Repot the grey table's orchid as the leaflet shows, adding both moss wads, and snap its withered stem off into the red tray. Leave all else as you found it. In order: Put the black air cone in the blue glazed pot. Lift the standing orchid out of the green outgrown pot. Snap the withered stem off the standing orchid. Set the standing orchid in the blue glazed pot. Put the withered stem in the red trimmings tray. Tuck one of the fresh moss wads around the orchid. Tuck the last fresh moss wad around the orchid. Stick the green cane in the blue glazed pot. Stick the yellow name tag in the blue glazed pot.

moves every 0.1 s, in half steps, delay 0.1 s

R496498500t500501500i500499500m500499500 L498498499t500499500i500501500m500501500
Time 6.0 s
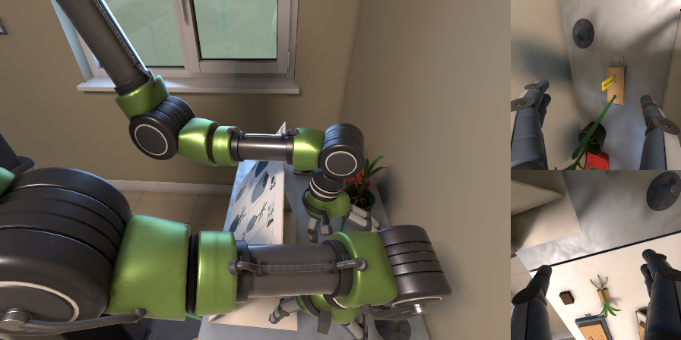C539 R523627299500600500596500472126t500425646i512574647m488574647e458545284 L546626345546588487416548524126t500575645i512426647m488426647e452569372

R501496498501500498500t500509500i500491500m500491500 L497492505501502498500t500491500i500509500m500509500
R507496500501502494500t500512500i500488500m500488500 L499480513502506497500t500488500i500512500m500512500
R521490503504504486500t500511500i500489500m500489500 L501462533505512491500t500489500i500511500m500511500
R534484513507506476500t500510499i500490499m500490499 L506442552510516487500t500489500i500511500m500511500
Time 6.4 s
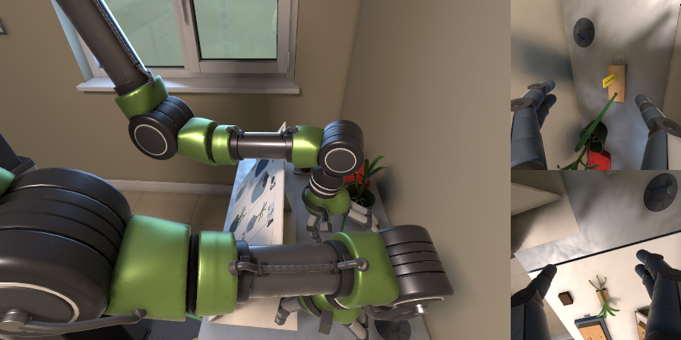C539 R525627300503600501596497471109t500436646i512562647m488562647e458546284 L547624347547587486418549527110t500564646i512437647m488437647e451570373

R547474530509508468500t500511500i500489500m500489500 L512424574515518483500t500489500i500511500m500511500
R556464551513510461500t500511500i500489500m500489500 L519408593519518479500t500489500i500511500m500511500
R556452575515512458500t500512500i500488500m500488500 L527406607522514478500t500489500i500511500m500511500
R551440595517512456500t500511500i500489500m500489500 L534410615526510480500t500489500i500511500m500511500
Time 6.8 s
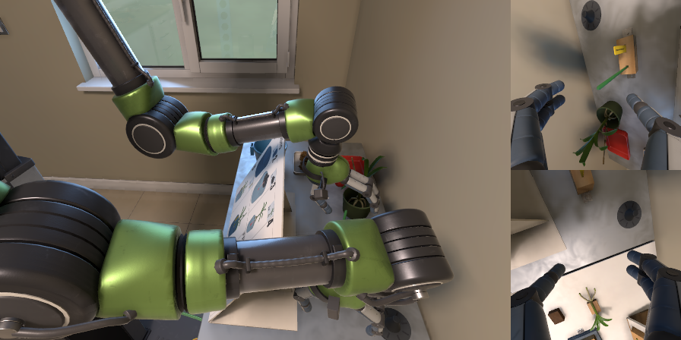C539 R536621308524597507591479465083t500449646i512549647m488549647e453550285 L550609362556582489427555541084t500551646i512450647m488450647e448571376

R542434611518514462500t500511500i500489500m500489500 L544422621527508481500t500489500i500511500m500511500
R534428620518514466500t500511500i500488500m500488500 L549432626528506484500t500489500i500511500m500511500
R528424621519516472500t500512500i500488500m500488500 L553444631530504488500t500489500i500512500m500512500
R524422624517516475500t500512500i500488500m500488500 L551454634532502493500t500488500i500512500m500512500
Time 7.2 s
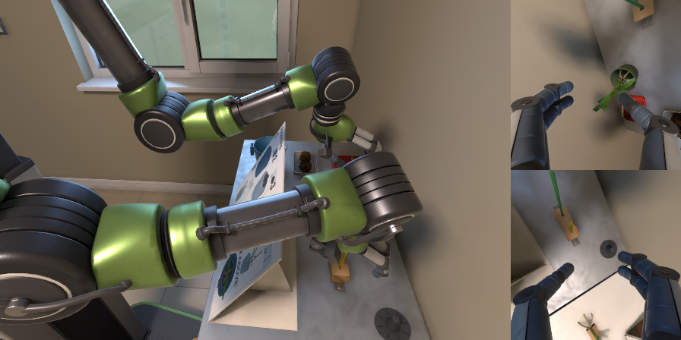C539 R543611325543589512583466456060t500461646i512538647m488538647e449553289 L558598382563578497434555552061t500540646i512461647m488461647e451570379

R526420622518518478500t500512500i500488500m500488500 L546462630532502498500t500488500i500512500m500512500
R529418620518520481500t500505499i500496499m500496499 L539470618528500500500t500495499i500504499m500504499
R529422608519520483500t500517495i500487497m500487497 L528478593525498501500t500484495i500513497m500513497
R525430596517518487500t500505499i500497499m500497499 L517484566518498501500t500497499i500503499m500503499
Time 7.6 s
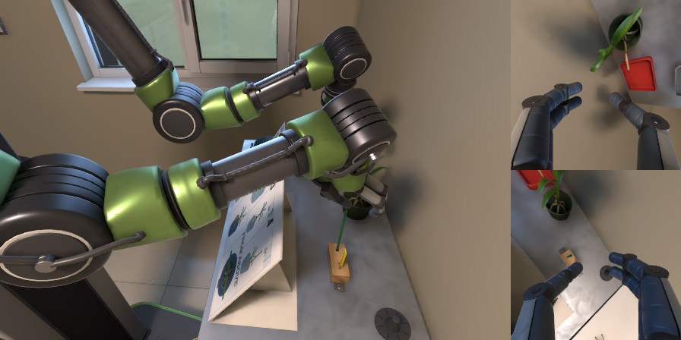C539 R549595349557581515571461442034t500475645i512525646m488525646e450550299 L567591407564576511436545562036t500526645i512474646m488474646e460566384

R519444574513516489500t500514496i500489498m500489498 L507490539512498500500t500486496i500511498m500511498
R513458552510512492500t500496502i500502501m500502501 L501494517t500503502i500499501m500499501
R508474530508508495500t500495502 Lt500494499i500505499m500505499
Lt500506503i500497502m500497502
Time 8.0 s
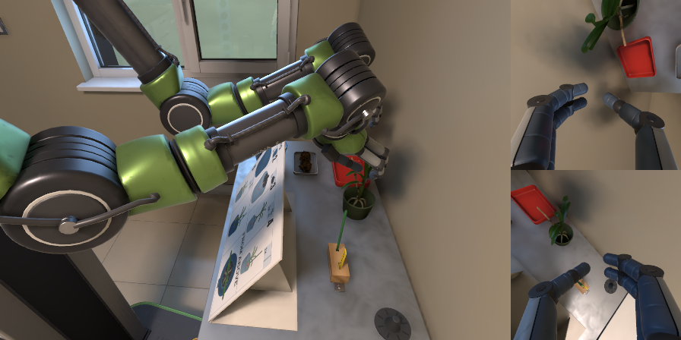C539 R553587360562577515564461434025t500479644i512521646m488521646e451546304 L569590412564576516435542564023t500520644i512480645m488480645e462565385

Ri500502501m500502501
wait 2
Lt500501500i500499500m500499500
hold
R495496497 L495496497
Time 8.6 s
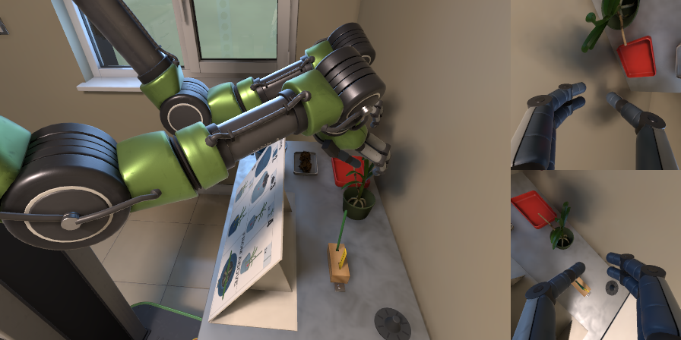C539 R553587361562577516564462433030t500476645i512523647m488523647e451546304 L569590412564576516435542564030t500524646i512477647m488477647e462565385

R493496496 L495494497
hold
hold
L497498498
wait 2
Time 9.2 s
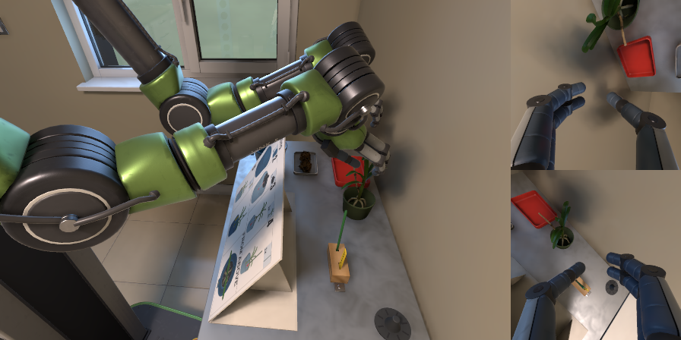C539 R553586361562577516564462433030t500476645i512523647m488523647e451547304 L569590412564575516435542564030t500524646i512477647m488477647e462566384

B500502501
B501510504
B503521509
B505531514
L502504513499500502500 B506539518
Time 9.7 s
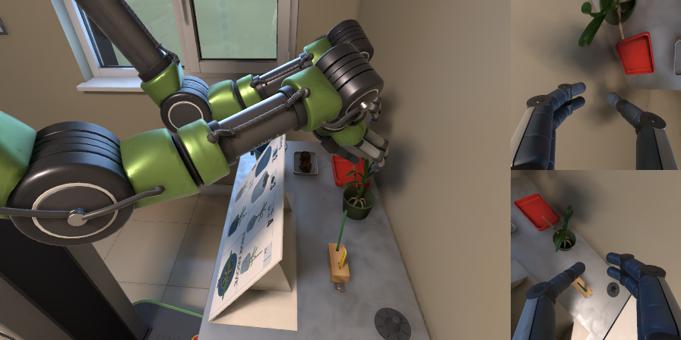C539 R554586368562576517565462434030t500476645i512523647m488523647e455546313 L569589419564575517434541563030t500524646i512477647m488477647e464565394

B506546521
B506552523
B507554524
B507554525
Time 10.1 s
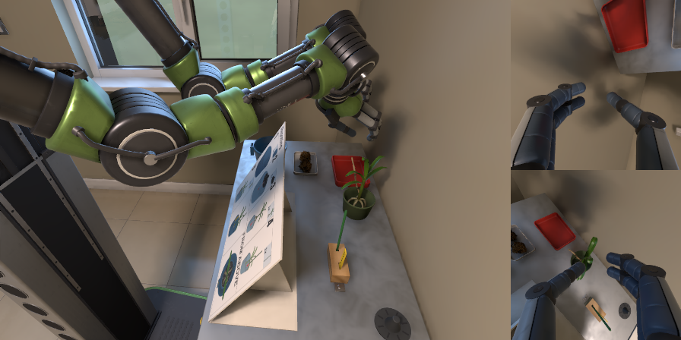C539 R561587400561577521569462439030t500476645i512523647m488523647e465546338 L572590452562576521430541558030t500524646i512477647m488477647e468565419

B506551524
B506547521
B505540518
B504533515
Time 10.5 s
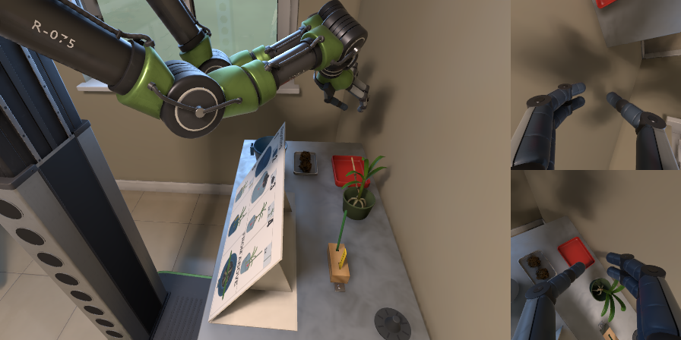C539 R564586432559577525573462443030t500476645i512523647m488523647e472547362 L571590485560576525426541553030t500524646i512477647m488477647e470565443

B503523511
B502512506
hold
R495496490501500498500
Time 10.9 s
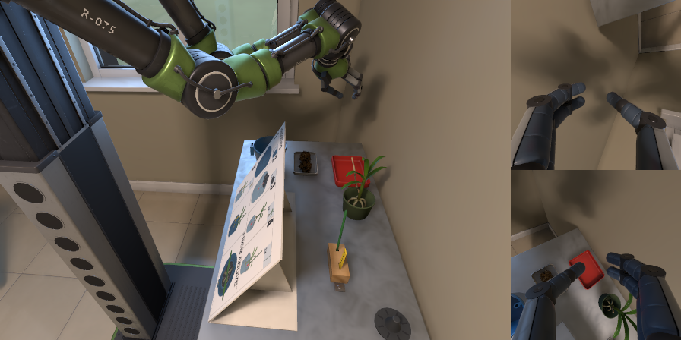C539 R564587445559577526575462446030t500476645i512523647m488523647e474547369 L571590498559576527424541551030t500524646i512477647m488477647e470566451

hold
hold
hold
hold
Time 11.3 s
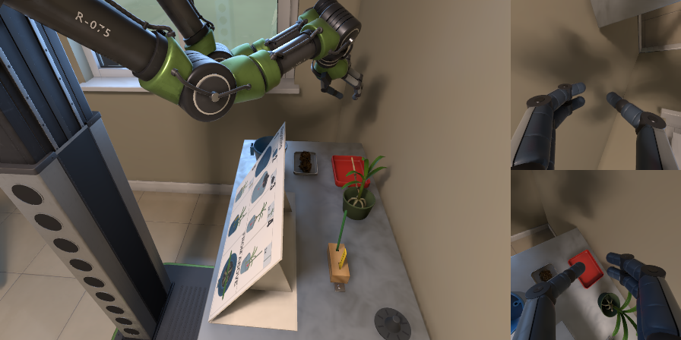C539 R564586443559576527574462445030t500476645i512523647m488523647e474547370 L570590496559576527424541551030t500524646i512477647m488477647e470565451

hold
hold
R497496492
hold
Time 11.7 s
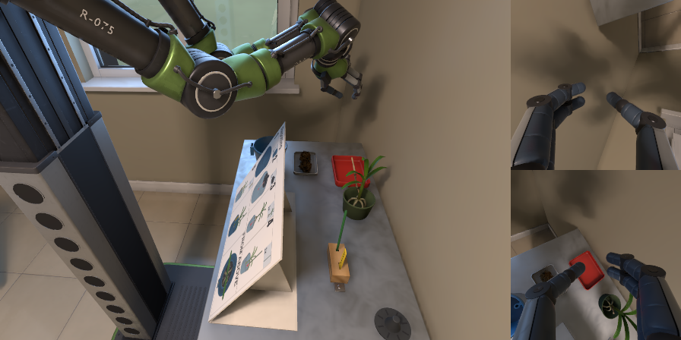C539 R564586444559576526574461445030t500476645i512523647m488523647e474547370 L571590497559576527424541551030t500524646i512477647m488477647e470565451

hold
hold
R495498485500508503500 L492494512503502500500t500499500i500501500m500501500
R493500465502516507500t500504499i500497499m500497499 L483488525506502500500
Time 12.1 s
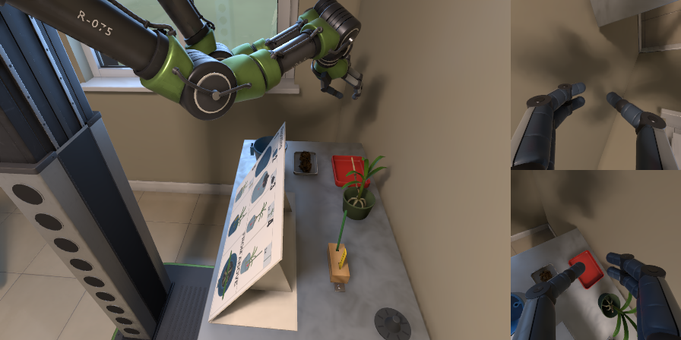C539 R564586444559576526574461445030t500476645i512523647m488523647e474547370 L570590497559576527424541551030t500524646i512477647m488477647e470565451

R489502430505532512500t500500501i500499500m500499500 L471480546510504498500
R487502402506544518500t500503499i500497499m500497499 L457474566513508498500
R485504373506558521500t500499500i500500501m500500501 L445466588518510497500
R485508355507566522500 L438460602521512497500
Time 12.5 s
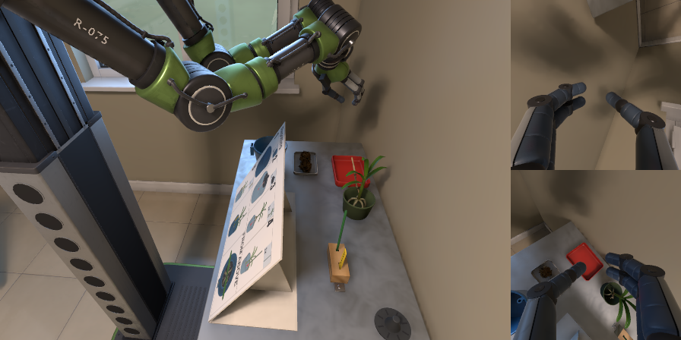C539 R563587431557581517565469430026t500478645i512521646m488521646e470554362 L566587506561574529427539556028t500523646i512478647m488478647e466567453

R489514345507572519500 L439462604523510498500
R493518343507572519500 L446466593520510499500
R497524344507572517500 L460474571515508497500
R503530344507572517500 L472480547510504498500
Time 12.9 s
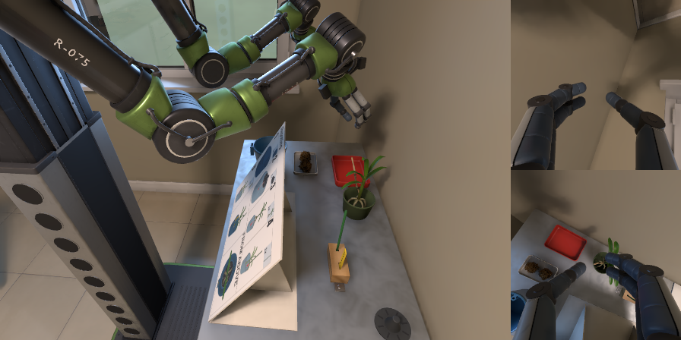C539 R561590404549587498533479408028t500477645i512522647m488522647e463562351 L556580524564569533431532565028t500523646i512478647m488478647e461568457

R506540344508570515500 L483488522507502498500
R509546346508570515500
R509556349510568516500
R512560352513568516500 L497498500
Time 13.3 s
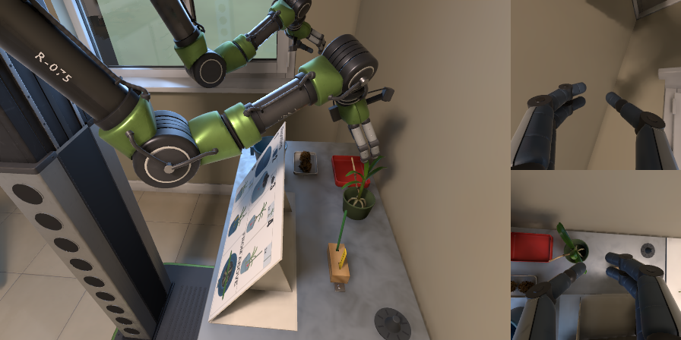C539 R561596380538591485498485401028t500477645i512522647m488522647e460565344 L554579529565567535433531567028t500523646i512478647m488478647e460569457

R514568356514568515500
R517574358515568516500
R517580361518568516500
R517584361521568516500
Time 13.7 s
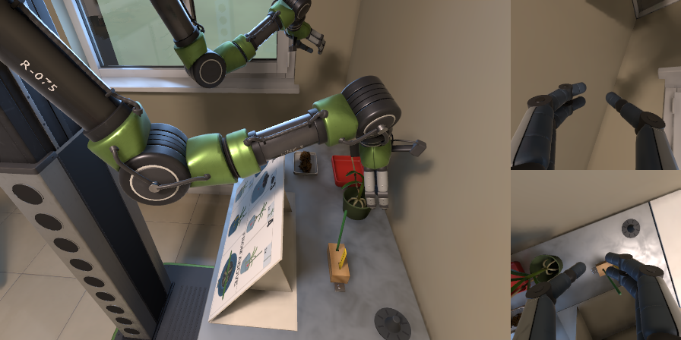C539 R564608355521596481459491409028t500477645i512522647m488522647e460566336 L554579529565567535433530567028t500523646i512478647m488478647e460569457

R517588364522568514500
R519590368522568511500
R517584380522564508500
R515574397519556506500
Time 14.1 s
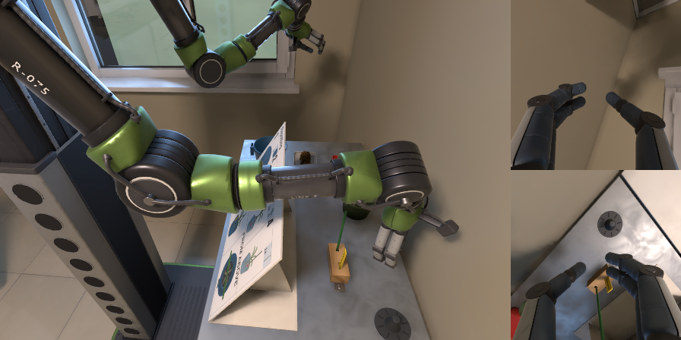C539 R567626328504599491422497437028t500477645i512522647m488522647e466563327 L554579529565567535433530567028t500523646i512478647m488478647e460569457

R510556421516542503500
R507538446511530502500
R502520470506516500500
hold
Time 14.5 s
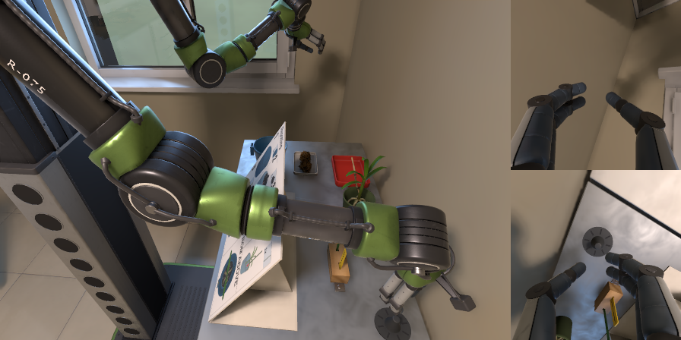C539 R569636315499600500409499458028t500477645i512522647m488522647e470560322 L554579529565567535433530567028t500523646i512478647m488478647e460569457

hold
R498498499
hold
hold
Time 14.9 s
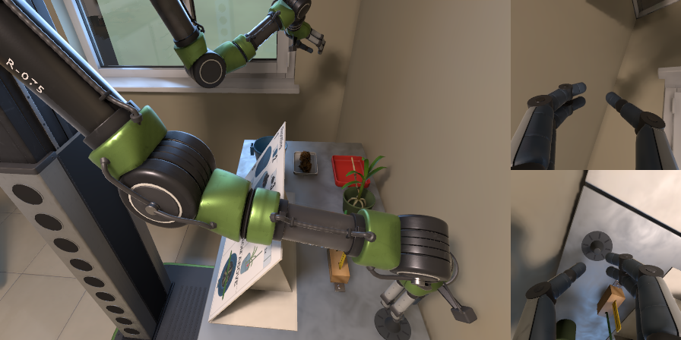C539 R569636314500600500409500460028t500477645i512522647m488522647e470560321 L554579529565567535433530567028t500523646i512478647m488478647e460569457

hold
hold
R497498500
R499498502
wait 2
L497498497
hold
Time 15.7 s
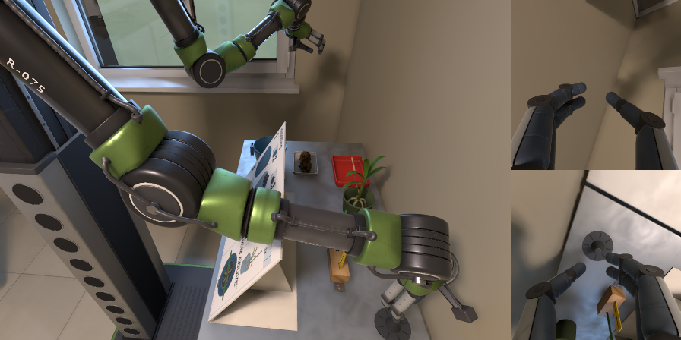C539 R569636315500600500409500460028t500477645i512522647m488522647e470560322 L554579529565567535433530567028t500523646i512478647m488478647e460569457

hold
R497506497
R497514495
R498532493
R501546493
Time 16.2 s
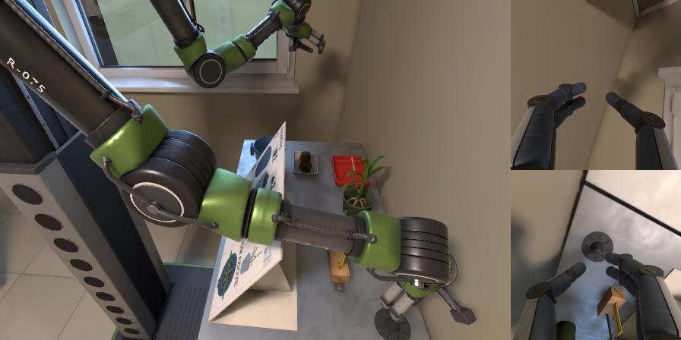C539 R569639314500600500409500460028t500477645i512522647m488522647e471559321 L554579529565567535433530567028t500523646i512478647m488478647e460569457

R500556494
R497554497
R497540497
R496526499
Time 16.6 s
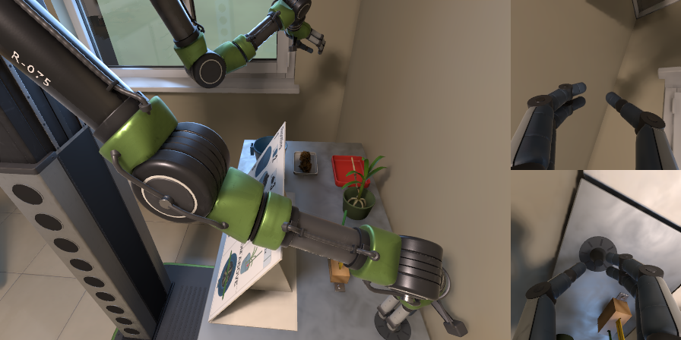C539 R570648314500600500409500459028t500477645i512522647m488522647e476555320 L554579529565567535433530567028t500523646i512478647m488478647e460569457

hold
hold
hold
hold
Rt500504500i500494499m500494499
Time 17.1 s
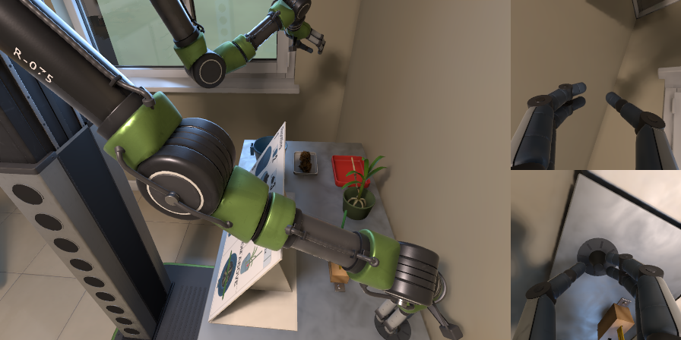C539 R569650313500600500409500460028t500477645i512522647m488522647e477554320 L554579529565567535433530567028t500523646i512478647m488478647e460569457

hold
Ri500494500m500494500
Rt500504500i500495500m500495500
Rt500504500i500495500m500495500
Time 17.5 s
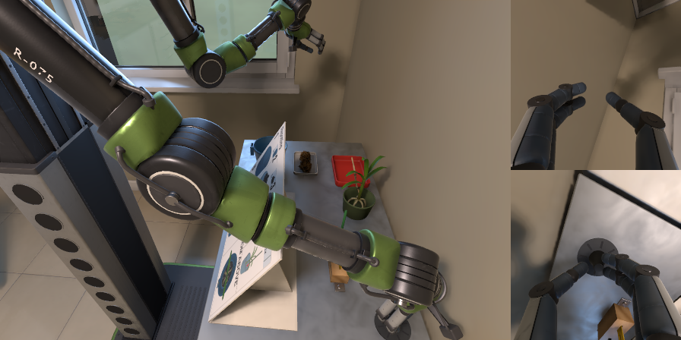C539 R570650313500600500409500460017t500481645i512516647m488516647e477554320 L554579529565567535433530567028t500523646i512478647m488478647e460569457

Ri500495500m500495500
Rt500504501i500495500m500495500
Rt500504501i500495500m500495500
Rt500504500i500495500m500495500
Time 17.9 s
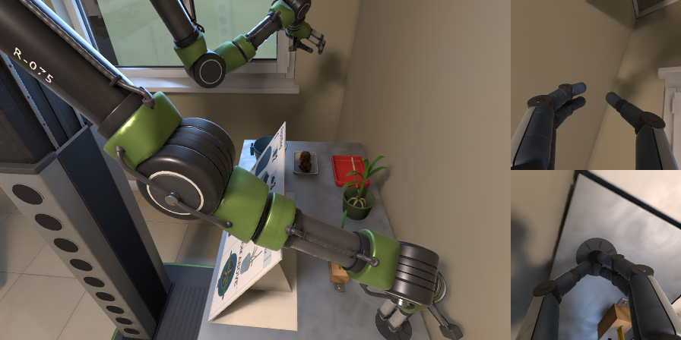C539 R570650313500600500409500460009t500485646i512511647m488511647e477554320 L554579529565567535433530567028t500523646i512478647m488478647e460569457

Rt500501500i500499500m500499500
Rt500505498i500497498m500496498
Rt500509496i500494497m500493497
Rt500512495i500491496m500491496
hold
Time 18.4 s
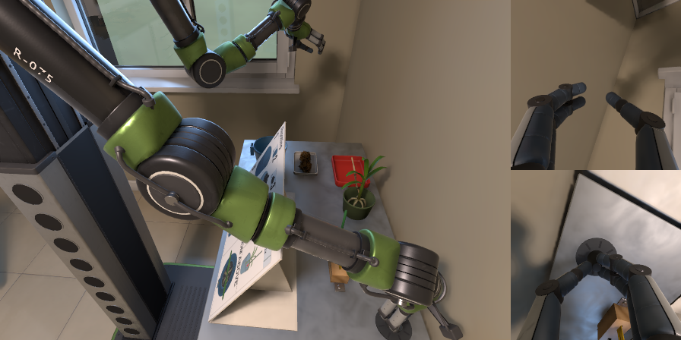C539 R570650313500600500409500460005t500487645i512509646m488509647e477554320 L554579529565567535433530567028t500523646i512478647m488478647e460569457

Rm500491496
hold
hold
R497492500
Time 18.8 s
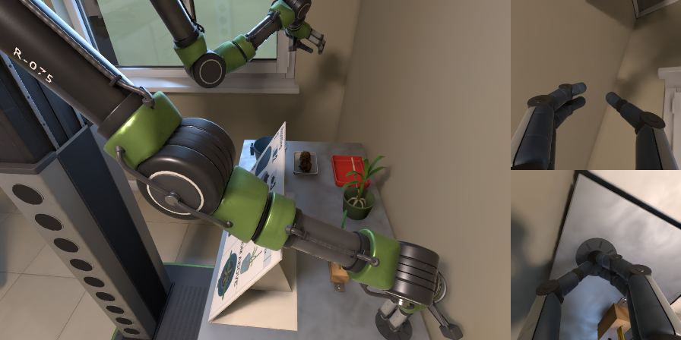C539 R570650313500600500409500460004t500488645i512509646m488509647e477554320 L554579529565567535433530567028t500523646i512478647m488478647e460569457

R496484502
R489466509498496499500
R483448520497492497500
R474424536495486496500
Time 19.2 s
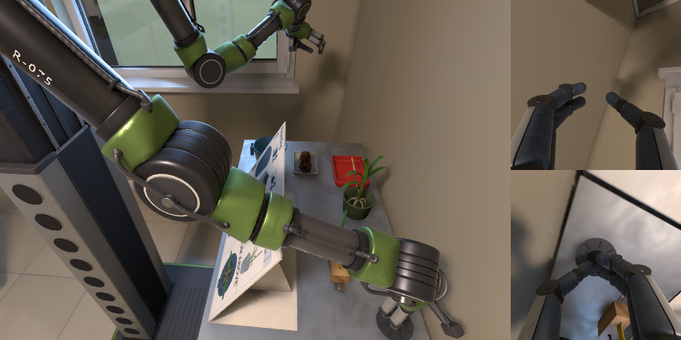C539 R569648314500600500409500459003t500488645i512509646m488509647e475556320 L554579529565567535433530567028t500523646i512478647m488478647e460569457

R470404550495482493500
R471388565494478492500
R476378574494476492500
R483374583495474493500
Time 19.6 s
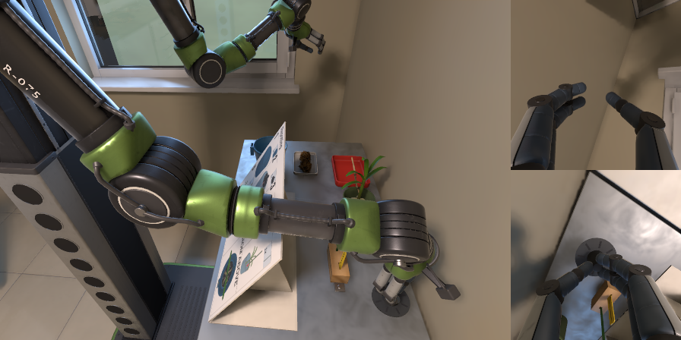C539 R565630324505600496414502448003t500488645i512509646m488509647e460566326 L553579529565567535433530567028t500523646i512478647m488478647e460569457

R488374590497474492500
R494378595498476493500
R496380600498478493500
R498384604500478494500
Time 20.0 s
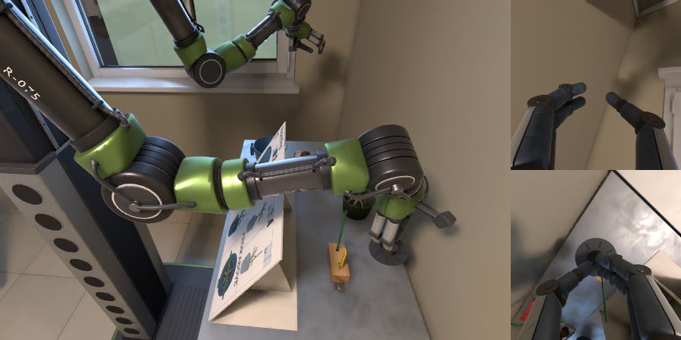C539 R563608339511599495423505436003t500488645i512509646m488509647e458567331 L554579529565567535433530567028t500523646i512478647m488478647e460569457

R496388608500480494500
R493394613500480494500
R487402619500482494500
R482412625498482496500
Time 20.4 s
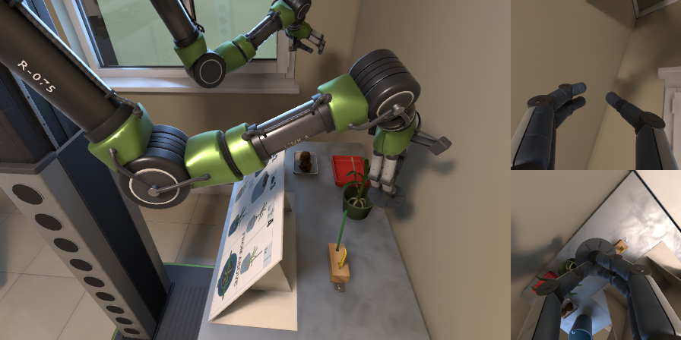C539 R563589359515599495432507427003t500488645i512509646m488509647e463564338 L554579529565567535433530567028t500523646i512478647m488478647e460569457

R474424628498484496500
R464440633500484497500
R454458635500484497500
R446480636500484497500
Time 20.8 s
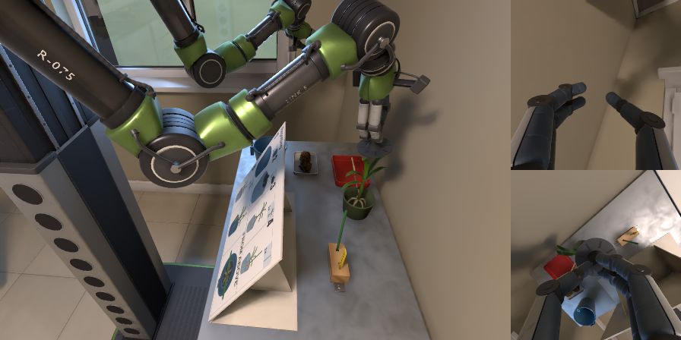C539 R559576382518598496440508421003t500488645i512509646m488509647e465562347 L554579529565567535433530567028t500523646i512478647m488478647e460569457

R439500635498484499500
R433520630500484500500
R427538624502482501500
R422556618503482503500
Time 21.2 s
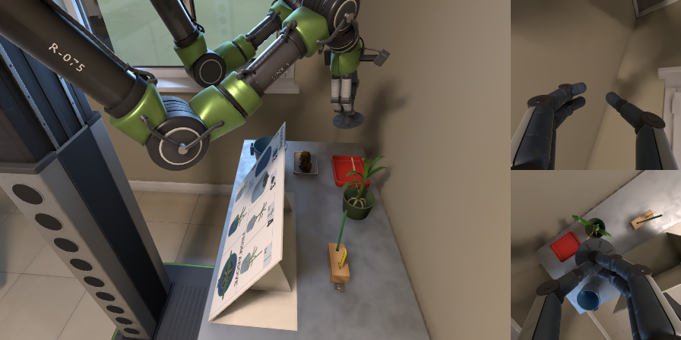C539 R549577406519598496448507415003t500488645i512509646m488509647e461562355 L554579529565567535433530567028t500523646i512478647m488478647e460569457

R420568611502482504500
R419578602503484505500
R419584597503484508500
R416588591505484510500
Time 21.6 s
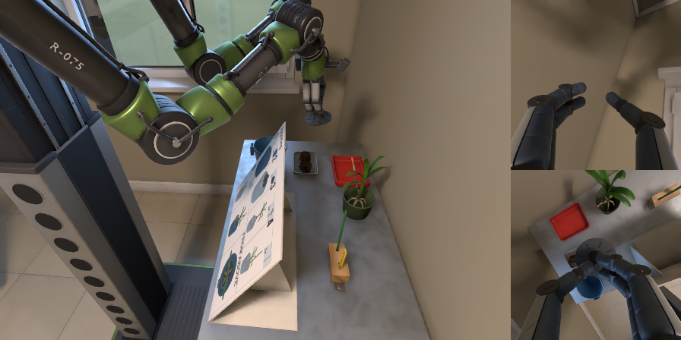C539 R536589426517599499457507410003t500488645i512509646m488509647e454563360 L554579529565567535433530567028t500523646i512478647m488478647e460569457

R416592588504482511500
R414594584505484512500
R415594580505484512500
R421588569505486512500
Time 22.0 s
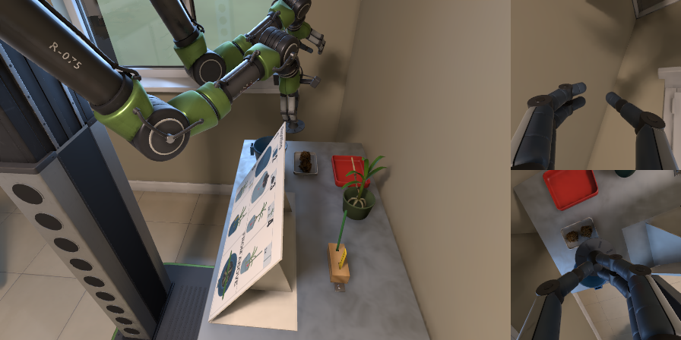C539 R521606443510600502466506406003t500488645i512509646m488509647e450564363 L554579529565567535433530567028t500523646i512478647m488478647e460569457

R431576559506488511500
R448558542505492510500
R462540528
R478520513502498504500
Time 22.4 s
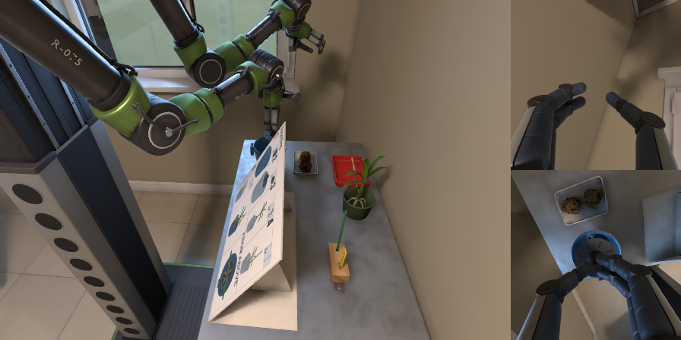C539 R510619453503600505472506404003t500488645i512509646m488509647e448563366 L554579529565567535433530567028t500523646i512478647m488478647e460569457

hold
hold
hold
hold
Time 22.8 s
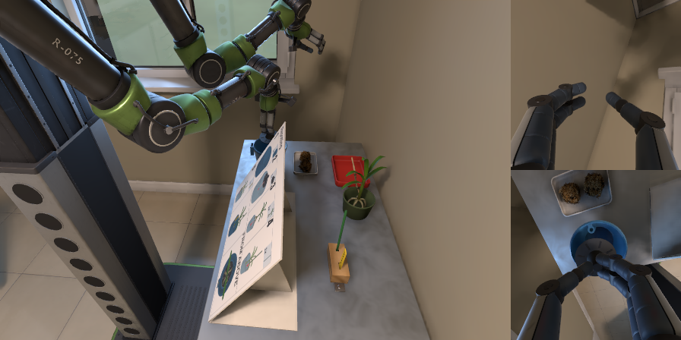C539 R509621454501600506472506404003t500488645i512509646m488509647e448563367 L554579529565567535433530567028t500523646i512478647m488478647e460569457

hold
R497506497
R495516496501498498500
R494532495
R494548495
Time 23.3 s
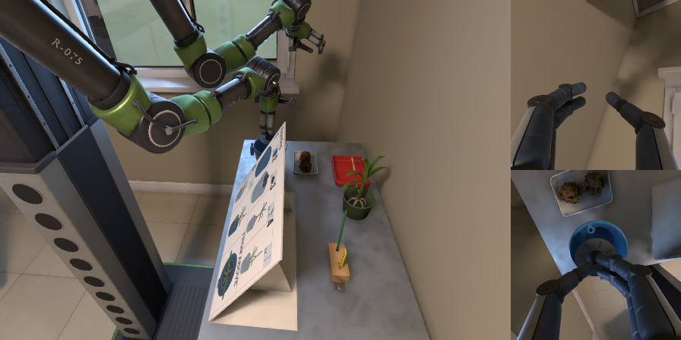C539 R508623454502600506473506404003t500488645i512509646m488509647e448563366 L554579529565567535433530567028t500523646i512478647m488478647e460569457

R494564495
R495574496
R497574497
R498566499
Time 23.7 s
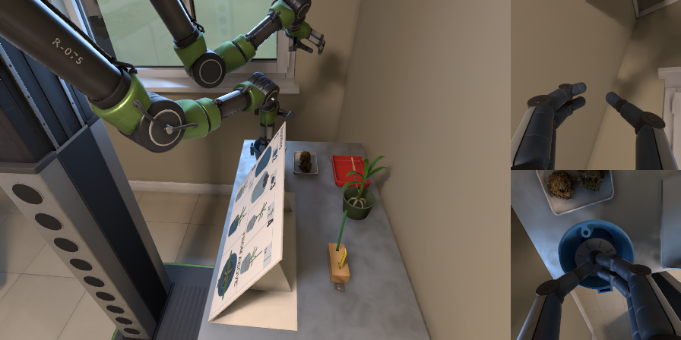C539 R508636454502600506473506404003t500488645i512509646m488509647e449562367 L554579529565567535433530567028t500523646i512478647m488478647e460569457

R501554498
R501544498
R503530497t500509497m500491496
R500520497
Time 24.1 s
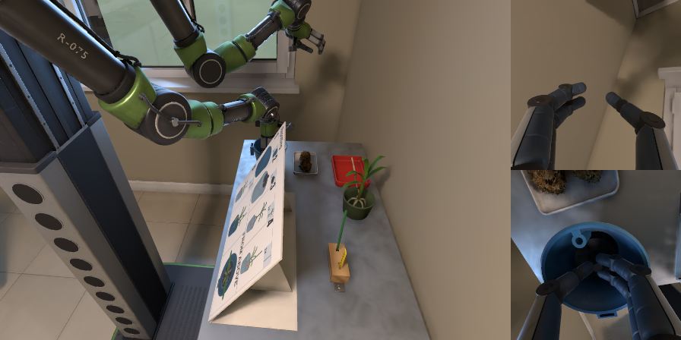C539 R508645454502600506473506404003t500488645i512509646m488509647e451560370 L554579529565567535433530567028t500523646i512478647m488478647e460569457

hold
hold
hold
R498498499t500507497i500493497m500493497
Rt500502499i500498499m500498499
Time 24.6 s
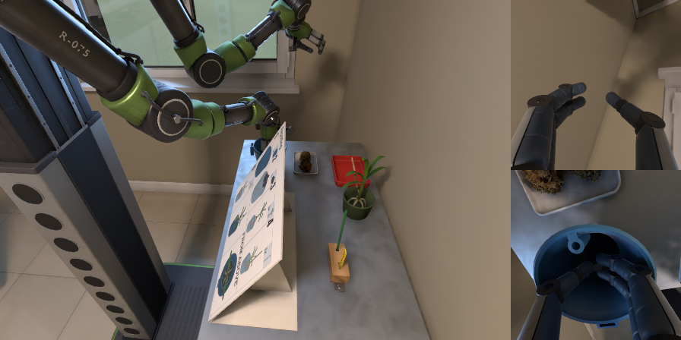C539 R509646454502600506473506404003t500488645i512509646m488509646e452560371 L554579529565567535433530567028t500523646i512478647m488478647e460569457

Rt500499500i500501500m500501500
Rt500498500i500502500m500502500
Rt500497500i500504500m500503500
R497498497i500503500m500503500
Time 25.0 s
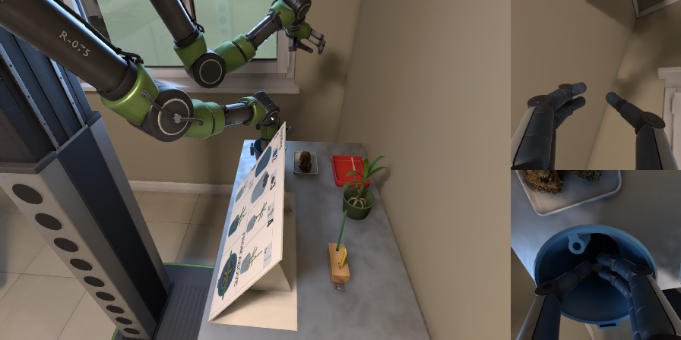C539 R509646454502600506473506404008t500486646i512511646m488511647e452559371 L554579529565567535433530567028t500523646i512478647m488478647e460569457

hold
Rt500501500i500502500m500502500
Rt500501500
R497494497
R497486497
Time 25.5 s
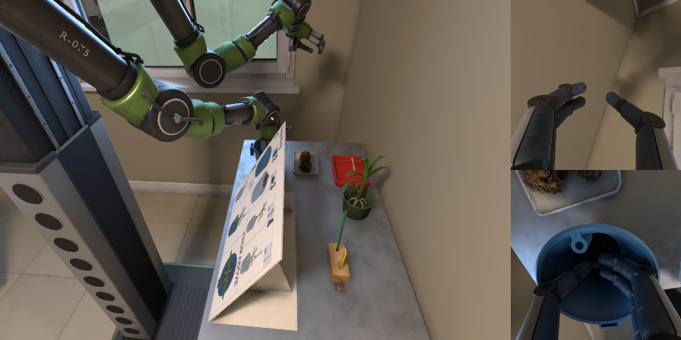C539 R509646454502600506473506404011t500485646i512513646m488513647e452560371 L554579529565567535433530567028t500523646i512478647m488478647e460569457

R497468497i500501500m500501500
R497452497i500501500m500502500
R497438497m500501500
R498430499t500499500
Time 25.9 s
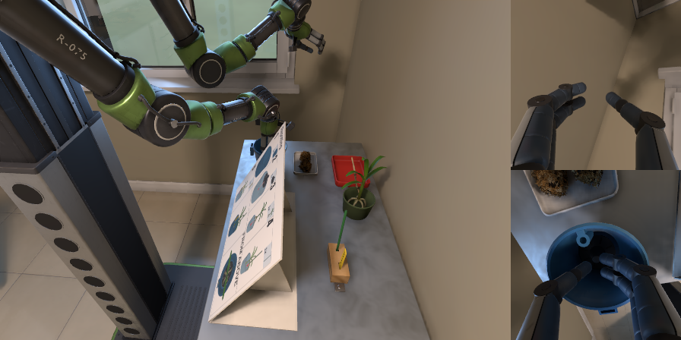C539 R508639454502600506473507404012t500485646i512514646m488514647e450562368 L554579529565567535433530567028t500523646i512478647m488478647e460569457

R498438499
R497454497
R497474497
hold
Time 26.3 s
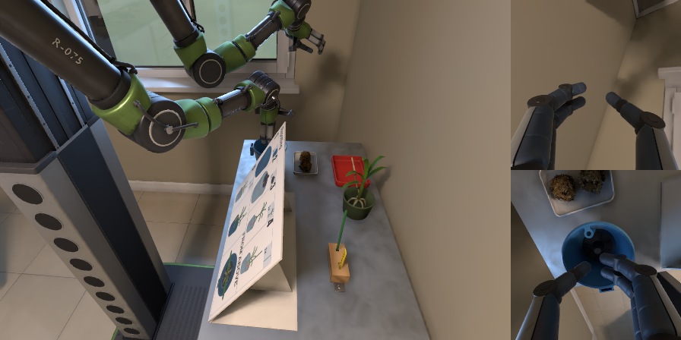C539 R508630454502600506473507404013t500484646i512514646m488514647e448563367 L554579529565567535433530567028t500523646i512478647m488478647e460569457

hold
hold
R507486495498492496500t500492500i500509500m500508500 L487506500497498503500
R515472492498484490500m500509500 L473518501496496505500
R530448486496472480500t500493500 L451538505495492509500
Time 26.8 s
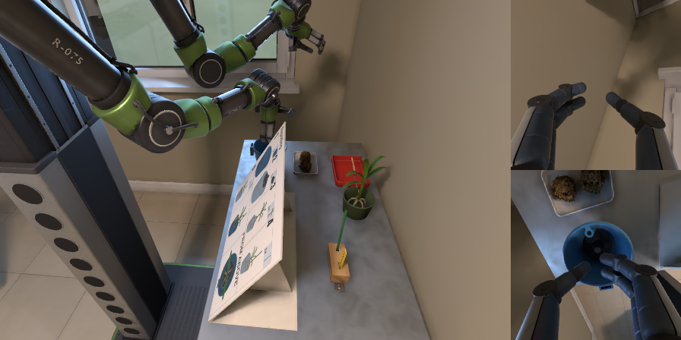C539 R509629453503600506475506403020t500481646i512518646m488517647e449563366 L553580529564568535432530567028t500523646i512478647m488478647e459569457

R541432480492462472500 L431556506492490512500
R553414469487448463500 L410574509488486516500
R560406462485440456500 L396586510486484519500
R563404451484436452500 L399586510487484521500
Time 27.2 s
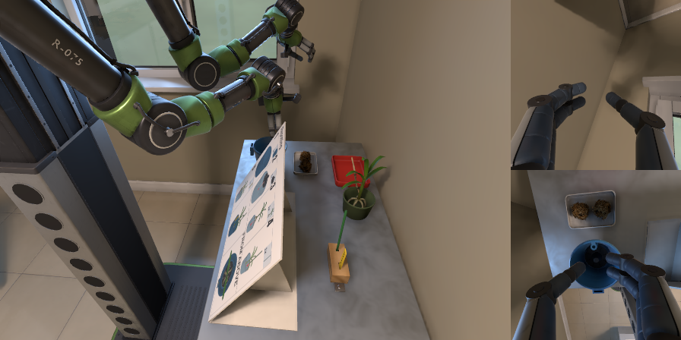C539 R516619450517599504496504400030t500476646i512523647m488523647e449563365 L543588531558573535427529562028t500523646i512478647m488478647e454571456

R563408446485434450500 L410576509489486519500
R560416440484434449500 L431556506491490513500
R556422438481436449500 L451540502492492509500
R551430435479438448500 L473520501
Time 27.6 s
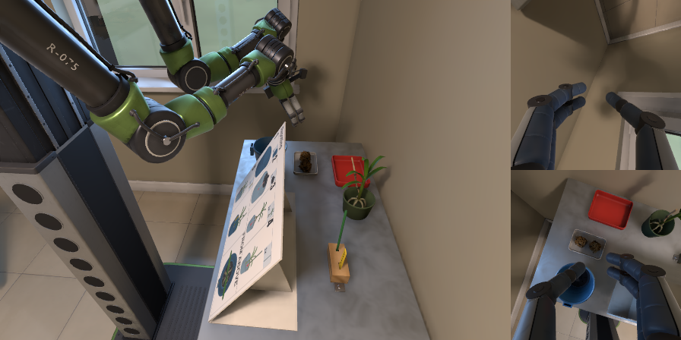C539 R529601440547588508539487409030t500476646i512523647m488523647e449566359 L526604533546582534418524553028t500523646i512478647m488478647e447573453

R551434435476438448500 L487508500
R546442434474438448500
R546448434469440450500
R542456436465440451500
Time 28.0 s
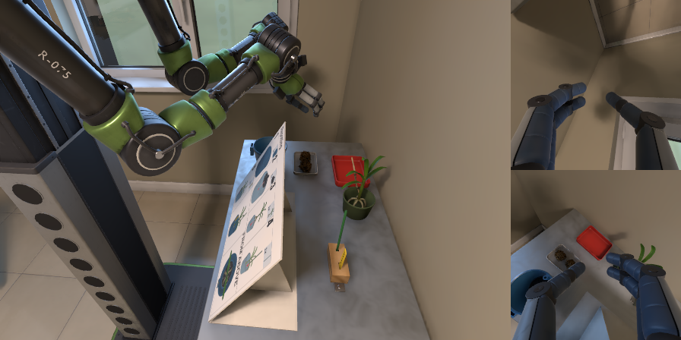C539 R538591431565574517560463429030t500476646i512523647m488523647e448567355 L523606533544583533417524551028t500523646i512478647m488478647e447573453

R541462438461440453500
R540468439459442456500
R540474442456442459500
R538484443453442462500
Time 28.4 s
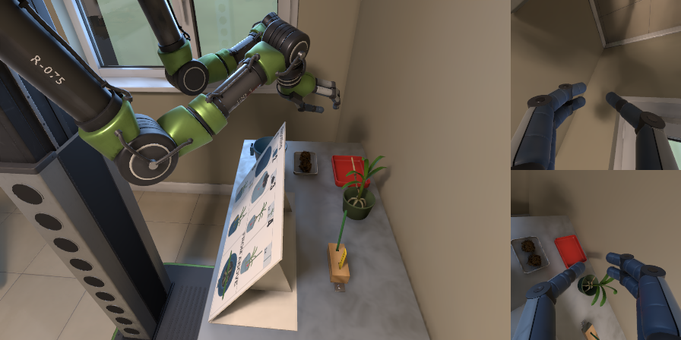C539 R547583419577557530564430469030t500476646i512523647m488523647e448568350 L523606533544583533417523551028t500523646i512478647m488478647e447573453

R539490446448444465500
R537498448444444470500
R535502451443444474500
R533508452440444480500
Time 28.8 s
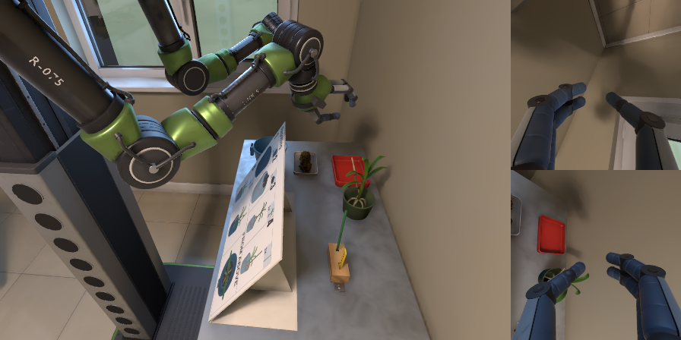C539 R554581409575552540551415515030t500476646i512523647m488523647e451568349 L524606533544583533417523551028t500523646i512478647m488478647e447573453

R531514455439446485500
R528518458437446488500
R527520460437446490500
R521524463437444496500
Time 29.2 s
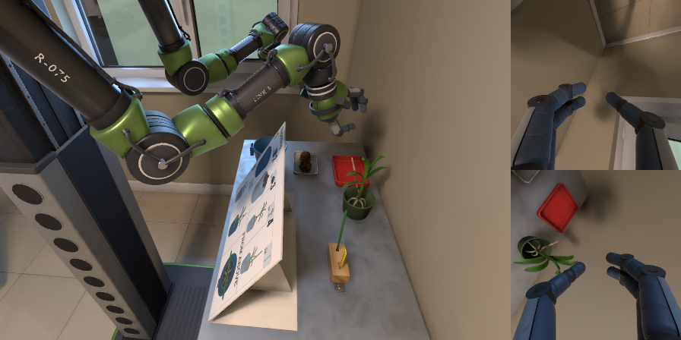C539 R560584402566561543531426559030t500476646i512523647m488523647e456565350 L524606533544583533417523551028t500523646i512478647m488478647e447573453

R519524466436444500500
R515528468436444503500
R511528472438444504500
R505530476438444507500
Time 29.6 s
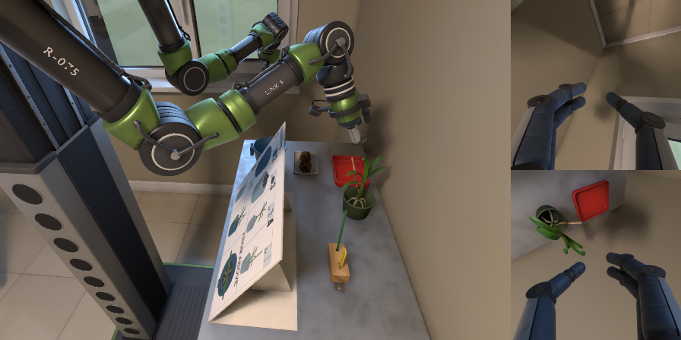C539 R563590396552577537504455589030t500476646i512523647m488523647e461562353 L524606533544583533417523551028t500523646i512478647m488478647e447573453

R501528480440444509500
R499526483444448510500
R496524489452454509500
R497518492465466507500
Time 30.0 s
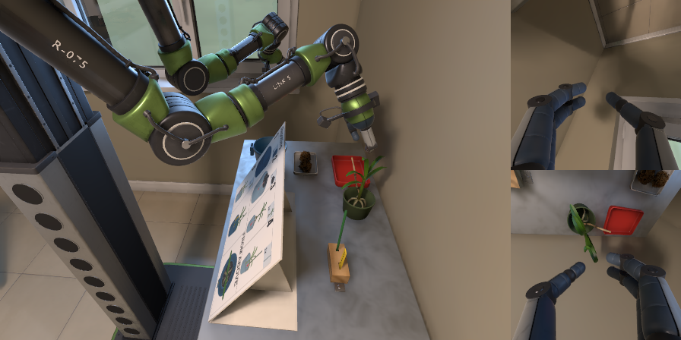C539 R563595392537590522474488596030t500476646i512523647m488523647e464559356 L524606533544583533417523551028t500523646i512478647m488478647e447573453

R497512495476476503500
R495506496487486502500
hold
hold
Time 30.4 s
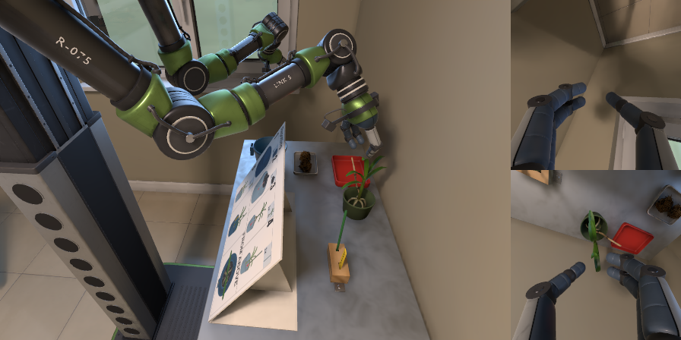C539 R563598392532594514461500592030t500476646i512523647m488523647e465559357 L524606533544583533417523551028t500523646i512478647m488478647e447573453

hold
R498504499
R500512500
R504526501501502498500
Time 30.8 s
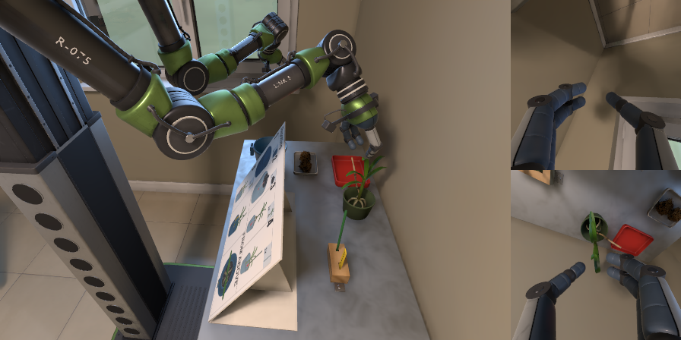C539 R563599392531594513461500592030t500476646i512523647m488523647e465559357 L523606533544583533417523551028t500523646i512478647m488478647e447573453

R507540501
R513554503
R517564504
R519566506
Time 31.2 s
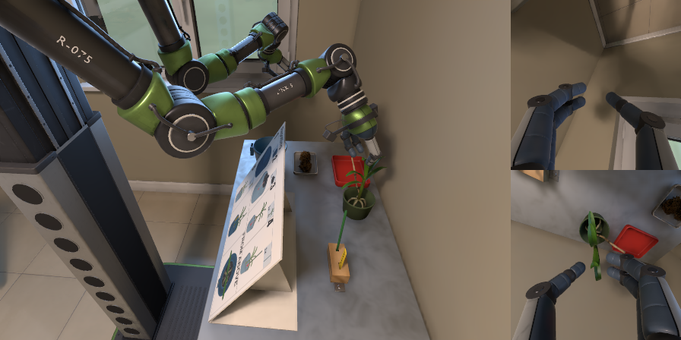C539 R566608393532594513462500592030t500476646i512523647m488523647e466558358 L523606533544583533417523551028t500523646i512478647m488478647e447573453

R518562507
R515552507
R512542505
R509528502
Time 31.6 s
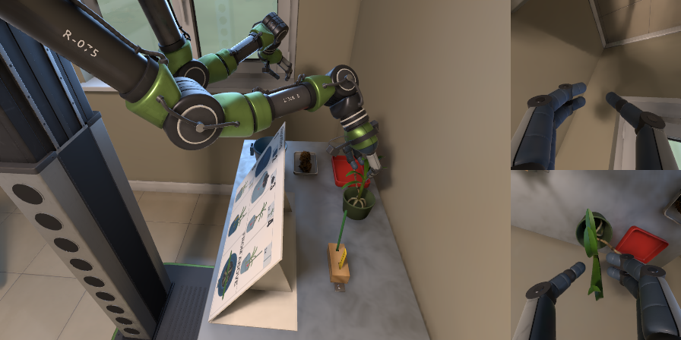C539 R569618394532594513462500592030t500476646i512523647m488523647e470555360 L524606533544583533417523551028t500523646i512478647m488478647e447573453

R503518500
hold
hold
hold
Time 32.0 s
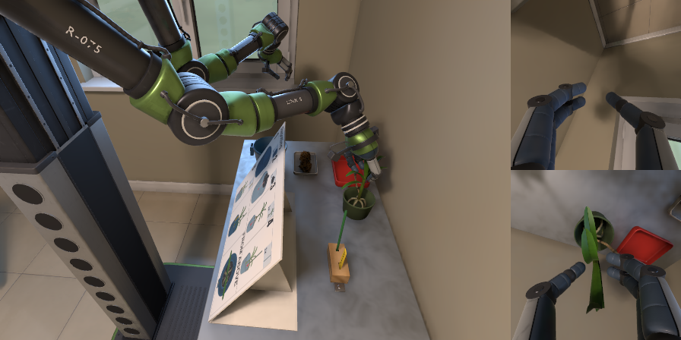C539 R570620394532594514462500592030t500476646i512523647m488523647e471554360 L523606533544583533417523551028t500523646i512478647m488478647e447573453

hold
R496498499t500505500i500496500m500496500
Ri500495500m500495500
Rt500505500m500495500
Rt500505500i500495500m500495500
Rt500505500i500495500m500495500
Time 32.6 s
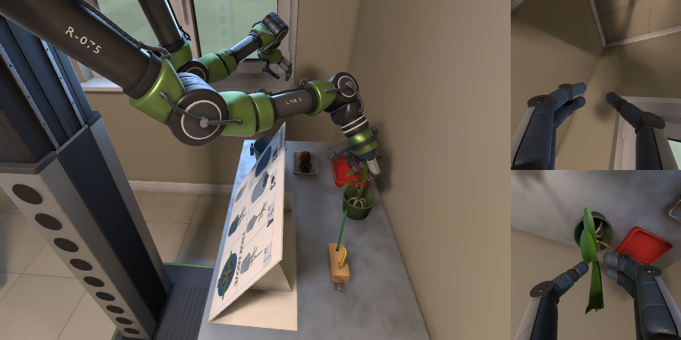C539 R569620394532594514462500592019t500482646i512518647m488518647e471554360 L524606533544583533417523551028t500523646i512478647m488478647e447573453

Rt500505500i500495500m500495500
Rt500505500i500495500m500495500
Rt500505500i500495500m500495500
Rt500505500i500495500m500495500
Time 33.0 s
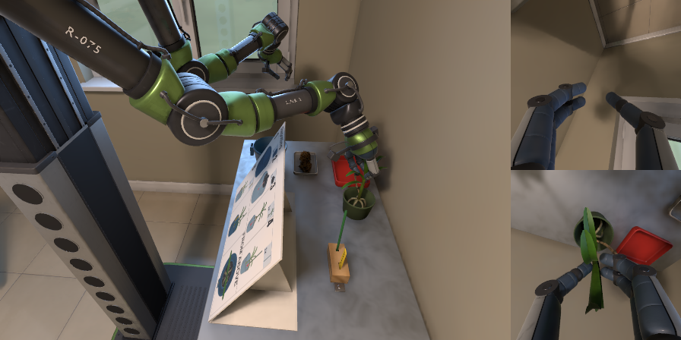C539 R569620394532594514462500592008t500488646i512512647m488512647e471554360 L524606533544583533417523551028t500523646i512478647m488478647e447573453

Rt500503500i500495500m500494500
Rt500503499i500498499m500498499
Rt500506497i500496498m500496498
hold
Rt500507497i500495498m500495498
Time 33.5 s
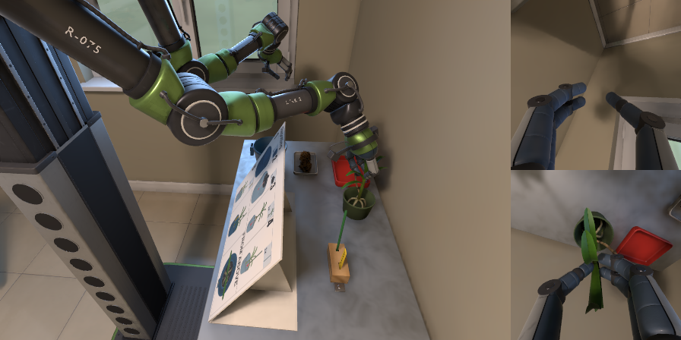C539 R569620394532594514462500592005t500489646i512511647m488511647e471554360 L523606533544583533417523551028t500523646i512478647m488478647e447573453

hold
hold
hold
hold
R497498497
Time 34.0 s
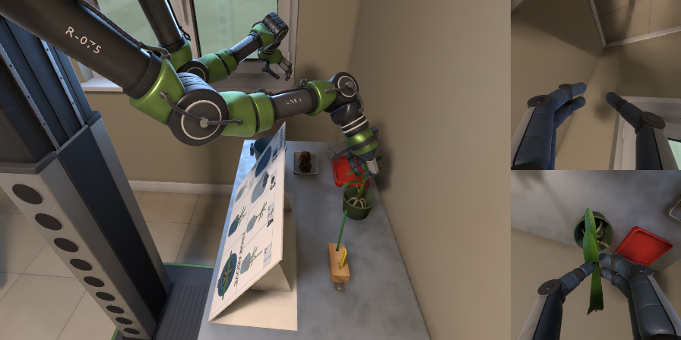C539 R569620394532594514462500592004t500490645i512511647m488511647e471554360 L524606533544583533417523551028t500523646i512478647m488478647e447573453

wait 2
R497494497 L499498492494500498500t500497499i500502499m500502499
R497488497 L502498483487500494500t500493498i500505499m500505499
R497478497 L506496466472502486500t500497499i500502499m500502499
R497468497 L511496451459502480500t500495499i500505499m500505499
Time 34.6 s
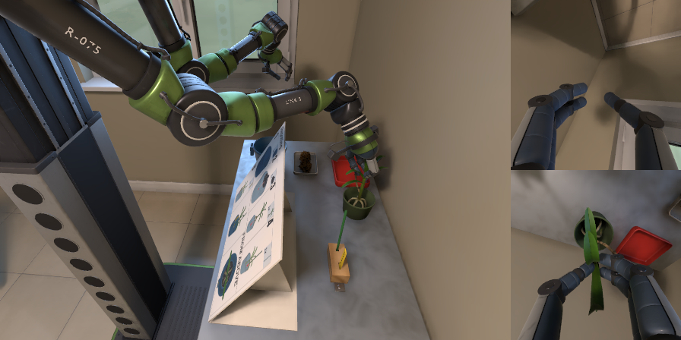C539 R569619394532594514462500592004t500490645i512511647m488511647e470554360 L524606530547584527418530549021t500519644i512481646m488481646e447573454

R497454497499500502500 L514496435446500474500t500503501i500499500m500499500
R497442500 L516496424437500469500t500503501i500499501m500499501
R496430507500494500500 L516494414432498465500
R496424517503488500500 L519492408428496464500
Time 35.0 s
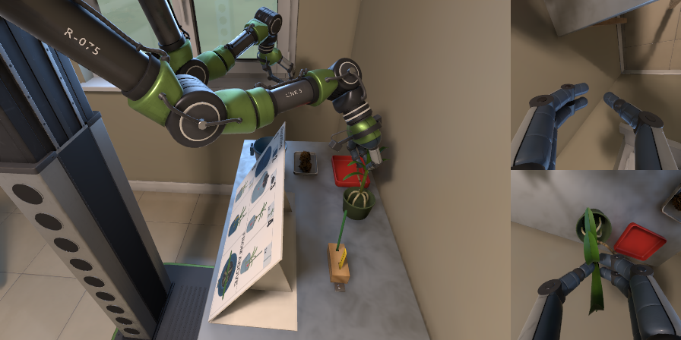C539 R569610395531594513461500592004t500490645i512511647m488511647e470555360 L528605517561579498426558533023t500521645i512480646m488480646e446573455

R494420537507476498500 L519490405427494466500
R491418556510462498500 L520490404427494466500
R487420582517448496500 L520490404425492467500
R483422602520436496500 L521492402425492467500
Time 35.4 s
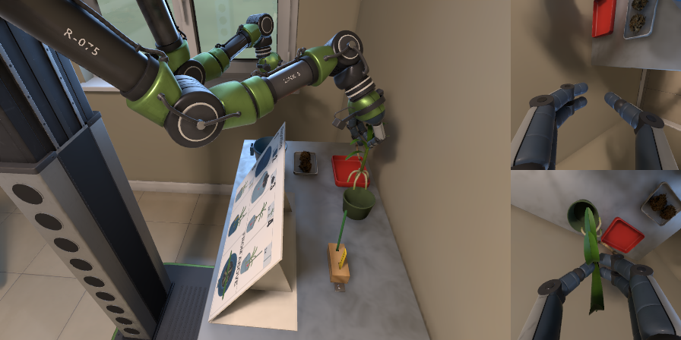C539 R568596404528593525443496582004t500490645i512511647m488511647e469555361 L532604500576558470439579499024t500521645i512480647m488480647e443573454

R480428618522430493500 L521492402423492470500
R479434622523428491500 L523494401423492473500
R477444615523434491500 L524492399422494474500
R479454601521442491500 L525494398422496474500
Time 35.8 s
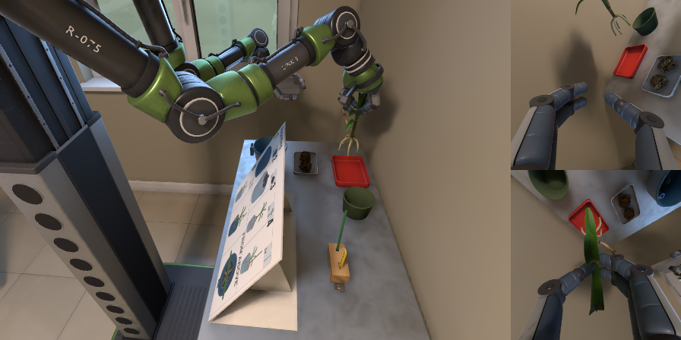C539 R565584426517587546414490550004t500490645i512511647m488511647e470553363 L536602482585527454453579459024t500521645i512480647m488480647e439574451

R481468576517456493500 L527492399422498474500
R487480552512470495500 L527492399423500476500
R491488526 L530492399423502476500
R494494510 L531492400424502474500
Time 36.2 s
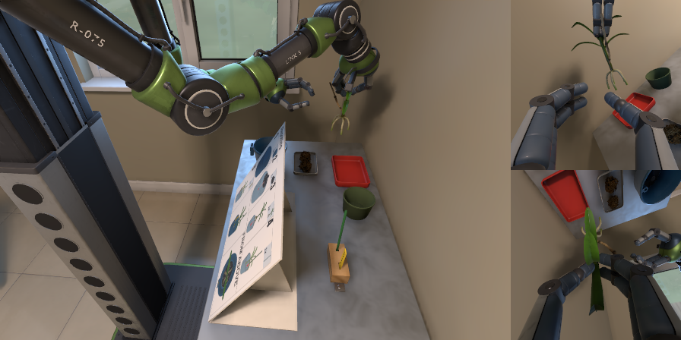C539 R563580437509583555405490530004t500490645i512511647m488511647e471552365 L542599465586491450464557427024t500521645i512480647m488480647e438575448

L528492410430502477500
L526494422440502480500
L518496442456502486500
L513498458469500489500
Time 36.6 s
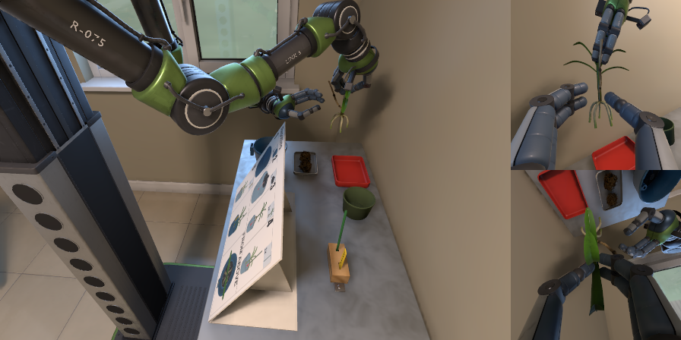C539 R563580438509583556405490530004t500490645i512511647m488511647e471552365 L546598452583465457468533411024t500521645i512480647m488480647e440574447

L505498476484500494500
hold
hold
hold
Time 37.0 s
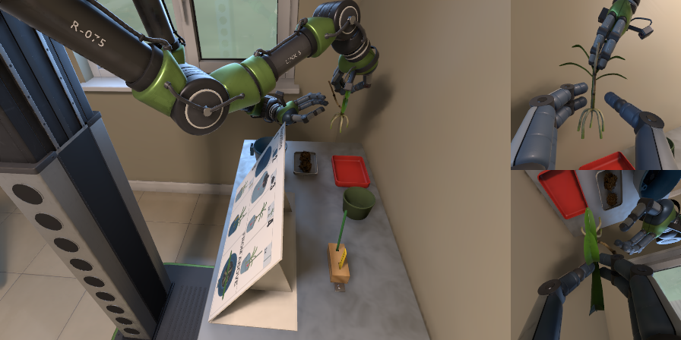C539 R563580438509582556405490530004t500490645i512511647m488511647e471552365 L547597448582458461469525408024t500521645i512480647m488480647e442574448

Ri500493497m500494497 L503496497498502499500i500501500m500501500
Rt500509496i500491496m500492496 L511492496498504499500t500497499i500503499m500503499
Rt500510496 L522486493497504497500t500501500i500501500m500501500
Rm500493498 L528484490497504497500t500499500
Ri500491497 L529482488498504499500
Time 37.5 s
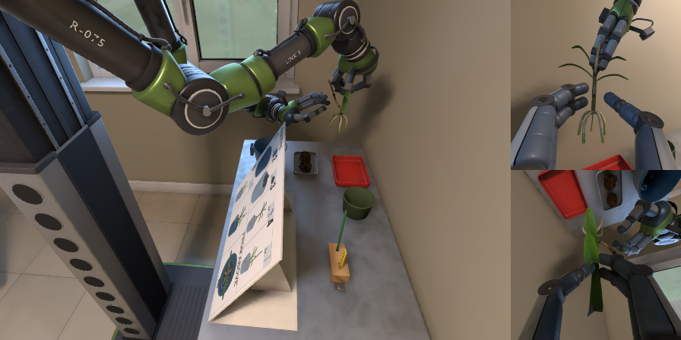C539 R563580438509583556405490530003t500490645i512510646m488509646e471552365 L550596448581457460467524409022t500520645i512482646m488482646e446573449

L527482487
L520486486
L513488491
L505492494
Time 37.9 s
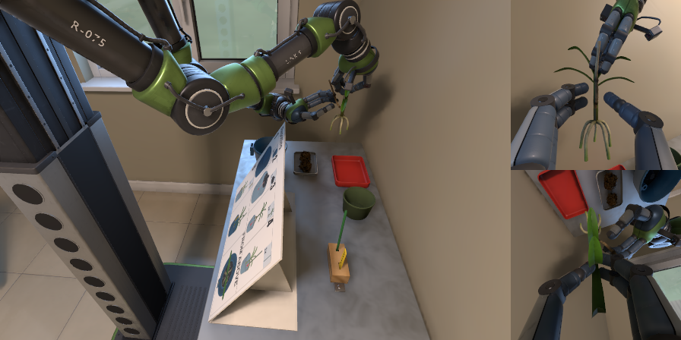C539 R563580438509582556405490530002t500491645i512511647m488508646e471552365 L555594446580456459466523409022t500520645i512481647m488481647e448573450

Ri500489496m500496499
hold
Rt500507497i500490496m500499499
Rt500506498i500491496m500500499
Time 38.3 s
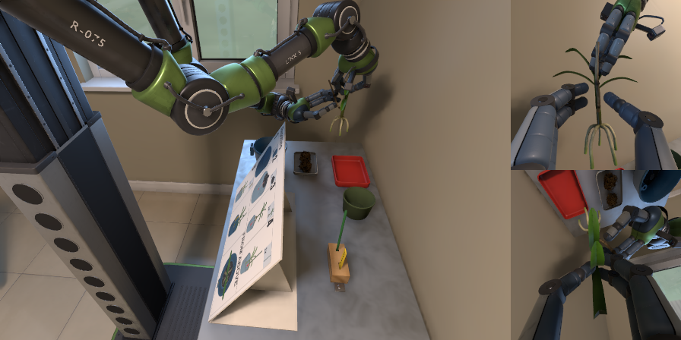C539 R563580438509583556405490530000t500491645i512511647m488506646e471552365 L556593445580456459466523409022t500520645i512481647m488481647e449573450

hold
L498500496
Ri500492497m500500501 L499500492
L499500492
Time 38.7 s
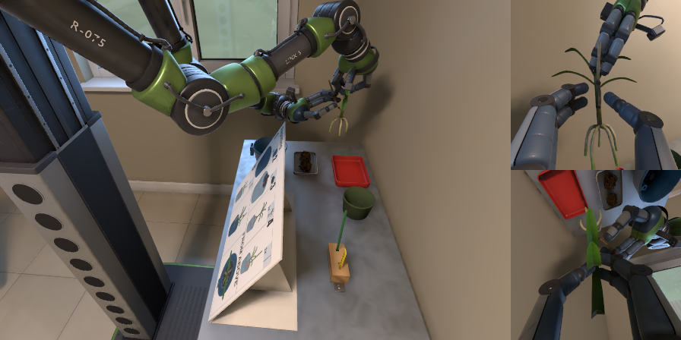C539 R563580438509582556405490530001t500490646i512510647m488507645e471552365 L556593445580456459466523409022t500520645i512481647m488481647e449573450

L499500492
L498500493
hold
hold
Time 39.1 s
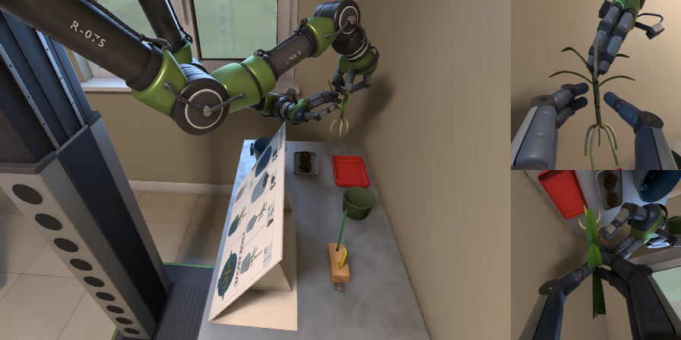C539 R563580438509582556405490530001t500491646i512511647m488507646e471552365 L556594444580456459466523409022t500520645i512481647m488481647e449573449

Lt500497500i500504500m500504500
Lt500496500i500505500m500505500
Li500505500m500505500
Lt500496501i500505500m500505500
Lt500496501i500505500m500505500
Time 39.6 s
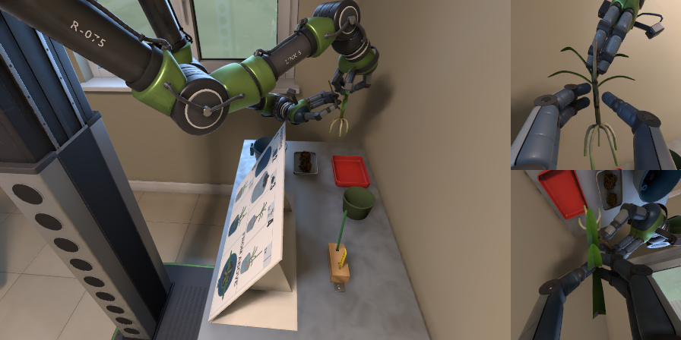C539 R563580438509582556405490530001t500491646i512511647m488507646e471552365 L556594444580456459466523409014t500516645i512486647m488486647e449573449

Lt500496500i500505500m500505500
Lt500494500i500505500m500505500
Lt500494500i500505500m500505500
Lt500499500i500501500m500503500
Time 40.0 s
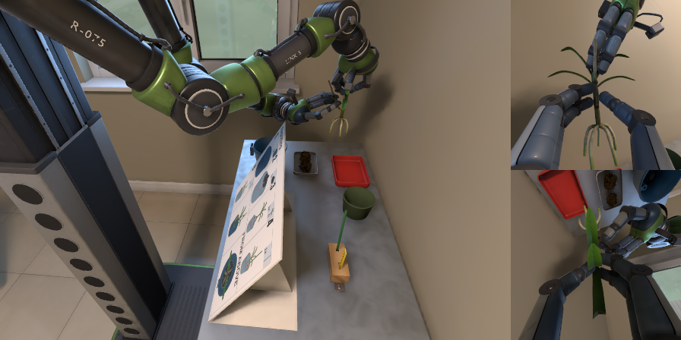C539 R563580438509582556405490530001t500490646i512511647m488507646e471552365 L556594444580456459466523409004t500512646i512490647m488491647e449573449

Lt500497498i500505498m500502499
Ri500491496m500501500 Lt500493496i500508496m500504497
Lt500490495i500509496m500506497
hold
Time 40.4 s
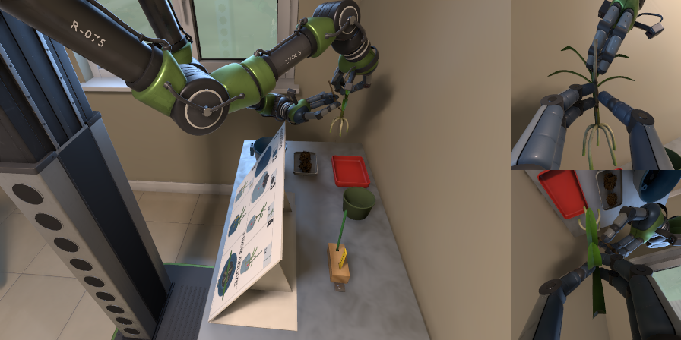C539 R563580438509582556405490530001t500490646i512511647m488507646e471552365 L556594444580456459466523409002t500511645i512491647m488494646e449573449

Lt500491496i500509496m500506498
hold
hold
L497496497
L497494497
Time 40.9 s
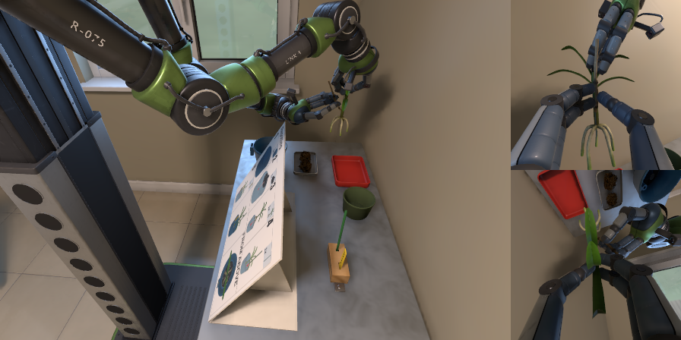C539 R563580438509582556405490530001t500490646i512510647m488507646e471552365 L556594444580456459466523409001t500510645i512491647m488494646e449573449

L498490496
L498488496
L496486499
L489486501
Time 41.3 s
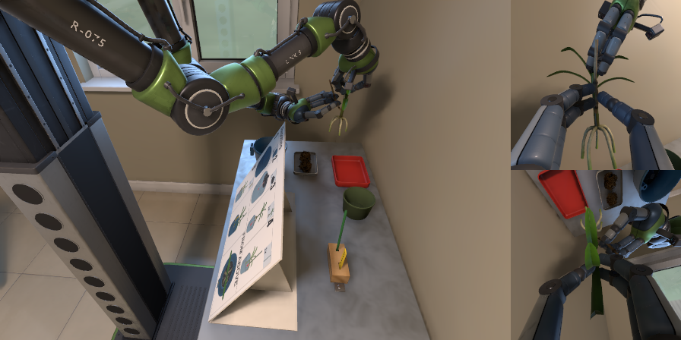C539 R563579438509582556405490530001t500490646i512510647m488507645e471552365 L556593444580456459466523409001t500510645i512491647m488494646e448573449

Rt500508496i500490495 L475486507
Rt500509496m500500501 L463488513
Rt500510496i500489496 L457490516
Ri500489496 L460492513
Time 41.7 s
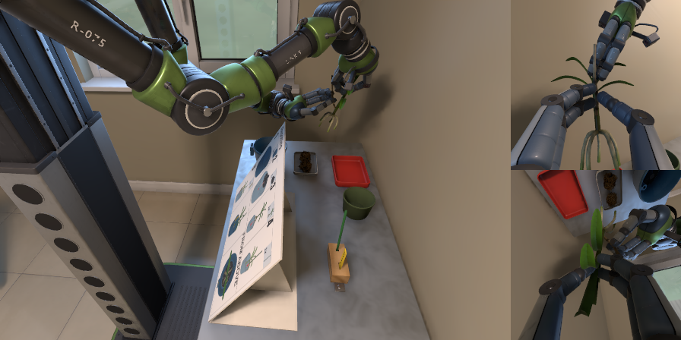C539 R563580438509582556405490530000t500491645i512510646m488507646e471552365 L552591446580456459466523409000t500508644i512495645m488495646e445574448

Rm500498499 L472494508t500496499i500502500m500503499
Rt500508496i500488495m500498499 Li500503499
Lt500496498m500503498
Lt500495498i500504499m500504498
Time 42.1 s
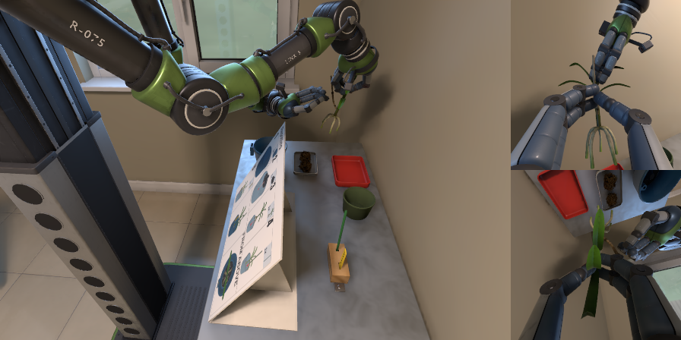C539 R563580438509583556405490530000t500492645i512510646m488507646e471552365 L548590448580456459466523409000t500505643i512496645m488496645e441574447

hold
hold
L497500497499500502500t500502500i500498500m500498500
L497502497496502507500t500510502i500489501m500489501
L497504497494504513500t500515502i500485501m500485501
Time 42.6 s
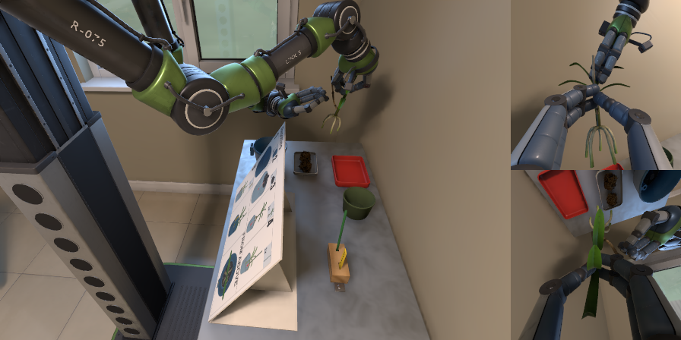C539 R563580438509582556405490530000t500492645i512510646m488507646e471552365 L548590448580457459466523409000t500506643i512496645m488496645e441574447

L498506496491504516500
L498508496490504518500i500492501m500492501
L500508494489504519500
L501506496490504518500
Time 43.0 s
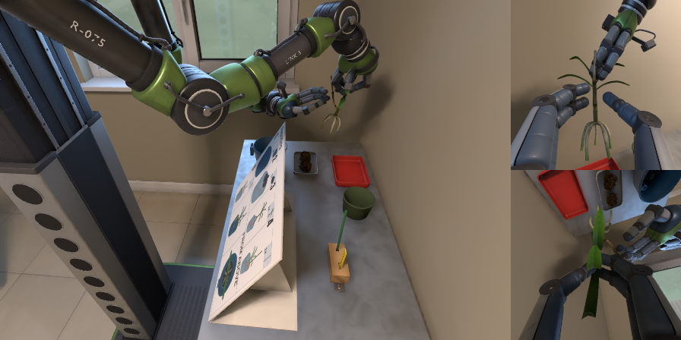C539 R563580438509583556405490530000t500492645i512510646m488507646e471552365 L548592447583463459461514409020t500520645i512482647m488482646e440575446

L505504494491504516500
L511500491494504513500
L518496489
L520492489
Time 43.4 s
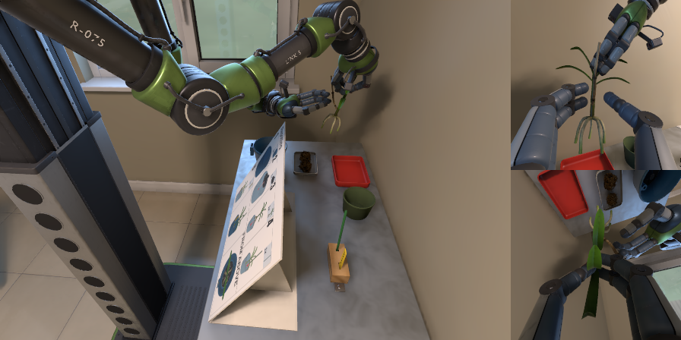C539 R563580438509582556405490530000t500492645i512510646m488507646e471552365 L549593446586469459458506409022t500520645i512481647m488481646e440574446

L520492489
L515492489
L509494492
hold
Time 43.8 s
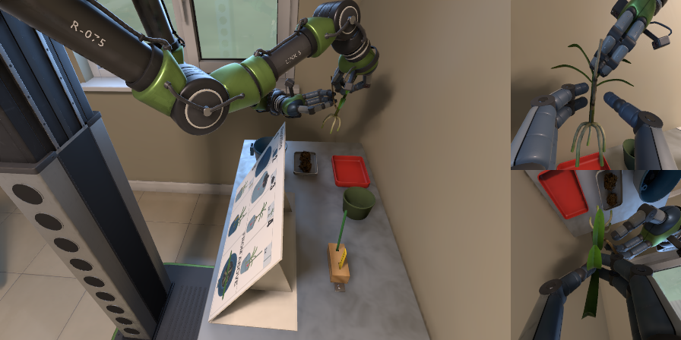C539 R563580438509582556405490530000t500492645i512510646m488507646e471552365 L553592445586469458458505409022t500520645i512481647m488481646e442574447

hold
hold
L499496502
L500496503t500496500i500505500m500504500
Lt500495500m500505500
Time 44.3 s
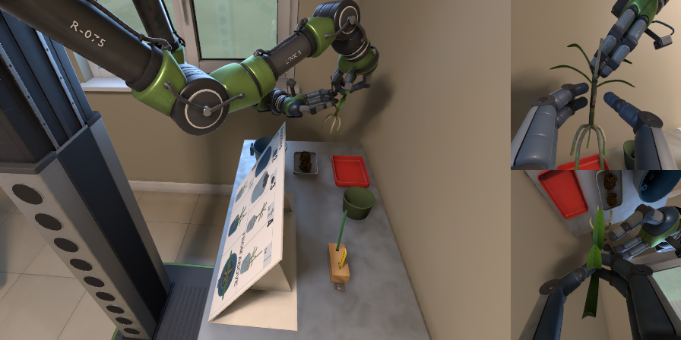C539 R563580438509582556405490530000t500492645i512510646m488507646e471552365 L554592445586469459458505409022t500520645i512481647m488481646e443574447

L499498502i500506500
Lt500495500i500506500m500505500
Lt500495500i500506500m500505500
Lt500495500i500506500m500505500
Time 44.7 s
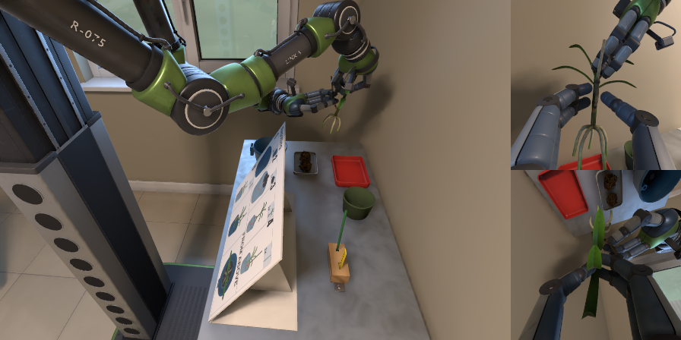C539 R563580438509582556405490530000t500492645i512510646m488507646e471552365 L554592445586469458458505409010t500514645i512488647m488487647e443574447

Lt500495500i500506500m500505500
L497498497t500499500i500505500m500505500
Lt500501500i500501499m500505500
Lt500496498i500504498m500502499
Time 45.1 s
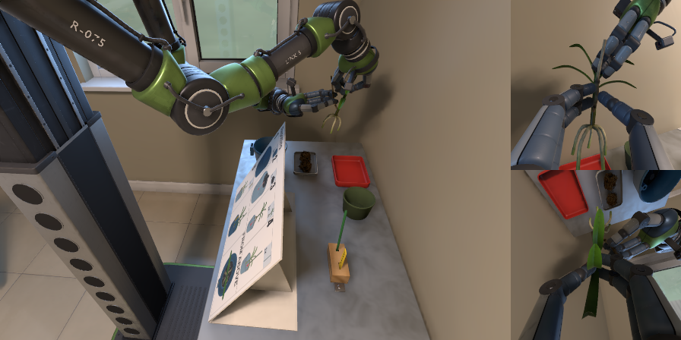C539 R563580438509582556405490530000t500492645i512510646m488507646e471552365 L554592445586469459458505409003t500512646i512492648m488492647e443574447

Lt500491497i500506497m500503498
Lt500488495i500508497m500505497
Li500509496m500506497
Lm500507497
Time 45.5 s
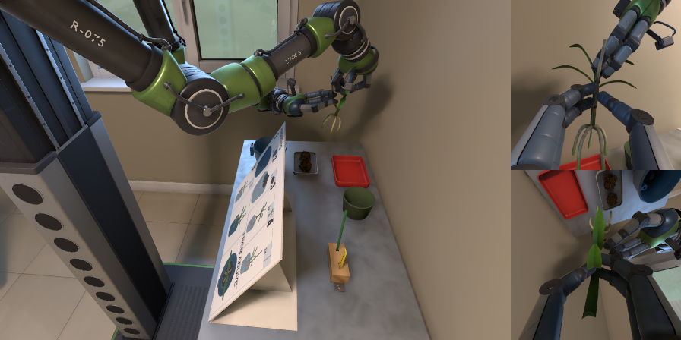C539 R563580438509582556405490530000t500492645i512510646m488507646e471552365 L554592445586469459458505409001t500510645i512492647m488492647e443574447

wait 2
L497494497
L500492497
L501490496
L501488496500500500500
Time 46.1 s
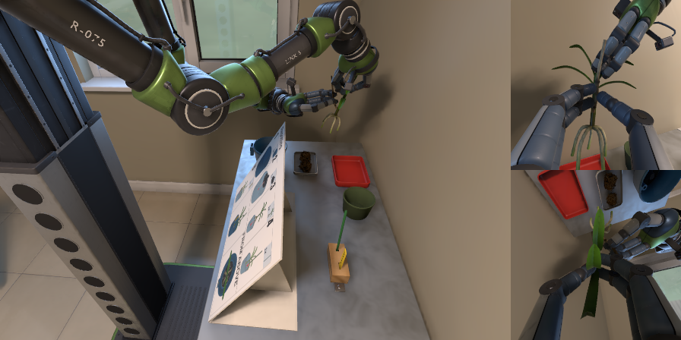C539 R563580438509582556405490530000t500492645i512510646m488507646e471552365 L554591445586470459458505409001t500510645i512492647m488492647e443574447

Rt500508497m500500501 L502486494
L502484494
L501488496
L500490497
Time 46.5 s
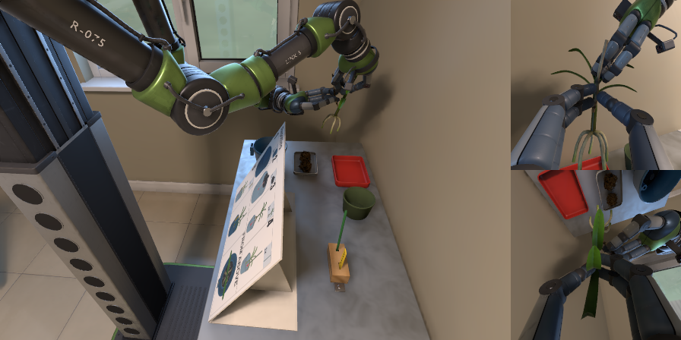C539 R563580438509583556405490530000t500492645i512510646m488508647e471552365 L555589445586470459458505409000t500510645i512492647m488492647e442574447

hold
hold
Rm500499499
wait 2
L489494501
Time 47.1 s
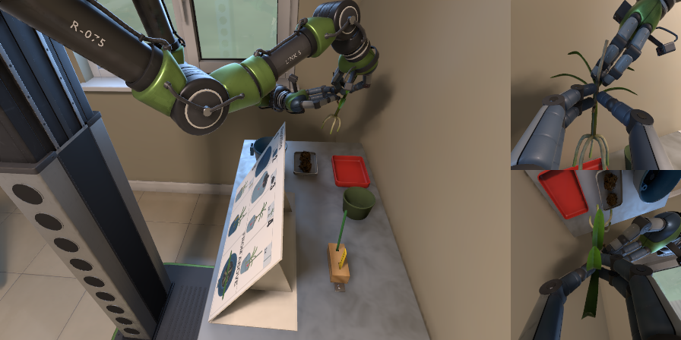C539 R563580438509583556405490530000t500492645i512510646m488507646e471552365 L555589445586470459458505409000t500509645i512492647m488492647e442574447

L478492504
L468490509
L463488513
L463488513
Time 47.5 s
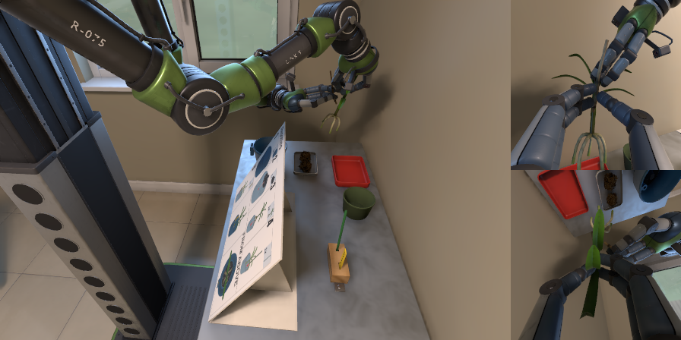C539 R563580438509582556405490530000t500492645i512510646m488507646e471552365 L552588446586470459458505409000t500509645i512492647m488492647e439575445

L467488511
hold
L490496502
L496498499m500508496
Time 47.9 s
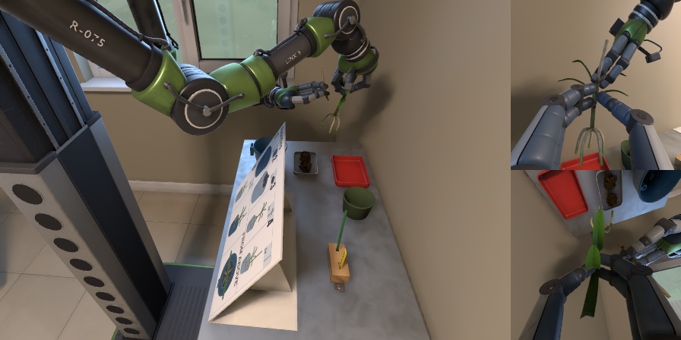C539 R563580438509582556405490530000t500492645i512510646m488507646e471552365 L547586448586470459458505409000t500509645i512492647m488492647e436575444

hold
hold
L497498500508500497500
L496496502517502493500
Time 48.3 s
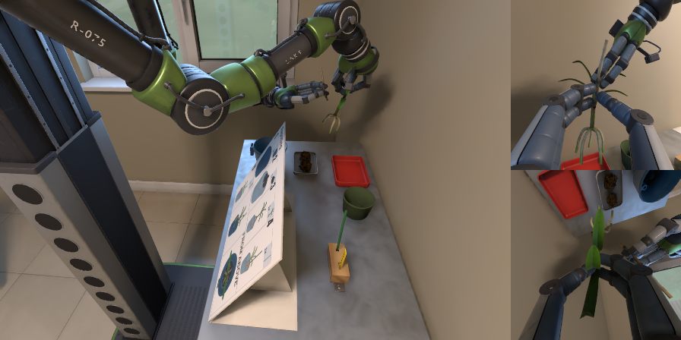C539 R563580438509582556405490530000t500492645i512510646m488507646e471552365 L547586448586470458458505409000t500509645i512492647m488492646e436575444

L496496507533502489500
L497496513548504484500
L499494520564504478500
L499494526573506476500
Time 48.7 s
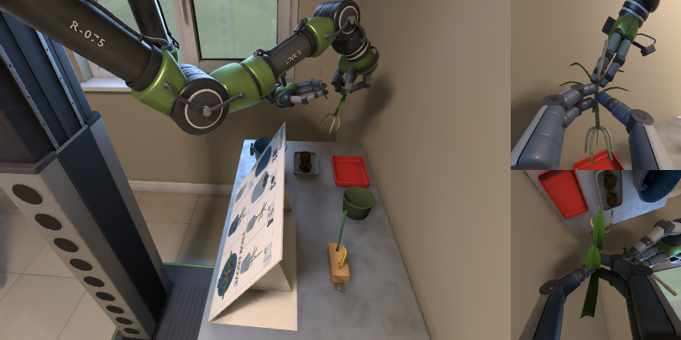C539 R563580438509582556405490530000t500492645i512510646m488507646e471552365 L547586449583472453458523412000t500509645i512492647m488492646e438575445

L501492533579506476500
L503490539582506476500
L506490545583506477500
L509488550583506477500
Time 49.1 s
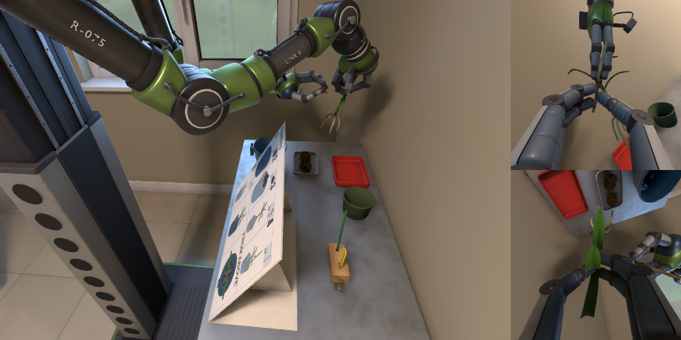C539 R563580438509582556405490530000t500492645i512510646m488507646e471552365 L547585456577487438463570439000t500509645i512492647m488492646e442574449

L516486558583506477500t500492497
L519484564583506477500
L525480569584508480500
R494498498 L527478573584508480500
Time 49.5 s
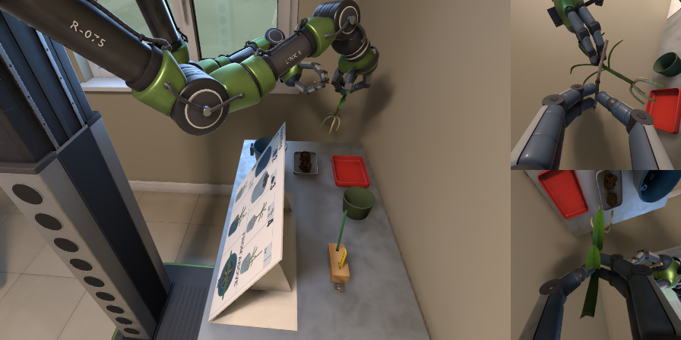C539 R563580438509582556405490530000t500492645i512510646m488507646e471552365 L550584466574508434474595483001t500510645i512492647m488492646e446573453

R483502501501498498500 L533476578582508481500
R464506505500494497500 L536476584584510483500
R433512513500488494500 L542474589584512485500
R405516518498484490500 L546474593584514485500
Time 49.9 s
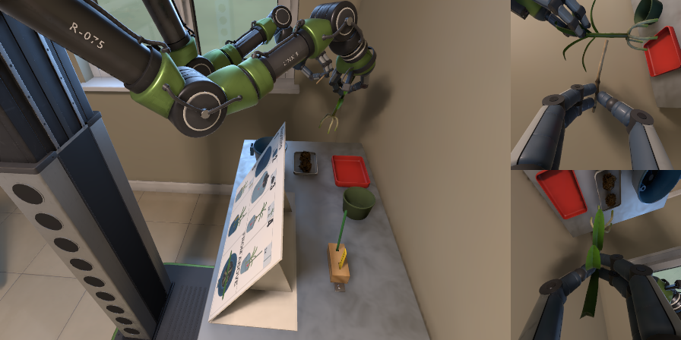C539 R559581439509582556404491528000t500492645i512510646m488507646e467555364 L557581481573532440486593533001t500510645i512492647m488492646e454570458

R374524526497480485500 L549476596584516488500
R356528532496478483500 L554478597584518491500
R345532535493478481500 L557480599583520495500
R348534535490478478500 L558484598582522497500
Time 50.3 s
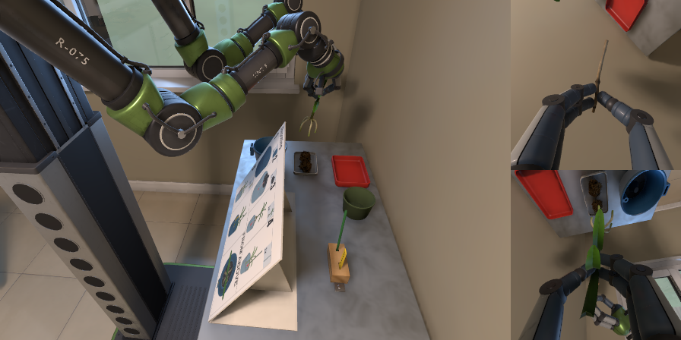C539 R541584443509583555402499518000t500492645i512510646m488507646e455562361 L565578496571552452497570571001t500510645i512492647m488492646e460567463

R361538533489480480500 L559488596582524500500
R379536527489484482500 L561490595582526503500
R408530521491488487500 L559490591583528505500
R434522515494492489500 L556492585580530508500
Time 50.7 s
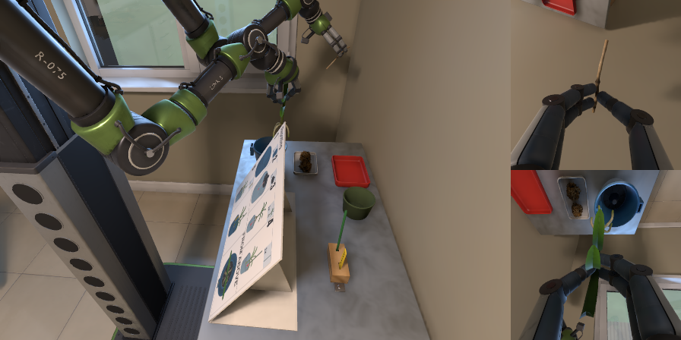C539 R514592450514585550401513505000t500492645i512510646m488507646e438570356 L577576517565572475513522597001t500510645i512492647m488492646e472560468

R464512508 L549492574573528508500
L540494564564524505500
R496500499500498500500 L529496546550518503500
R497500497 L519496530534512503500
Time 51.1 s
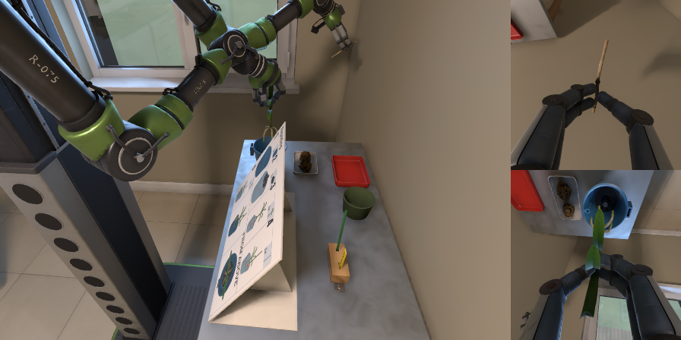C539 R509594452516586549401517502000t500492645i512510646m488507646e436570355 L585575531559581498529481594001t500510645i512492647m488492646e477557470

L508498512518506500500
hold
hold
hold
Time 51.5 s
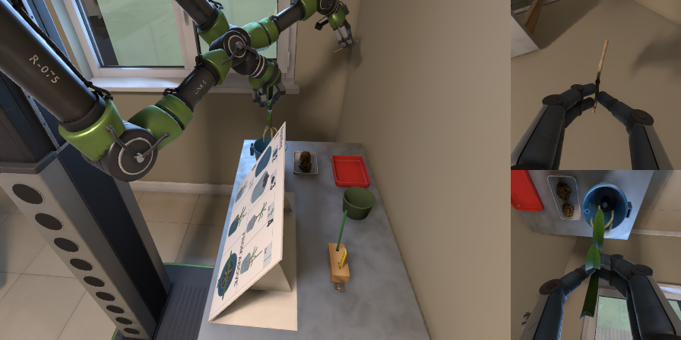C539 R509594452515586549401517502000t500492645i512510646m488507646e436570355 L587575534558581505533471590001t500510645i512492647m488492646e478556470

L498498499500500500500
hold
hold
R498506496500502500500 L497496497
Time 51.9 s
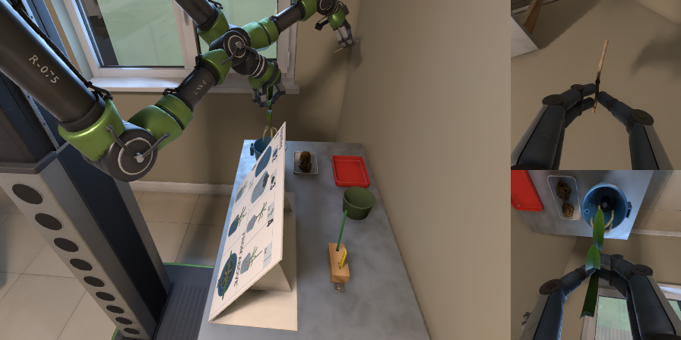C539 R509594452515586549401517502000t500492645i512510646m488507646e436570355 L588575534558581505533471590001t500510645i512492647m488492646e478556471

R498516496
R498534493501504498500
R500550494501504498500
R498564496
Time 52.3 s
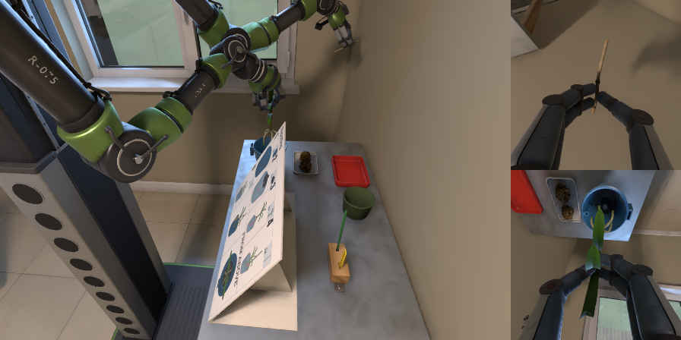C539 R509598451516586549401517503000t500492645i512510646m488507646e435571355 L587575534558581505533471590001t500510645i512492647m488492646e478556470

R497572497
R497572497
R497566497
R497552497
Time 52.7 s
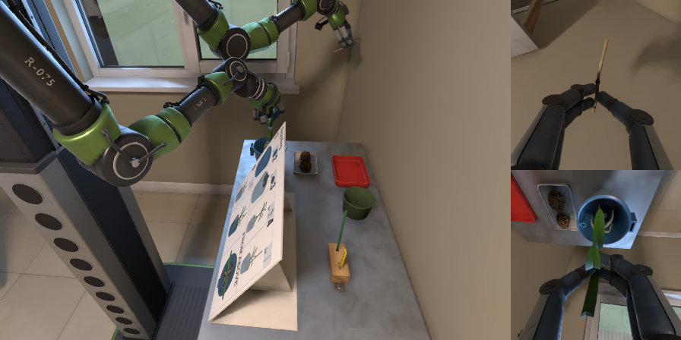C539 R509612451517586549402517504000t500492645i512510646m488507646e434571353 L587575534558581505533471590001t500510645i512492647m488492646e478556470

R497540497
R498528496
R498518496
hold
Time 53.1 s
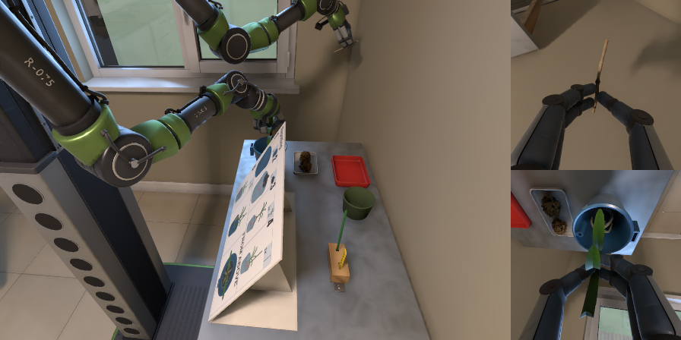C539 R509618451517586549402517504000t500492645i512510646m488507646e434571353 L587575534558581505533471590001t500510645i512492647m488492646e478556470

hold
hold
Rt500506498i500491496
Rt500502499i500497499
Rt500499500i500501500m500501500
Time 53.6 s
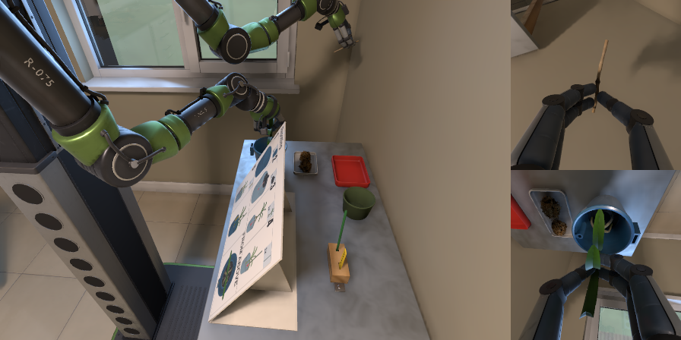C539 R509619451517586549402517504000t500491645i512510646m488507646e434571352 L587575534558581505533471590001t500510645i512492647m488492646e478556470

Rt500498500i500502500m500503500
Rt500497500i500503500m500504500
Rt500496500i500504500m500505500
Rt500486500i500513500m500512501
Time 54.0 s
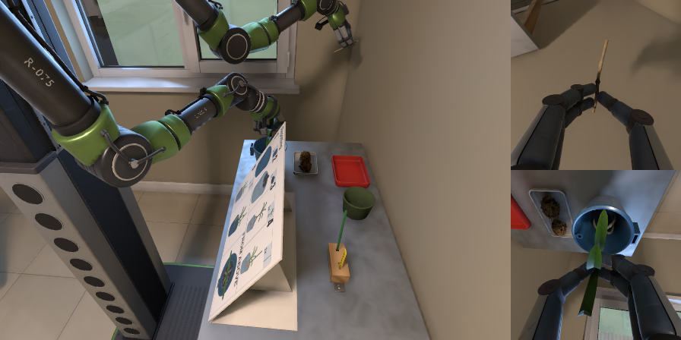C539 R509619451517586549402517504005t500489645i512512647m488510646e434571352 L587575534558581505533471590001t500510645i512492647m488492646e478556470

Rt500485500m500514500
Rt500489500i500509500
hold
Rm500503500
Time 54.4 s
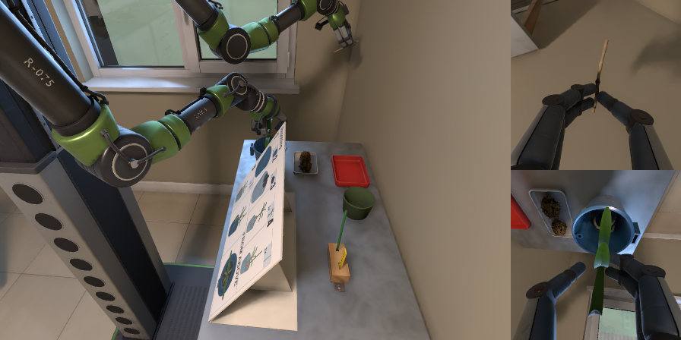C539 R509619451517586549402517504032t500475646i512524647m488523646e434571352 L587575534558581505533471590001t500510645i512492647m488492646e478556470

hold
hold
R497496500500504503500
R497490500501506508500
R497480500501512517500
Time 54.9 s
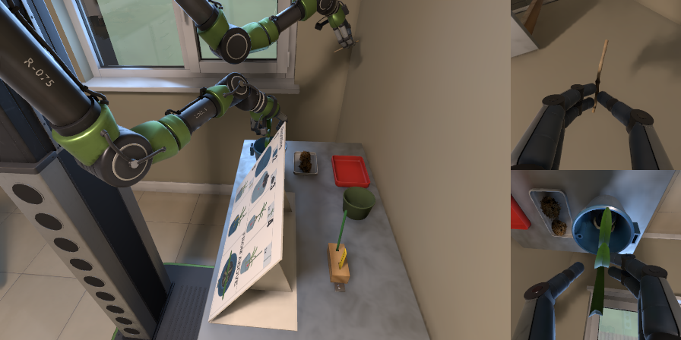C539 R509618451517586549401516505034t500474646i512525647m488525646e434571353 L587575534558581505533471590001t500510645i512492647m488492646e478556470

R498470499502514523500
R500454500503514521500
R500438503503512518500
R499426502
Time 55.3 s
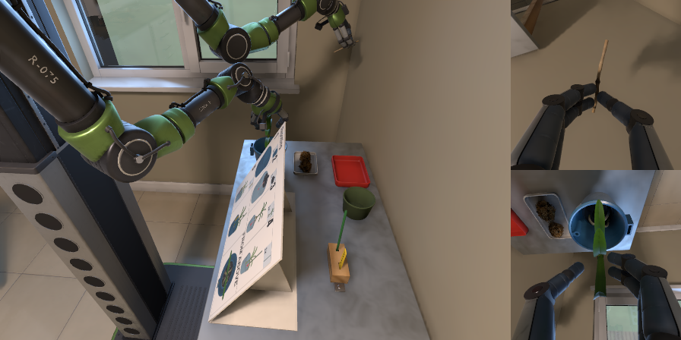C539 R509613451510587549401504513034t500474646i512525647m488525646e437570356 L587575534558581505533471590001t500510645i512492647m488492646e478556470

R497420503
R496432502
R496450502
R497472500
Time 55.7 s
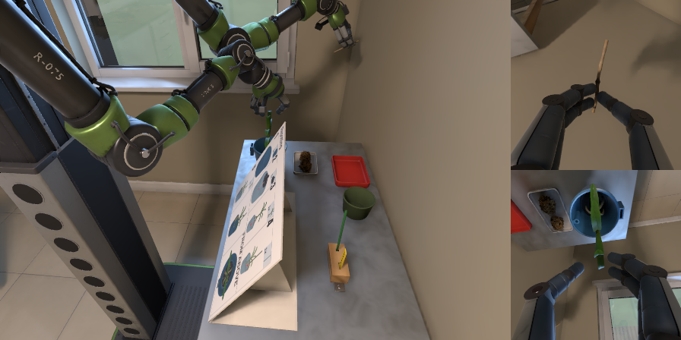C539 R509600452508587549401501516034t500474646i512525647m488525646e438569358 L587575534558581505533471590001t500510645i512492647m488492646e478556470

R498486499
hold
hold
hold
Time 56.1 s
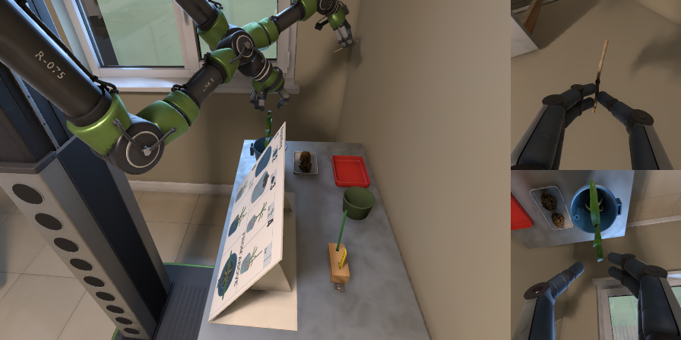C539 R509598452508587549401500516034t500474646i512525647m488525646e438569358 L587575534558581505533471590001t500510645i512492647m488492646e478556470

R502490491500502503500t500502500i500498500m500499500 L496504486502504501500
R510482482499502504500t500506498i500496499m500497499 L495514472503508505500
R527468463496504505500t500502500i500499500m500499500 L493532447505516510500
R543456442493508508500t500505498i500496499m500496499 L492546424508522512500
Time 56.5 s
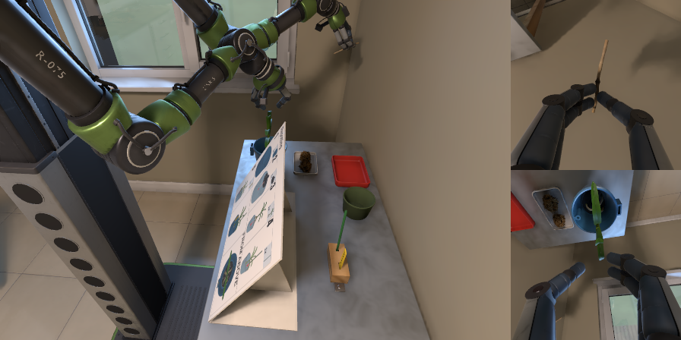C539 R511595450507587548401499517028t500478645i512523646m488523646e440569358 L587578530556583504538470588001t500510645i512492647m488492646e477558469

R564448417491512508500t500498501i500500501m500500501 L489562400510528516500
R576446399488516508500 L487570383511532518500
R584456385485518505500 L485576373511534518500
R588468377483520504500i500501500 L485578371513534519500
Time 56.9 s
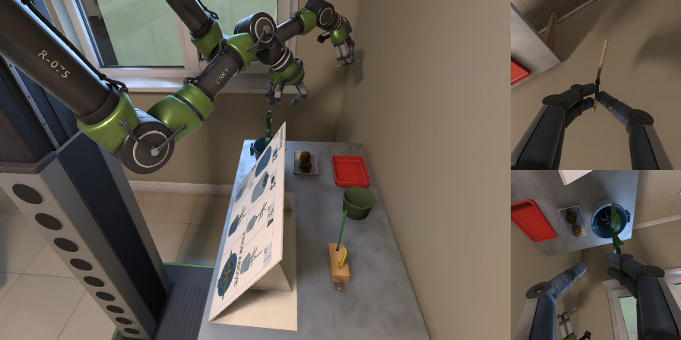C539 R523587434507590542403495525030t500476645i512523647m488523647e446567357 L585590511548588500556470577001t500510645i512492647m488492646e472563460

R587488372480522501500 L482580371513534519500
R586500370479524500500 L484578372513534519500
R583512368474526499500 L485578371510532519500
R578520370473528501500 L486578369509532521500
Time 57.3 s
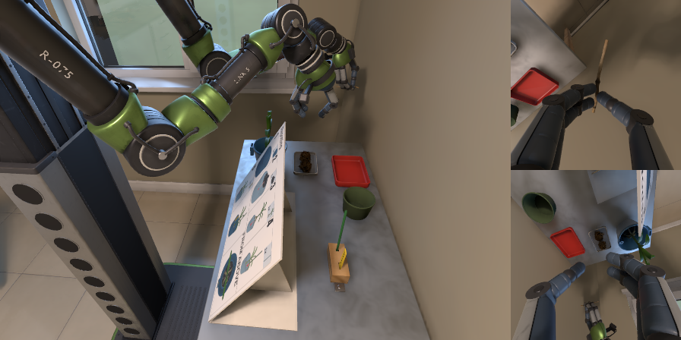C539 R539586411511595529408498539030t500476646i512523647m488523647e452566354 L582604489537593499573472562001t500510645i512492647m488492646e467567452

R569524377475528502500 L486578369509532523500
R559524392477524502500 L486580369509532523500
R545518417482520500500 L489578369507532525500
R531512442487514500500 L491580370506534526500
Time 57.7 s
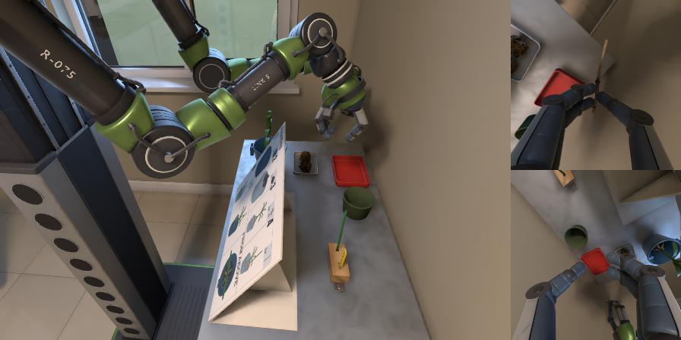C539 R550591391512598514415503552030t500476646i512523647m488523647e457565352 L580619466523597498587480545001t500510645i512492647m488492646e466568446

R515506468493508499500 L492580372505534525500
L492578374506534524500
L492574384504530522500
L493564401504526520500
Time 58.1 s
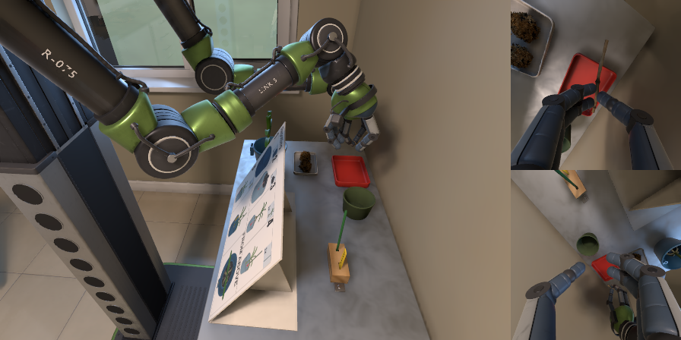C539 R553592387513599511417505555030t500476646i512523647m488523647e458564351 L578632446509600499596492528001t500510645i512492647m488492646e470567442

L495548427502520513500
L496532449501514508500
L495516472
R497498500
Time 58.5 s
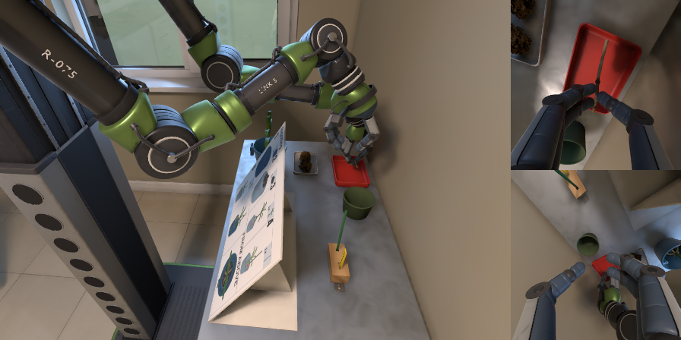C539 R553592387513599511417505555030t500476646i512523647m488523647e458564351 L578641434500600500599500516001t500510645i512492647m488492646e476563437

hold
hold
L498498499
L498500499
L500506500
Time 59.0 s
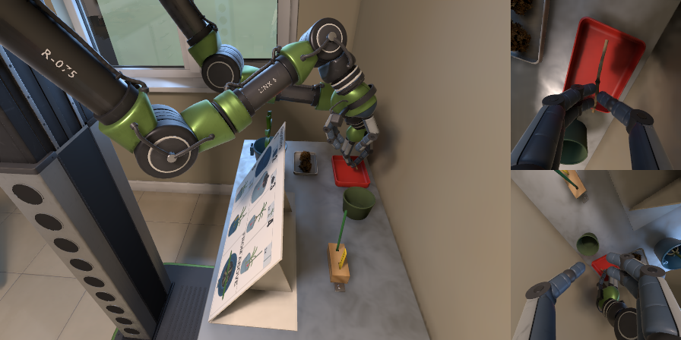C539 R552592387513599511417505555030t500476646i512523647m488523647e458564351 L577641433500600500599500516001t500510645i512492647m488492646e476563437

L499514502
L499530502
L499544502
L499550502
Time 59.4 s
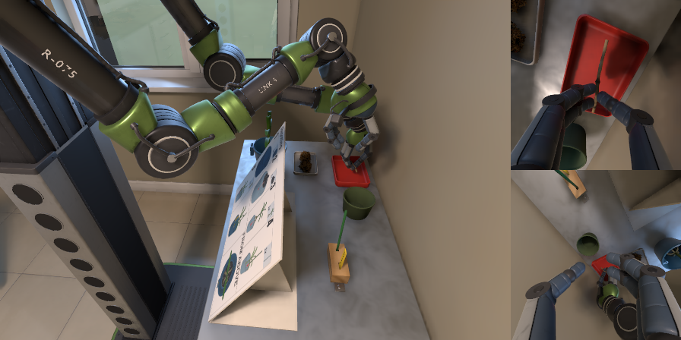C539 R553592387513599511417505555030t500476646i512523647m488523647e458564351 L578646434500600500599500516001t500510645i512492647m488492646e478562437

L497546500
L498534499500502500500
L497520497
hold
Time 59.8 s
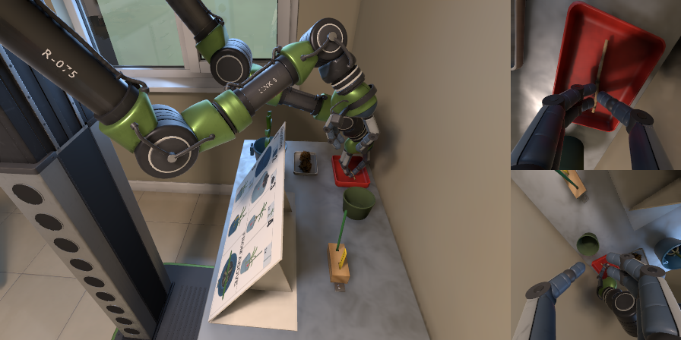C539 R553592387513599511417505555030t500476646i512523647m488523647e458564351 L578653434500600500599500515001t500510645i512492647m488492646e483559436

hold
L497498500
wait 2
Lt500494498i500507497m500506498
Lt500498499i500503499m500502499
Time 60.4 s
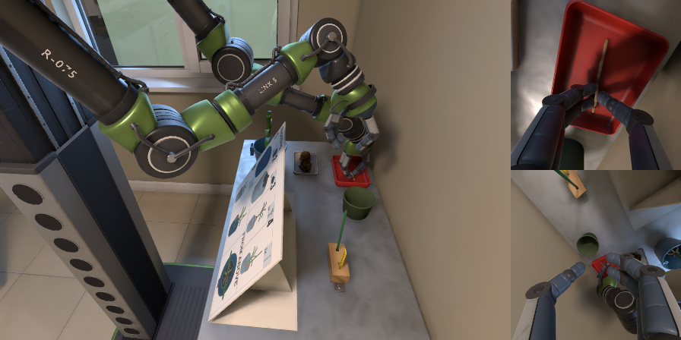C539 R553592387513599511417505555030t500476646i512523647m488523647e458564351 L578654434500600500599500515001t500510645i512492647m488492646e483559437

Lt500501500i500499500m500499500
Lt500502500i500498500m500498500
Lt500503500i500496500m500497500
Lt500504500i500495500m500496500
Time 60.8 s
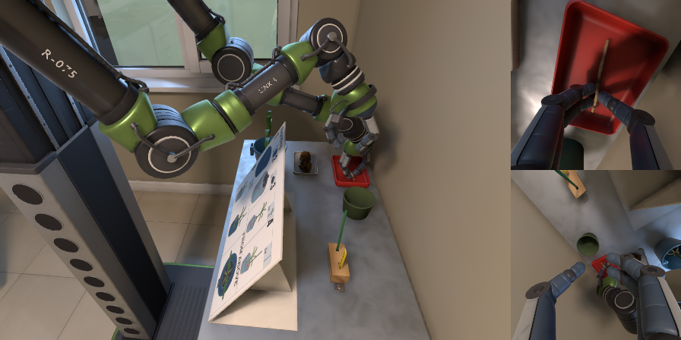C539 R553592387513599511417505555030t500476646i512523647m488523647e458564351 L578654434500600500599500515005t500512645i512491647m488489646e483559437

Lt500505500i500492500m500495500
Li500494500
hold
Li500499500
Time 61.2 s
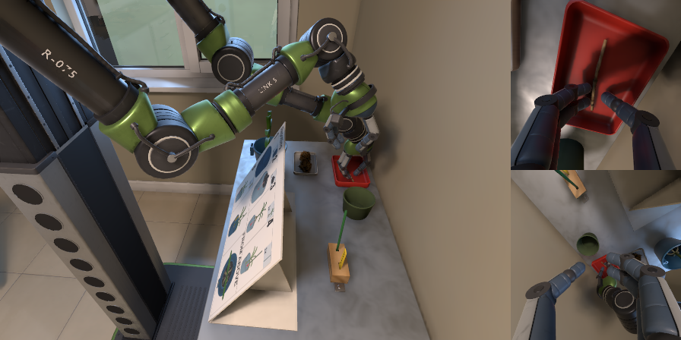C539 R553592387513599511417505555030t500476646i512523647m488523647e458564351 L578654434500600500599500515016t500517645i512484647m488485646e483559437

L497496497m500499500
L497490497
L497482497
L498466499
L497452500
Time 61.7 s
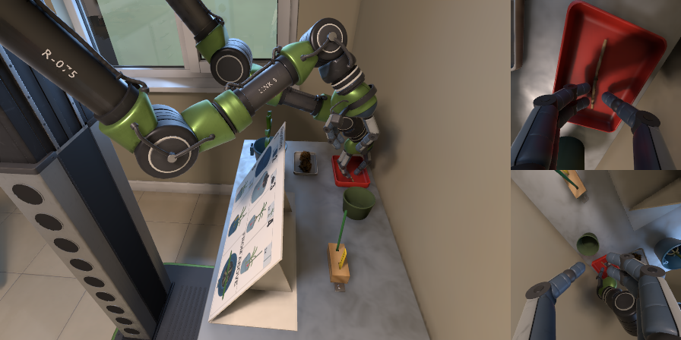C539 R553592387513599511417505555030t500476646i512523647m488523647e458564351 L578652434500600500599500515016t500517645i512484647m488484647e482559437

L497450500
L496458499
L497474497
L497486497
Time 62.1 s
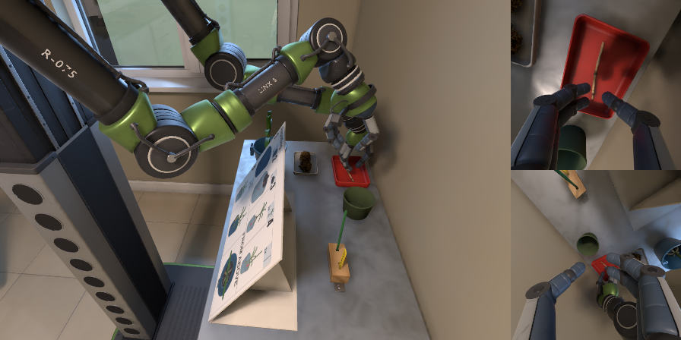C539 R552592387513599511417505555030t500476646i512523647m488523647e458564351 L578644434500600500599500515016t500517645i512484647m488484647e477562437

hold
hold
hold
L488492508504496501500t500504500i500496500m500496500
L473486519507494501500t500513500i500488500m500487500
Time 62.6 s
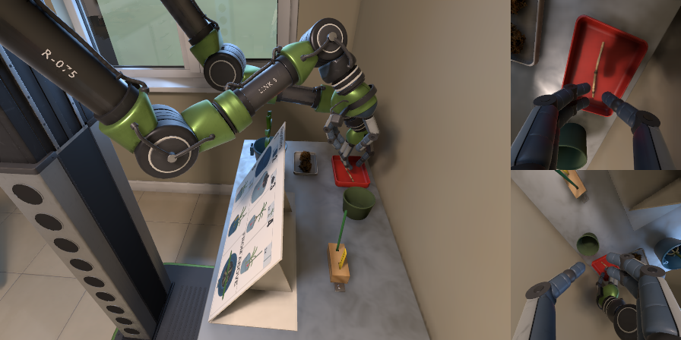C539 R553592387513599511417505555030t500476646i512523647m488523647e458564351 L578643434500600500599500515016t500517645i512484647m488484647e477563437

L447478534512488505500t500514500i500486500m500486500
L420474550518484507500m500489500
L395472563525478511500m500494500
L379476573529476512500
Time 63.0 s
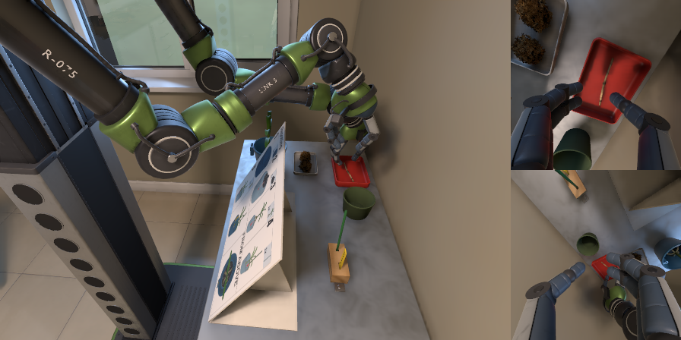C539 R553592387513599511417505555030t500476646i512523647m488523647e458564351 L568640441497600507597501522043t500531646i512471647m488471647e465568438

L380484571533474510500
L390492566533476510500
L417498550529482506500
L443502535522488506500
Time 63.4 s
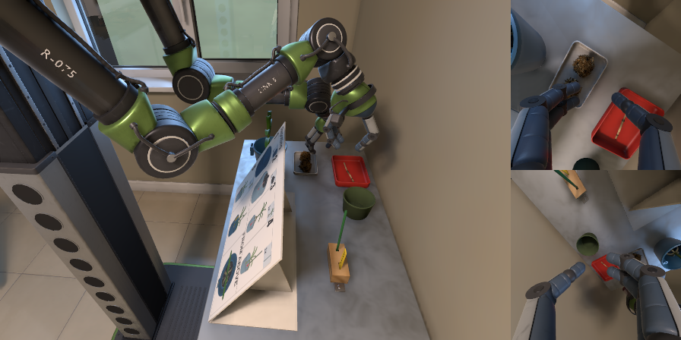C539 R552592387513599511417505555030t500476646i512523647m488523647e458564352 L548637454489596524593501537045t500532646i512470647m488469647e451573439

L470502519513494503500
L485500508
L493498502504498501500
hold
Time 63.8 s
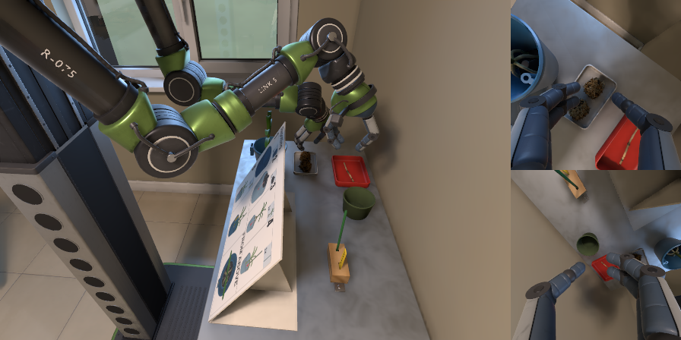C539 R553592387513599511417505555030t500476646i512523647m488523647e458564352 L543638457486594531591500541045t500532646i512470647m488469647e449573439

hold
hold
L498506499
L498514499500502500500
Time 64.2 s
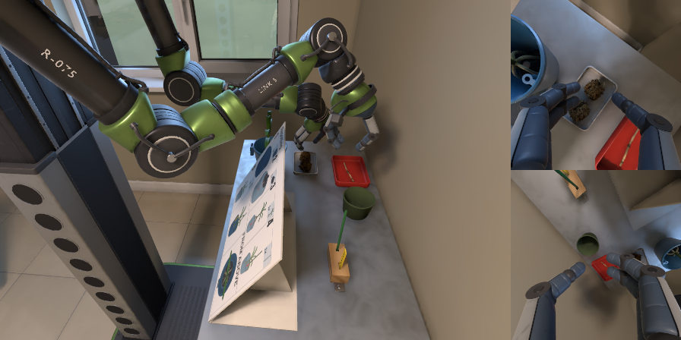C539 R552592387513599511417505555030t500476646i512523647m488523647e458564352 L543638458486594532591500541045t500532646i512470647m488469647e449573439

L497530500497502500500
L497542500
L497550500
L498548499
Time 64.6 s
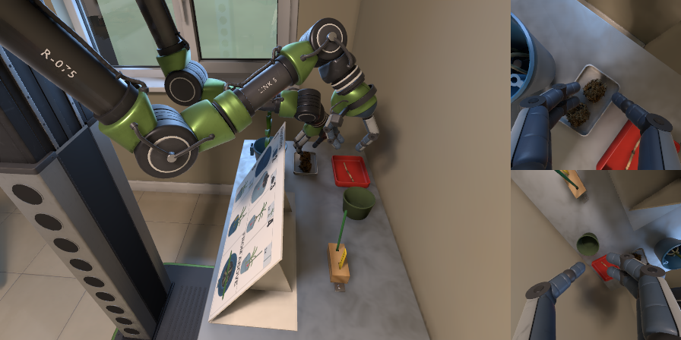C539 R553592387513599511417505555030t500476646i512523647m488523647e458564352 L543645458486594531591501540045t500532646i512470647m488469647e450573439

L498536499
L498524499
hold
hold
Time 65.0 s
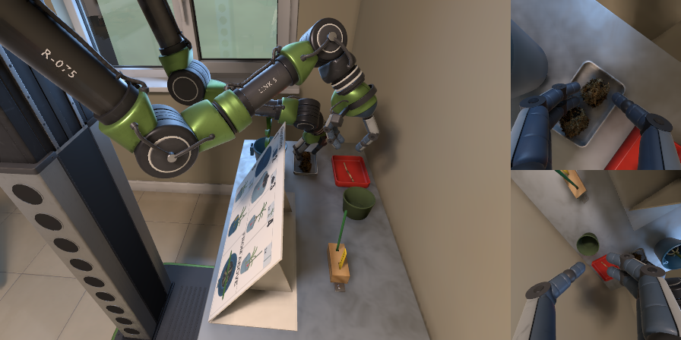C539 R553592387513599511417505555030t500476646i512523647m488523647e458564352 L543650458486594531591500540045t500532646i512470647m488469647e452573439

hold
Lt500496500i500505500m500504500
Lt500495500i500506500m500505500
Lt500495500m500505500
Lt500495500i500506500m500505500
Lt500495500i500506500m500505500
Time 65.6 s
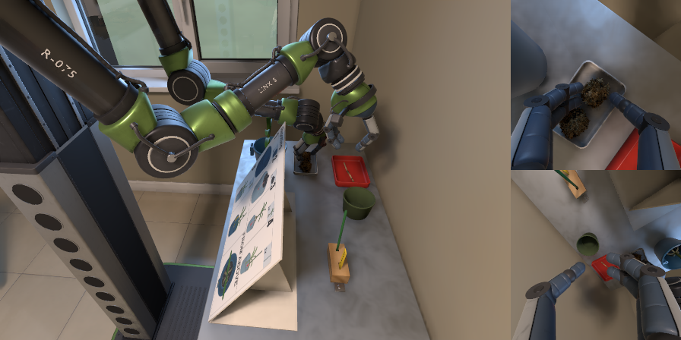C539 R553592387513599511417505555030t500476646i512523647m488523647e458564352 L543650458486594531592500540036t500527645i512475647m488474647e452573439

Lt500495500i500506500m500505500
Lt500495500i500506500m500505500
Lt500495500i500506500m500505500
Lt500495500i500506500m500505500
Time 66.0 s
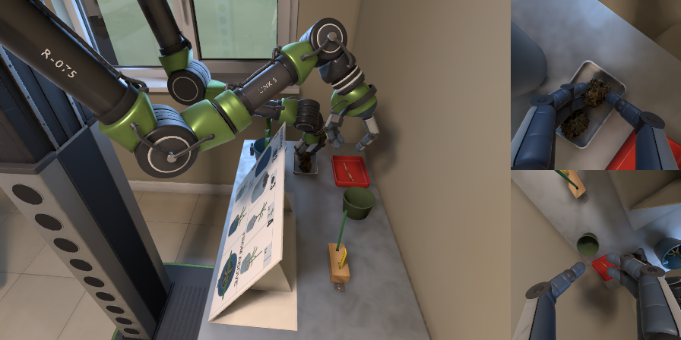C539 R553592387513599511417505555030t500476646i512523647m488523647e458564352 L543650458486594531592500540025t500522645i512481647m488479647e451573439

Lt500495500i500506500m500505500
Lt500495500i500506500m500505500
Lt500495500i500506500m500505500
Lt500495500i500507499m500505500
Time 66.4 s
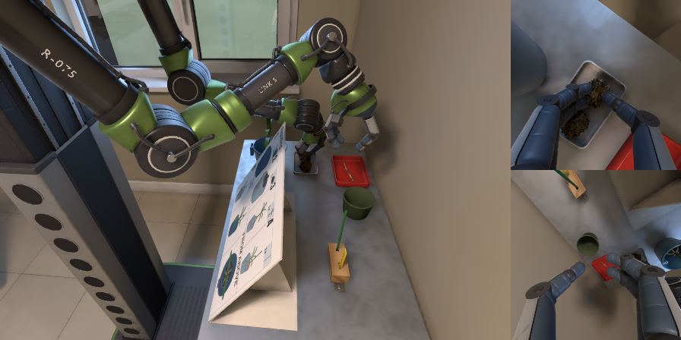C539 R553592387513599511417505555030t500476646i512523647m488523647e458564352 L543650458486594531592500540014t500516646i512487647m488484647e451573439

Lt500494500i500507499m500506500
Lt500494499i500507499m500506499
Lt500494499i500506499m500506499
Lt500493499i500507499m500506499
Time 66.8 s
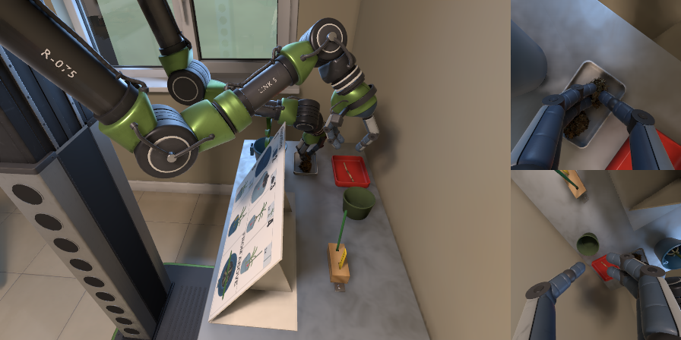C539 R553592387513599511417505555030t500476646i512523647m488523647e458564352 L543650458486594531592500540003t500511646i512493647m488490647e451573439

Lt500498500i500507499
Lt500499499m500506500
Lm500506500
Lm500507499
Lt500495498i500505498m500503498
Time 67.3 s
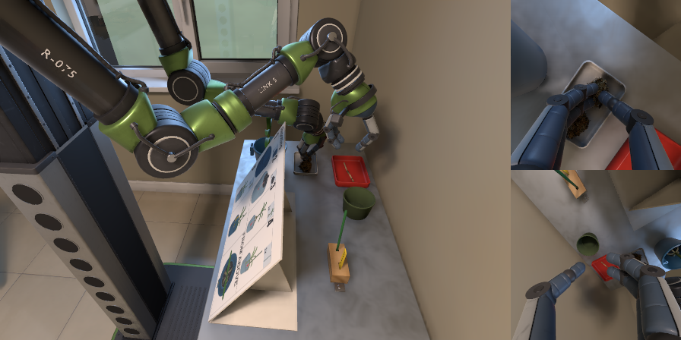C539 R553592387513599511417505555030t500476646i512523647m488523647e458564352 L543650458486594531592500540001t500513647i512495648m488494648e451573439

Lt500492497i500507497m500505497
Lt500491496i500508496m500505497
Lt500491497
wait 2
L498494499
L498486499
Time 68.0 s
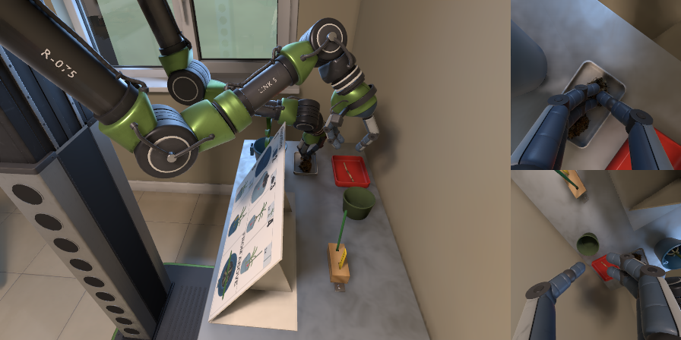C539 R553592387513599511417505555030t500476646i512523647m488523647e458564352 L543650458486594531592500540000t500509646i512497648m488496646e451573439

L493468502501498498500
L486450504501496496500
L477424509499492492500
L470402514499486489500
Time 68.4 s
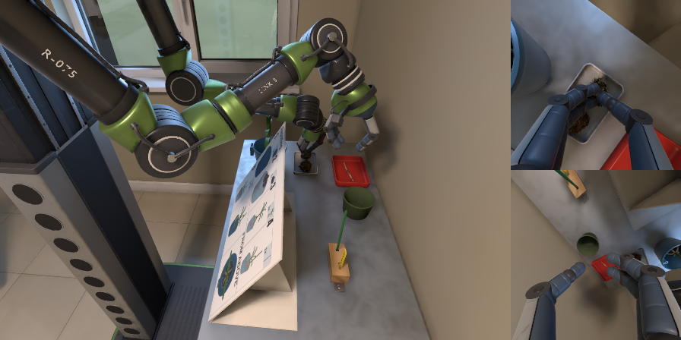C539 R553592387513599511417505555030t500476646i512523647m488523647e458564352 L542644458487594531591499542000t500509646i512496648m488496646e447574439

L457382519499480486500
L449370519499474480500
L440366520498468477500
L436364519497464476500
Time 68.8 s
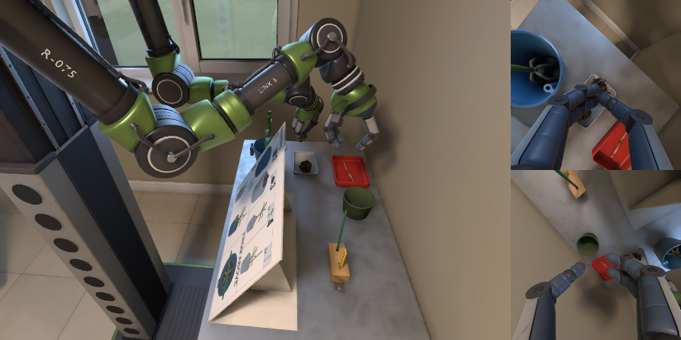C539 R552592387513599511417505555030t500476646i512523647m488523647e458564352 L536627461492595529586492550000t500509646i512497648m488496646e439575440

L429368515497460473500
L420376513495458472500
L407394510496454470500
L394414506498450469500
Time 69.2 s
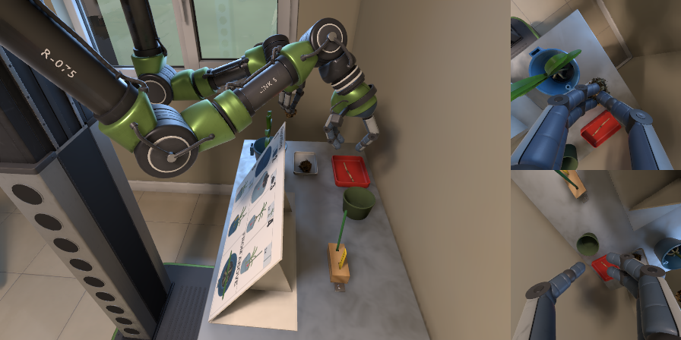C539 R553592387513599511417505555030t500476646i512523647m488523647e458564352 L523602464503597525567479571000t500509646i512497648m488496646e424575440

L385450501498450469500
L382488496496452468500
L392530491493456468500
L410560485490462465500
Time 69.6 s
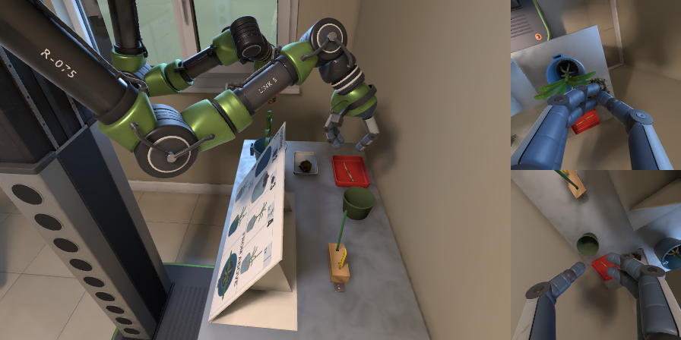C539 R553592387513599511417505555030t500476646i512523647m488523647e458564352 L506594465514596525542472586000t500509646i512497648m488496646e409573442

L439582476487468463500i500507497
L462592470483474462500
L486586467479478463500
L499572467478482468500
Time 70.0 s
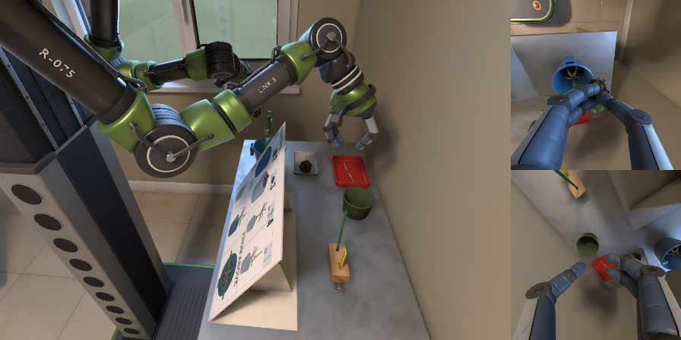C539 R552591387513599511417505555030t500476646i512523647m488523647e458564352 L494608461532592521515473595000t500509646i512497648m488496646e388565449

L508552472483486474500
L507534480486492483500
L503516487492496491500
hold
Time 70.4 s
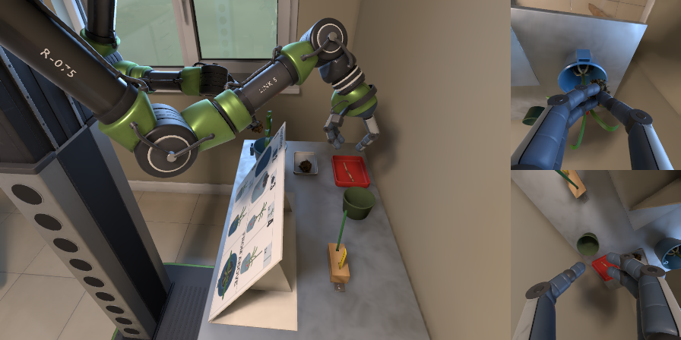C539 R553592387513599511417505555030t500476646i512523647m488523647e458564352 L495617457544589515504482598000t500509646i512497648m488496646e386564451

hold
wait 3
L498500499
L500500500
hold
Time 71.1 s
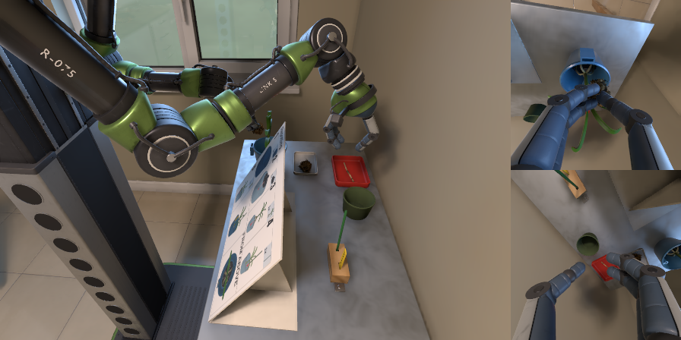C539 R553592387513599511417505555030t500476646i512523647m488523647e458564352 L496618456545588514503483598000t500509646i512497648m488496646e386564451

hold
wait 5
L500504497500498497500
L501512498
L504526498
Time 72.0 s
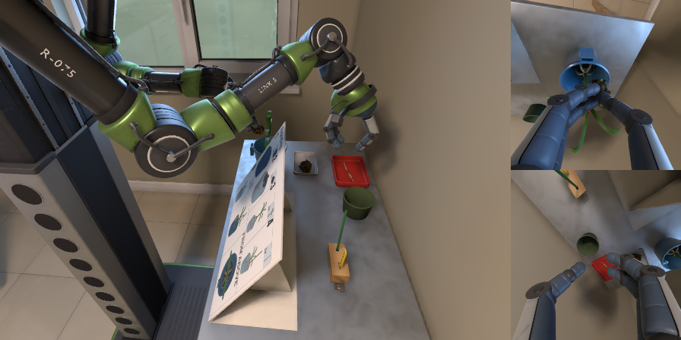C539 R553592387513599511417505555030t500476646i512523647m488523647e458564352 L496618456545588514503483598000t500509646i512497648m488496646e387564451

L508536499498498499500
L511546499
L513548500
L511544499
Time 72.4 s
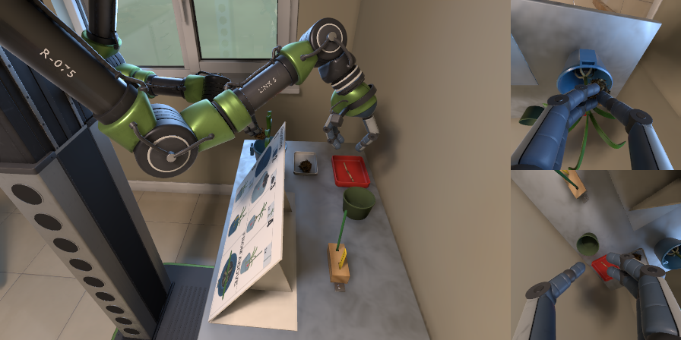C539 R552592387513599511417505555030t500476646i512523647m488523647e458564352 L497624456545588514502483599000t500509646i512497648m488496646e388565450

L508536499
L504524498
L501514498
hold
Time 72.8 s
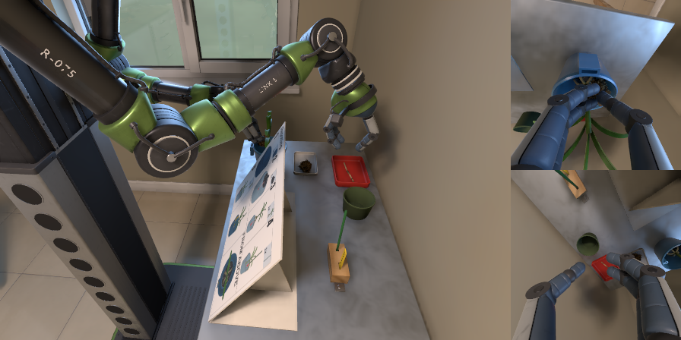C539 R553592387513599511417505555030t500476646i512523647m488523647e458564352 L499631456546588514502483599000t500509646i512497648m488496646e391567448

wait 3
Lt500495498i500506498m500503499
Lt500499498i500500498m500498499
Lt500505500i500492499m500492500
Lt500508500i500488499m500488500
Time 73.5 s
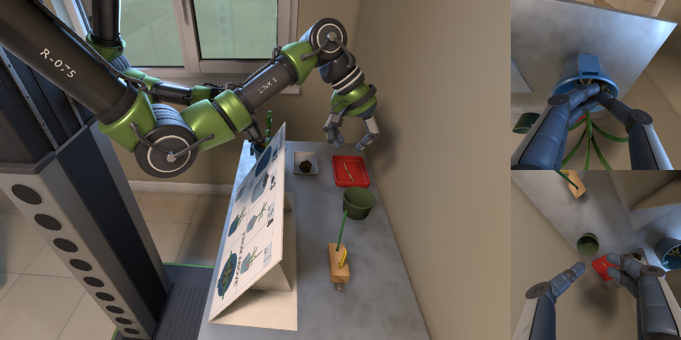C539 R553592387513599511417505555030t500476646i512523647m488523647e458564352 L500632456546588514502483599000t500509645i512496647m488495646e391567448

Lt500508501i500488500
Lt500504500i500493500
hold
hold
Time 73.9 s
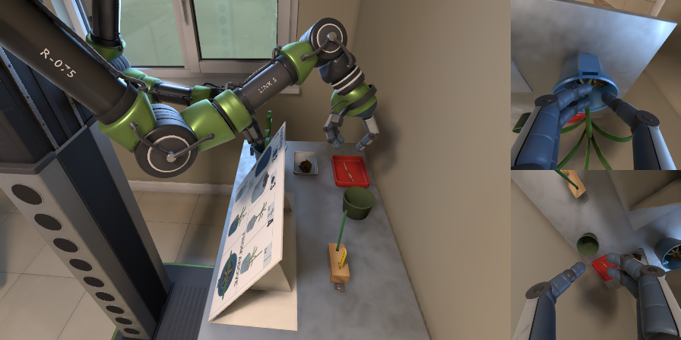C539 R553592387513599511417505555030t500476646i512523647m488523647e458564352 L500632456546588514502483599016t500517645i512484646m488484646e391567448

L498496499
L496490499
L493478499
L487460497
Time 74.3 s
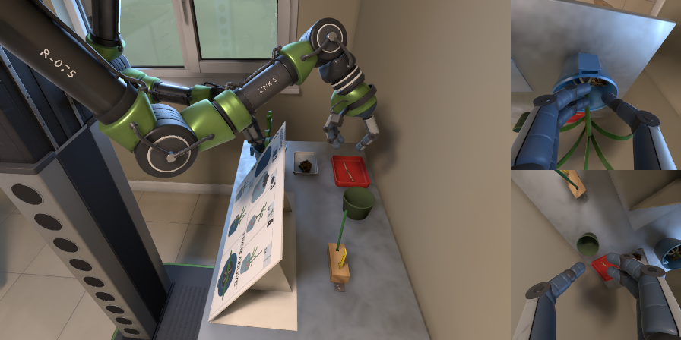C539 R553592387513599511417505555030t500476646i512523647m488523647e458564352 L499630457545588514502483599016t500517645i512484646m488484646e391566449

L484446497
L484444497
L486456498
L491474498
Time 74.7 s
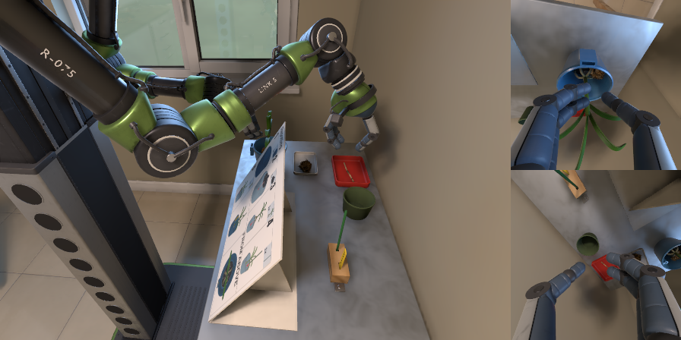C539 R552592387513599511417505555030t500476646i512523647m488523647e458564352 L497622456546588514502483599016t500517645i512484646m488484646e388565450

hold
hold
hold
L490490496502504504500t500507500i500493500m500494500
L485480493502508510500t500515500i500485500m500486500
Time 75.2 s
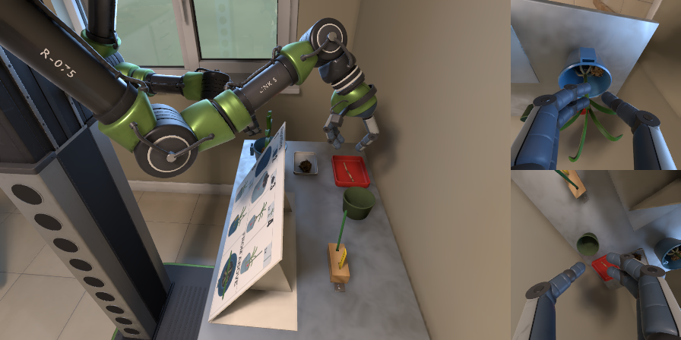C539 R553592387513599511417505555030t500476646i512523647m488523647e458564352 L497620456545588514502483599016t500517645i512484646m488484646e387564450

L481458486501516517500m500486500
L484436476500526521500
L497414463499538520500
L518402455498546517500
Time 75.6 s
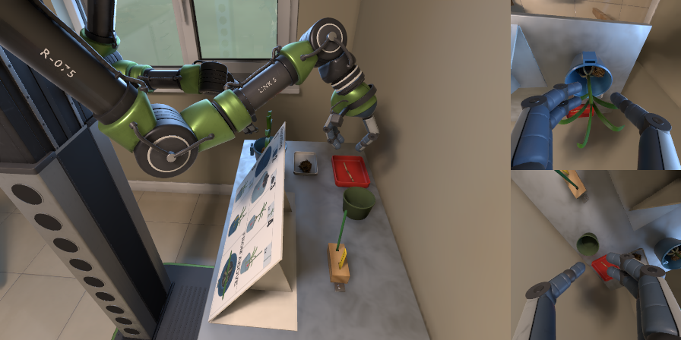C539 R552592387513599511417505555030t500476646i512523647m488523647e458564352 L494612453538592510515483598044t500531645i512470647m488470646e386564451

L550408451498552509500
L579424452500554503500
L605456458501552498500
L619486466504548498500
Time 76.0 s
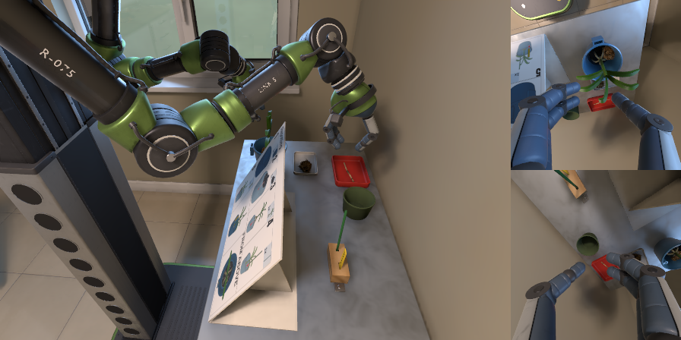C539 R552592387513599511417505555030t500476646i512523647m488523647e458564352 L501599446534594500541486590045t500532645i512469647m488469646e393567449

L626524477506542502500
L622554487509536508500
L610582498511532515500
L598602506511528520500
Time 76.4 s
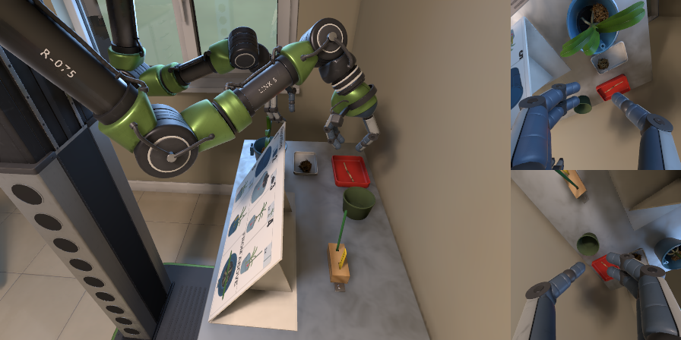C539 R553592387513599511417505555030t500476646i512523647m488523647e458564352 L523601441531595494564484575045t500532645i512469647m488469646e412573443

L579618513510524525500
L561626515510522528500
L538622517509518529500
L521610513508516528500
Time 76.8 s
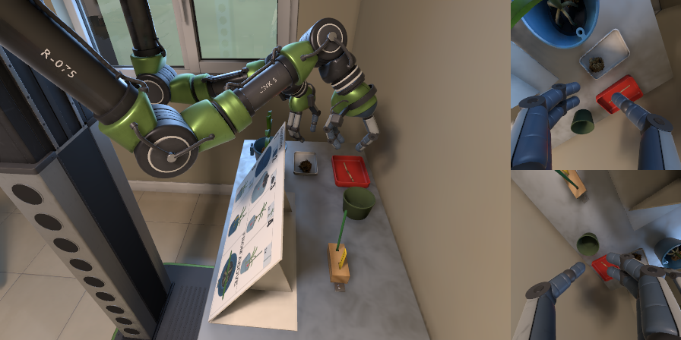C539 R553592387513599511417505555030t500476646i512523647m488523647e458564352 L539623443513599497578491562045t500532645i512469647m488469646e433575440

L506586511506510521500
L499560507504506514500
L497532503502504507500
hold
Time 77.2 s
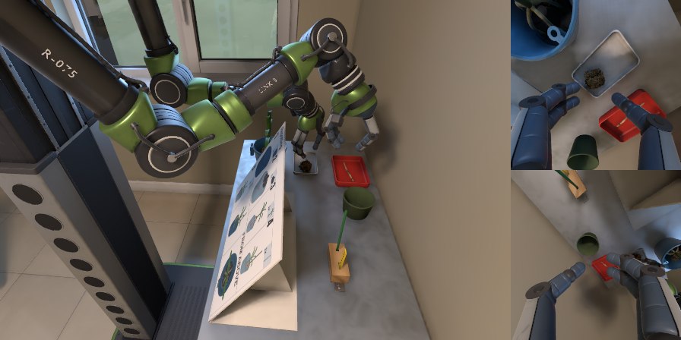C539 R553592387513599511417505555030t500476646i512523647m488523647e458564352 L541638445501600500583499556045t500532645i512469647m488469646e440575440

hold
hold
L496506499
L496514499
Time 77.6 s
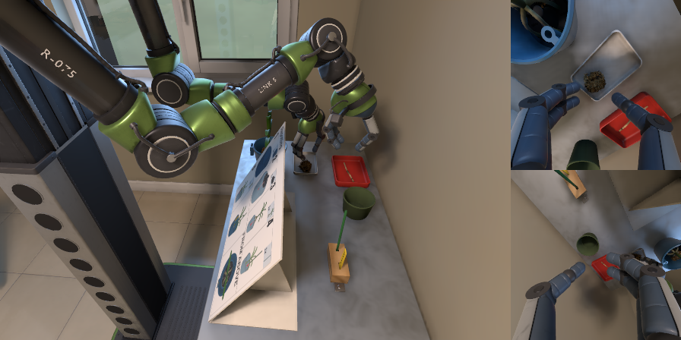C539 R552592387513599511417505555030t500476646i512523647m488523647e458564352 L541639445500600500583500556045t500532645i512469647m488469646e440575440

L494530498
L496542499
L496550499
L496548499
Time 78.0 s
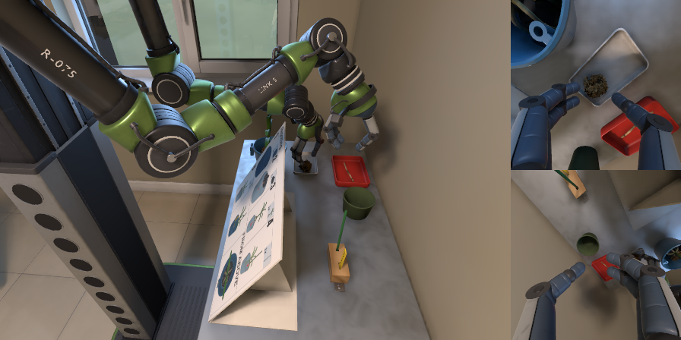C539 R553592387513599511417505555030t500476646i512523647m488523647e458564352 L540645445500600500583500556045t500532645i512469647m488469646e440575440

L496536499
L498524499
L498510499
hold
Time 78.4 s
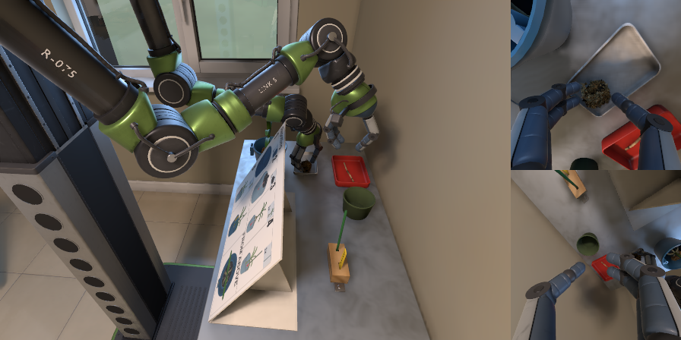C539 R553592387513599511417505555030t500476646i512523647m488523647e458564352 L540651445500600500583500556045t500532645i512469647m488469646e442575440

hold
Lt500496500i500504500m500504500
Li500505500
Lt500495500m500505500
Lt500495500i500505500m500504500
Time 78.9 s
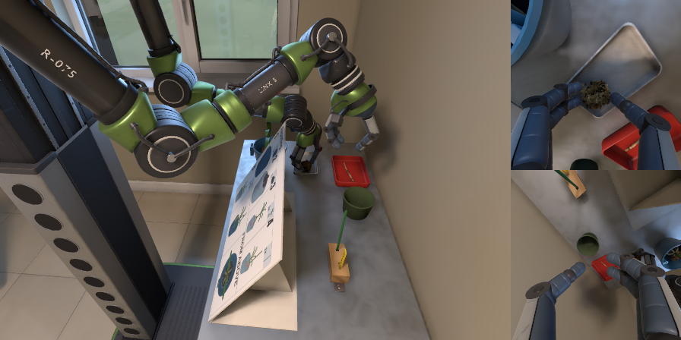C539 R553592387513599511417505555030t500476646i512523647m488523647e458564352 L540651445500600500583500556038t500528645i512473646m488473646e441575440

Lt500496500i500505500m500504500
Lt500496500i500505500m500504500
Lt500496500i500505500m500504500
Lt500496500i500505500m500504500
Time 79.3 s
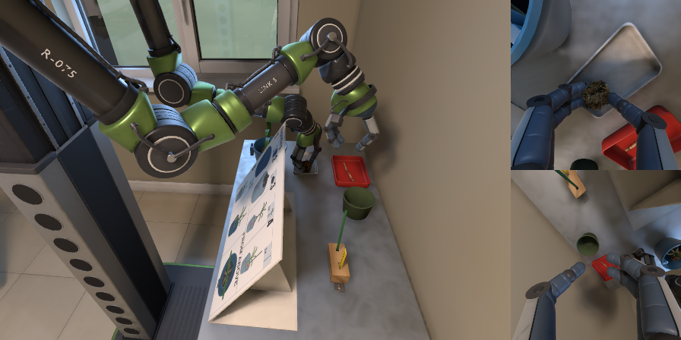C539 R553592387513599511417505555030t500476646i512523647m488523647e458564352 L540651445500600500583500556028t500523645i512479646m488477646e441575440

Lt500496500i500505500m500504500
Lt500496500i500505500m500504500
Lt500496500i500505500m500504500
Lt500496500i500505500m500504500
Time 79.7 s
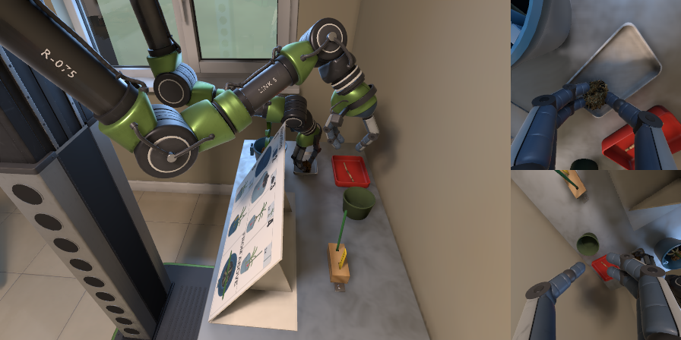C539 R553592387513599511417505555030t500476646i512523647m488523647e458564352 L540651445500600500583500556020t500519645i512483647m488481646e441575440

Lt500495500i500505500m500504500
Lt500495500i500505500m500505500
Lt500495500i500506500m500505500
Lt500495500i500506500m500505500
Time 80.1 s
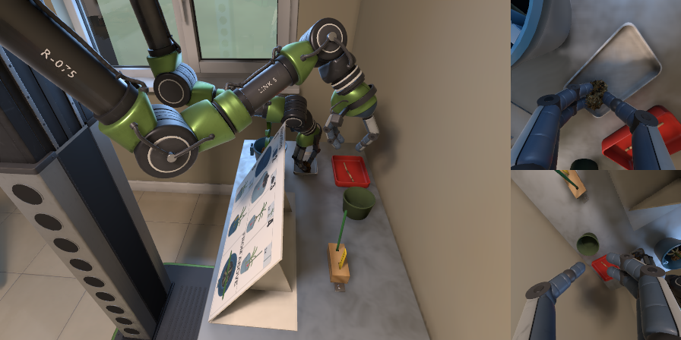C539 R553592387513599511417505555030t500476646i512523647m488523647e458564352 L540651445500600500583500556010t500514646i512489647m488485647e441575440

Lt500494500i500506500m500505500
Lt500494499i500507499m500506499
Lt500493499i500508499m500506499
Lt500495499i500508498m500506499
Lt500498499m500506499
Li500504498m500506499
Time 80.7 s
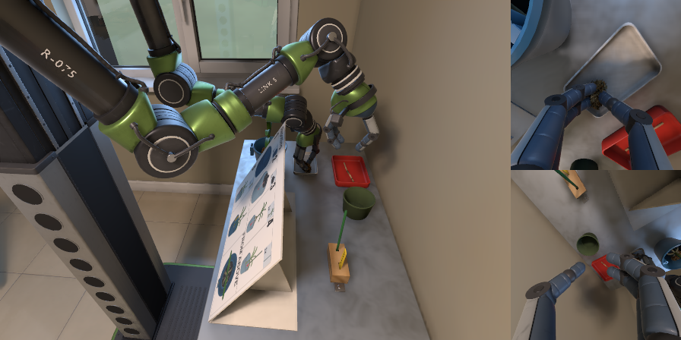C539 R553592387513599511417505555030t500476646i512523647m488523647e458564352 L540651445500600500583500556002t500511647i512493648m488490647e441575440

Lm500507499
hold
Lm500507499
Lt500496498i500504498m500503498
Lt500492497i500507497m500506497
Lt500491497m500506497
Li500507497
Lt500492497
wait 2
L498492499
L498484499
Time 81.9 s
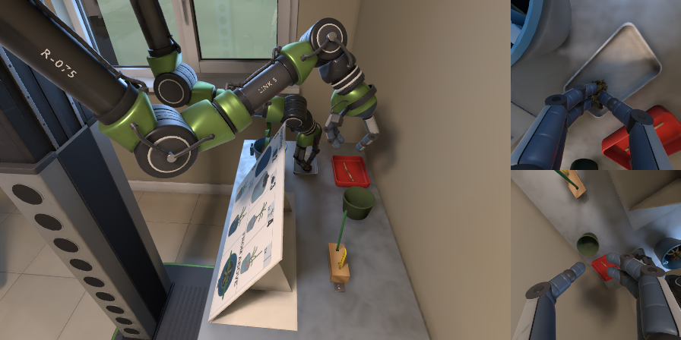C539 R553592387513599511417505555030t500476646i512523647m488523647e458564352 L540651445500600500583500556000t500511646i512494647m488493647e441575440

L494462500498498499500
L489438504500498497500
L479408506501494496500
L470384511500490494500
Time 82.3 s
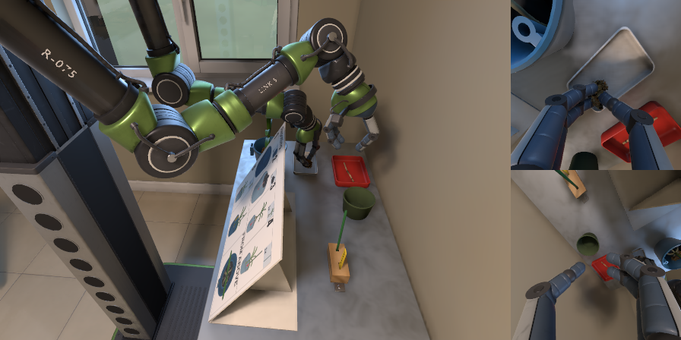C539 R553592387513599511417505555030t500476646i512523647m488523647e458564352 L539644445501600500582499557000t500511646i512494647m488493647e438575440

L460364513499484492500
L450354518499478492500
L439352521499470489500
L430356526499462489500
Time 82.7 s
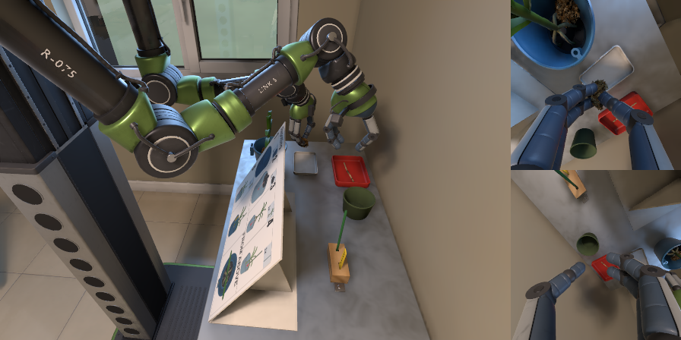C539 R552592387513599511417505555030t500476646i512523647m488523647e458564352 L533620448507600500576495565000t500511646i512495647m488493647e428575440

L416370530496454489500
L403386535496444489500
L386416537495436488500
L375450535493430486500
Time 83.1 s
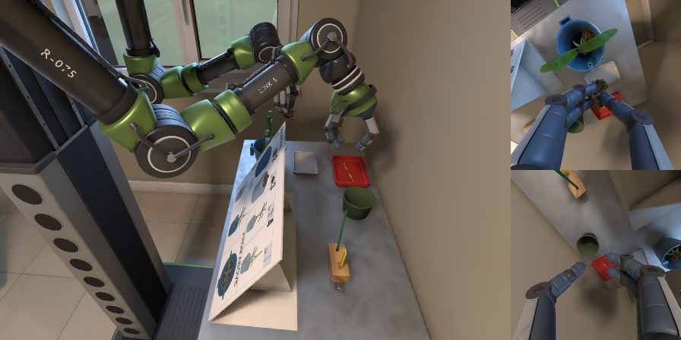C539 R553592387513599511417505555030t500476646i512523647m488523647e458564352 L521600453513599501558492581000t500511646i512495647m488493647e421575440

L373496525491428487500
L382536514487428484500
L408572500484432478500
L435594486480438475500
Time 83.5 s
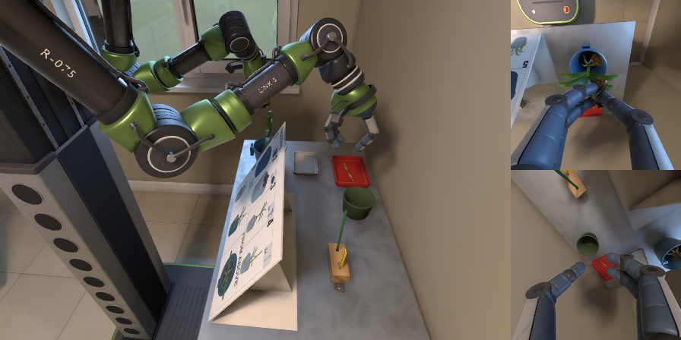C539 R552592387513599511417505555030t500476646i512523647m488523647e458564352 L498598458524597502513495599000t500511646i512495647m488493647e397569441

L468596475478446473500
L492586472480456472500
L507564477483466477500
L512542484487476481500
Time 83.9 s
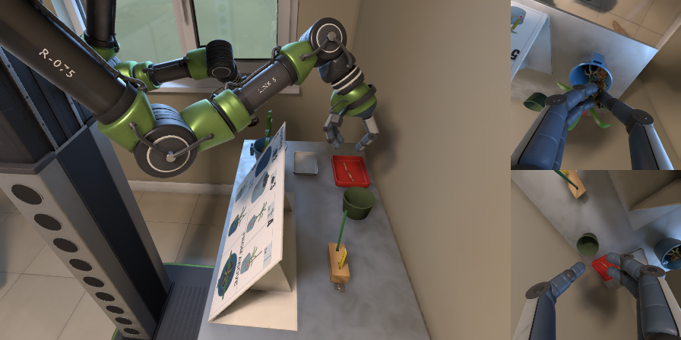C539 R552592387513599511417505555030t500476646i512523647m488523647e458564352 L493613455537593500484506599000t500511646i512495647m488493647e389566443

L506520490
hold
hold
hold
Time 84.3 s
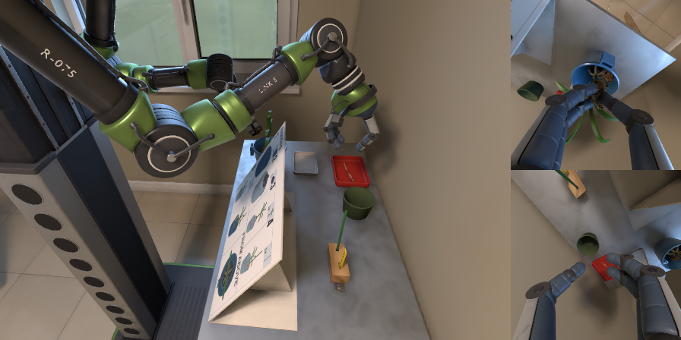C539 R553592387513599511417505555030t500476646i512523647m488523647e458564352 L495618453545590499475513596000t500511646i512495647m488493647e388565444

hold
L501504498
L504512498
L507526498
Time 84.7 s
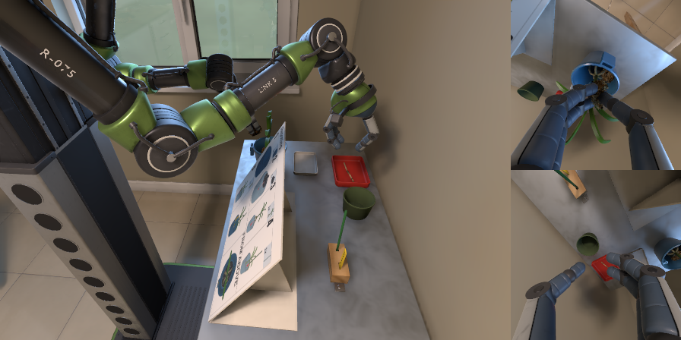C539 R552592387513599511417505555030t500476646i512523647m488523647e458564352 L495619453544590499475513596000t500511646i512495647m488493647e388565444

L510538498498502499500
L511546499
L513550498
L510546498500500500500
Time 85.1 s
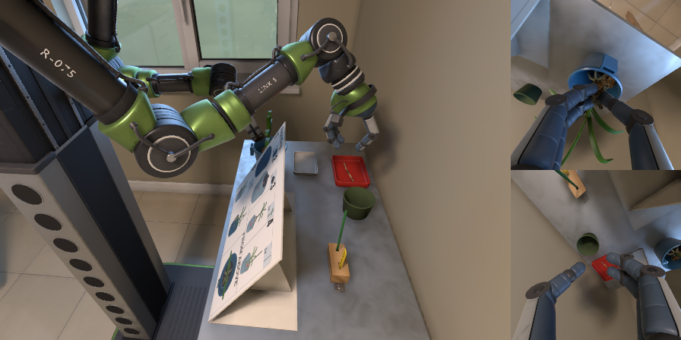C539 R553592387513599511417505555030t500476646i512523647m488523647e458564352 L497625453545589498476514596000t500511646i512495647m488493647e390566443

L507538498
L504524498
L504514498
hold
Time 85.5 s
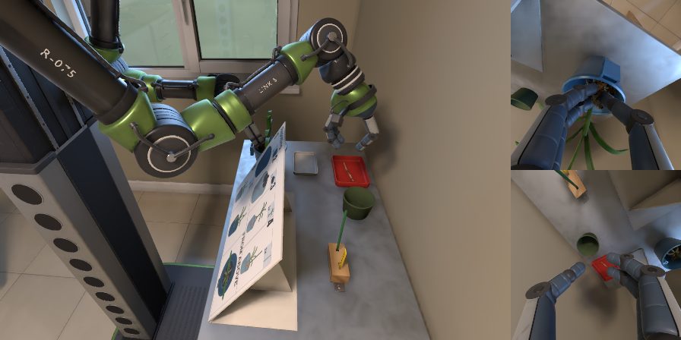C539 R553592387513599511417505555030t500476646i512523647m488523647e458564352 L499632453545590498476514596000t500511646i512495647m488493647e393567443

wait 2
Lt500493497
Lt500496498i500503498m500502498
Lt500502499i500495499m500496499
Lt500506499i500490499m500491499
Li500490499m500492499
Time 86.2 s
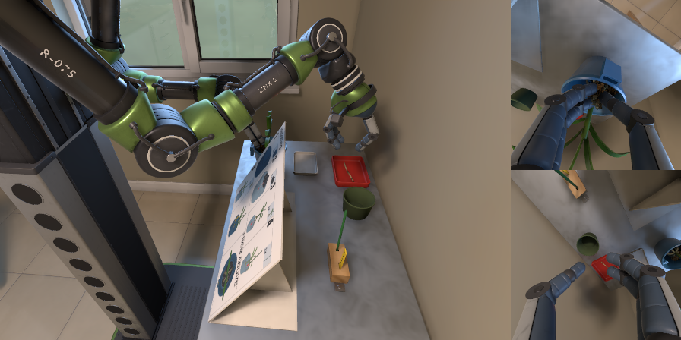C539 R553592387513599511417505555030t500476646i512523647m488523647e458564352 L499632453545589498476514596002t500512646i512493647m488492647e393568443

Lt500505500i500492500m500493500
Lt500502500i500497500m500497500
Lm500499500
hold
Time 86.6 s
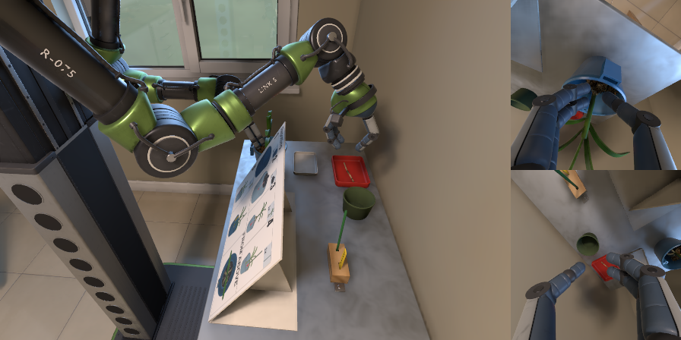C539 R553592387513599511417505555030t500476646i512523647m488523647e458564352 L499632453545589498476514596017t500518645i512483647m488483647e393568443

L496492499t500499500m500501500
L493480499
L487462500
L483446498
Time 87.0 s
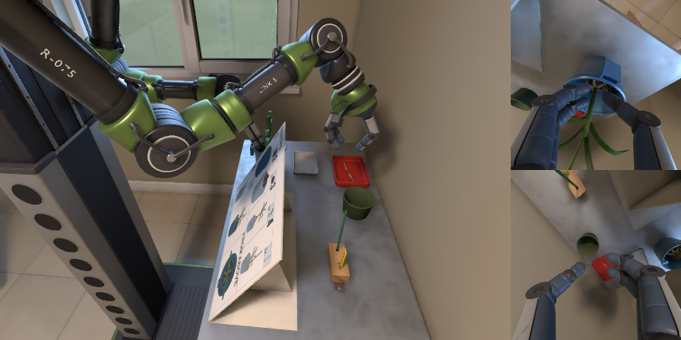C539 R553592387513599511417505555030t500476646i512523647m488523647e458564352 L498631453545590498476514596016t500517645i512483647m488484646e392567443

L482444500
L484452500
L490470499
hold
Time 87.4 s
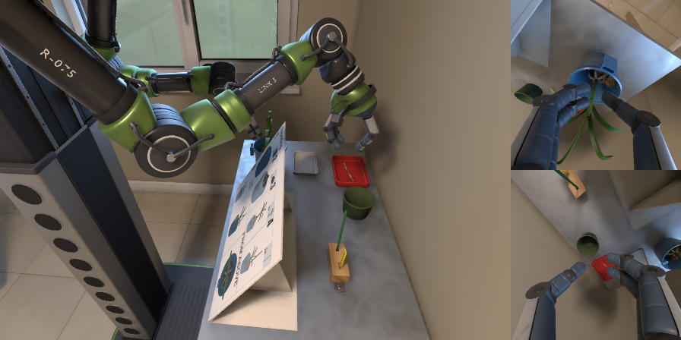C539 R552592387513599511417505555030t500476646i512523647m488523647e458564352 L496622453545589498476514596016t500517645i512483647m488484646e389566443

hold
hold
R498502487499504502500 L489502498502502501500t500501500m500499500
R494508474498506506500 L476508497502504504500
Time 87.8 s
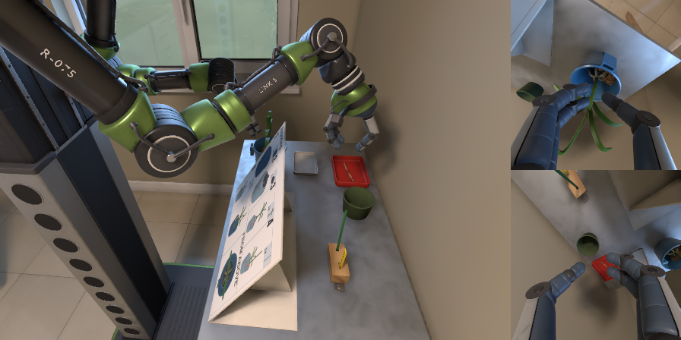C539 R553592387513599510417505555030t500476646i512523647m488523647e458564351 L495621453544590498476514596016t500517645i512483647m488484646e389566443

R492516451496510510500 L453516499502508510500
R489526430494514513500 L432524499504514514500
R489534406491518519500 L409532498507520519500
R488540392490522521500 L389540497509524523500
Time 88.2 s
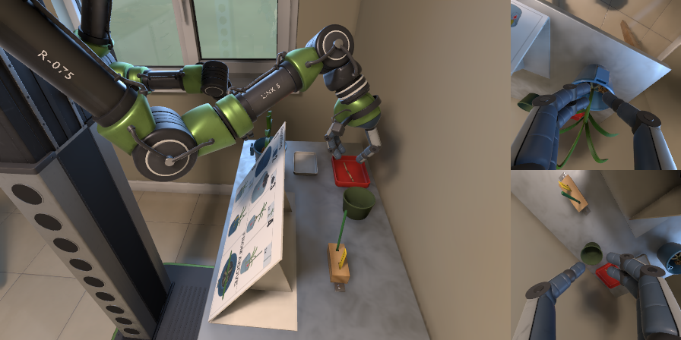C539 R551596376506600507421501562030t500476646i512523647m488523647e458565348 L485625453537593497482510598017t500518645i512483647m488483647e382562444

R489540393492522522500 L376544496509526526500
R489536406491520519500 L374546496509526526500
R492526430493514515500 L385542498507524525500
R494518452494510510500 L402536500506520521500
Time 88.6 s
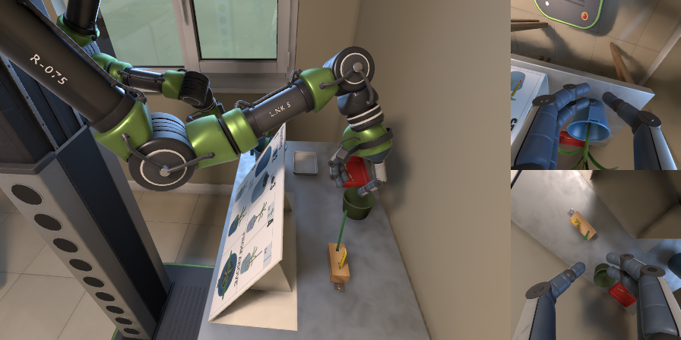C539 R549602359495600502430495571030t500476646i512523647m488523647e460565344 L463633453522598498497503600017t500518645i512483647m488483647e371553452

R495508475 L426528500504516517500
R496502489 L448518500504510511500
L470510498
L486504498500502503500
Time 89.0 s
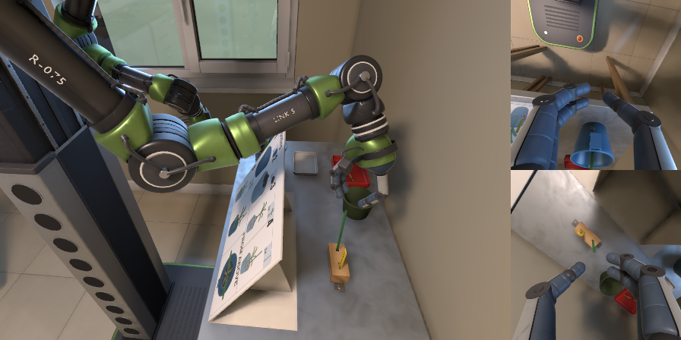C539 R549604356492600501431494572030t500476646i512523647m488523647e460565343 L453637453514599499504500600017t500518645i512483647m488483647e368550459

hold
hold
hold
R495504496501500498500t500504500i500495500m500495500
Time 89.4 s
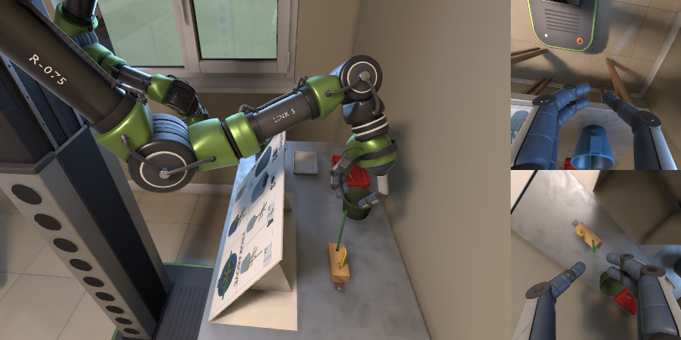C539 R549604356492600500431494572030t500476646i512523647m488523647e460565343 L452637453513599499504501600017t500518645i512483647m488483647e368549460

R492510493503498497500t500505500
R491522492504498495500t500505500i500494500m500495500
R489532491505498494500t500502499i500498499m500498499
R492540493t500505499i500496499m500496499
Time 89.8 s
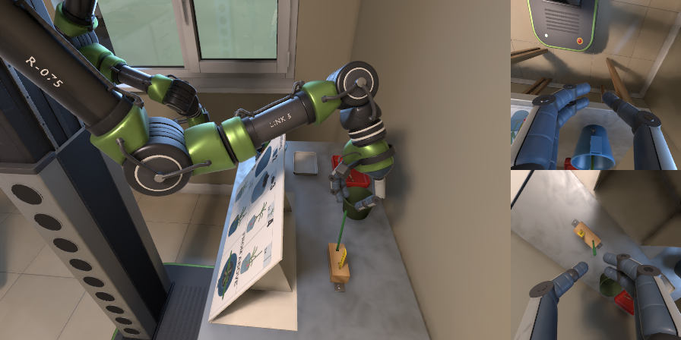C539 R548607355494600502430494572020t500481645i512518647m488518647e458566342 L452637453513599499504501600017t500518645i512483647m488483647e368549460

R494542495504500495500t500502500i500498500m500498500
R497534497t500505499i500496499m500496499
R498522499501500498500t500507497i500494498m500494498
R497510500t500499500i500500501m500500501
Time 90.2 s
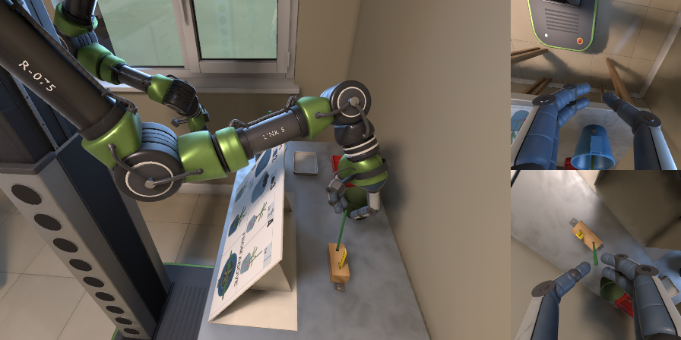C539 R548613354496600504430494571011t500486644i512514645m488514645e455567341 L452637453514599499504501600017t500518645i512483647m488483647e368549460

Ri500502501m500502501
hold
Rt500498501
hold
Rt500503501i500496500m500496500
R498500499t500504500i500495500m500495500
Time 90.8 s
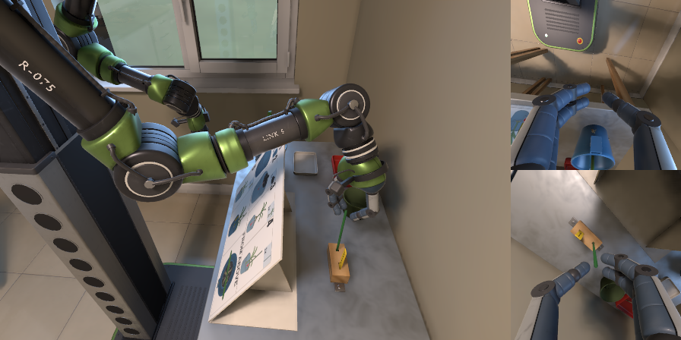C539 R547614354496600504430494571015t500483645i512515647m488516647e455567341 L452637453514599499504501600017t500518645i512483647m488483647e368549460

Rt500505500i500495500
Rt500505500i500495500m500495500
Rt500505500i500495500m500495500
Rt500505500i500495500m500495500
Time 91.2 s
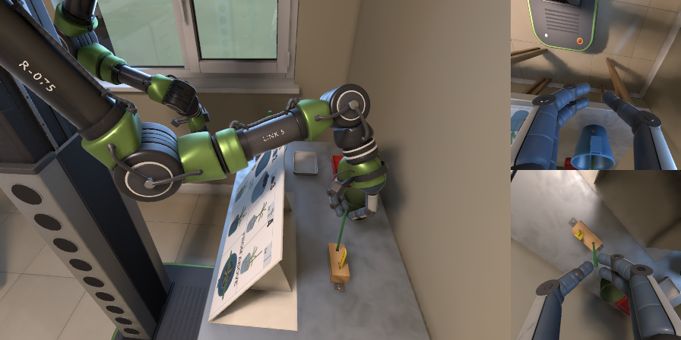C539 R548614354496600504430494571003t500489646i512509647m488510647e455567341 L452637453514599499504501600017t500518645i512483647m488483647e368549460

Rt500505500i500495500m500495500
Rt500501499i500499499m500499499
Rt500504498i500496498m500498499
Rt500505497i500495497m500498498
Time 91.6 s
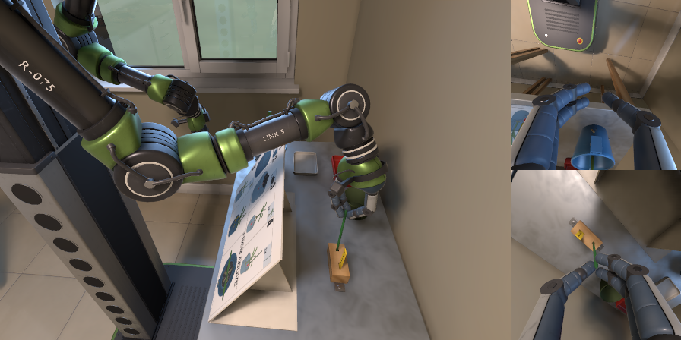C539 R548614354496600504430494571000t500492645i512508647m488506646e455567341 L452637453514599499504501600017t500518645i512483647m488483647e368549460

hold
Rt500505498i500494498m500497499
hold
Rt500502499i500496498m500500501
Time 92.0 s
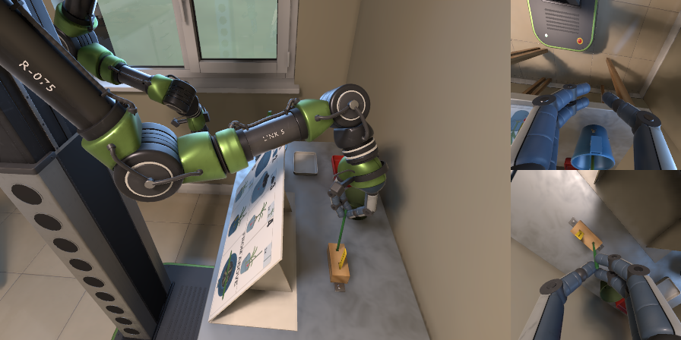C539 R548614354496600504430494571000t500493644i512507647m488504645e455567341 L452637453514599499504501600017t500518645i512483647m488483647e368549460

Rt500501500i500496499m500501501
hold
hold
hold
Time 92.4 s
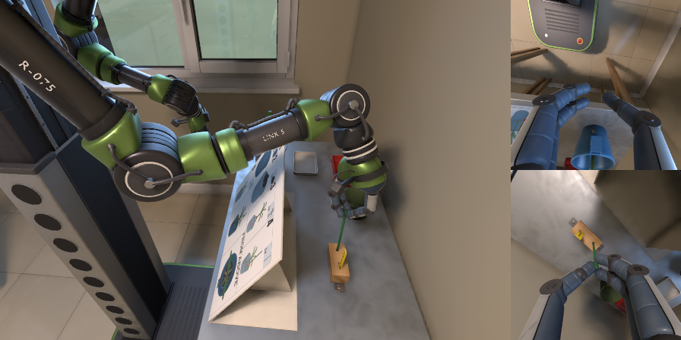C539 R548614354496600504430494571000t500492645i512507647m488505646e455567341 L452637453514599499504501600017t500518645i512483647m488483647e368549460

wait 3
R500496500
R502490501499500502500
R503478503497500503500
R503466505496500505500
R503452508496498505500
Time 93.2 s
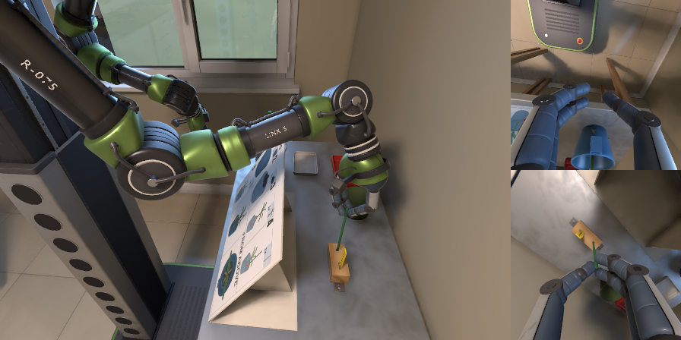C539 R548611355494600503430494572000t500492645i512507647m488505646e457566342 L452637453514599499504501600017t500518645i512483647m488483647e368549460

R503440515497496503500
R494434534499490502500
R484434558500484500500
R472442590502474501500
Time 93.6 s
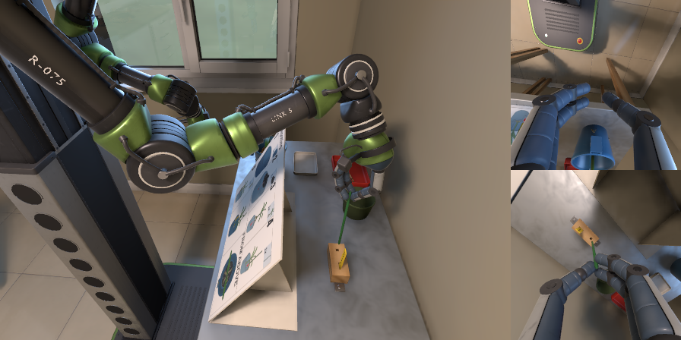C539 R548600360493600501427494568000t500492645i512507647m488505646e460565344 L453637453513599499504501600017t500518645i512483647m488483647e368549460

R464452615502466501500
R459460633500462503500
R455466644500460503500
R454468648500460503500
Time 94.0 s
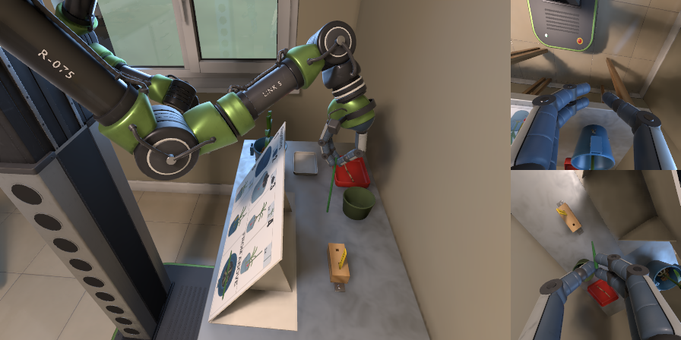C539 R542593383492600499414493550000t500492645i512507647m488505646e459563352 L452637453514599499504501600017t500518645i512483647m488483647e368549460

R453470649500460503500
R452470647499462502500
R451472648500464500500
R451476648501464498500
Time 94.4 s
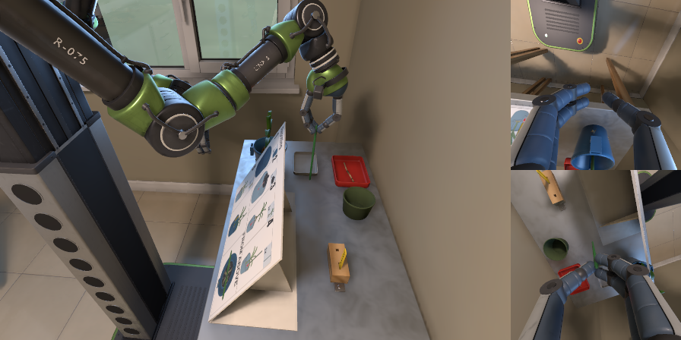C539 R535589406491600496405493532000t500492645i512507647m488505646e459560361 L453637453513599499504501600017t500518645i512483647m488483647e368549460

R451480648501466498500
R451488648501468498500
R451496645501470498500
R454504632501476498500t500503499i500496498
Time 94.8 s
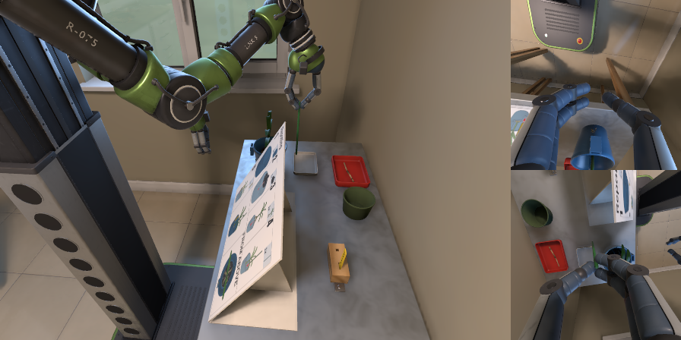C539 R526586436493600494401494509000t500492645i512507647m488505646e459552377 L452637453514599499504501600017t500518645i512483647m488483647e368549460

R457508614503480500500i500495497m500499499
R468510583503486500500t500504498
R477510557503490500500i500494497m500498499
R486508528503496500500t500505498
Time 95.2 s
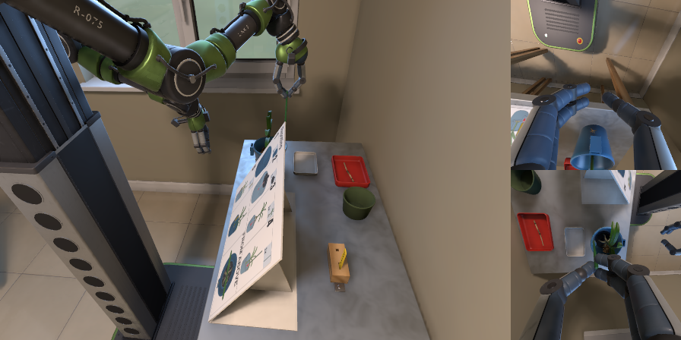C539 R521588453494600494400494499000t500493645i512507646m488504645e458546386 L452637453514599499504501600017t500518645i512483647m488483647e368549461

Rt500502499i500495498m500501500
R497500500t500501500i500496499
hold
hold
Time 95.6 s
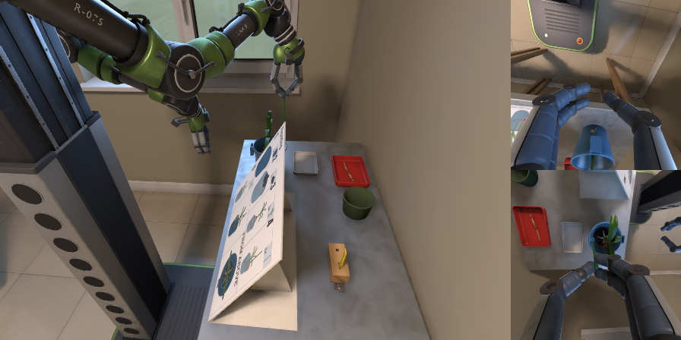C539 R520588455494600495400494499000t500492645i512507647m488505645e458546387 L452637453514599499504501600017t500518645i512483647m488483647e368549461

hold
R500504497
R500510497
R500520494
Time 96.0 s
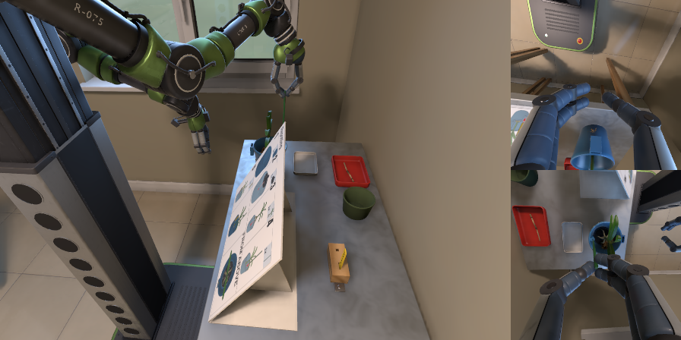C539 R520589455494600495400494499000t500492645i512507647m488505645e458546387 L452637453514599499504501600017t500518645i512483647m488483647e368549461

R500524494
R500522494
R498516496
R498508499503500500500
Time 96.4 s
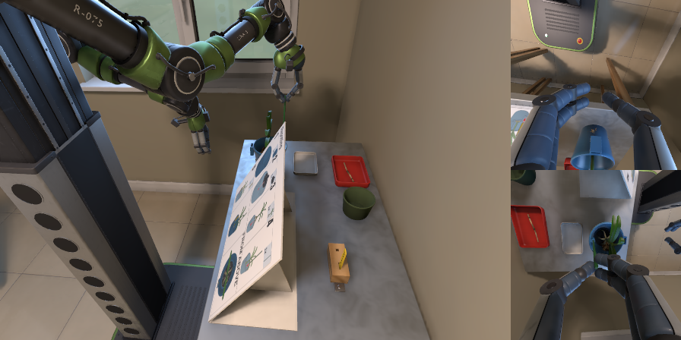C539 R520593454494600495400494499000t500492645i512507647m488505645e457547386 L452637453514599499504501600017t500518645i512483647m488483647e368549461

hold
hold
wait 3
R498500496
R498502496
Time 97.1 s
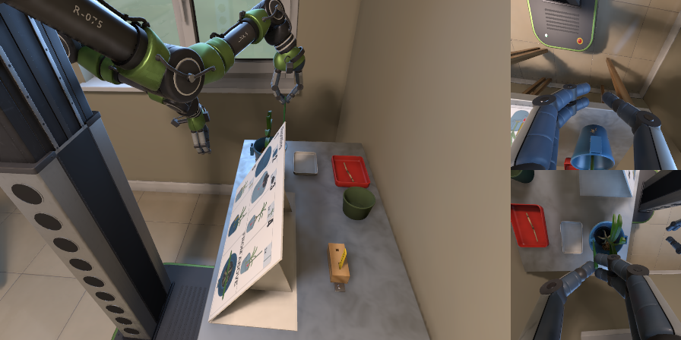C539 R520594454494600496400494498000t500492645i512507647m488505645e457547386 L452637453514599499504501600017t500518645i512483647m488483647e368549461

R498504496
R497508497
R497514497
R497520497
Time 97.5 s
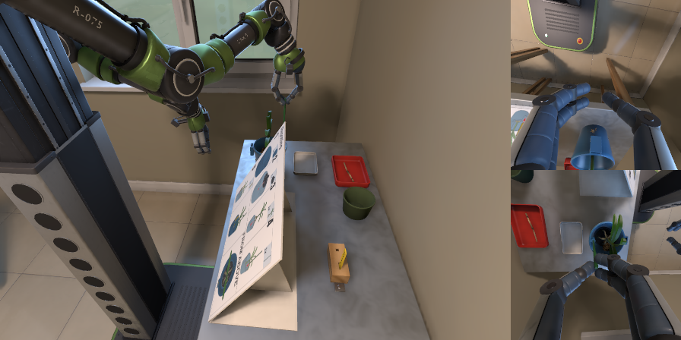C539 R520595454494600496400494499000t500492645i512507647m488505645e457547385 L452637453514599499504501600017t500518645i512483647m488483647e368549461

R498526499
R498532499
R498532499
R497528497
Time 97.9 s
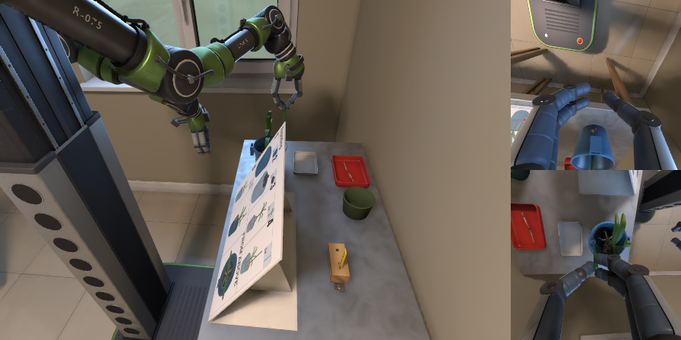C539 R520601454494600496400494498000t500492645i512507647m488505645e457548385 L452637453514599499504501600017t500518645i512483647m488483647e368549461

R498520496
R498512496
R498506499
hold
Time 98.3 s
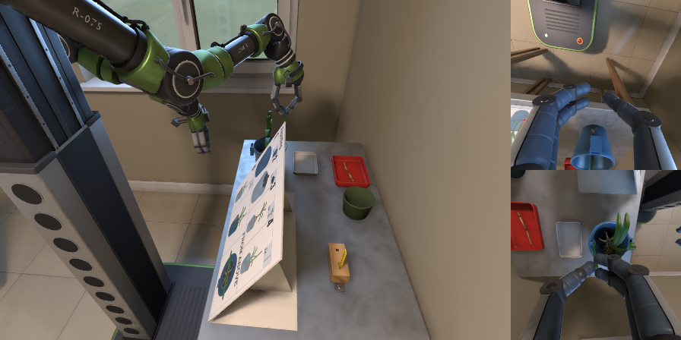C539 R520604454494600496400494498000t500492645i512507647m488505645e457548385 L452637453514599499504501600017t500518645i512483647m488483647e368549461

hold
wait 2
Rt500501499i500498499
Rt500501500i500499500
Rt500498500i500502500m500502500
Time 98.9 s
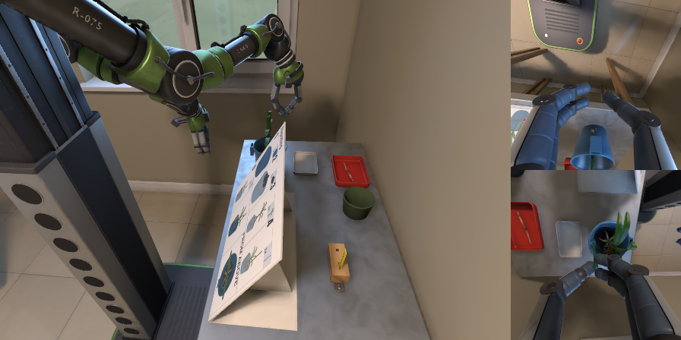C539 R520604454494600496400494498000t500491645i512507647m488505645e457548385 L452637453514599499504501600017t500518645i512483647m488483647e368549461

Rt500497500i500503500m500503500
Rt500496500i500504500m500505500
Rt500493500i500508500m500508501
Rm500507501
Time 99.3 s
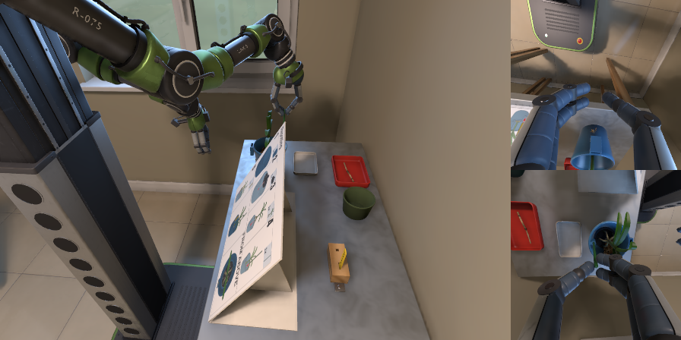C539 R520604454494600496400494498004t500488645i512510647m488508645e457548385 L452637453514599499504501600017t500518645i512483647m488483647e368549461

Ri500505500m500506501
Ri500502500
hold
R500494497
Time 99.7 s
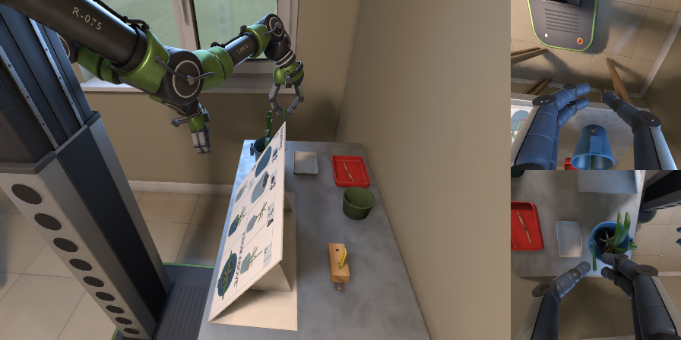C539 R520604454494600496400494498016t500483646i512516647m488515646e457548385 L452637453514599499504501600017t500518645i512483647m488483647e368549461

R500490497m500501500
R500480497
R497468497
R497462497
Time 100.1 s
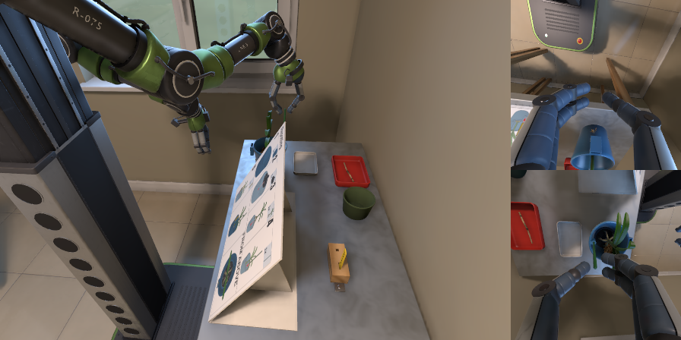C539 R521601454494600496400494498016t500483646i512516647m488516646e457548385 L452637453514599499504501600017t500518645i512483647m488483647e368549461

R497464497
R498474499
hold
hold
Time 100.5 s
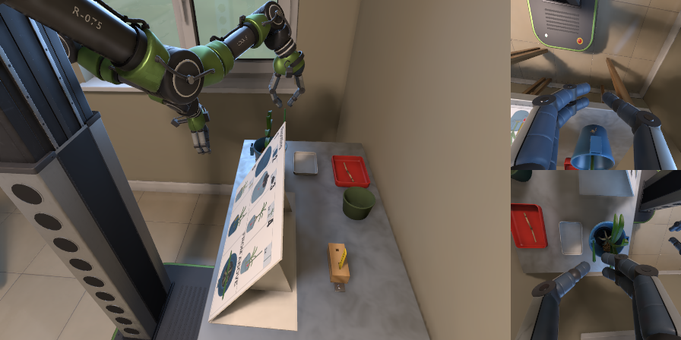C539 R520596454494600496400494498016t500483646i512516647m488516646e457547385 L452637453514599499504501600017t500518645i512483647m488483647e368549461

R497498497
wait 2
R505494485t500495500i500505500m500505500
R512486471503502500500
R526478443507506501500
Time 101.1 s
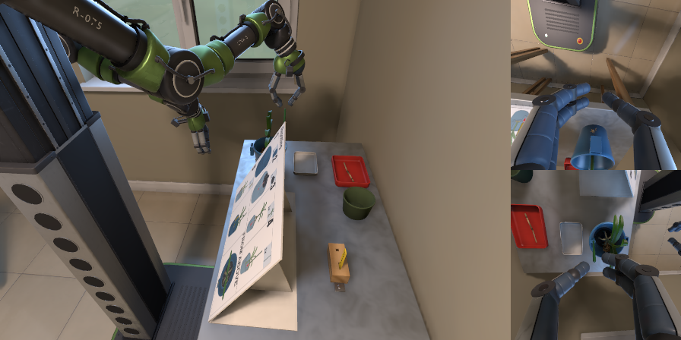C539 R521595452494600496400494499022t500480646i512519647m488519646e457548384 L452637453514599499504501600017t500518645i512483647m488483647e368549461

R537470418510512501500
R549468389510518498500
R554468370508524497500
R556478358507530495500
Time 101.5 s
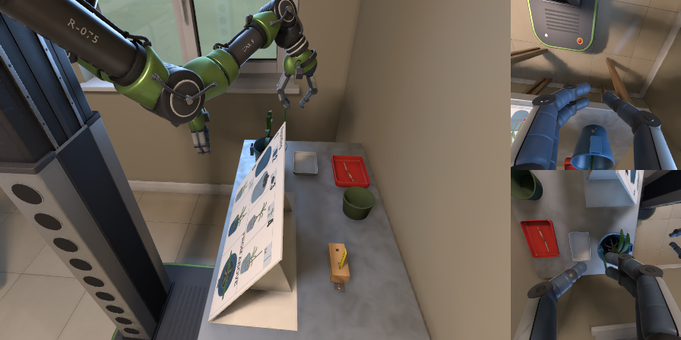C539 R529590435495600503400495508026t500478646i512521647m488521646e458555373 L452637453514599499504501600017t500518645i512483647m488483647e368549461

R553488353504534495500
R547504351501538496500
R540518350498540499500
R532534350497542500500
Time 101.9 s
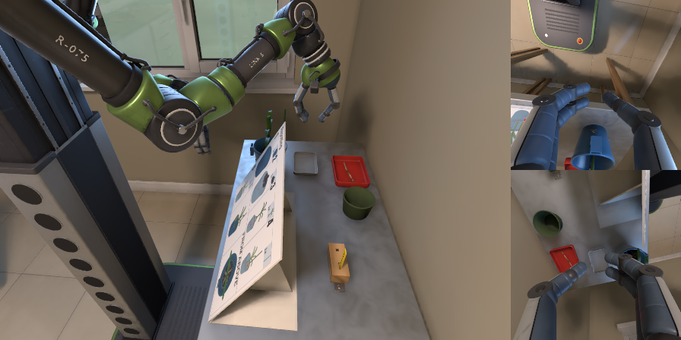C539 R538590409498600506405496530026t500478646i512521647m488521646e458561361 L452637453514599499504501600017t500518645i512483647m488483647e368549460

R528546352497544500500
R522556352496544502500
R518566357497544503500
R514572361496544505500
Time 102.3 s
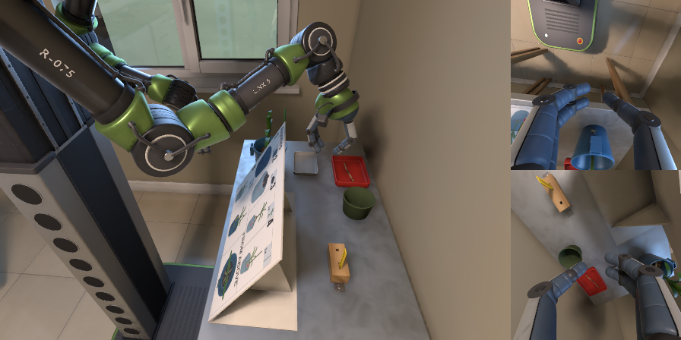C539 R542598387498600505414496551026t500478646i512521647m488521646e456565353 L452637453514599499504501600017t500518645i512483647m488483647e368549460

R513580363496544505500
R513584366493542505500
R515584370493538505500
R517578383492534503500
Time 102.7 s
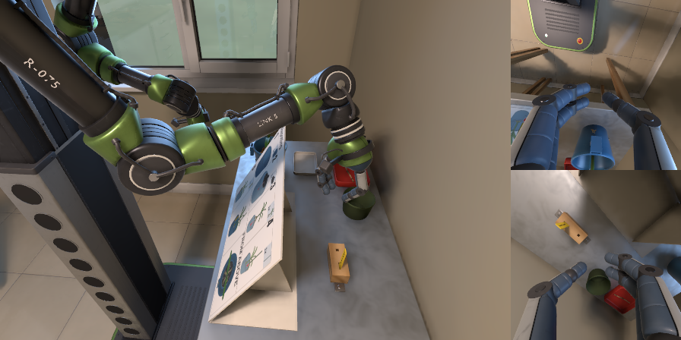C539 R545614360496600503433495574026t500478646i512521647m488521646e454567343 L452637453514599499504501600017t500518645i512483647m488483647e368549460

R518568397493528502500
R516552424494520500500
R510534445494514500500
R505518470
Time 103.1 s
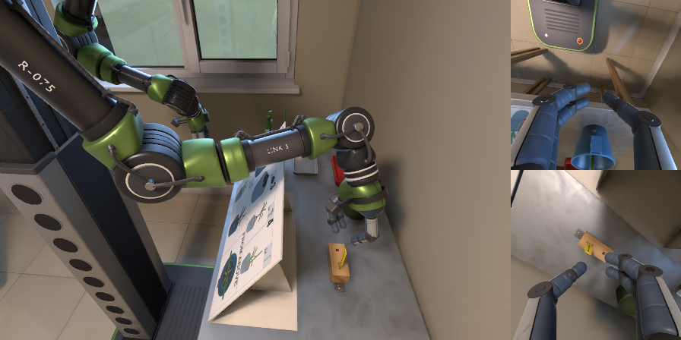C539 R548624345494600501444496583026t500478646i512521647m488521646e457567339 L453637453514599499504501600017t500518645i512483647m488483647e368549460

R500506487498504499500
hold
hold
R500504500500498500500t500504500i500495500m500496500
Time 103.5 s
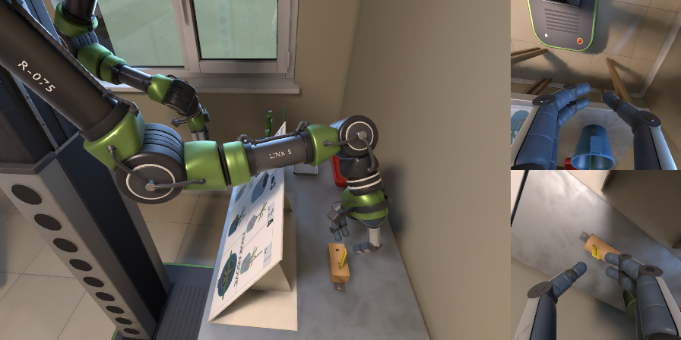C539 R548625343495600500445497584026t500478646i512521647m488521646e457567339 L452637453514599499504501600017t500518645i512483647m488483647e368549460

R502510501500496503500t500505500
R503524503500496506500t500502500i500499500m500499500
R503534503500496506500t500504499i500496499m500497500
R499542502502496504500t500501500i500499500m500498500
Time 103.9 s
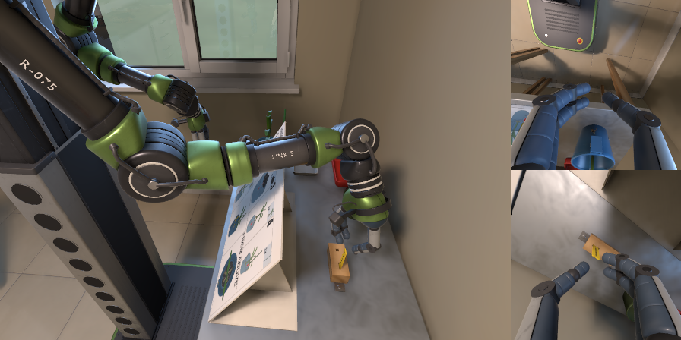C539 R549629344492600500444495582019t500482645i512518647m488518646e459566339 L452637453514599499504501600017t500518645i512483647m488483647e368549460

R497540500t500503499i500496499
R497532500500498500500t500500501i500499500
R498520499i500501500
Rt500499500i500501500
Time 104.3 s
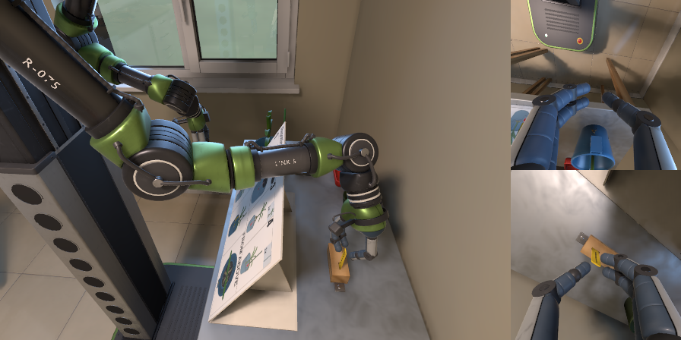C539 R549635344491600500442495582015t500484645i512515646m488516646e460565339 L453637453514599499504501600017t500518645i512483647m488483647e368549460

R498502499
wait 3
Rt500504500i500495500m500496500
hold
Rt500504500m500495500
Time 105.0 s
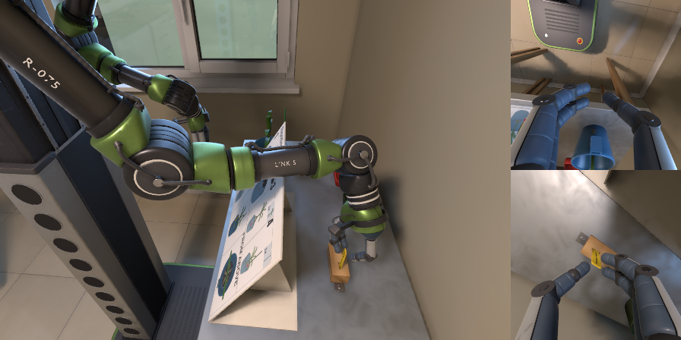C539 R549636344491600500442495582015t500484645i512515646m488515646e460565340 L453637453513599499504501600017t500518645i512483647m488483647e368549460

Rt500504500i500495500m500495500
Rt500504500i500495500m500495500
Rt500504500i500495500m500495500
Rt500504500i500495500m500495500
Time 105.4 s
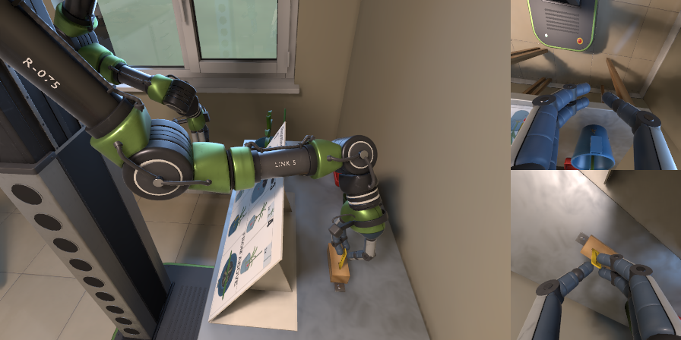C539 R549636344491600500442495582002t500489645i512508647m488509647e460565340 L453637453514599499504501600017t500518645i512483647m488483647e368549460

Rt500504500m500496500
Rt500501500i500499500m500499500
Rt500503498i500497498m500497498
Rt500506497i500494497m500495498
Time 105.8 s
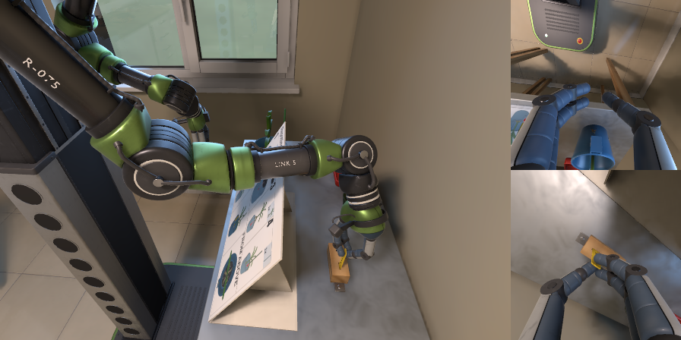C539 R549636344491600500442495582000t500492645i512506647m488505647e460565340 L453637453514599499504501600017t500518645i512483647m488483647e368549460

Rt500507497i500493497m500495498
Rm500496498
hold
R497496500
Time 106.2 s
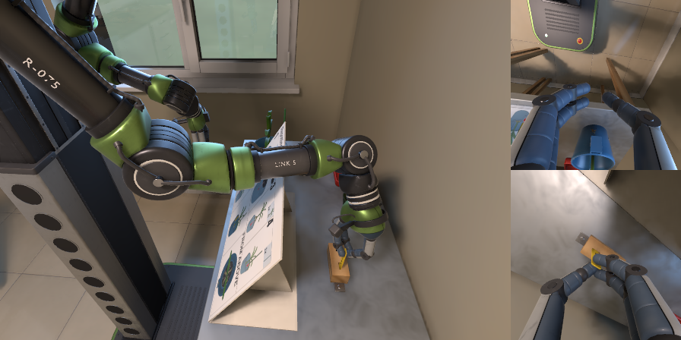C539 R549636344491600500442495582000t500494644i512504646m488503645e460565340 L453637453513599499504501600017t500518645i512483647m488483647e368549460

R497492500
R496482499500500497500
R496470499501500496500
R496456505502502494500
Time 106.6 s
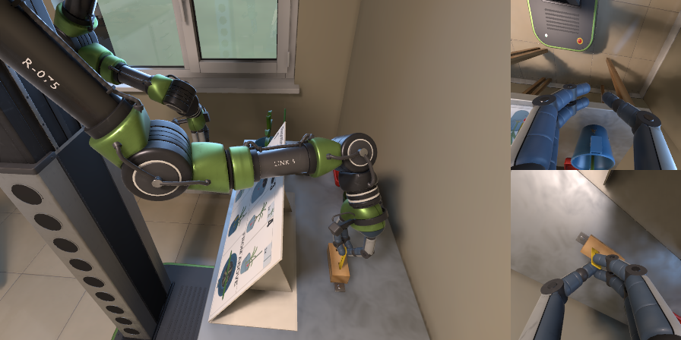C539 R549633344493600500442496582000t500494644i512504646m488503645e459566339 L453637453513599499504501600017t500518645i512483647m488483647e368549460

R500446513505506494500
R507440532512516492500
R517438557522526490500
R526440583530538489500
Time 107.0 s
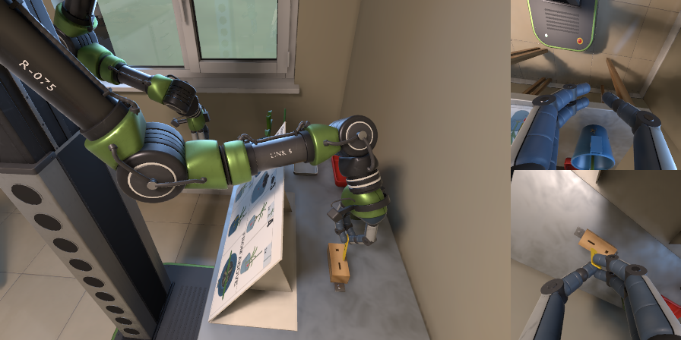C539 R550623349498600507449493586000t500494644i512504646m488503645e458566340 L452637453514599499504501600017t500518645i512483647m488483647e368549460

R531444608539548489500
R532446625546556490500
R530446634549562492500
R524444637548566497500
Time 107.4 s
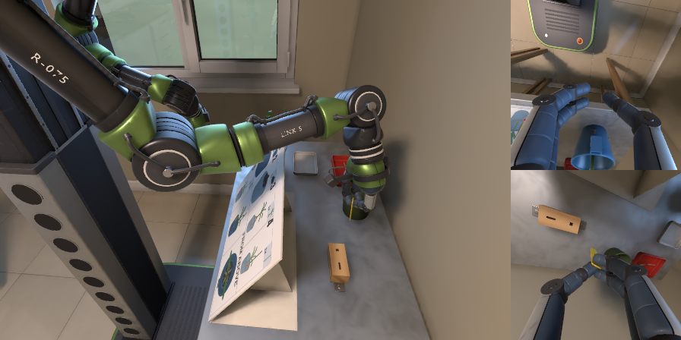C539 R556614371511595531477472593000t500494644i512504646m488503645e464563344 L453637453513599499504501600017t500518645i512483647m488483647e368549460

R516442638547568501500
R507442638546570505500
R497440641545570510500
R485442640542570515500
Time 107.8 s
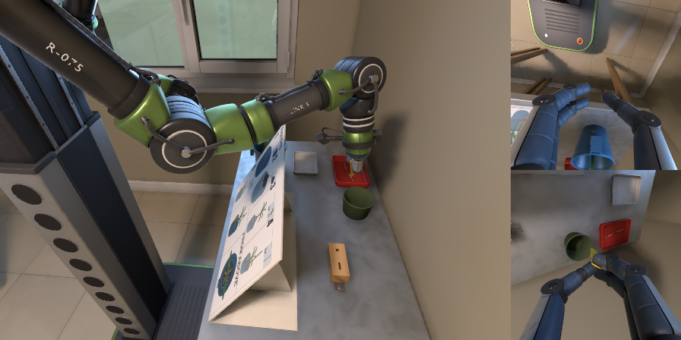C539 R559604396527584547516448584000t500494644i512504646m488503645e468559351 L453637453513599499504501600017t500518645i512483647m488483647e368549460

R472442640538570520500
R457446638534570524500
R446448636532568527500
R433452630528564532500
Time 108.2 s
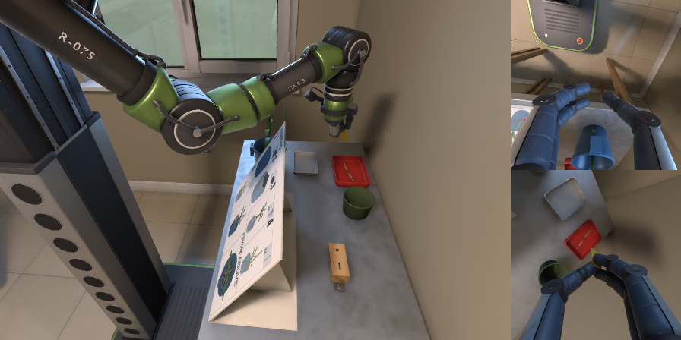C539 R554594421538577551554437556000t500494644i512504646m488503645e469556359 L453637453513599499504501600017t500518645i512483647m488483647e368549460

R421452625525562535500
R408456619521558537500i500494497
R398458612517556538500
R388462604513552540500
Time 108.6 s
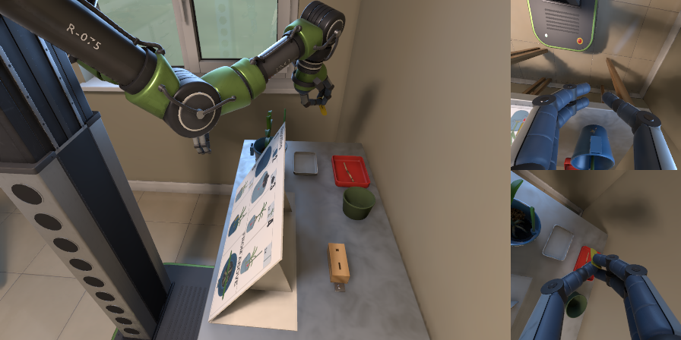C539 R539586443540579547581446522000t500494644i512504646m488503645e466553368 L453637453513599499504501600017t500518645i512483647m488483647e368549460

R382466596510552540500
R376472588506552542500
R369478577505554544500
R369488566500556545500
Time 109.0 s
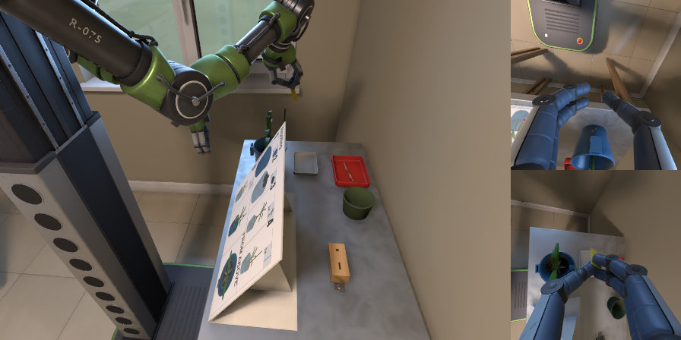C539 R521582458534585539594465496000t500494644i512504646m488503645e462552374 L452637453513599499504501600017t500518645i512483647m488483647e368549460

R372502550496560547500
R383522531492564546500
R400544511489568543500
R425568488484570539500
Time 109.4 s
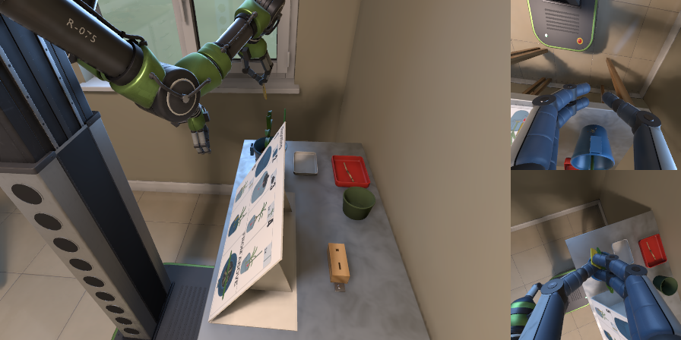C539 R499583467522594526591490461000t500494644i512504646m488503645e455554378 L452637453514599499504501600017t500518645i512483647m488483647e368549461

R451588468481570534500
R474598451479566527500
R489598445480558520500
R501582450484544513500
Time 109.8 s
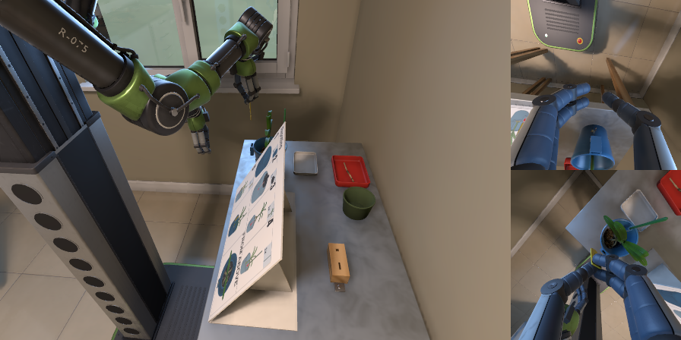C539 R491601460508599507565499424000t500494644i512504646m488503645e449560373 L452637453514599499504501600017t500518645i512483647m488483647e368549461

R506562460488530508500
R504538474493518505500
R502518486
hold
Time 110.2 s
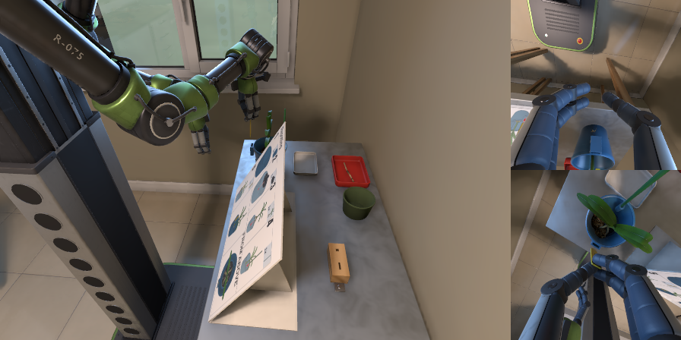C539 R491609455505600500554497416000t500494644i512504646m488503645e448561370 L452637453514599499504501600017t500518645i512483647m488483647e368549460

hold
hold
R498504499498498496500
R498512499498498493500
R497520497497498492500
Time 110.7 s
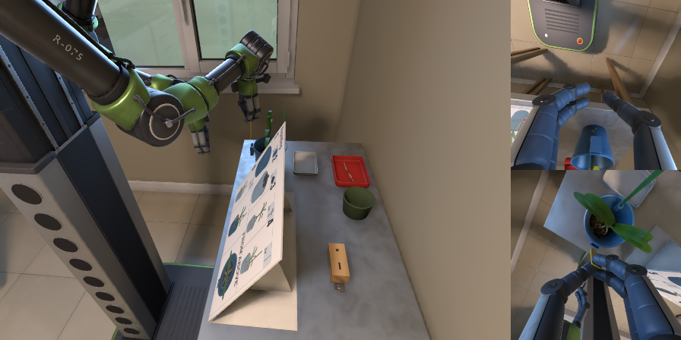C539 R491611454507600499554496416000t500494644i512504646m488503645e447562370 L452637453514599499504501600017t500518645i512483647m488483647e368549460

R497526497497498492500
R497522497498498493500
R498516499498498496500
R498508499
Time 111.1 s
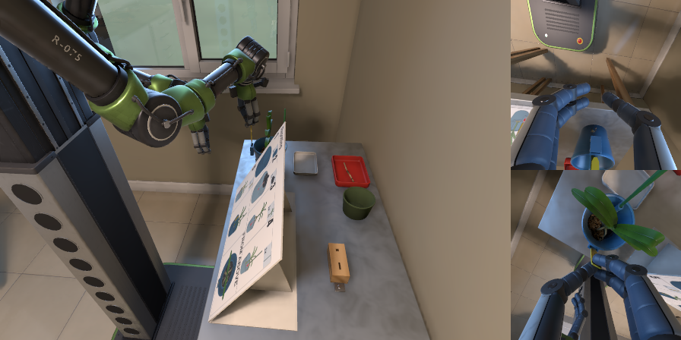C539 R491615454511599498555492417000t500494644i512504646m488503645e446562370 L452637453514599499504501600017t500518645i512483647m488483647e368549460

hold
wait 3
R498500499
R498502499
R498504499
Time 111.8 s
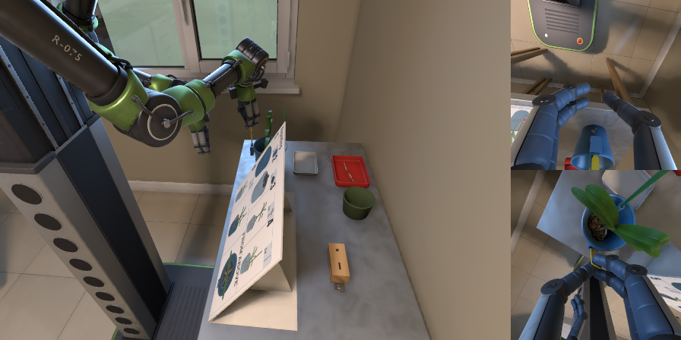C539 R491615454511599497555492417000t500494644i512504646m488503645e446562370 L452637453514599499504501600017t500518645i512483647m488483647e368549460

R498506499
R500510497
R500518497
R500524497
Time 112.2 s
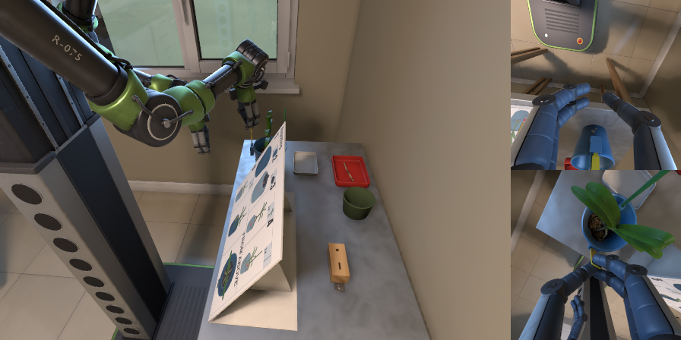C539 R491617454511599497555492417000t500494644i512504646m488503645e446562370 L452637453514599499504501600017t500518645i512483647m488483647e368549460

R498528499
R498528499
R498524499
R498514499
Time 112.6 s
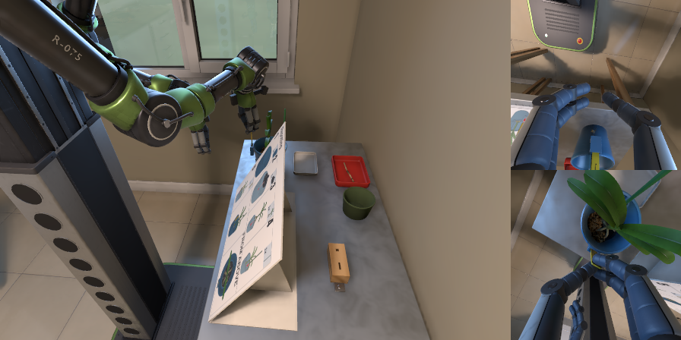C539 R491622455511599497555492417000t500494644i512504646m488503645e446562370 L452637453514599499504501600017t500518645i512483647m488483647e368549460

hold
R498502499
hold
hold
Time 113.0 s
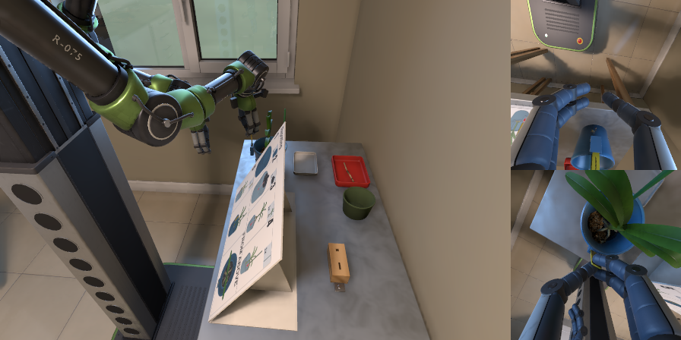C539 R491623455511599497555492417000t500494644i512504646m488503645e446562370 L452637453514599499504501600017t500518645i512483647m488483647e368549460

hold
Rt500504498i500495498m500497499
Rt500501500i500498500m500499500
Rt500499500i500501500m500501500
Rt500498500i500502500m500502500
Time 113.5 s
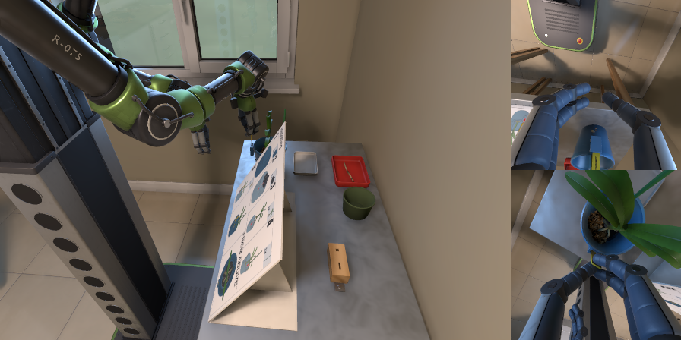C539 R491623455511599497555492417000t500494645i512505647m488503645e446562370 L452637453514599499504501600017t500518645i512483647m488483647e368549460

Rt500497500i500503500m500504500
Rt500496500i500504500m500505500
Rt500492501i500508500m500508501
Rt500494501m500507501
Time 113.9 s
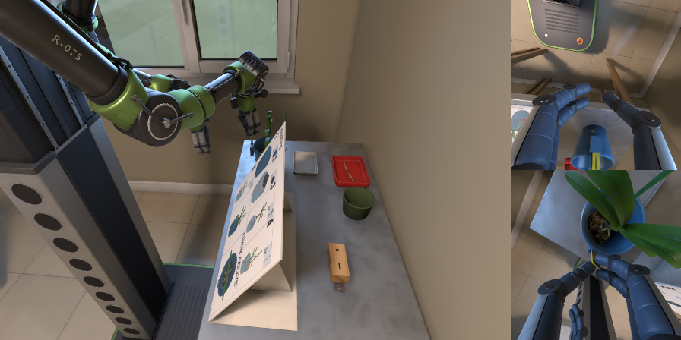C539 R491623455511599497555492417003t500489645i512509646m488508645e446562370 L452637453514599499504501600017t500518645i512483647m488483647e368549460

Ri500505500
hold
R500498497m500502500
R500492497
R500484497
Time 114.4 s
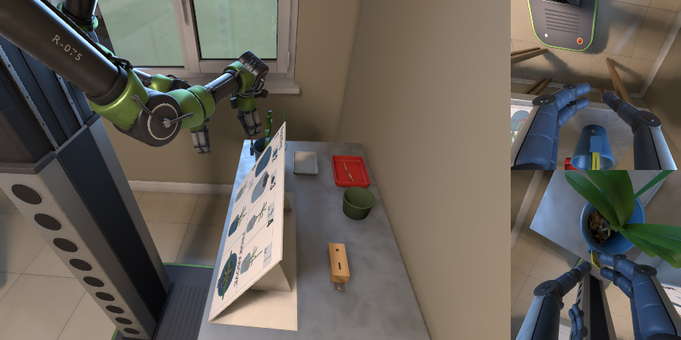C539 R491623455511599497555492417012t500485645i512514646m488514646e446562370 L452637453514599499504501600017t500518645i512483647m488483647e368549460

R497474497
R497466497
R497464497
R498468499
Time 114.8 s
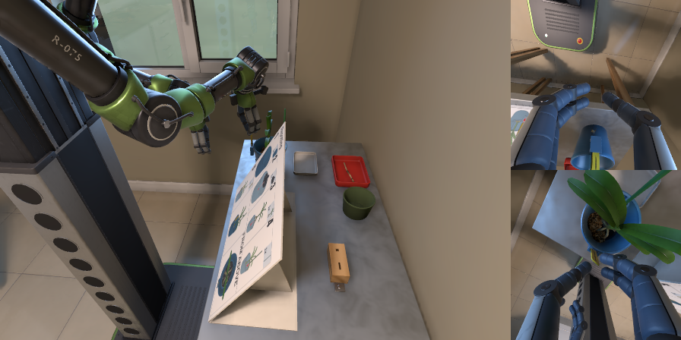C539 R491619454511599497555492417012t500485645i512514646m488514646e446562370 L452637453514599499504501600017t500518645i512483647m488483647e368549460

R500480497
hold
R500496497
hold
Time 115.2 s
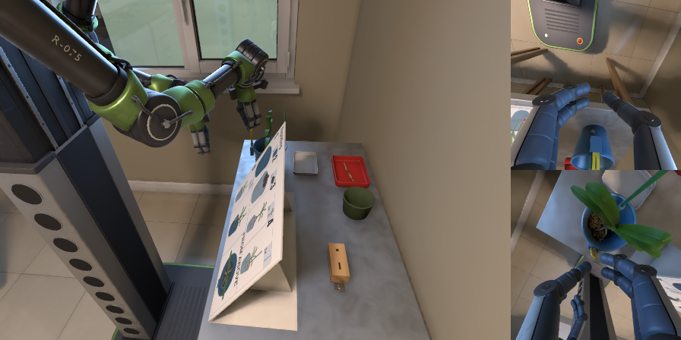C539 R491616454511599497555492417012t500485645i512514646m488514646e446562370 L452637453514599499504501600017t500518645i512483647m488483647e368549460

R498498499
R498498499t500495500i500504500m500504500
R499494502501500498500t500487500i500513500m500513500
R498486506504500498500t500482500i500518500m500518500
R498470511507498495500t500485500i500515500
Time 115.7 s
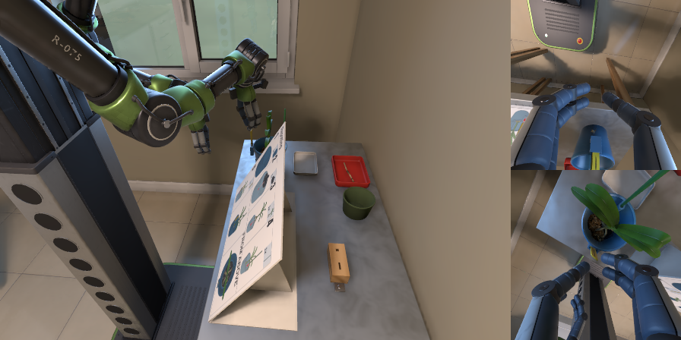C539 R491615455511599498555492417026t500478646i512521646m488521646e446562370 L452637453514599499504501600017t500518645i512483647m488483647e368549460

R498454517510496495500
R506430526512496489500
R514410536515498486500
R526392546516500482500
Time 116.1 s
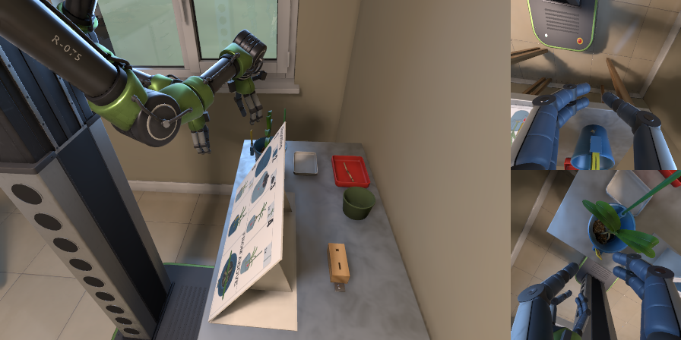C539 R492608458514599503556494418049t500466646i512532647m488532646e446562370 L452637453514599499504501600017t500518645i512483647m488483647e368549460

R535382551517502478500
R544376556518502476500
R548376557518504476500
R548386552518502479500
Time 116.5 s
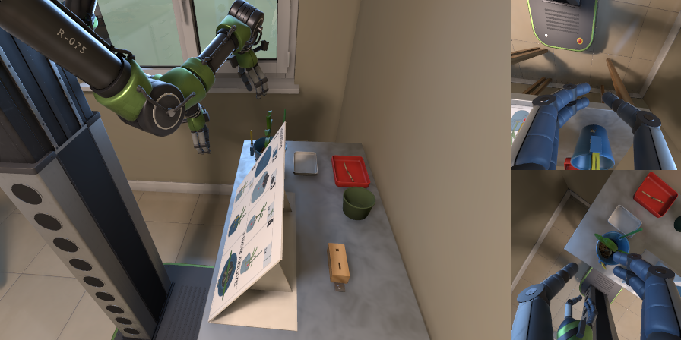C539 R499586468528595513555495417050t500466646i512533647m488533646e449557378 L452637453514599499504501600017t500518645i512483647m488483647e368549460

R541400544519500482500
R532424530515498486500
R523446520512498489500
R511470509
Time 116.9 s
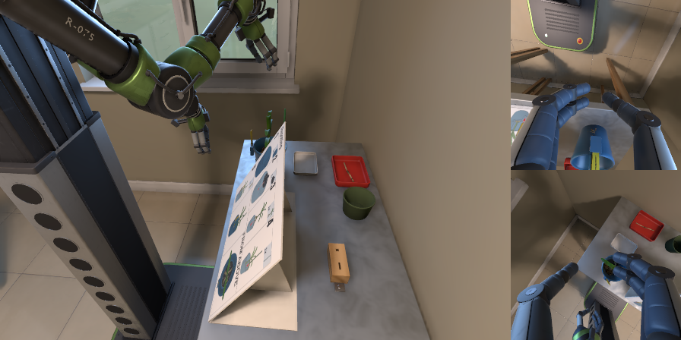C539 R507569476538590522555498416050t500466646i512533647m488533646e452552382 L452637453514599499504501600017t500518645i512483647m488483647e368549461

hold
hold
R498498499
hold
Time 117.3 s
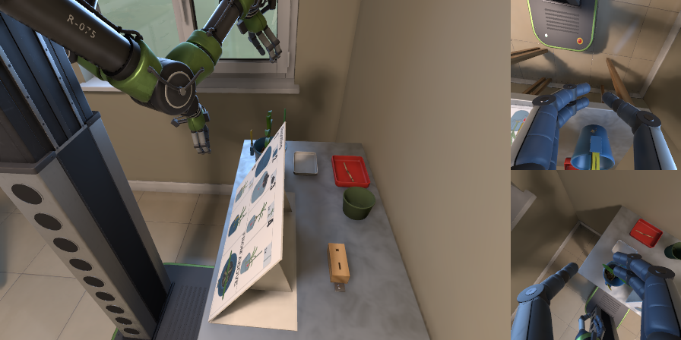C539 R508567477540589524555498416050t500466646i512533647m488533646e452552382 L452637453514599499504501600017t500518645i512483647m488483647e368549461

hold
hold
hold
hold
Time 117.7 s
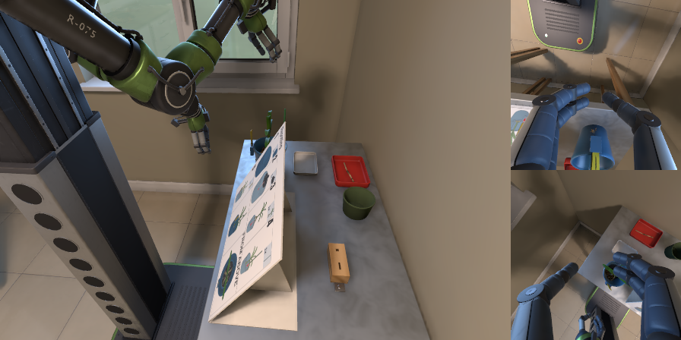C539 R508567477540589524555498416050t500466646i512533647m488533646e453552382 L452637453514599499504501600017t500518645i512483647m488483647e368549461

hold
hold
hold
hold
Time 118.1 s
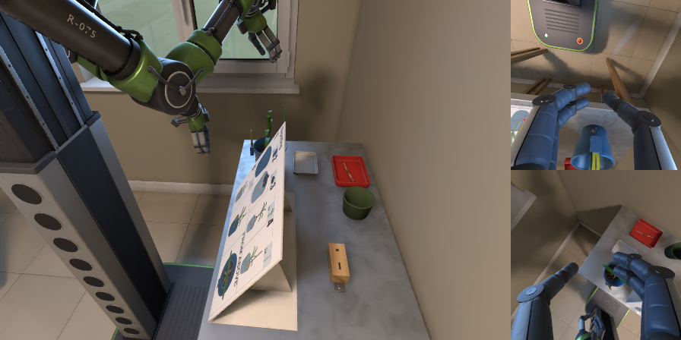C539 R508567477540589524555498416050t500466646i512533647m488533646e453552382 L452637453514599499504501600017t500518645i512483647m488483647e368549461

done
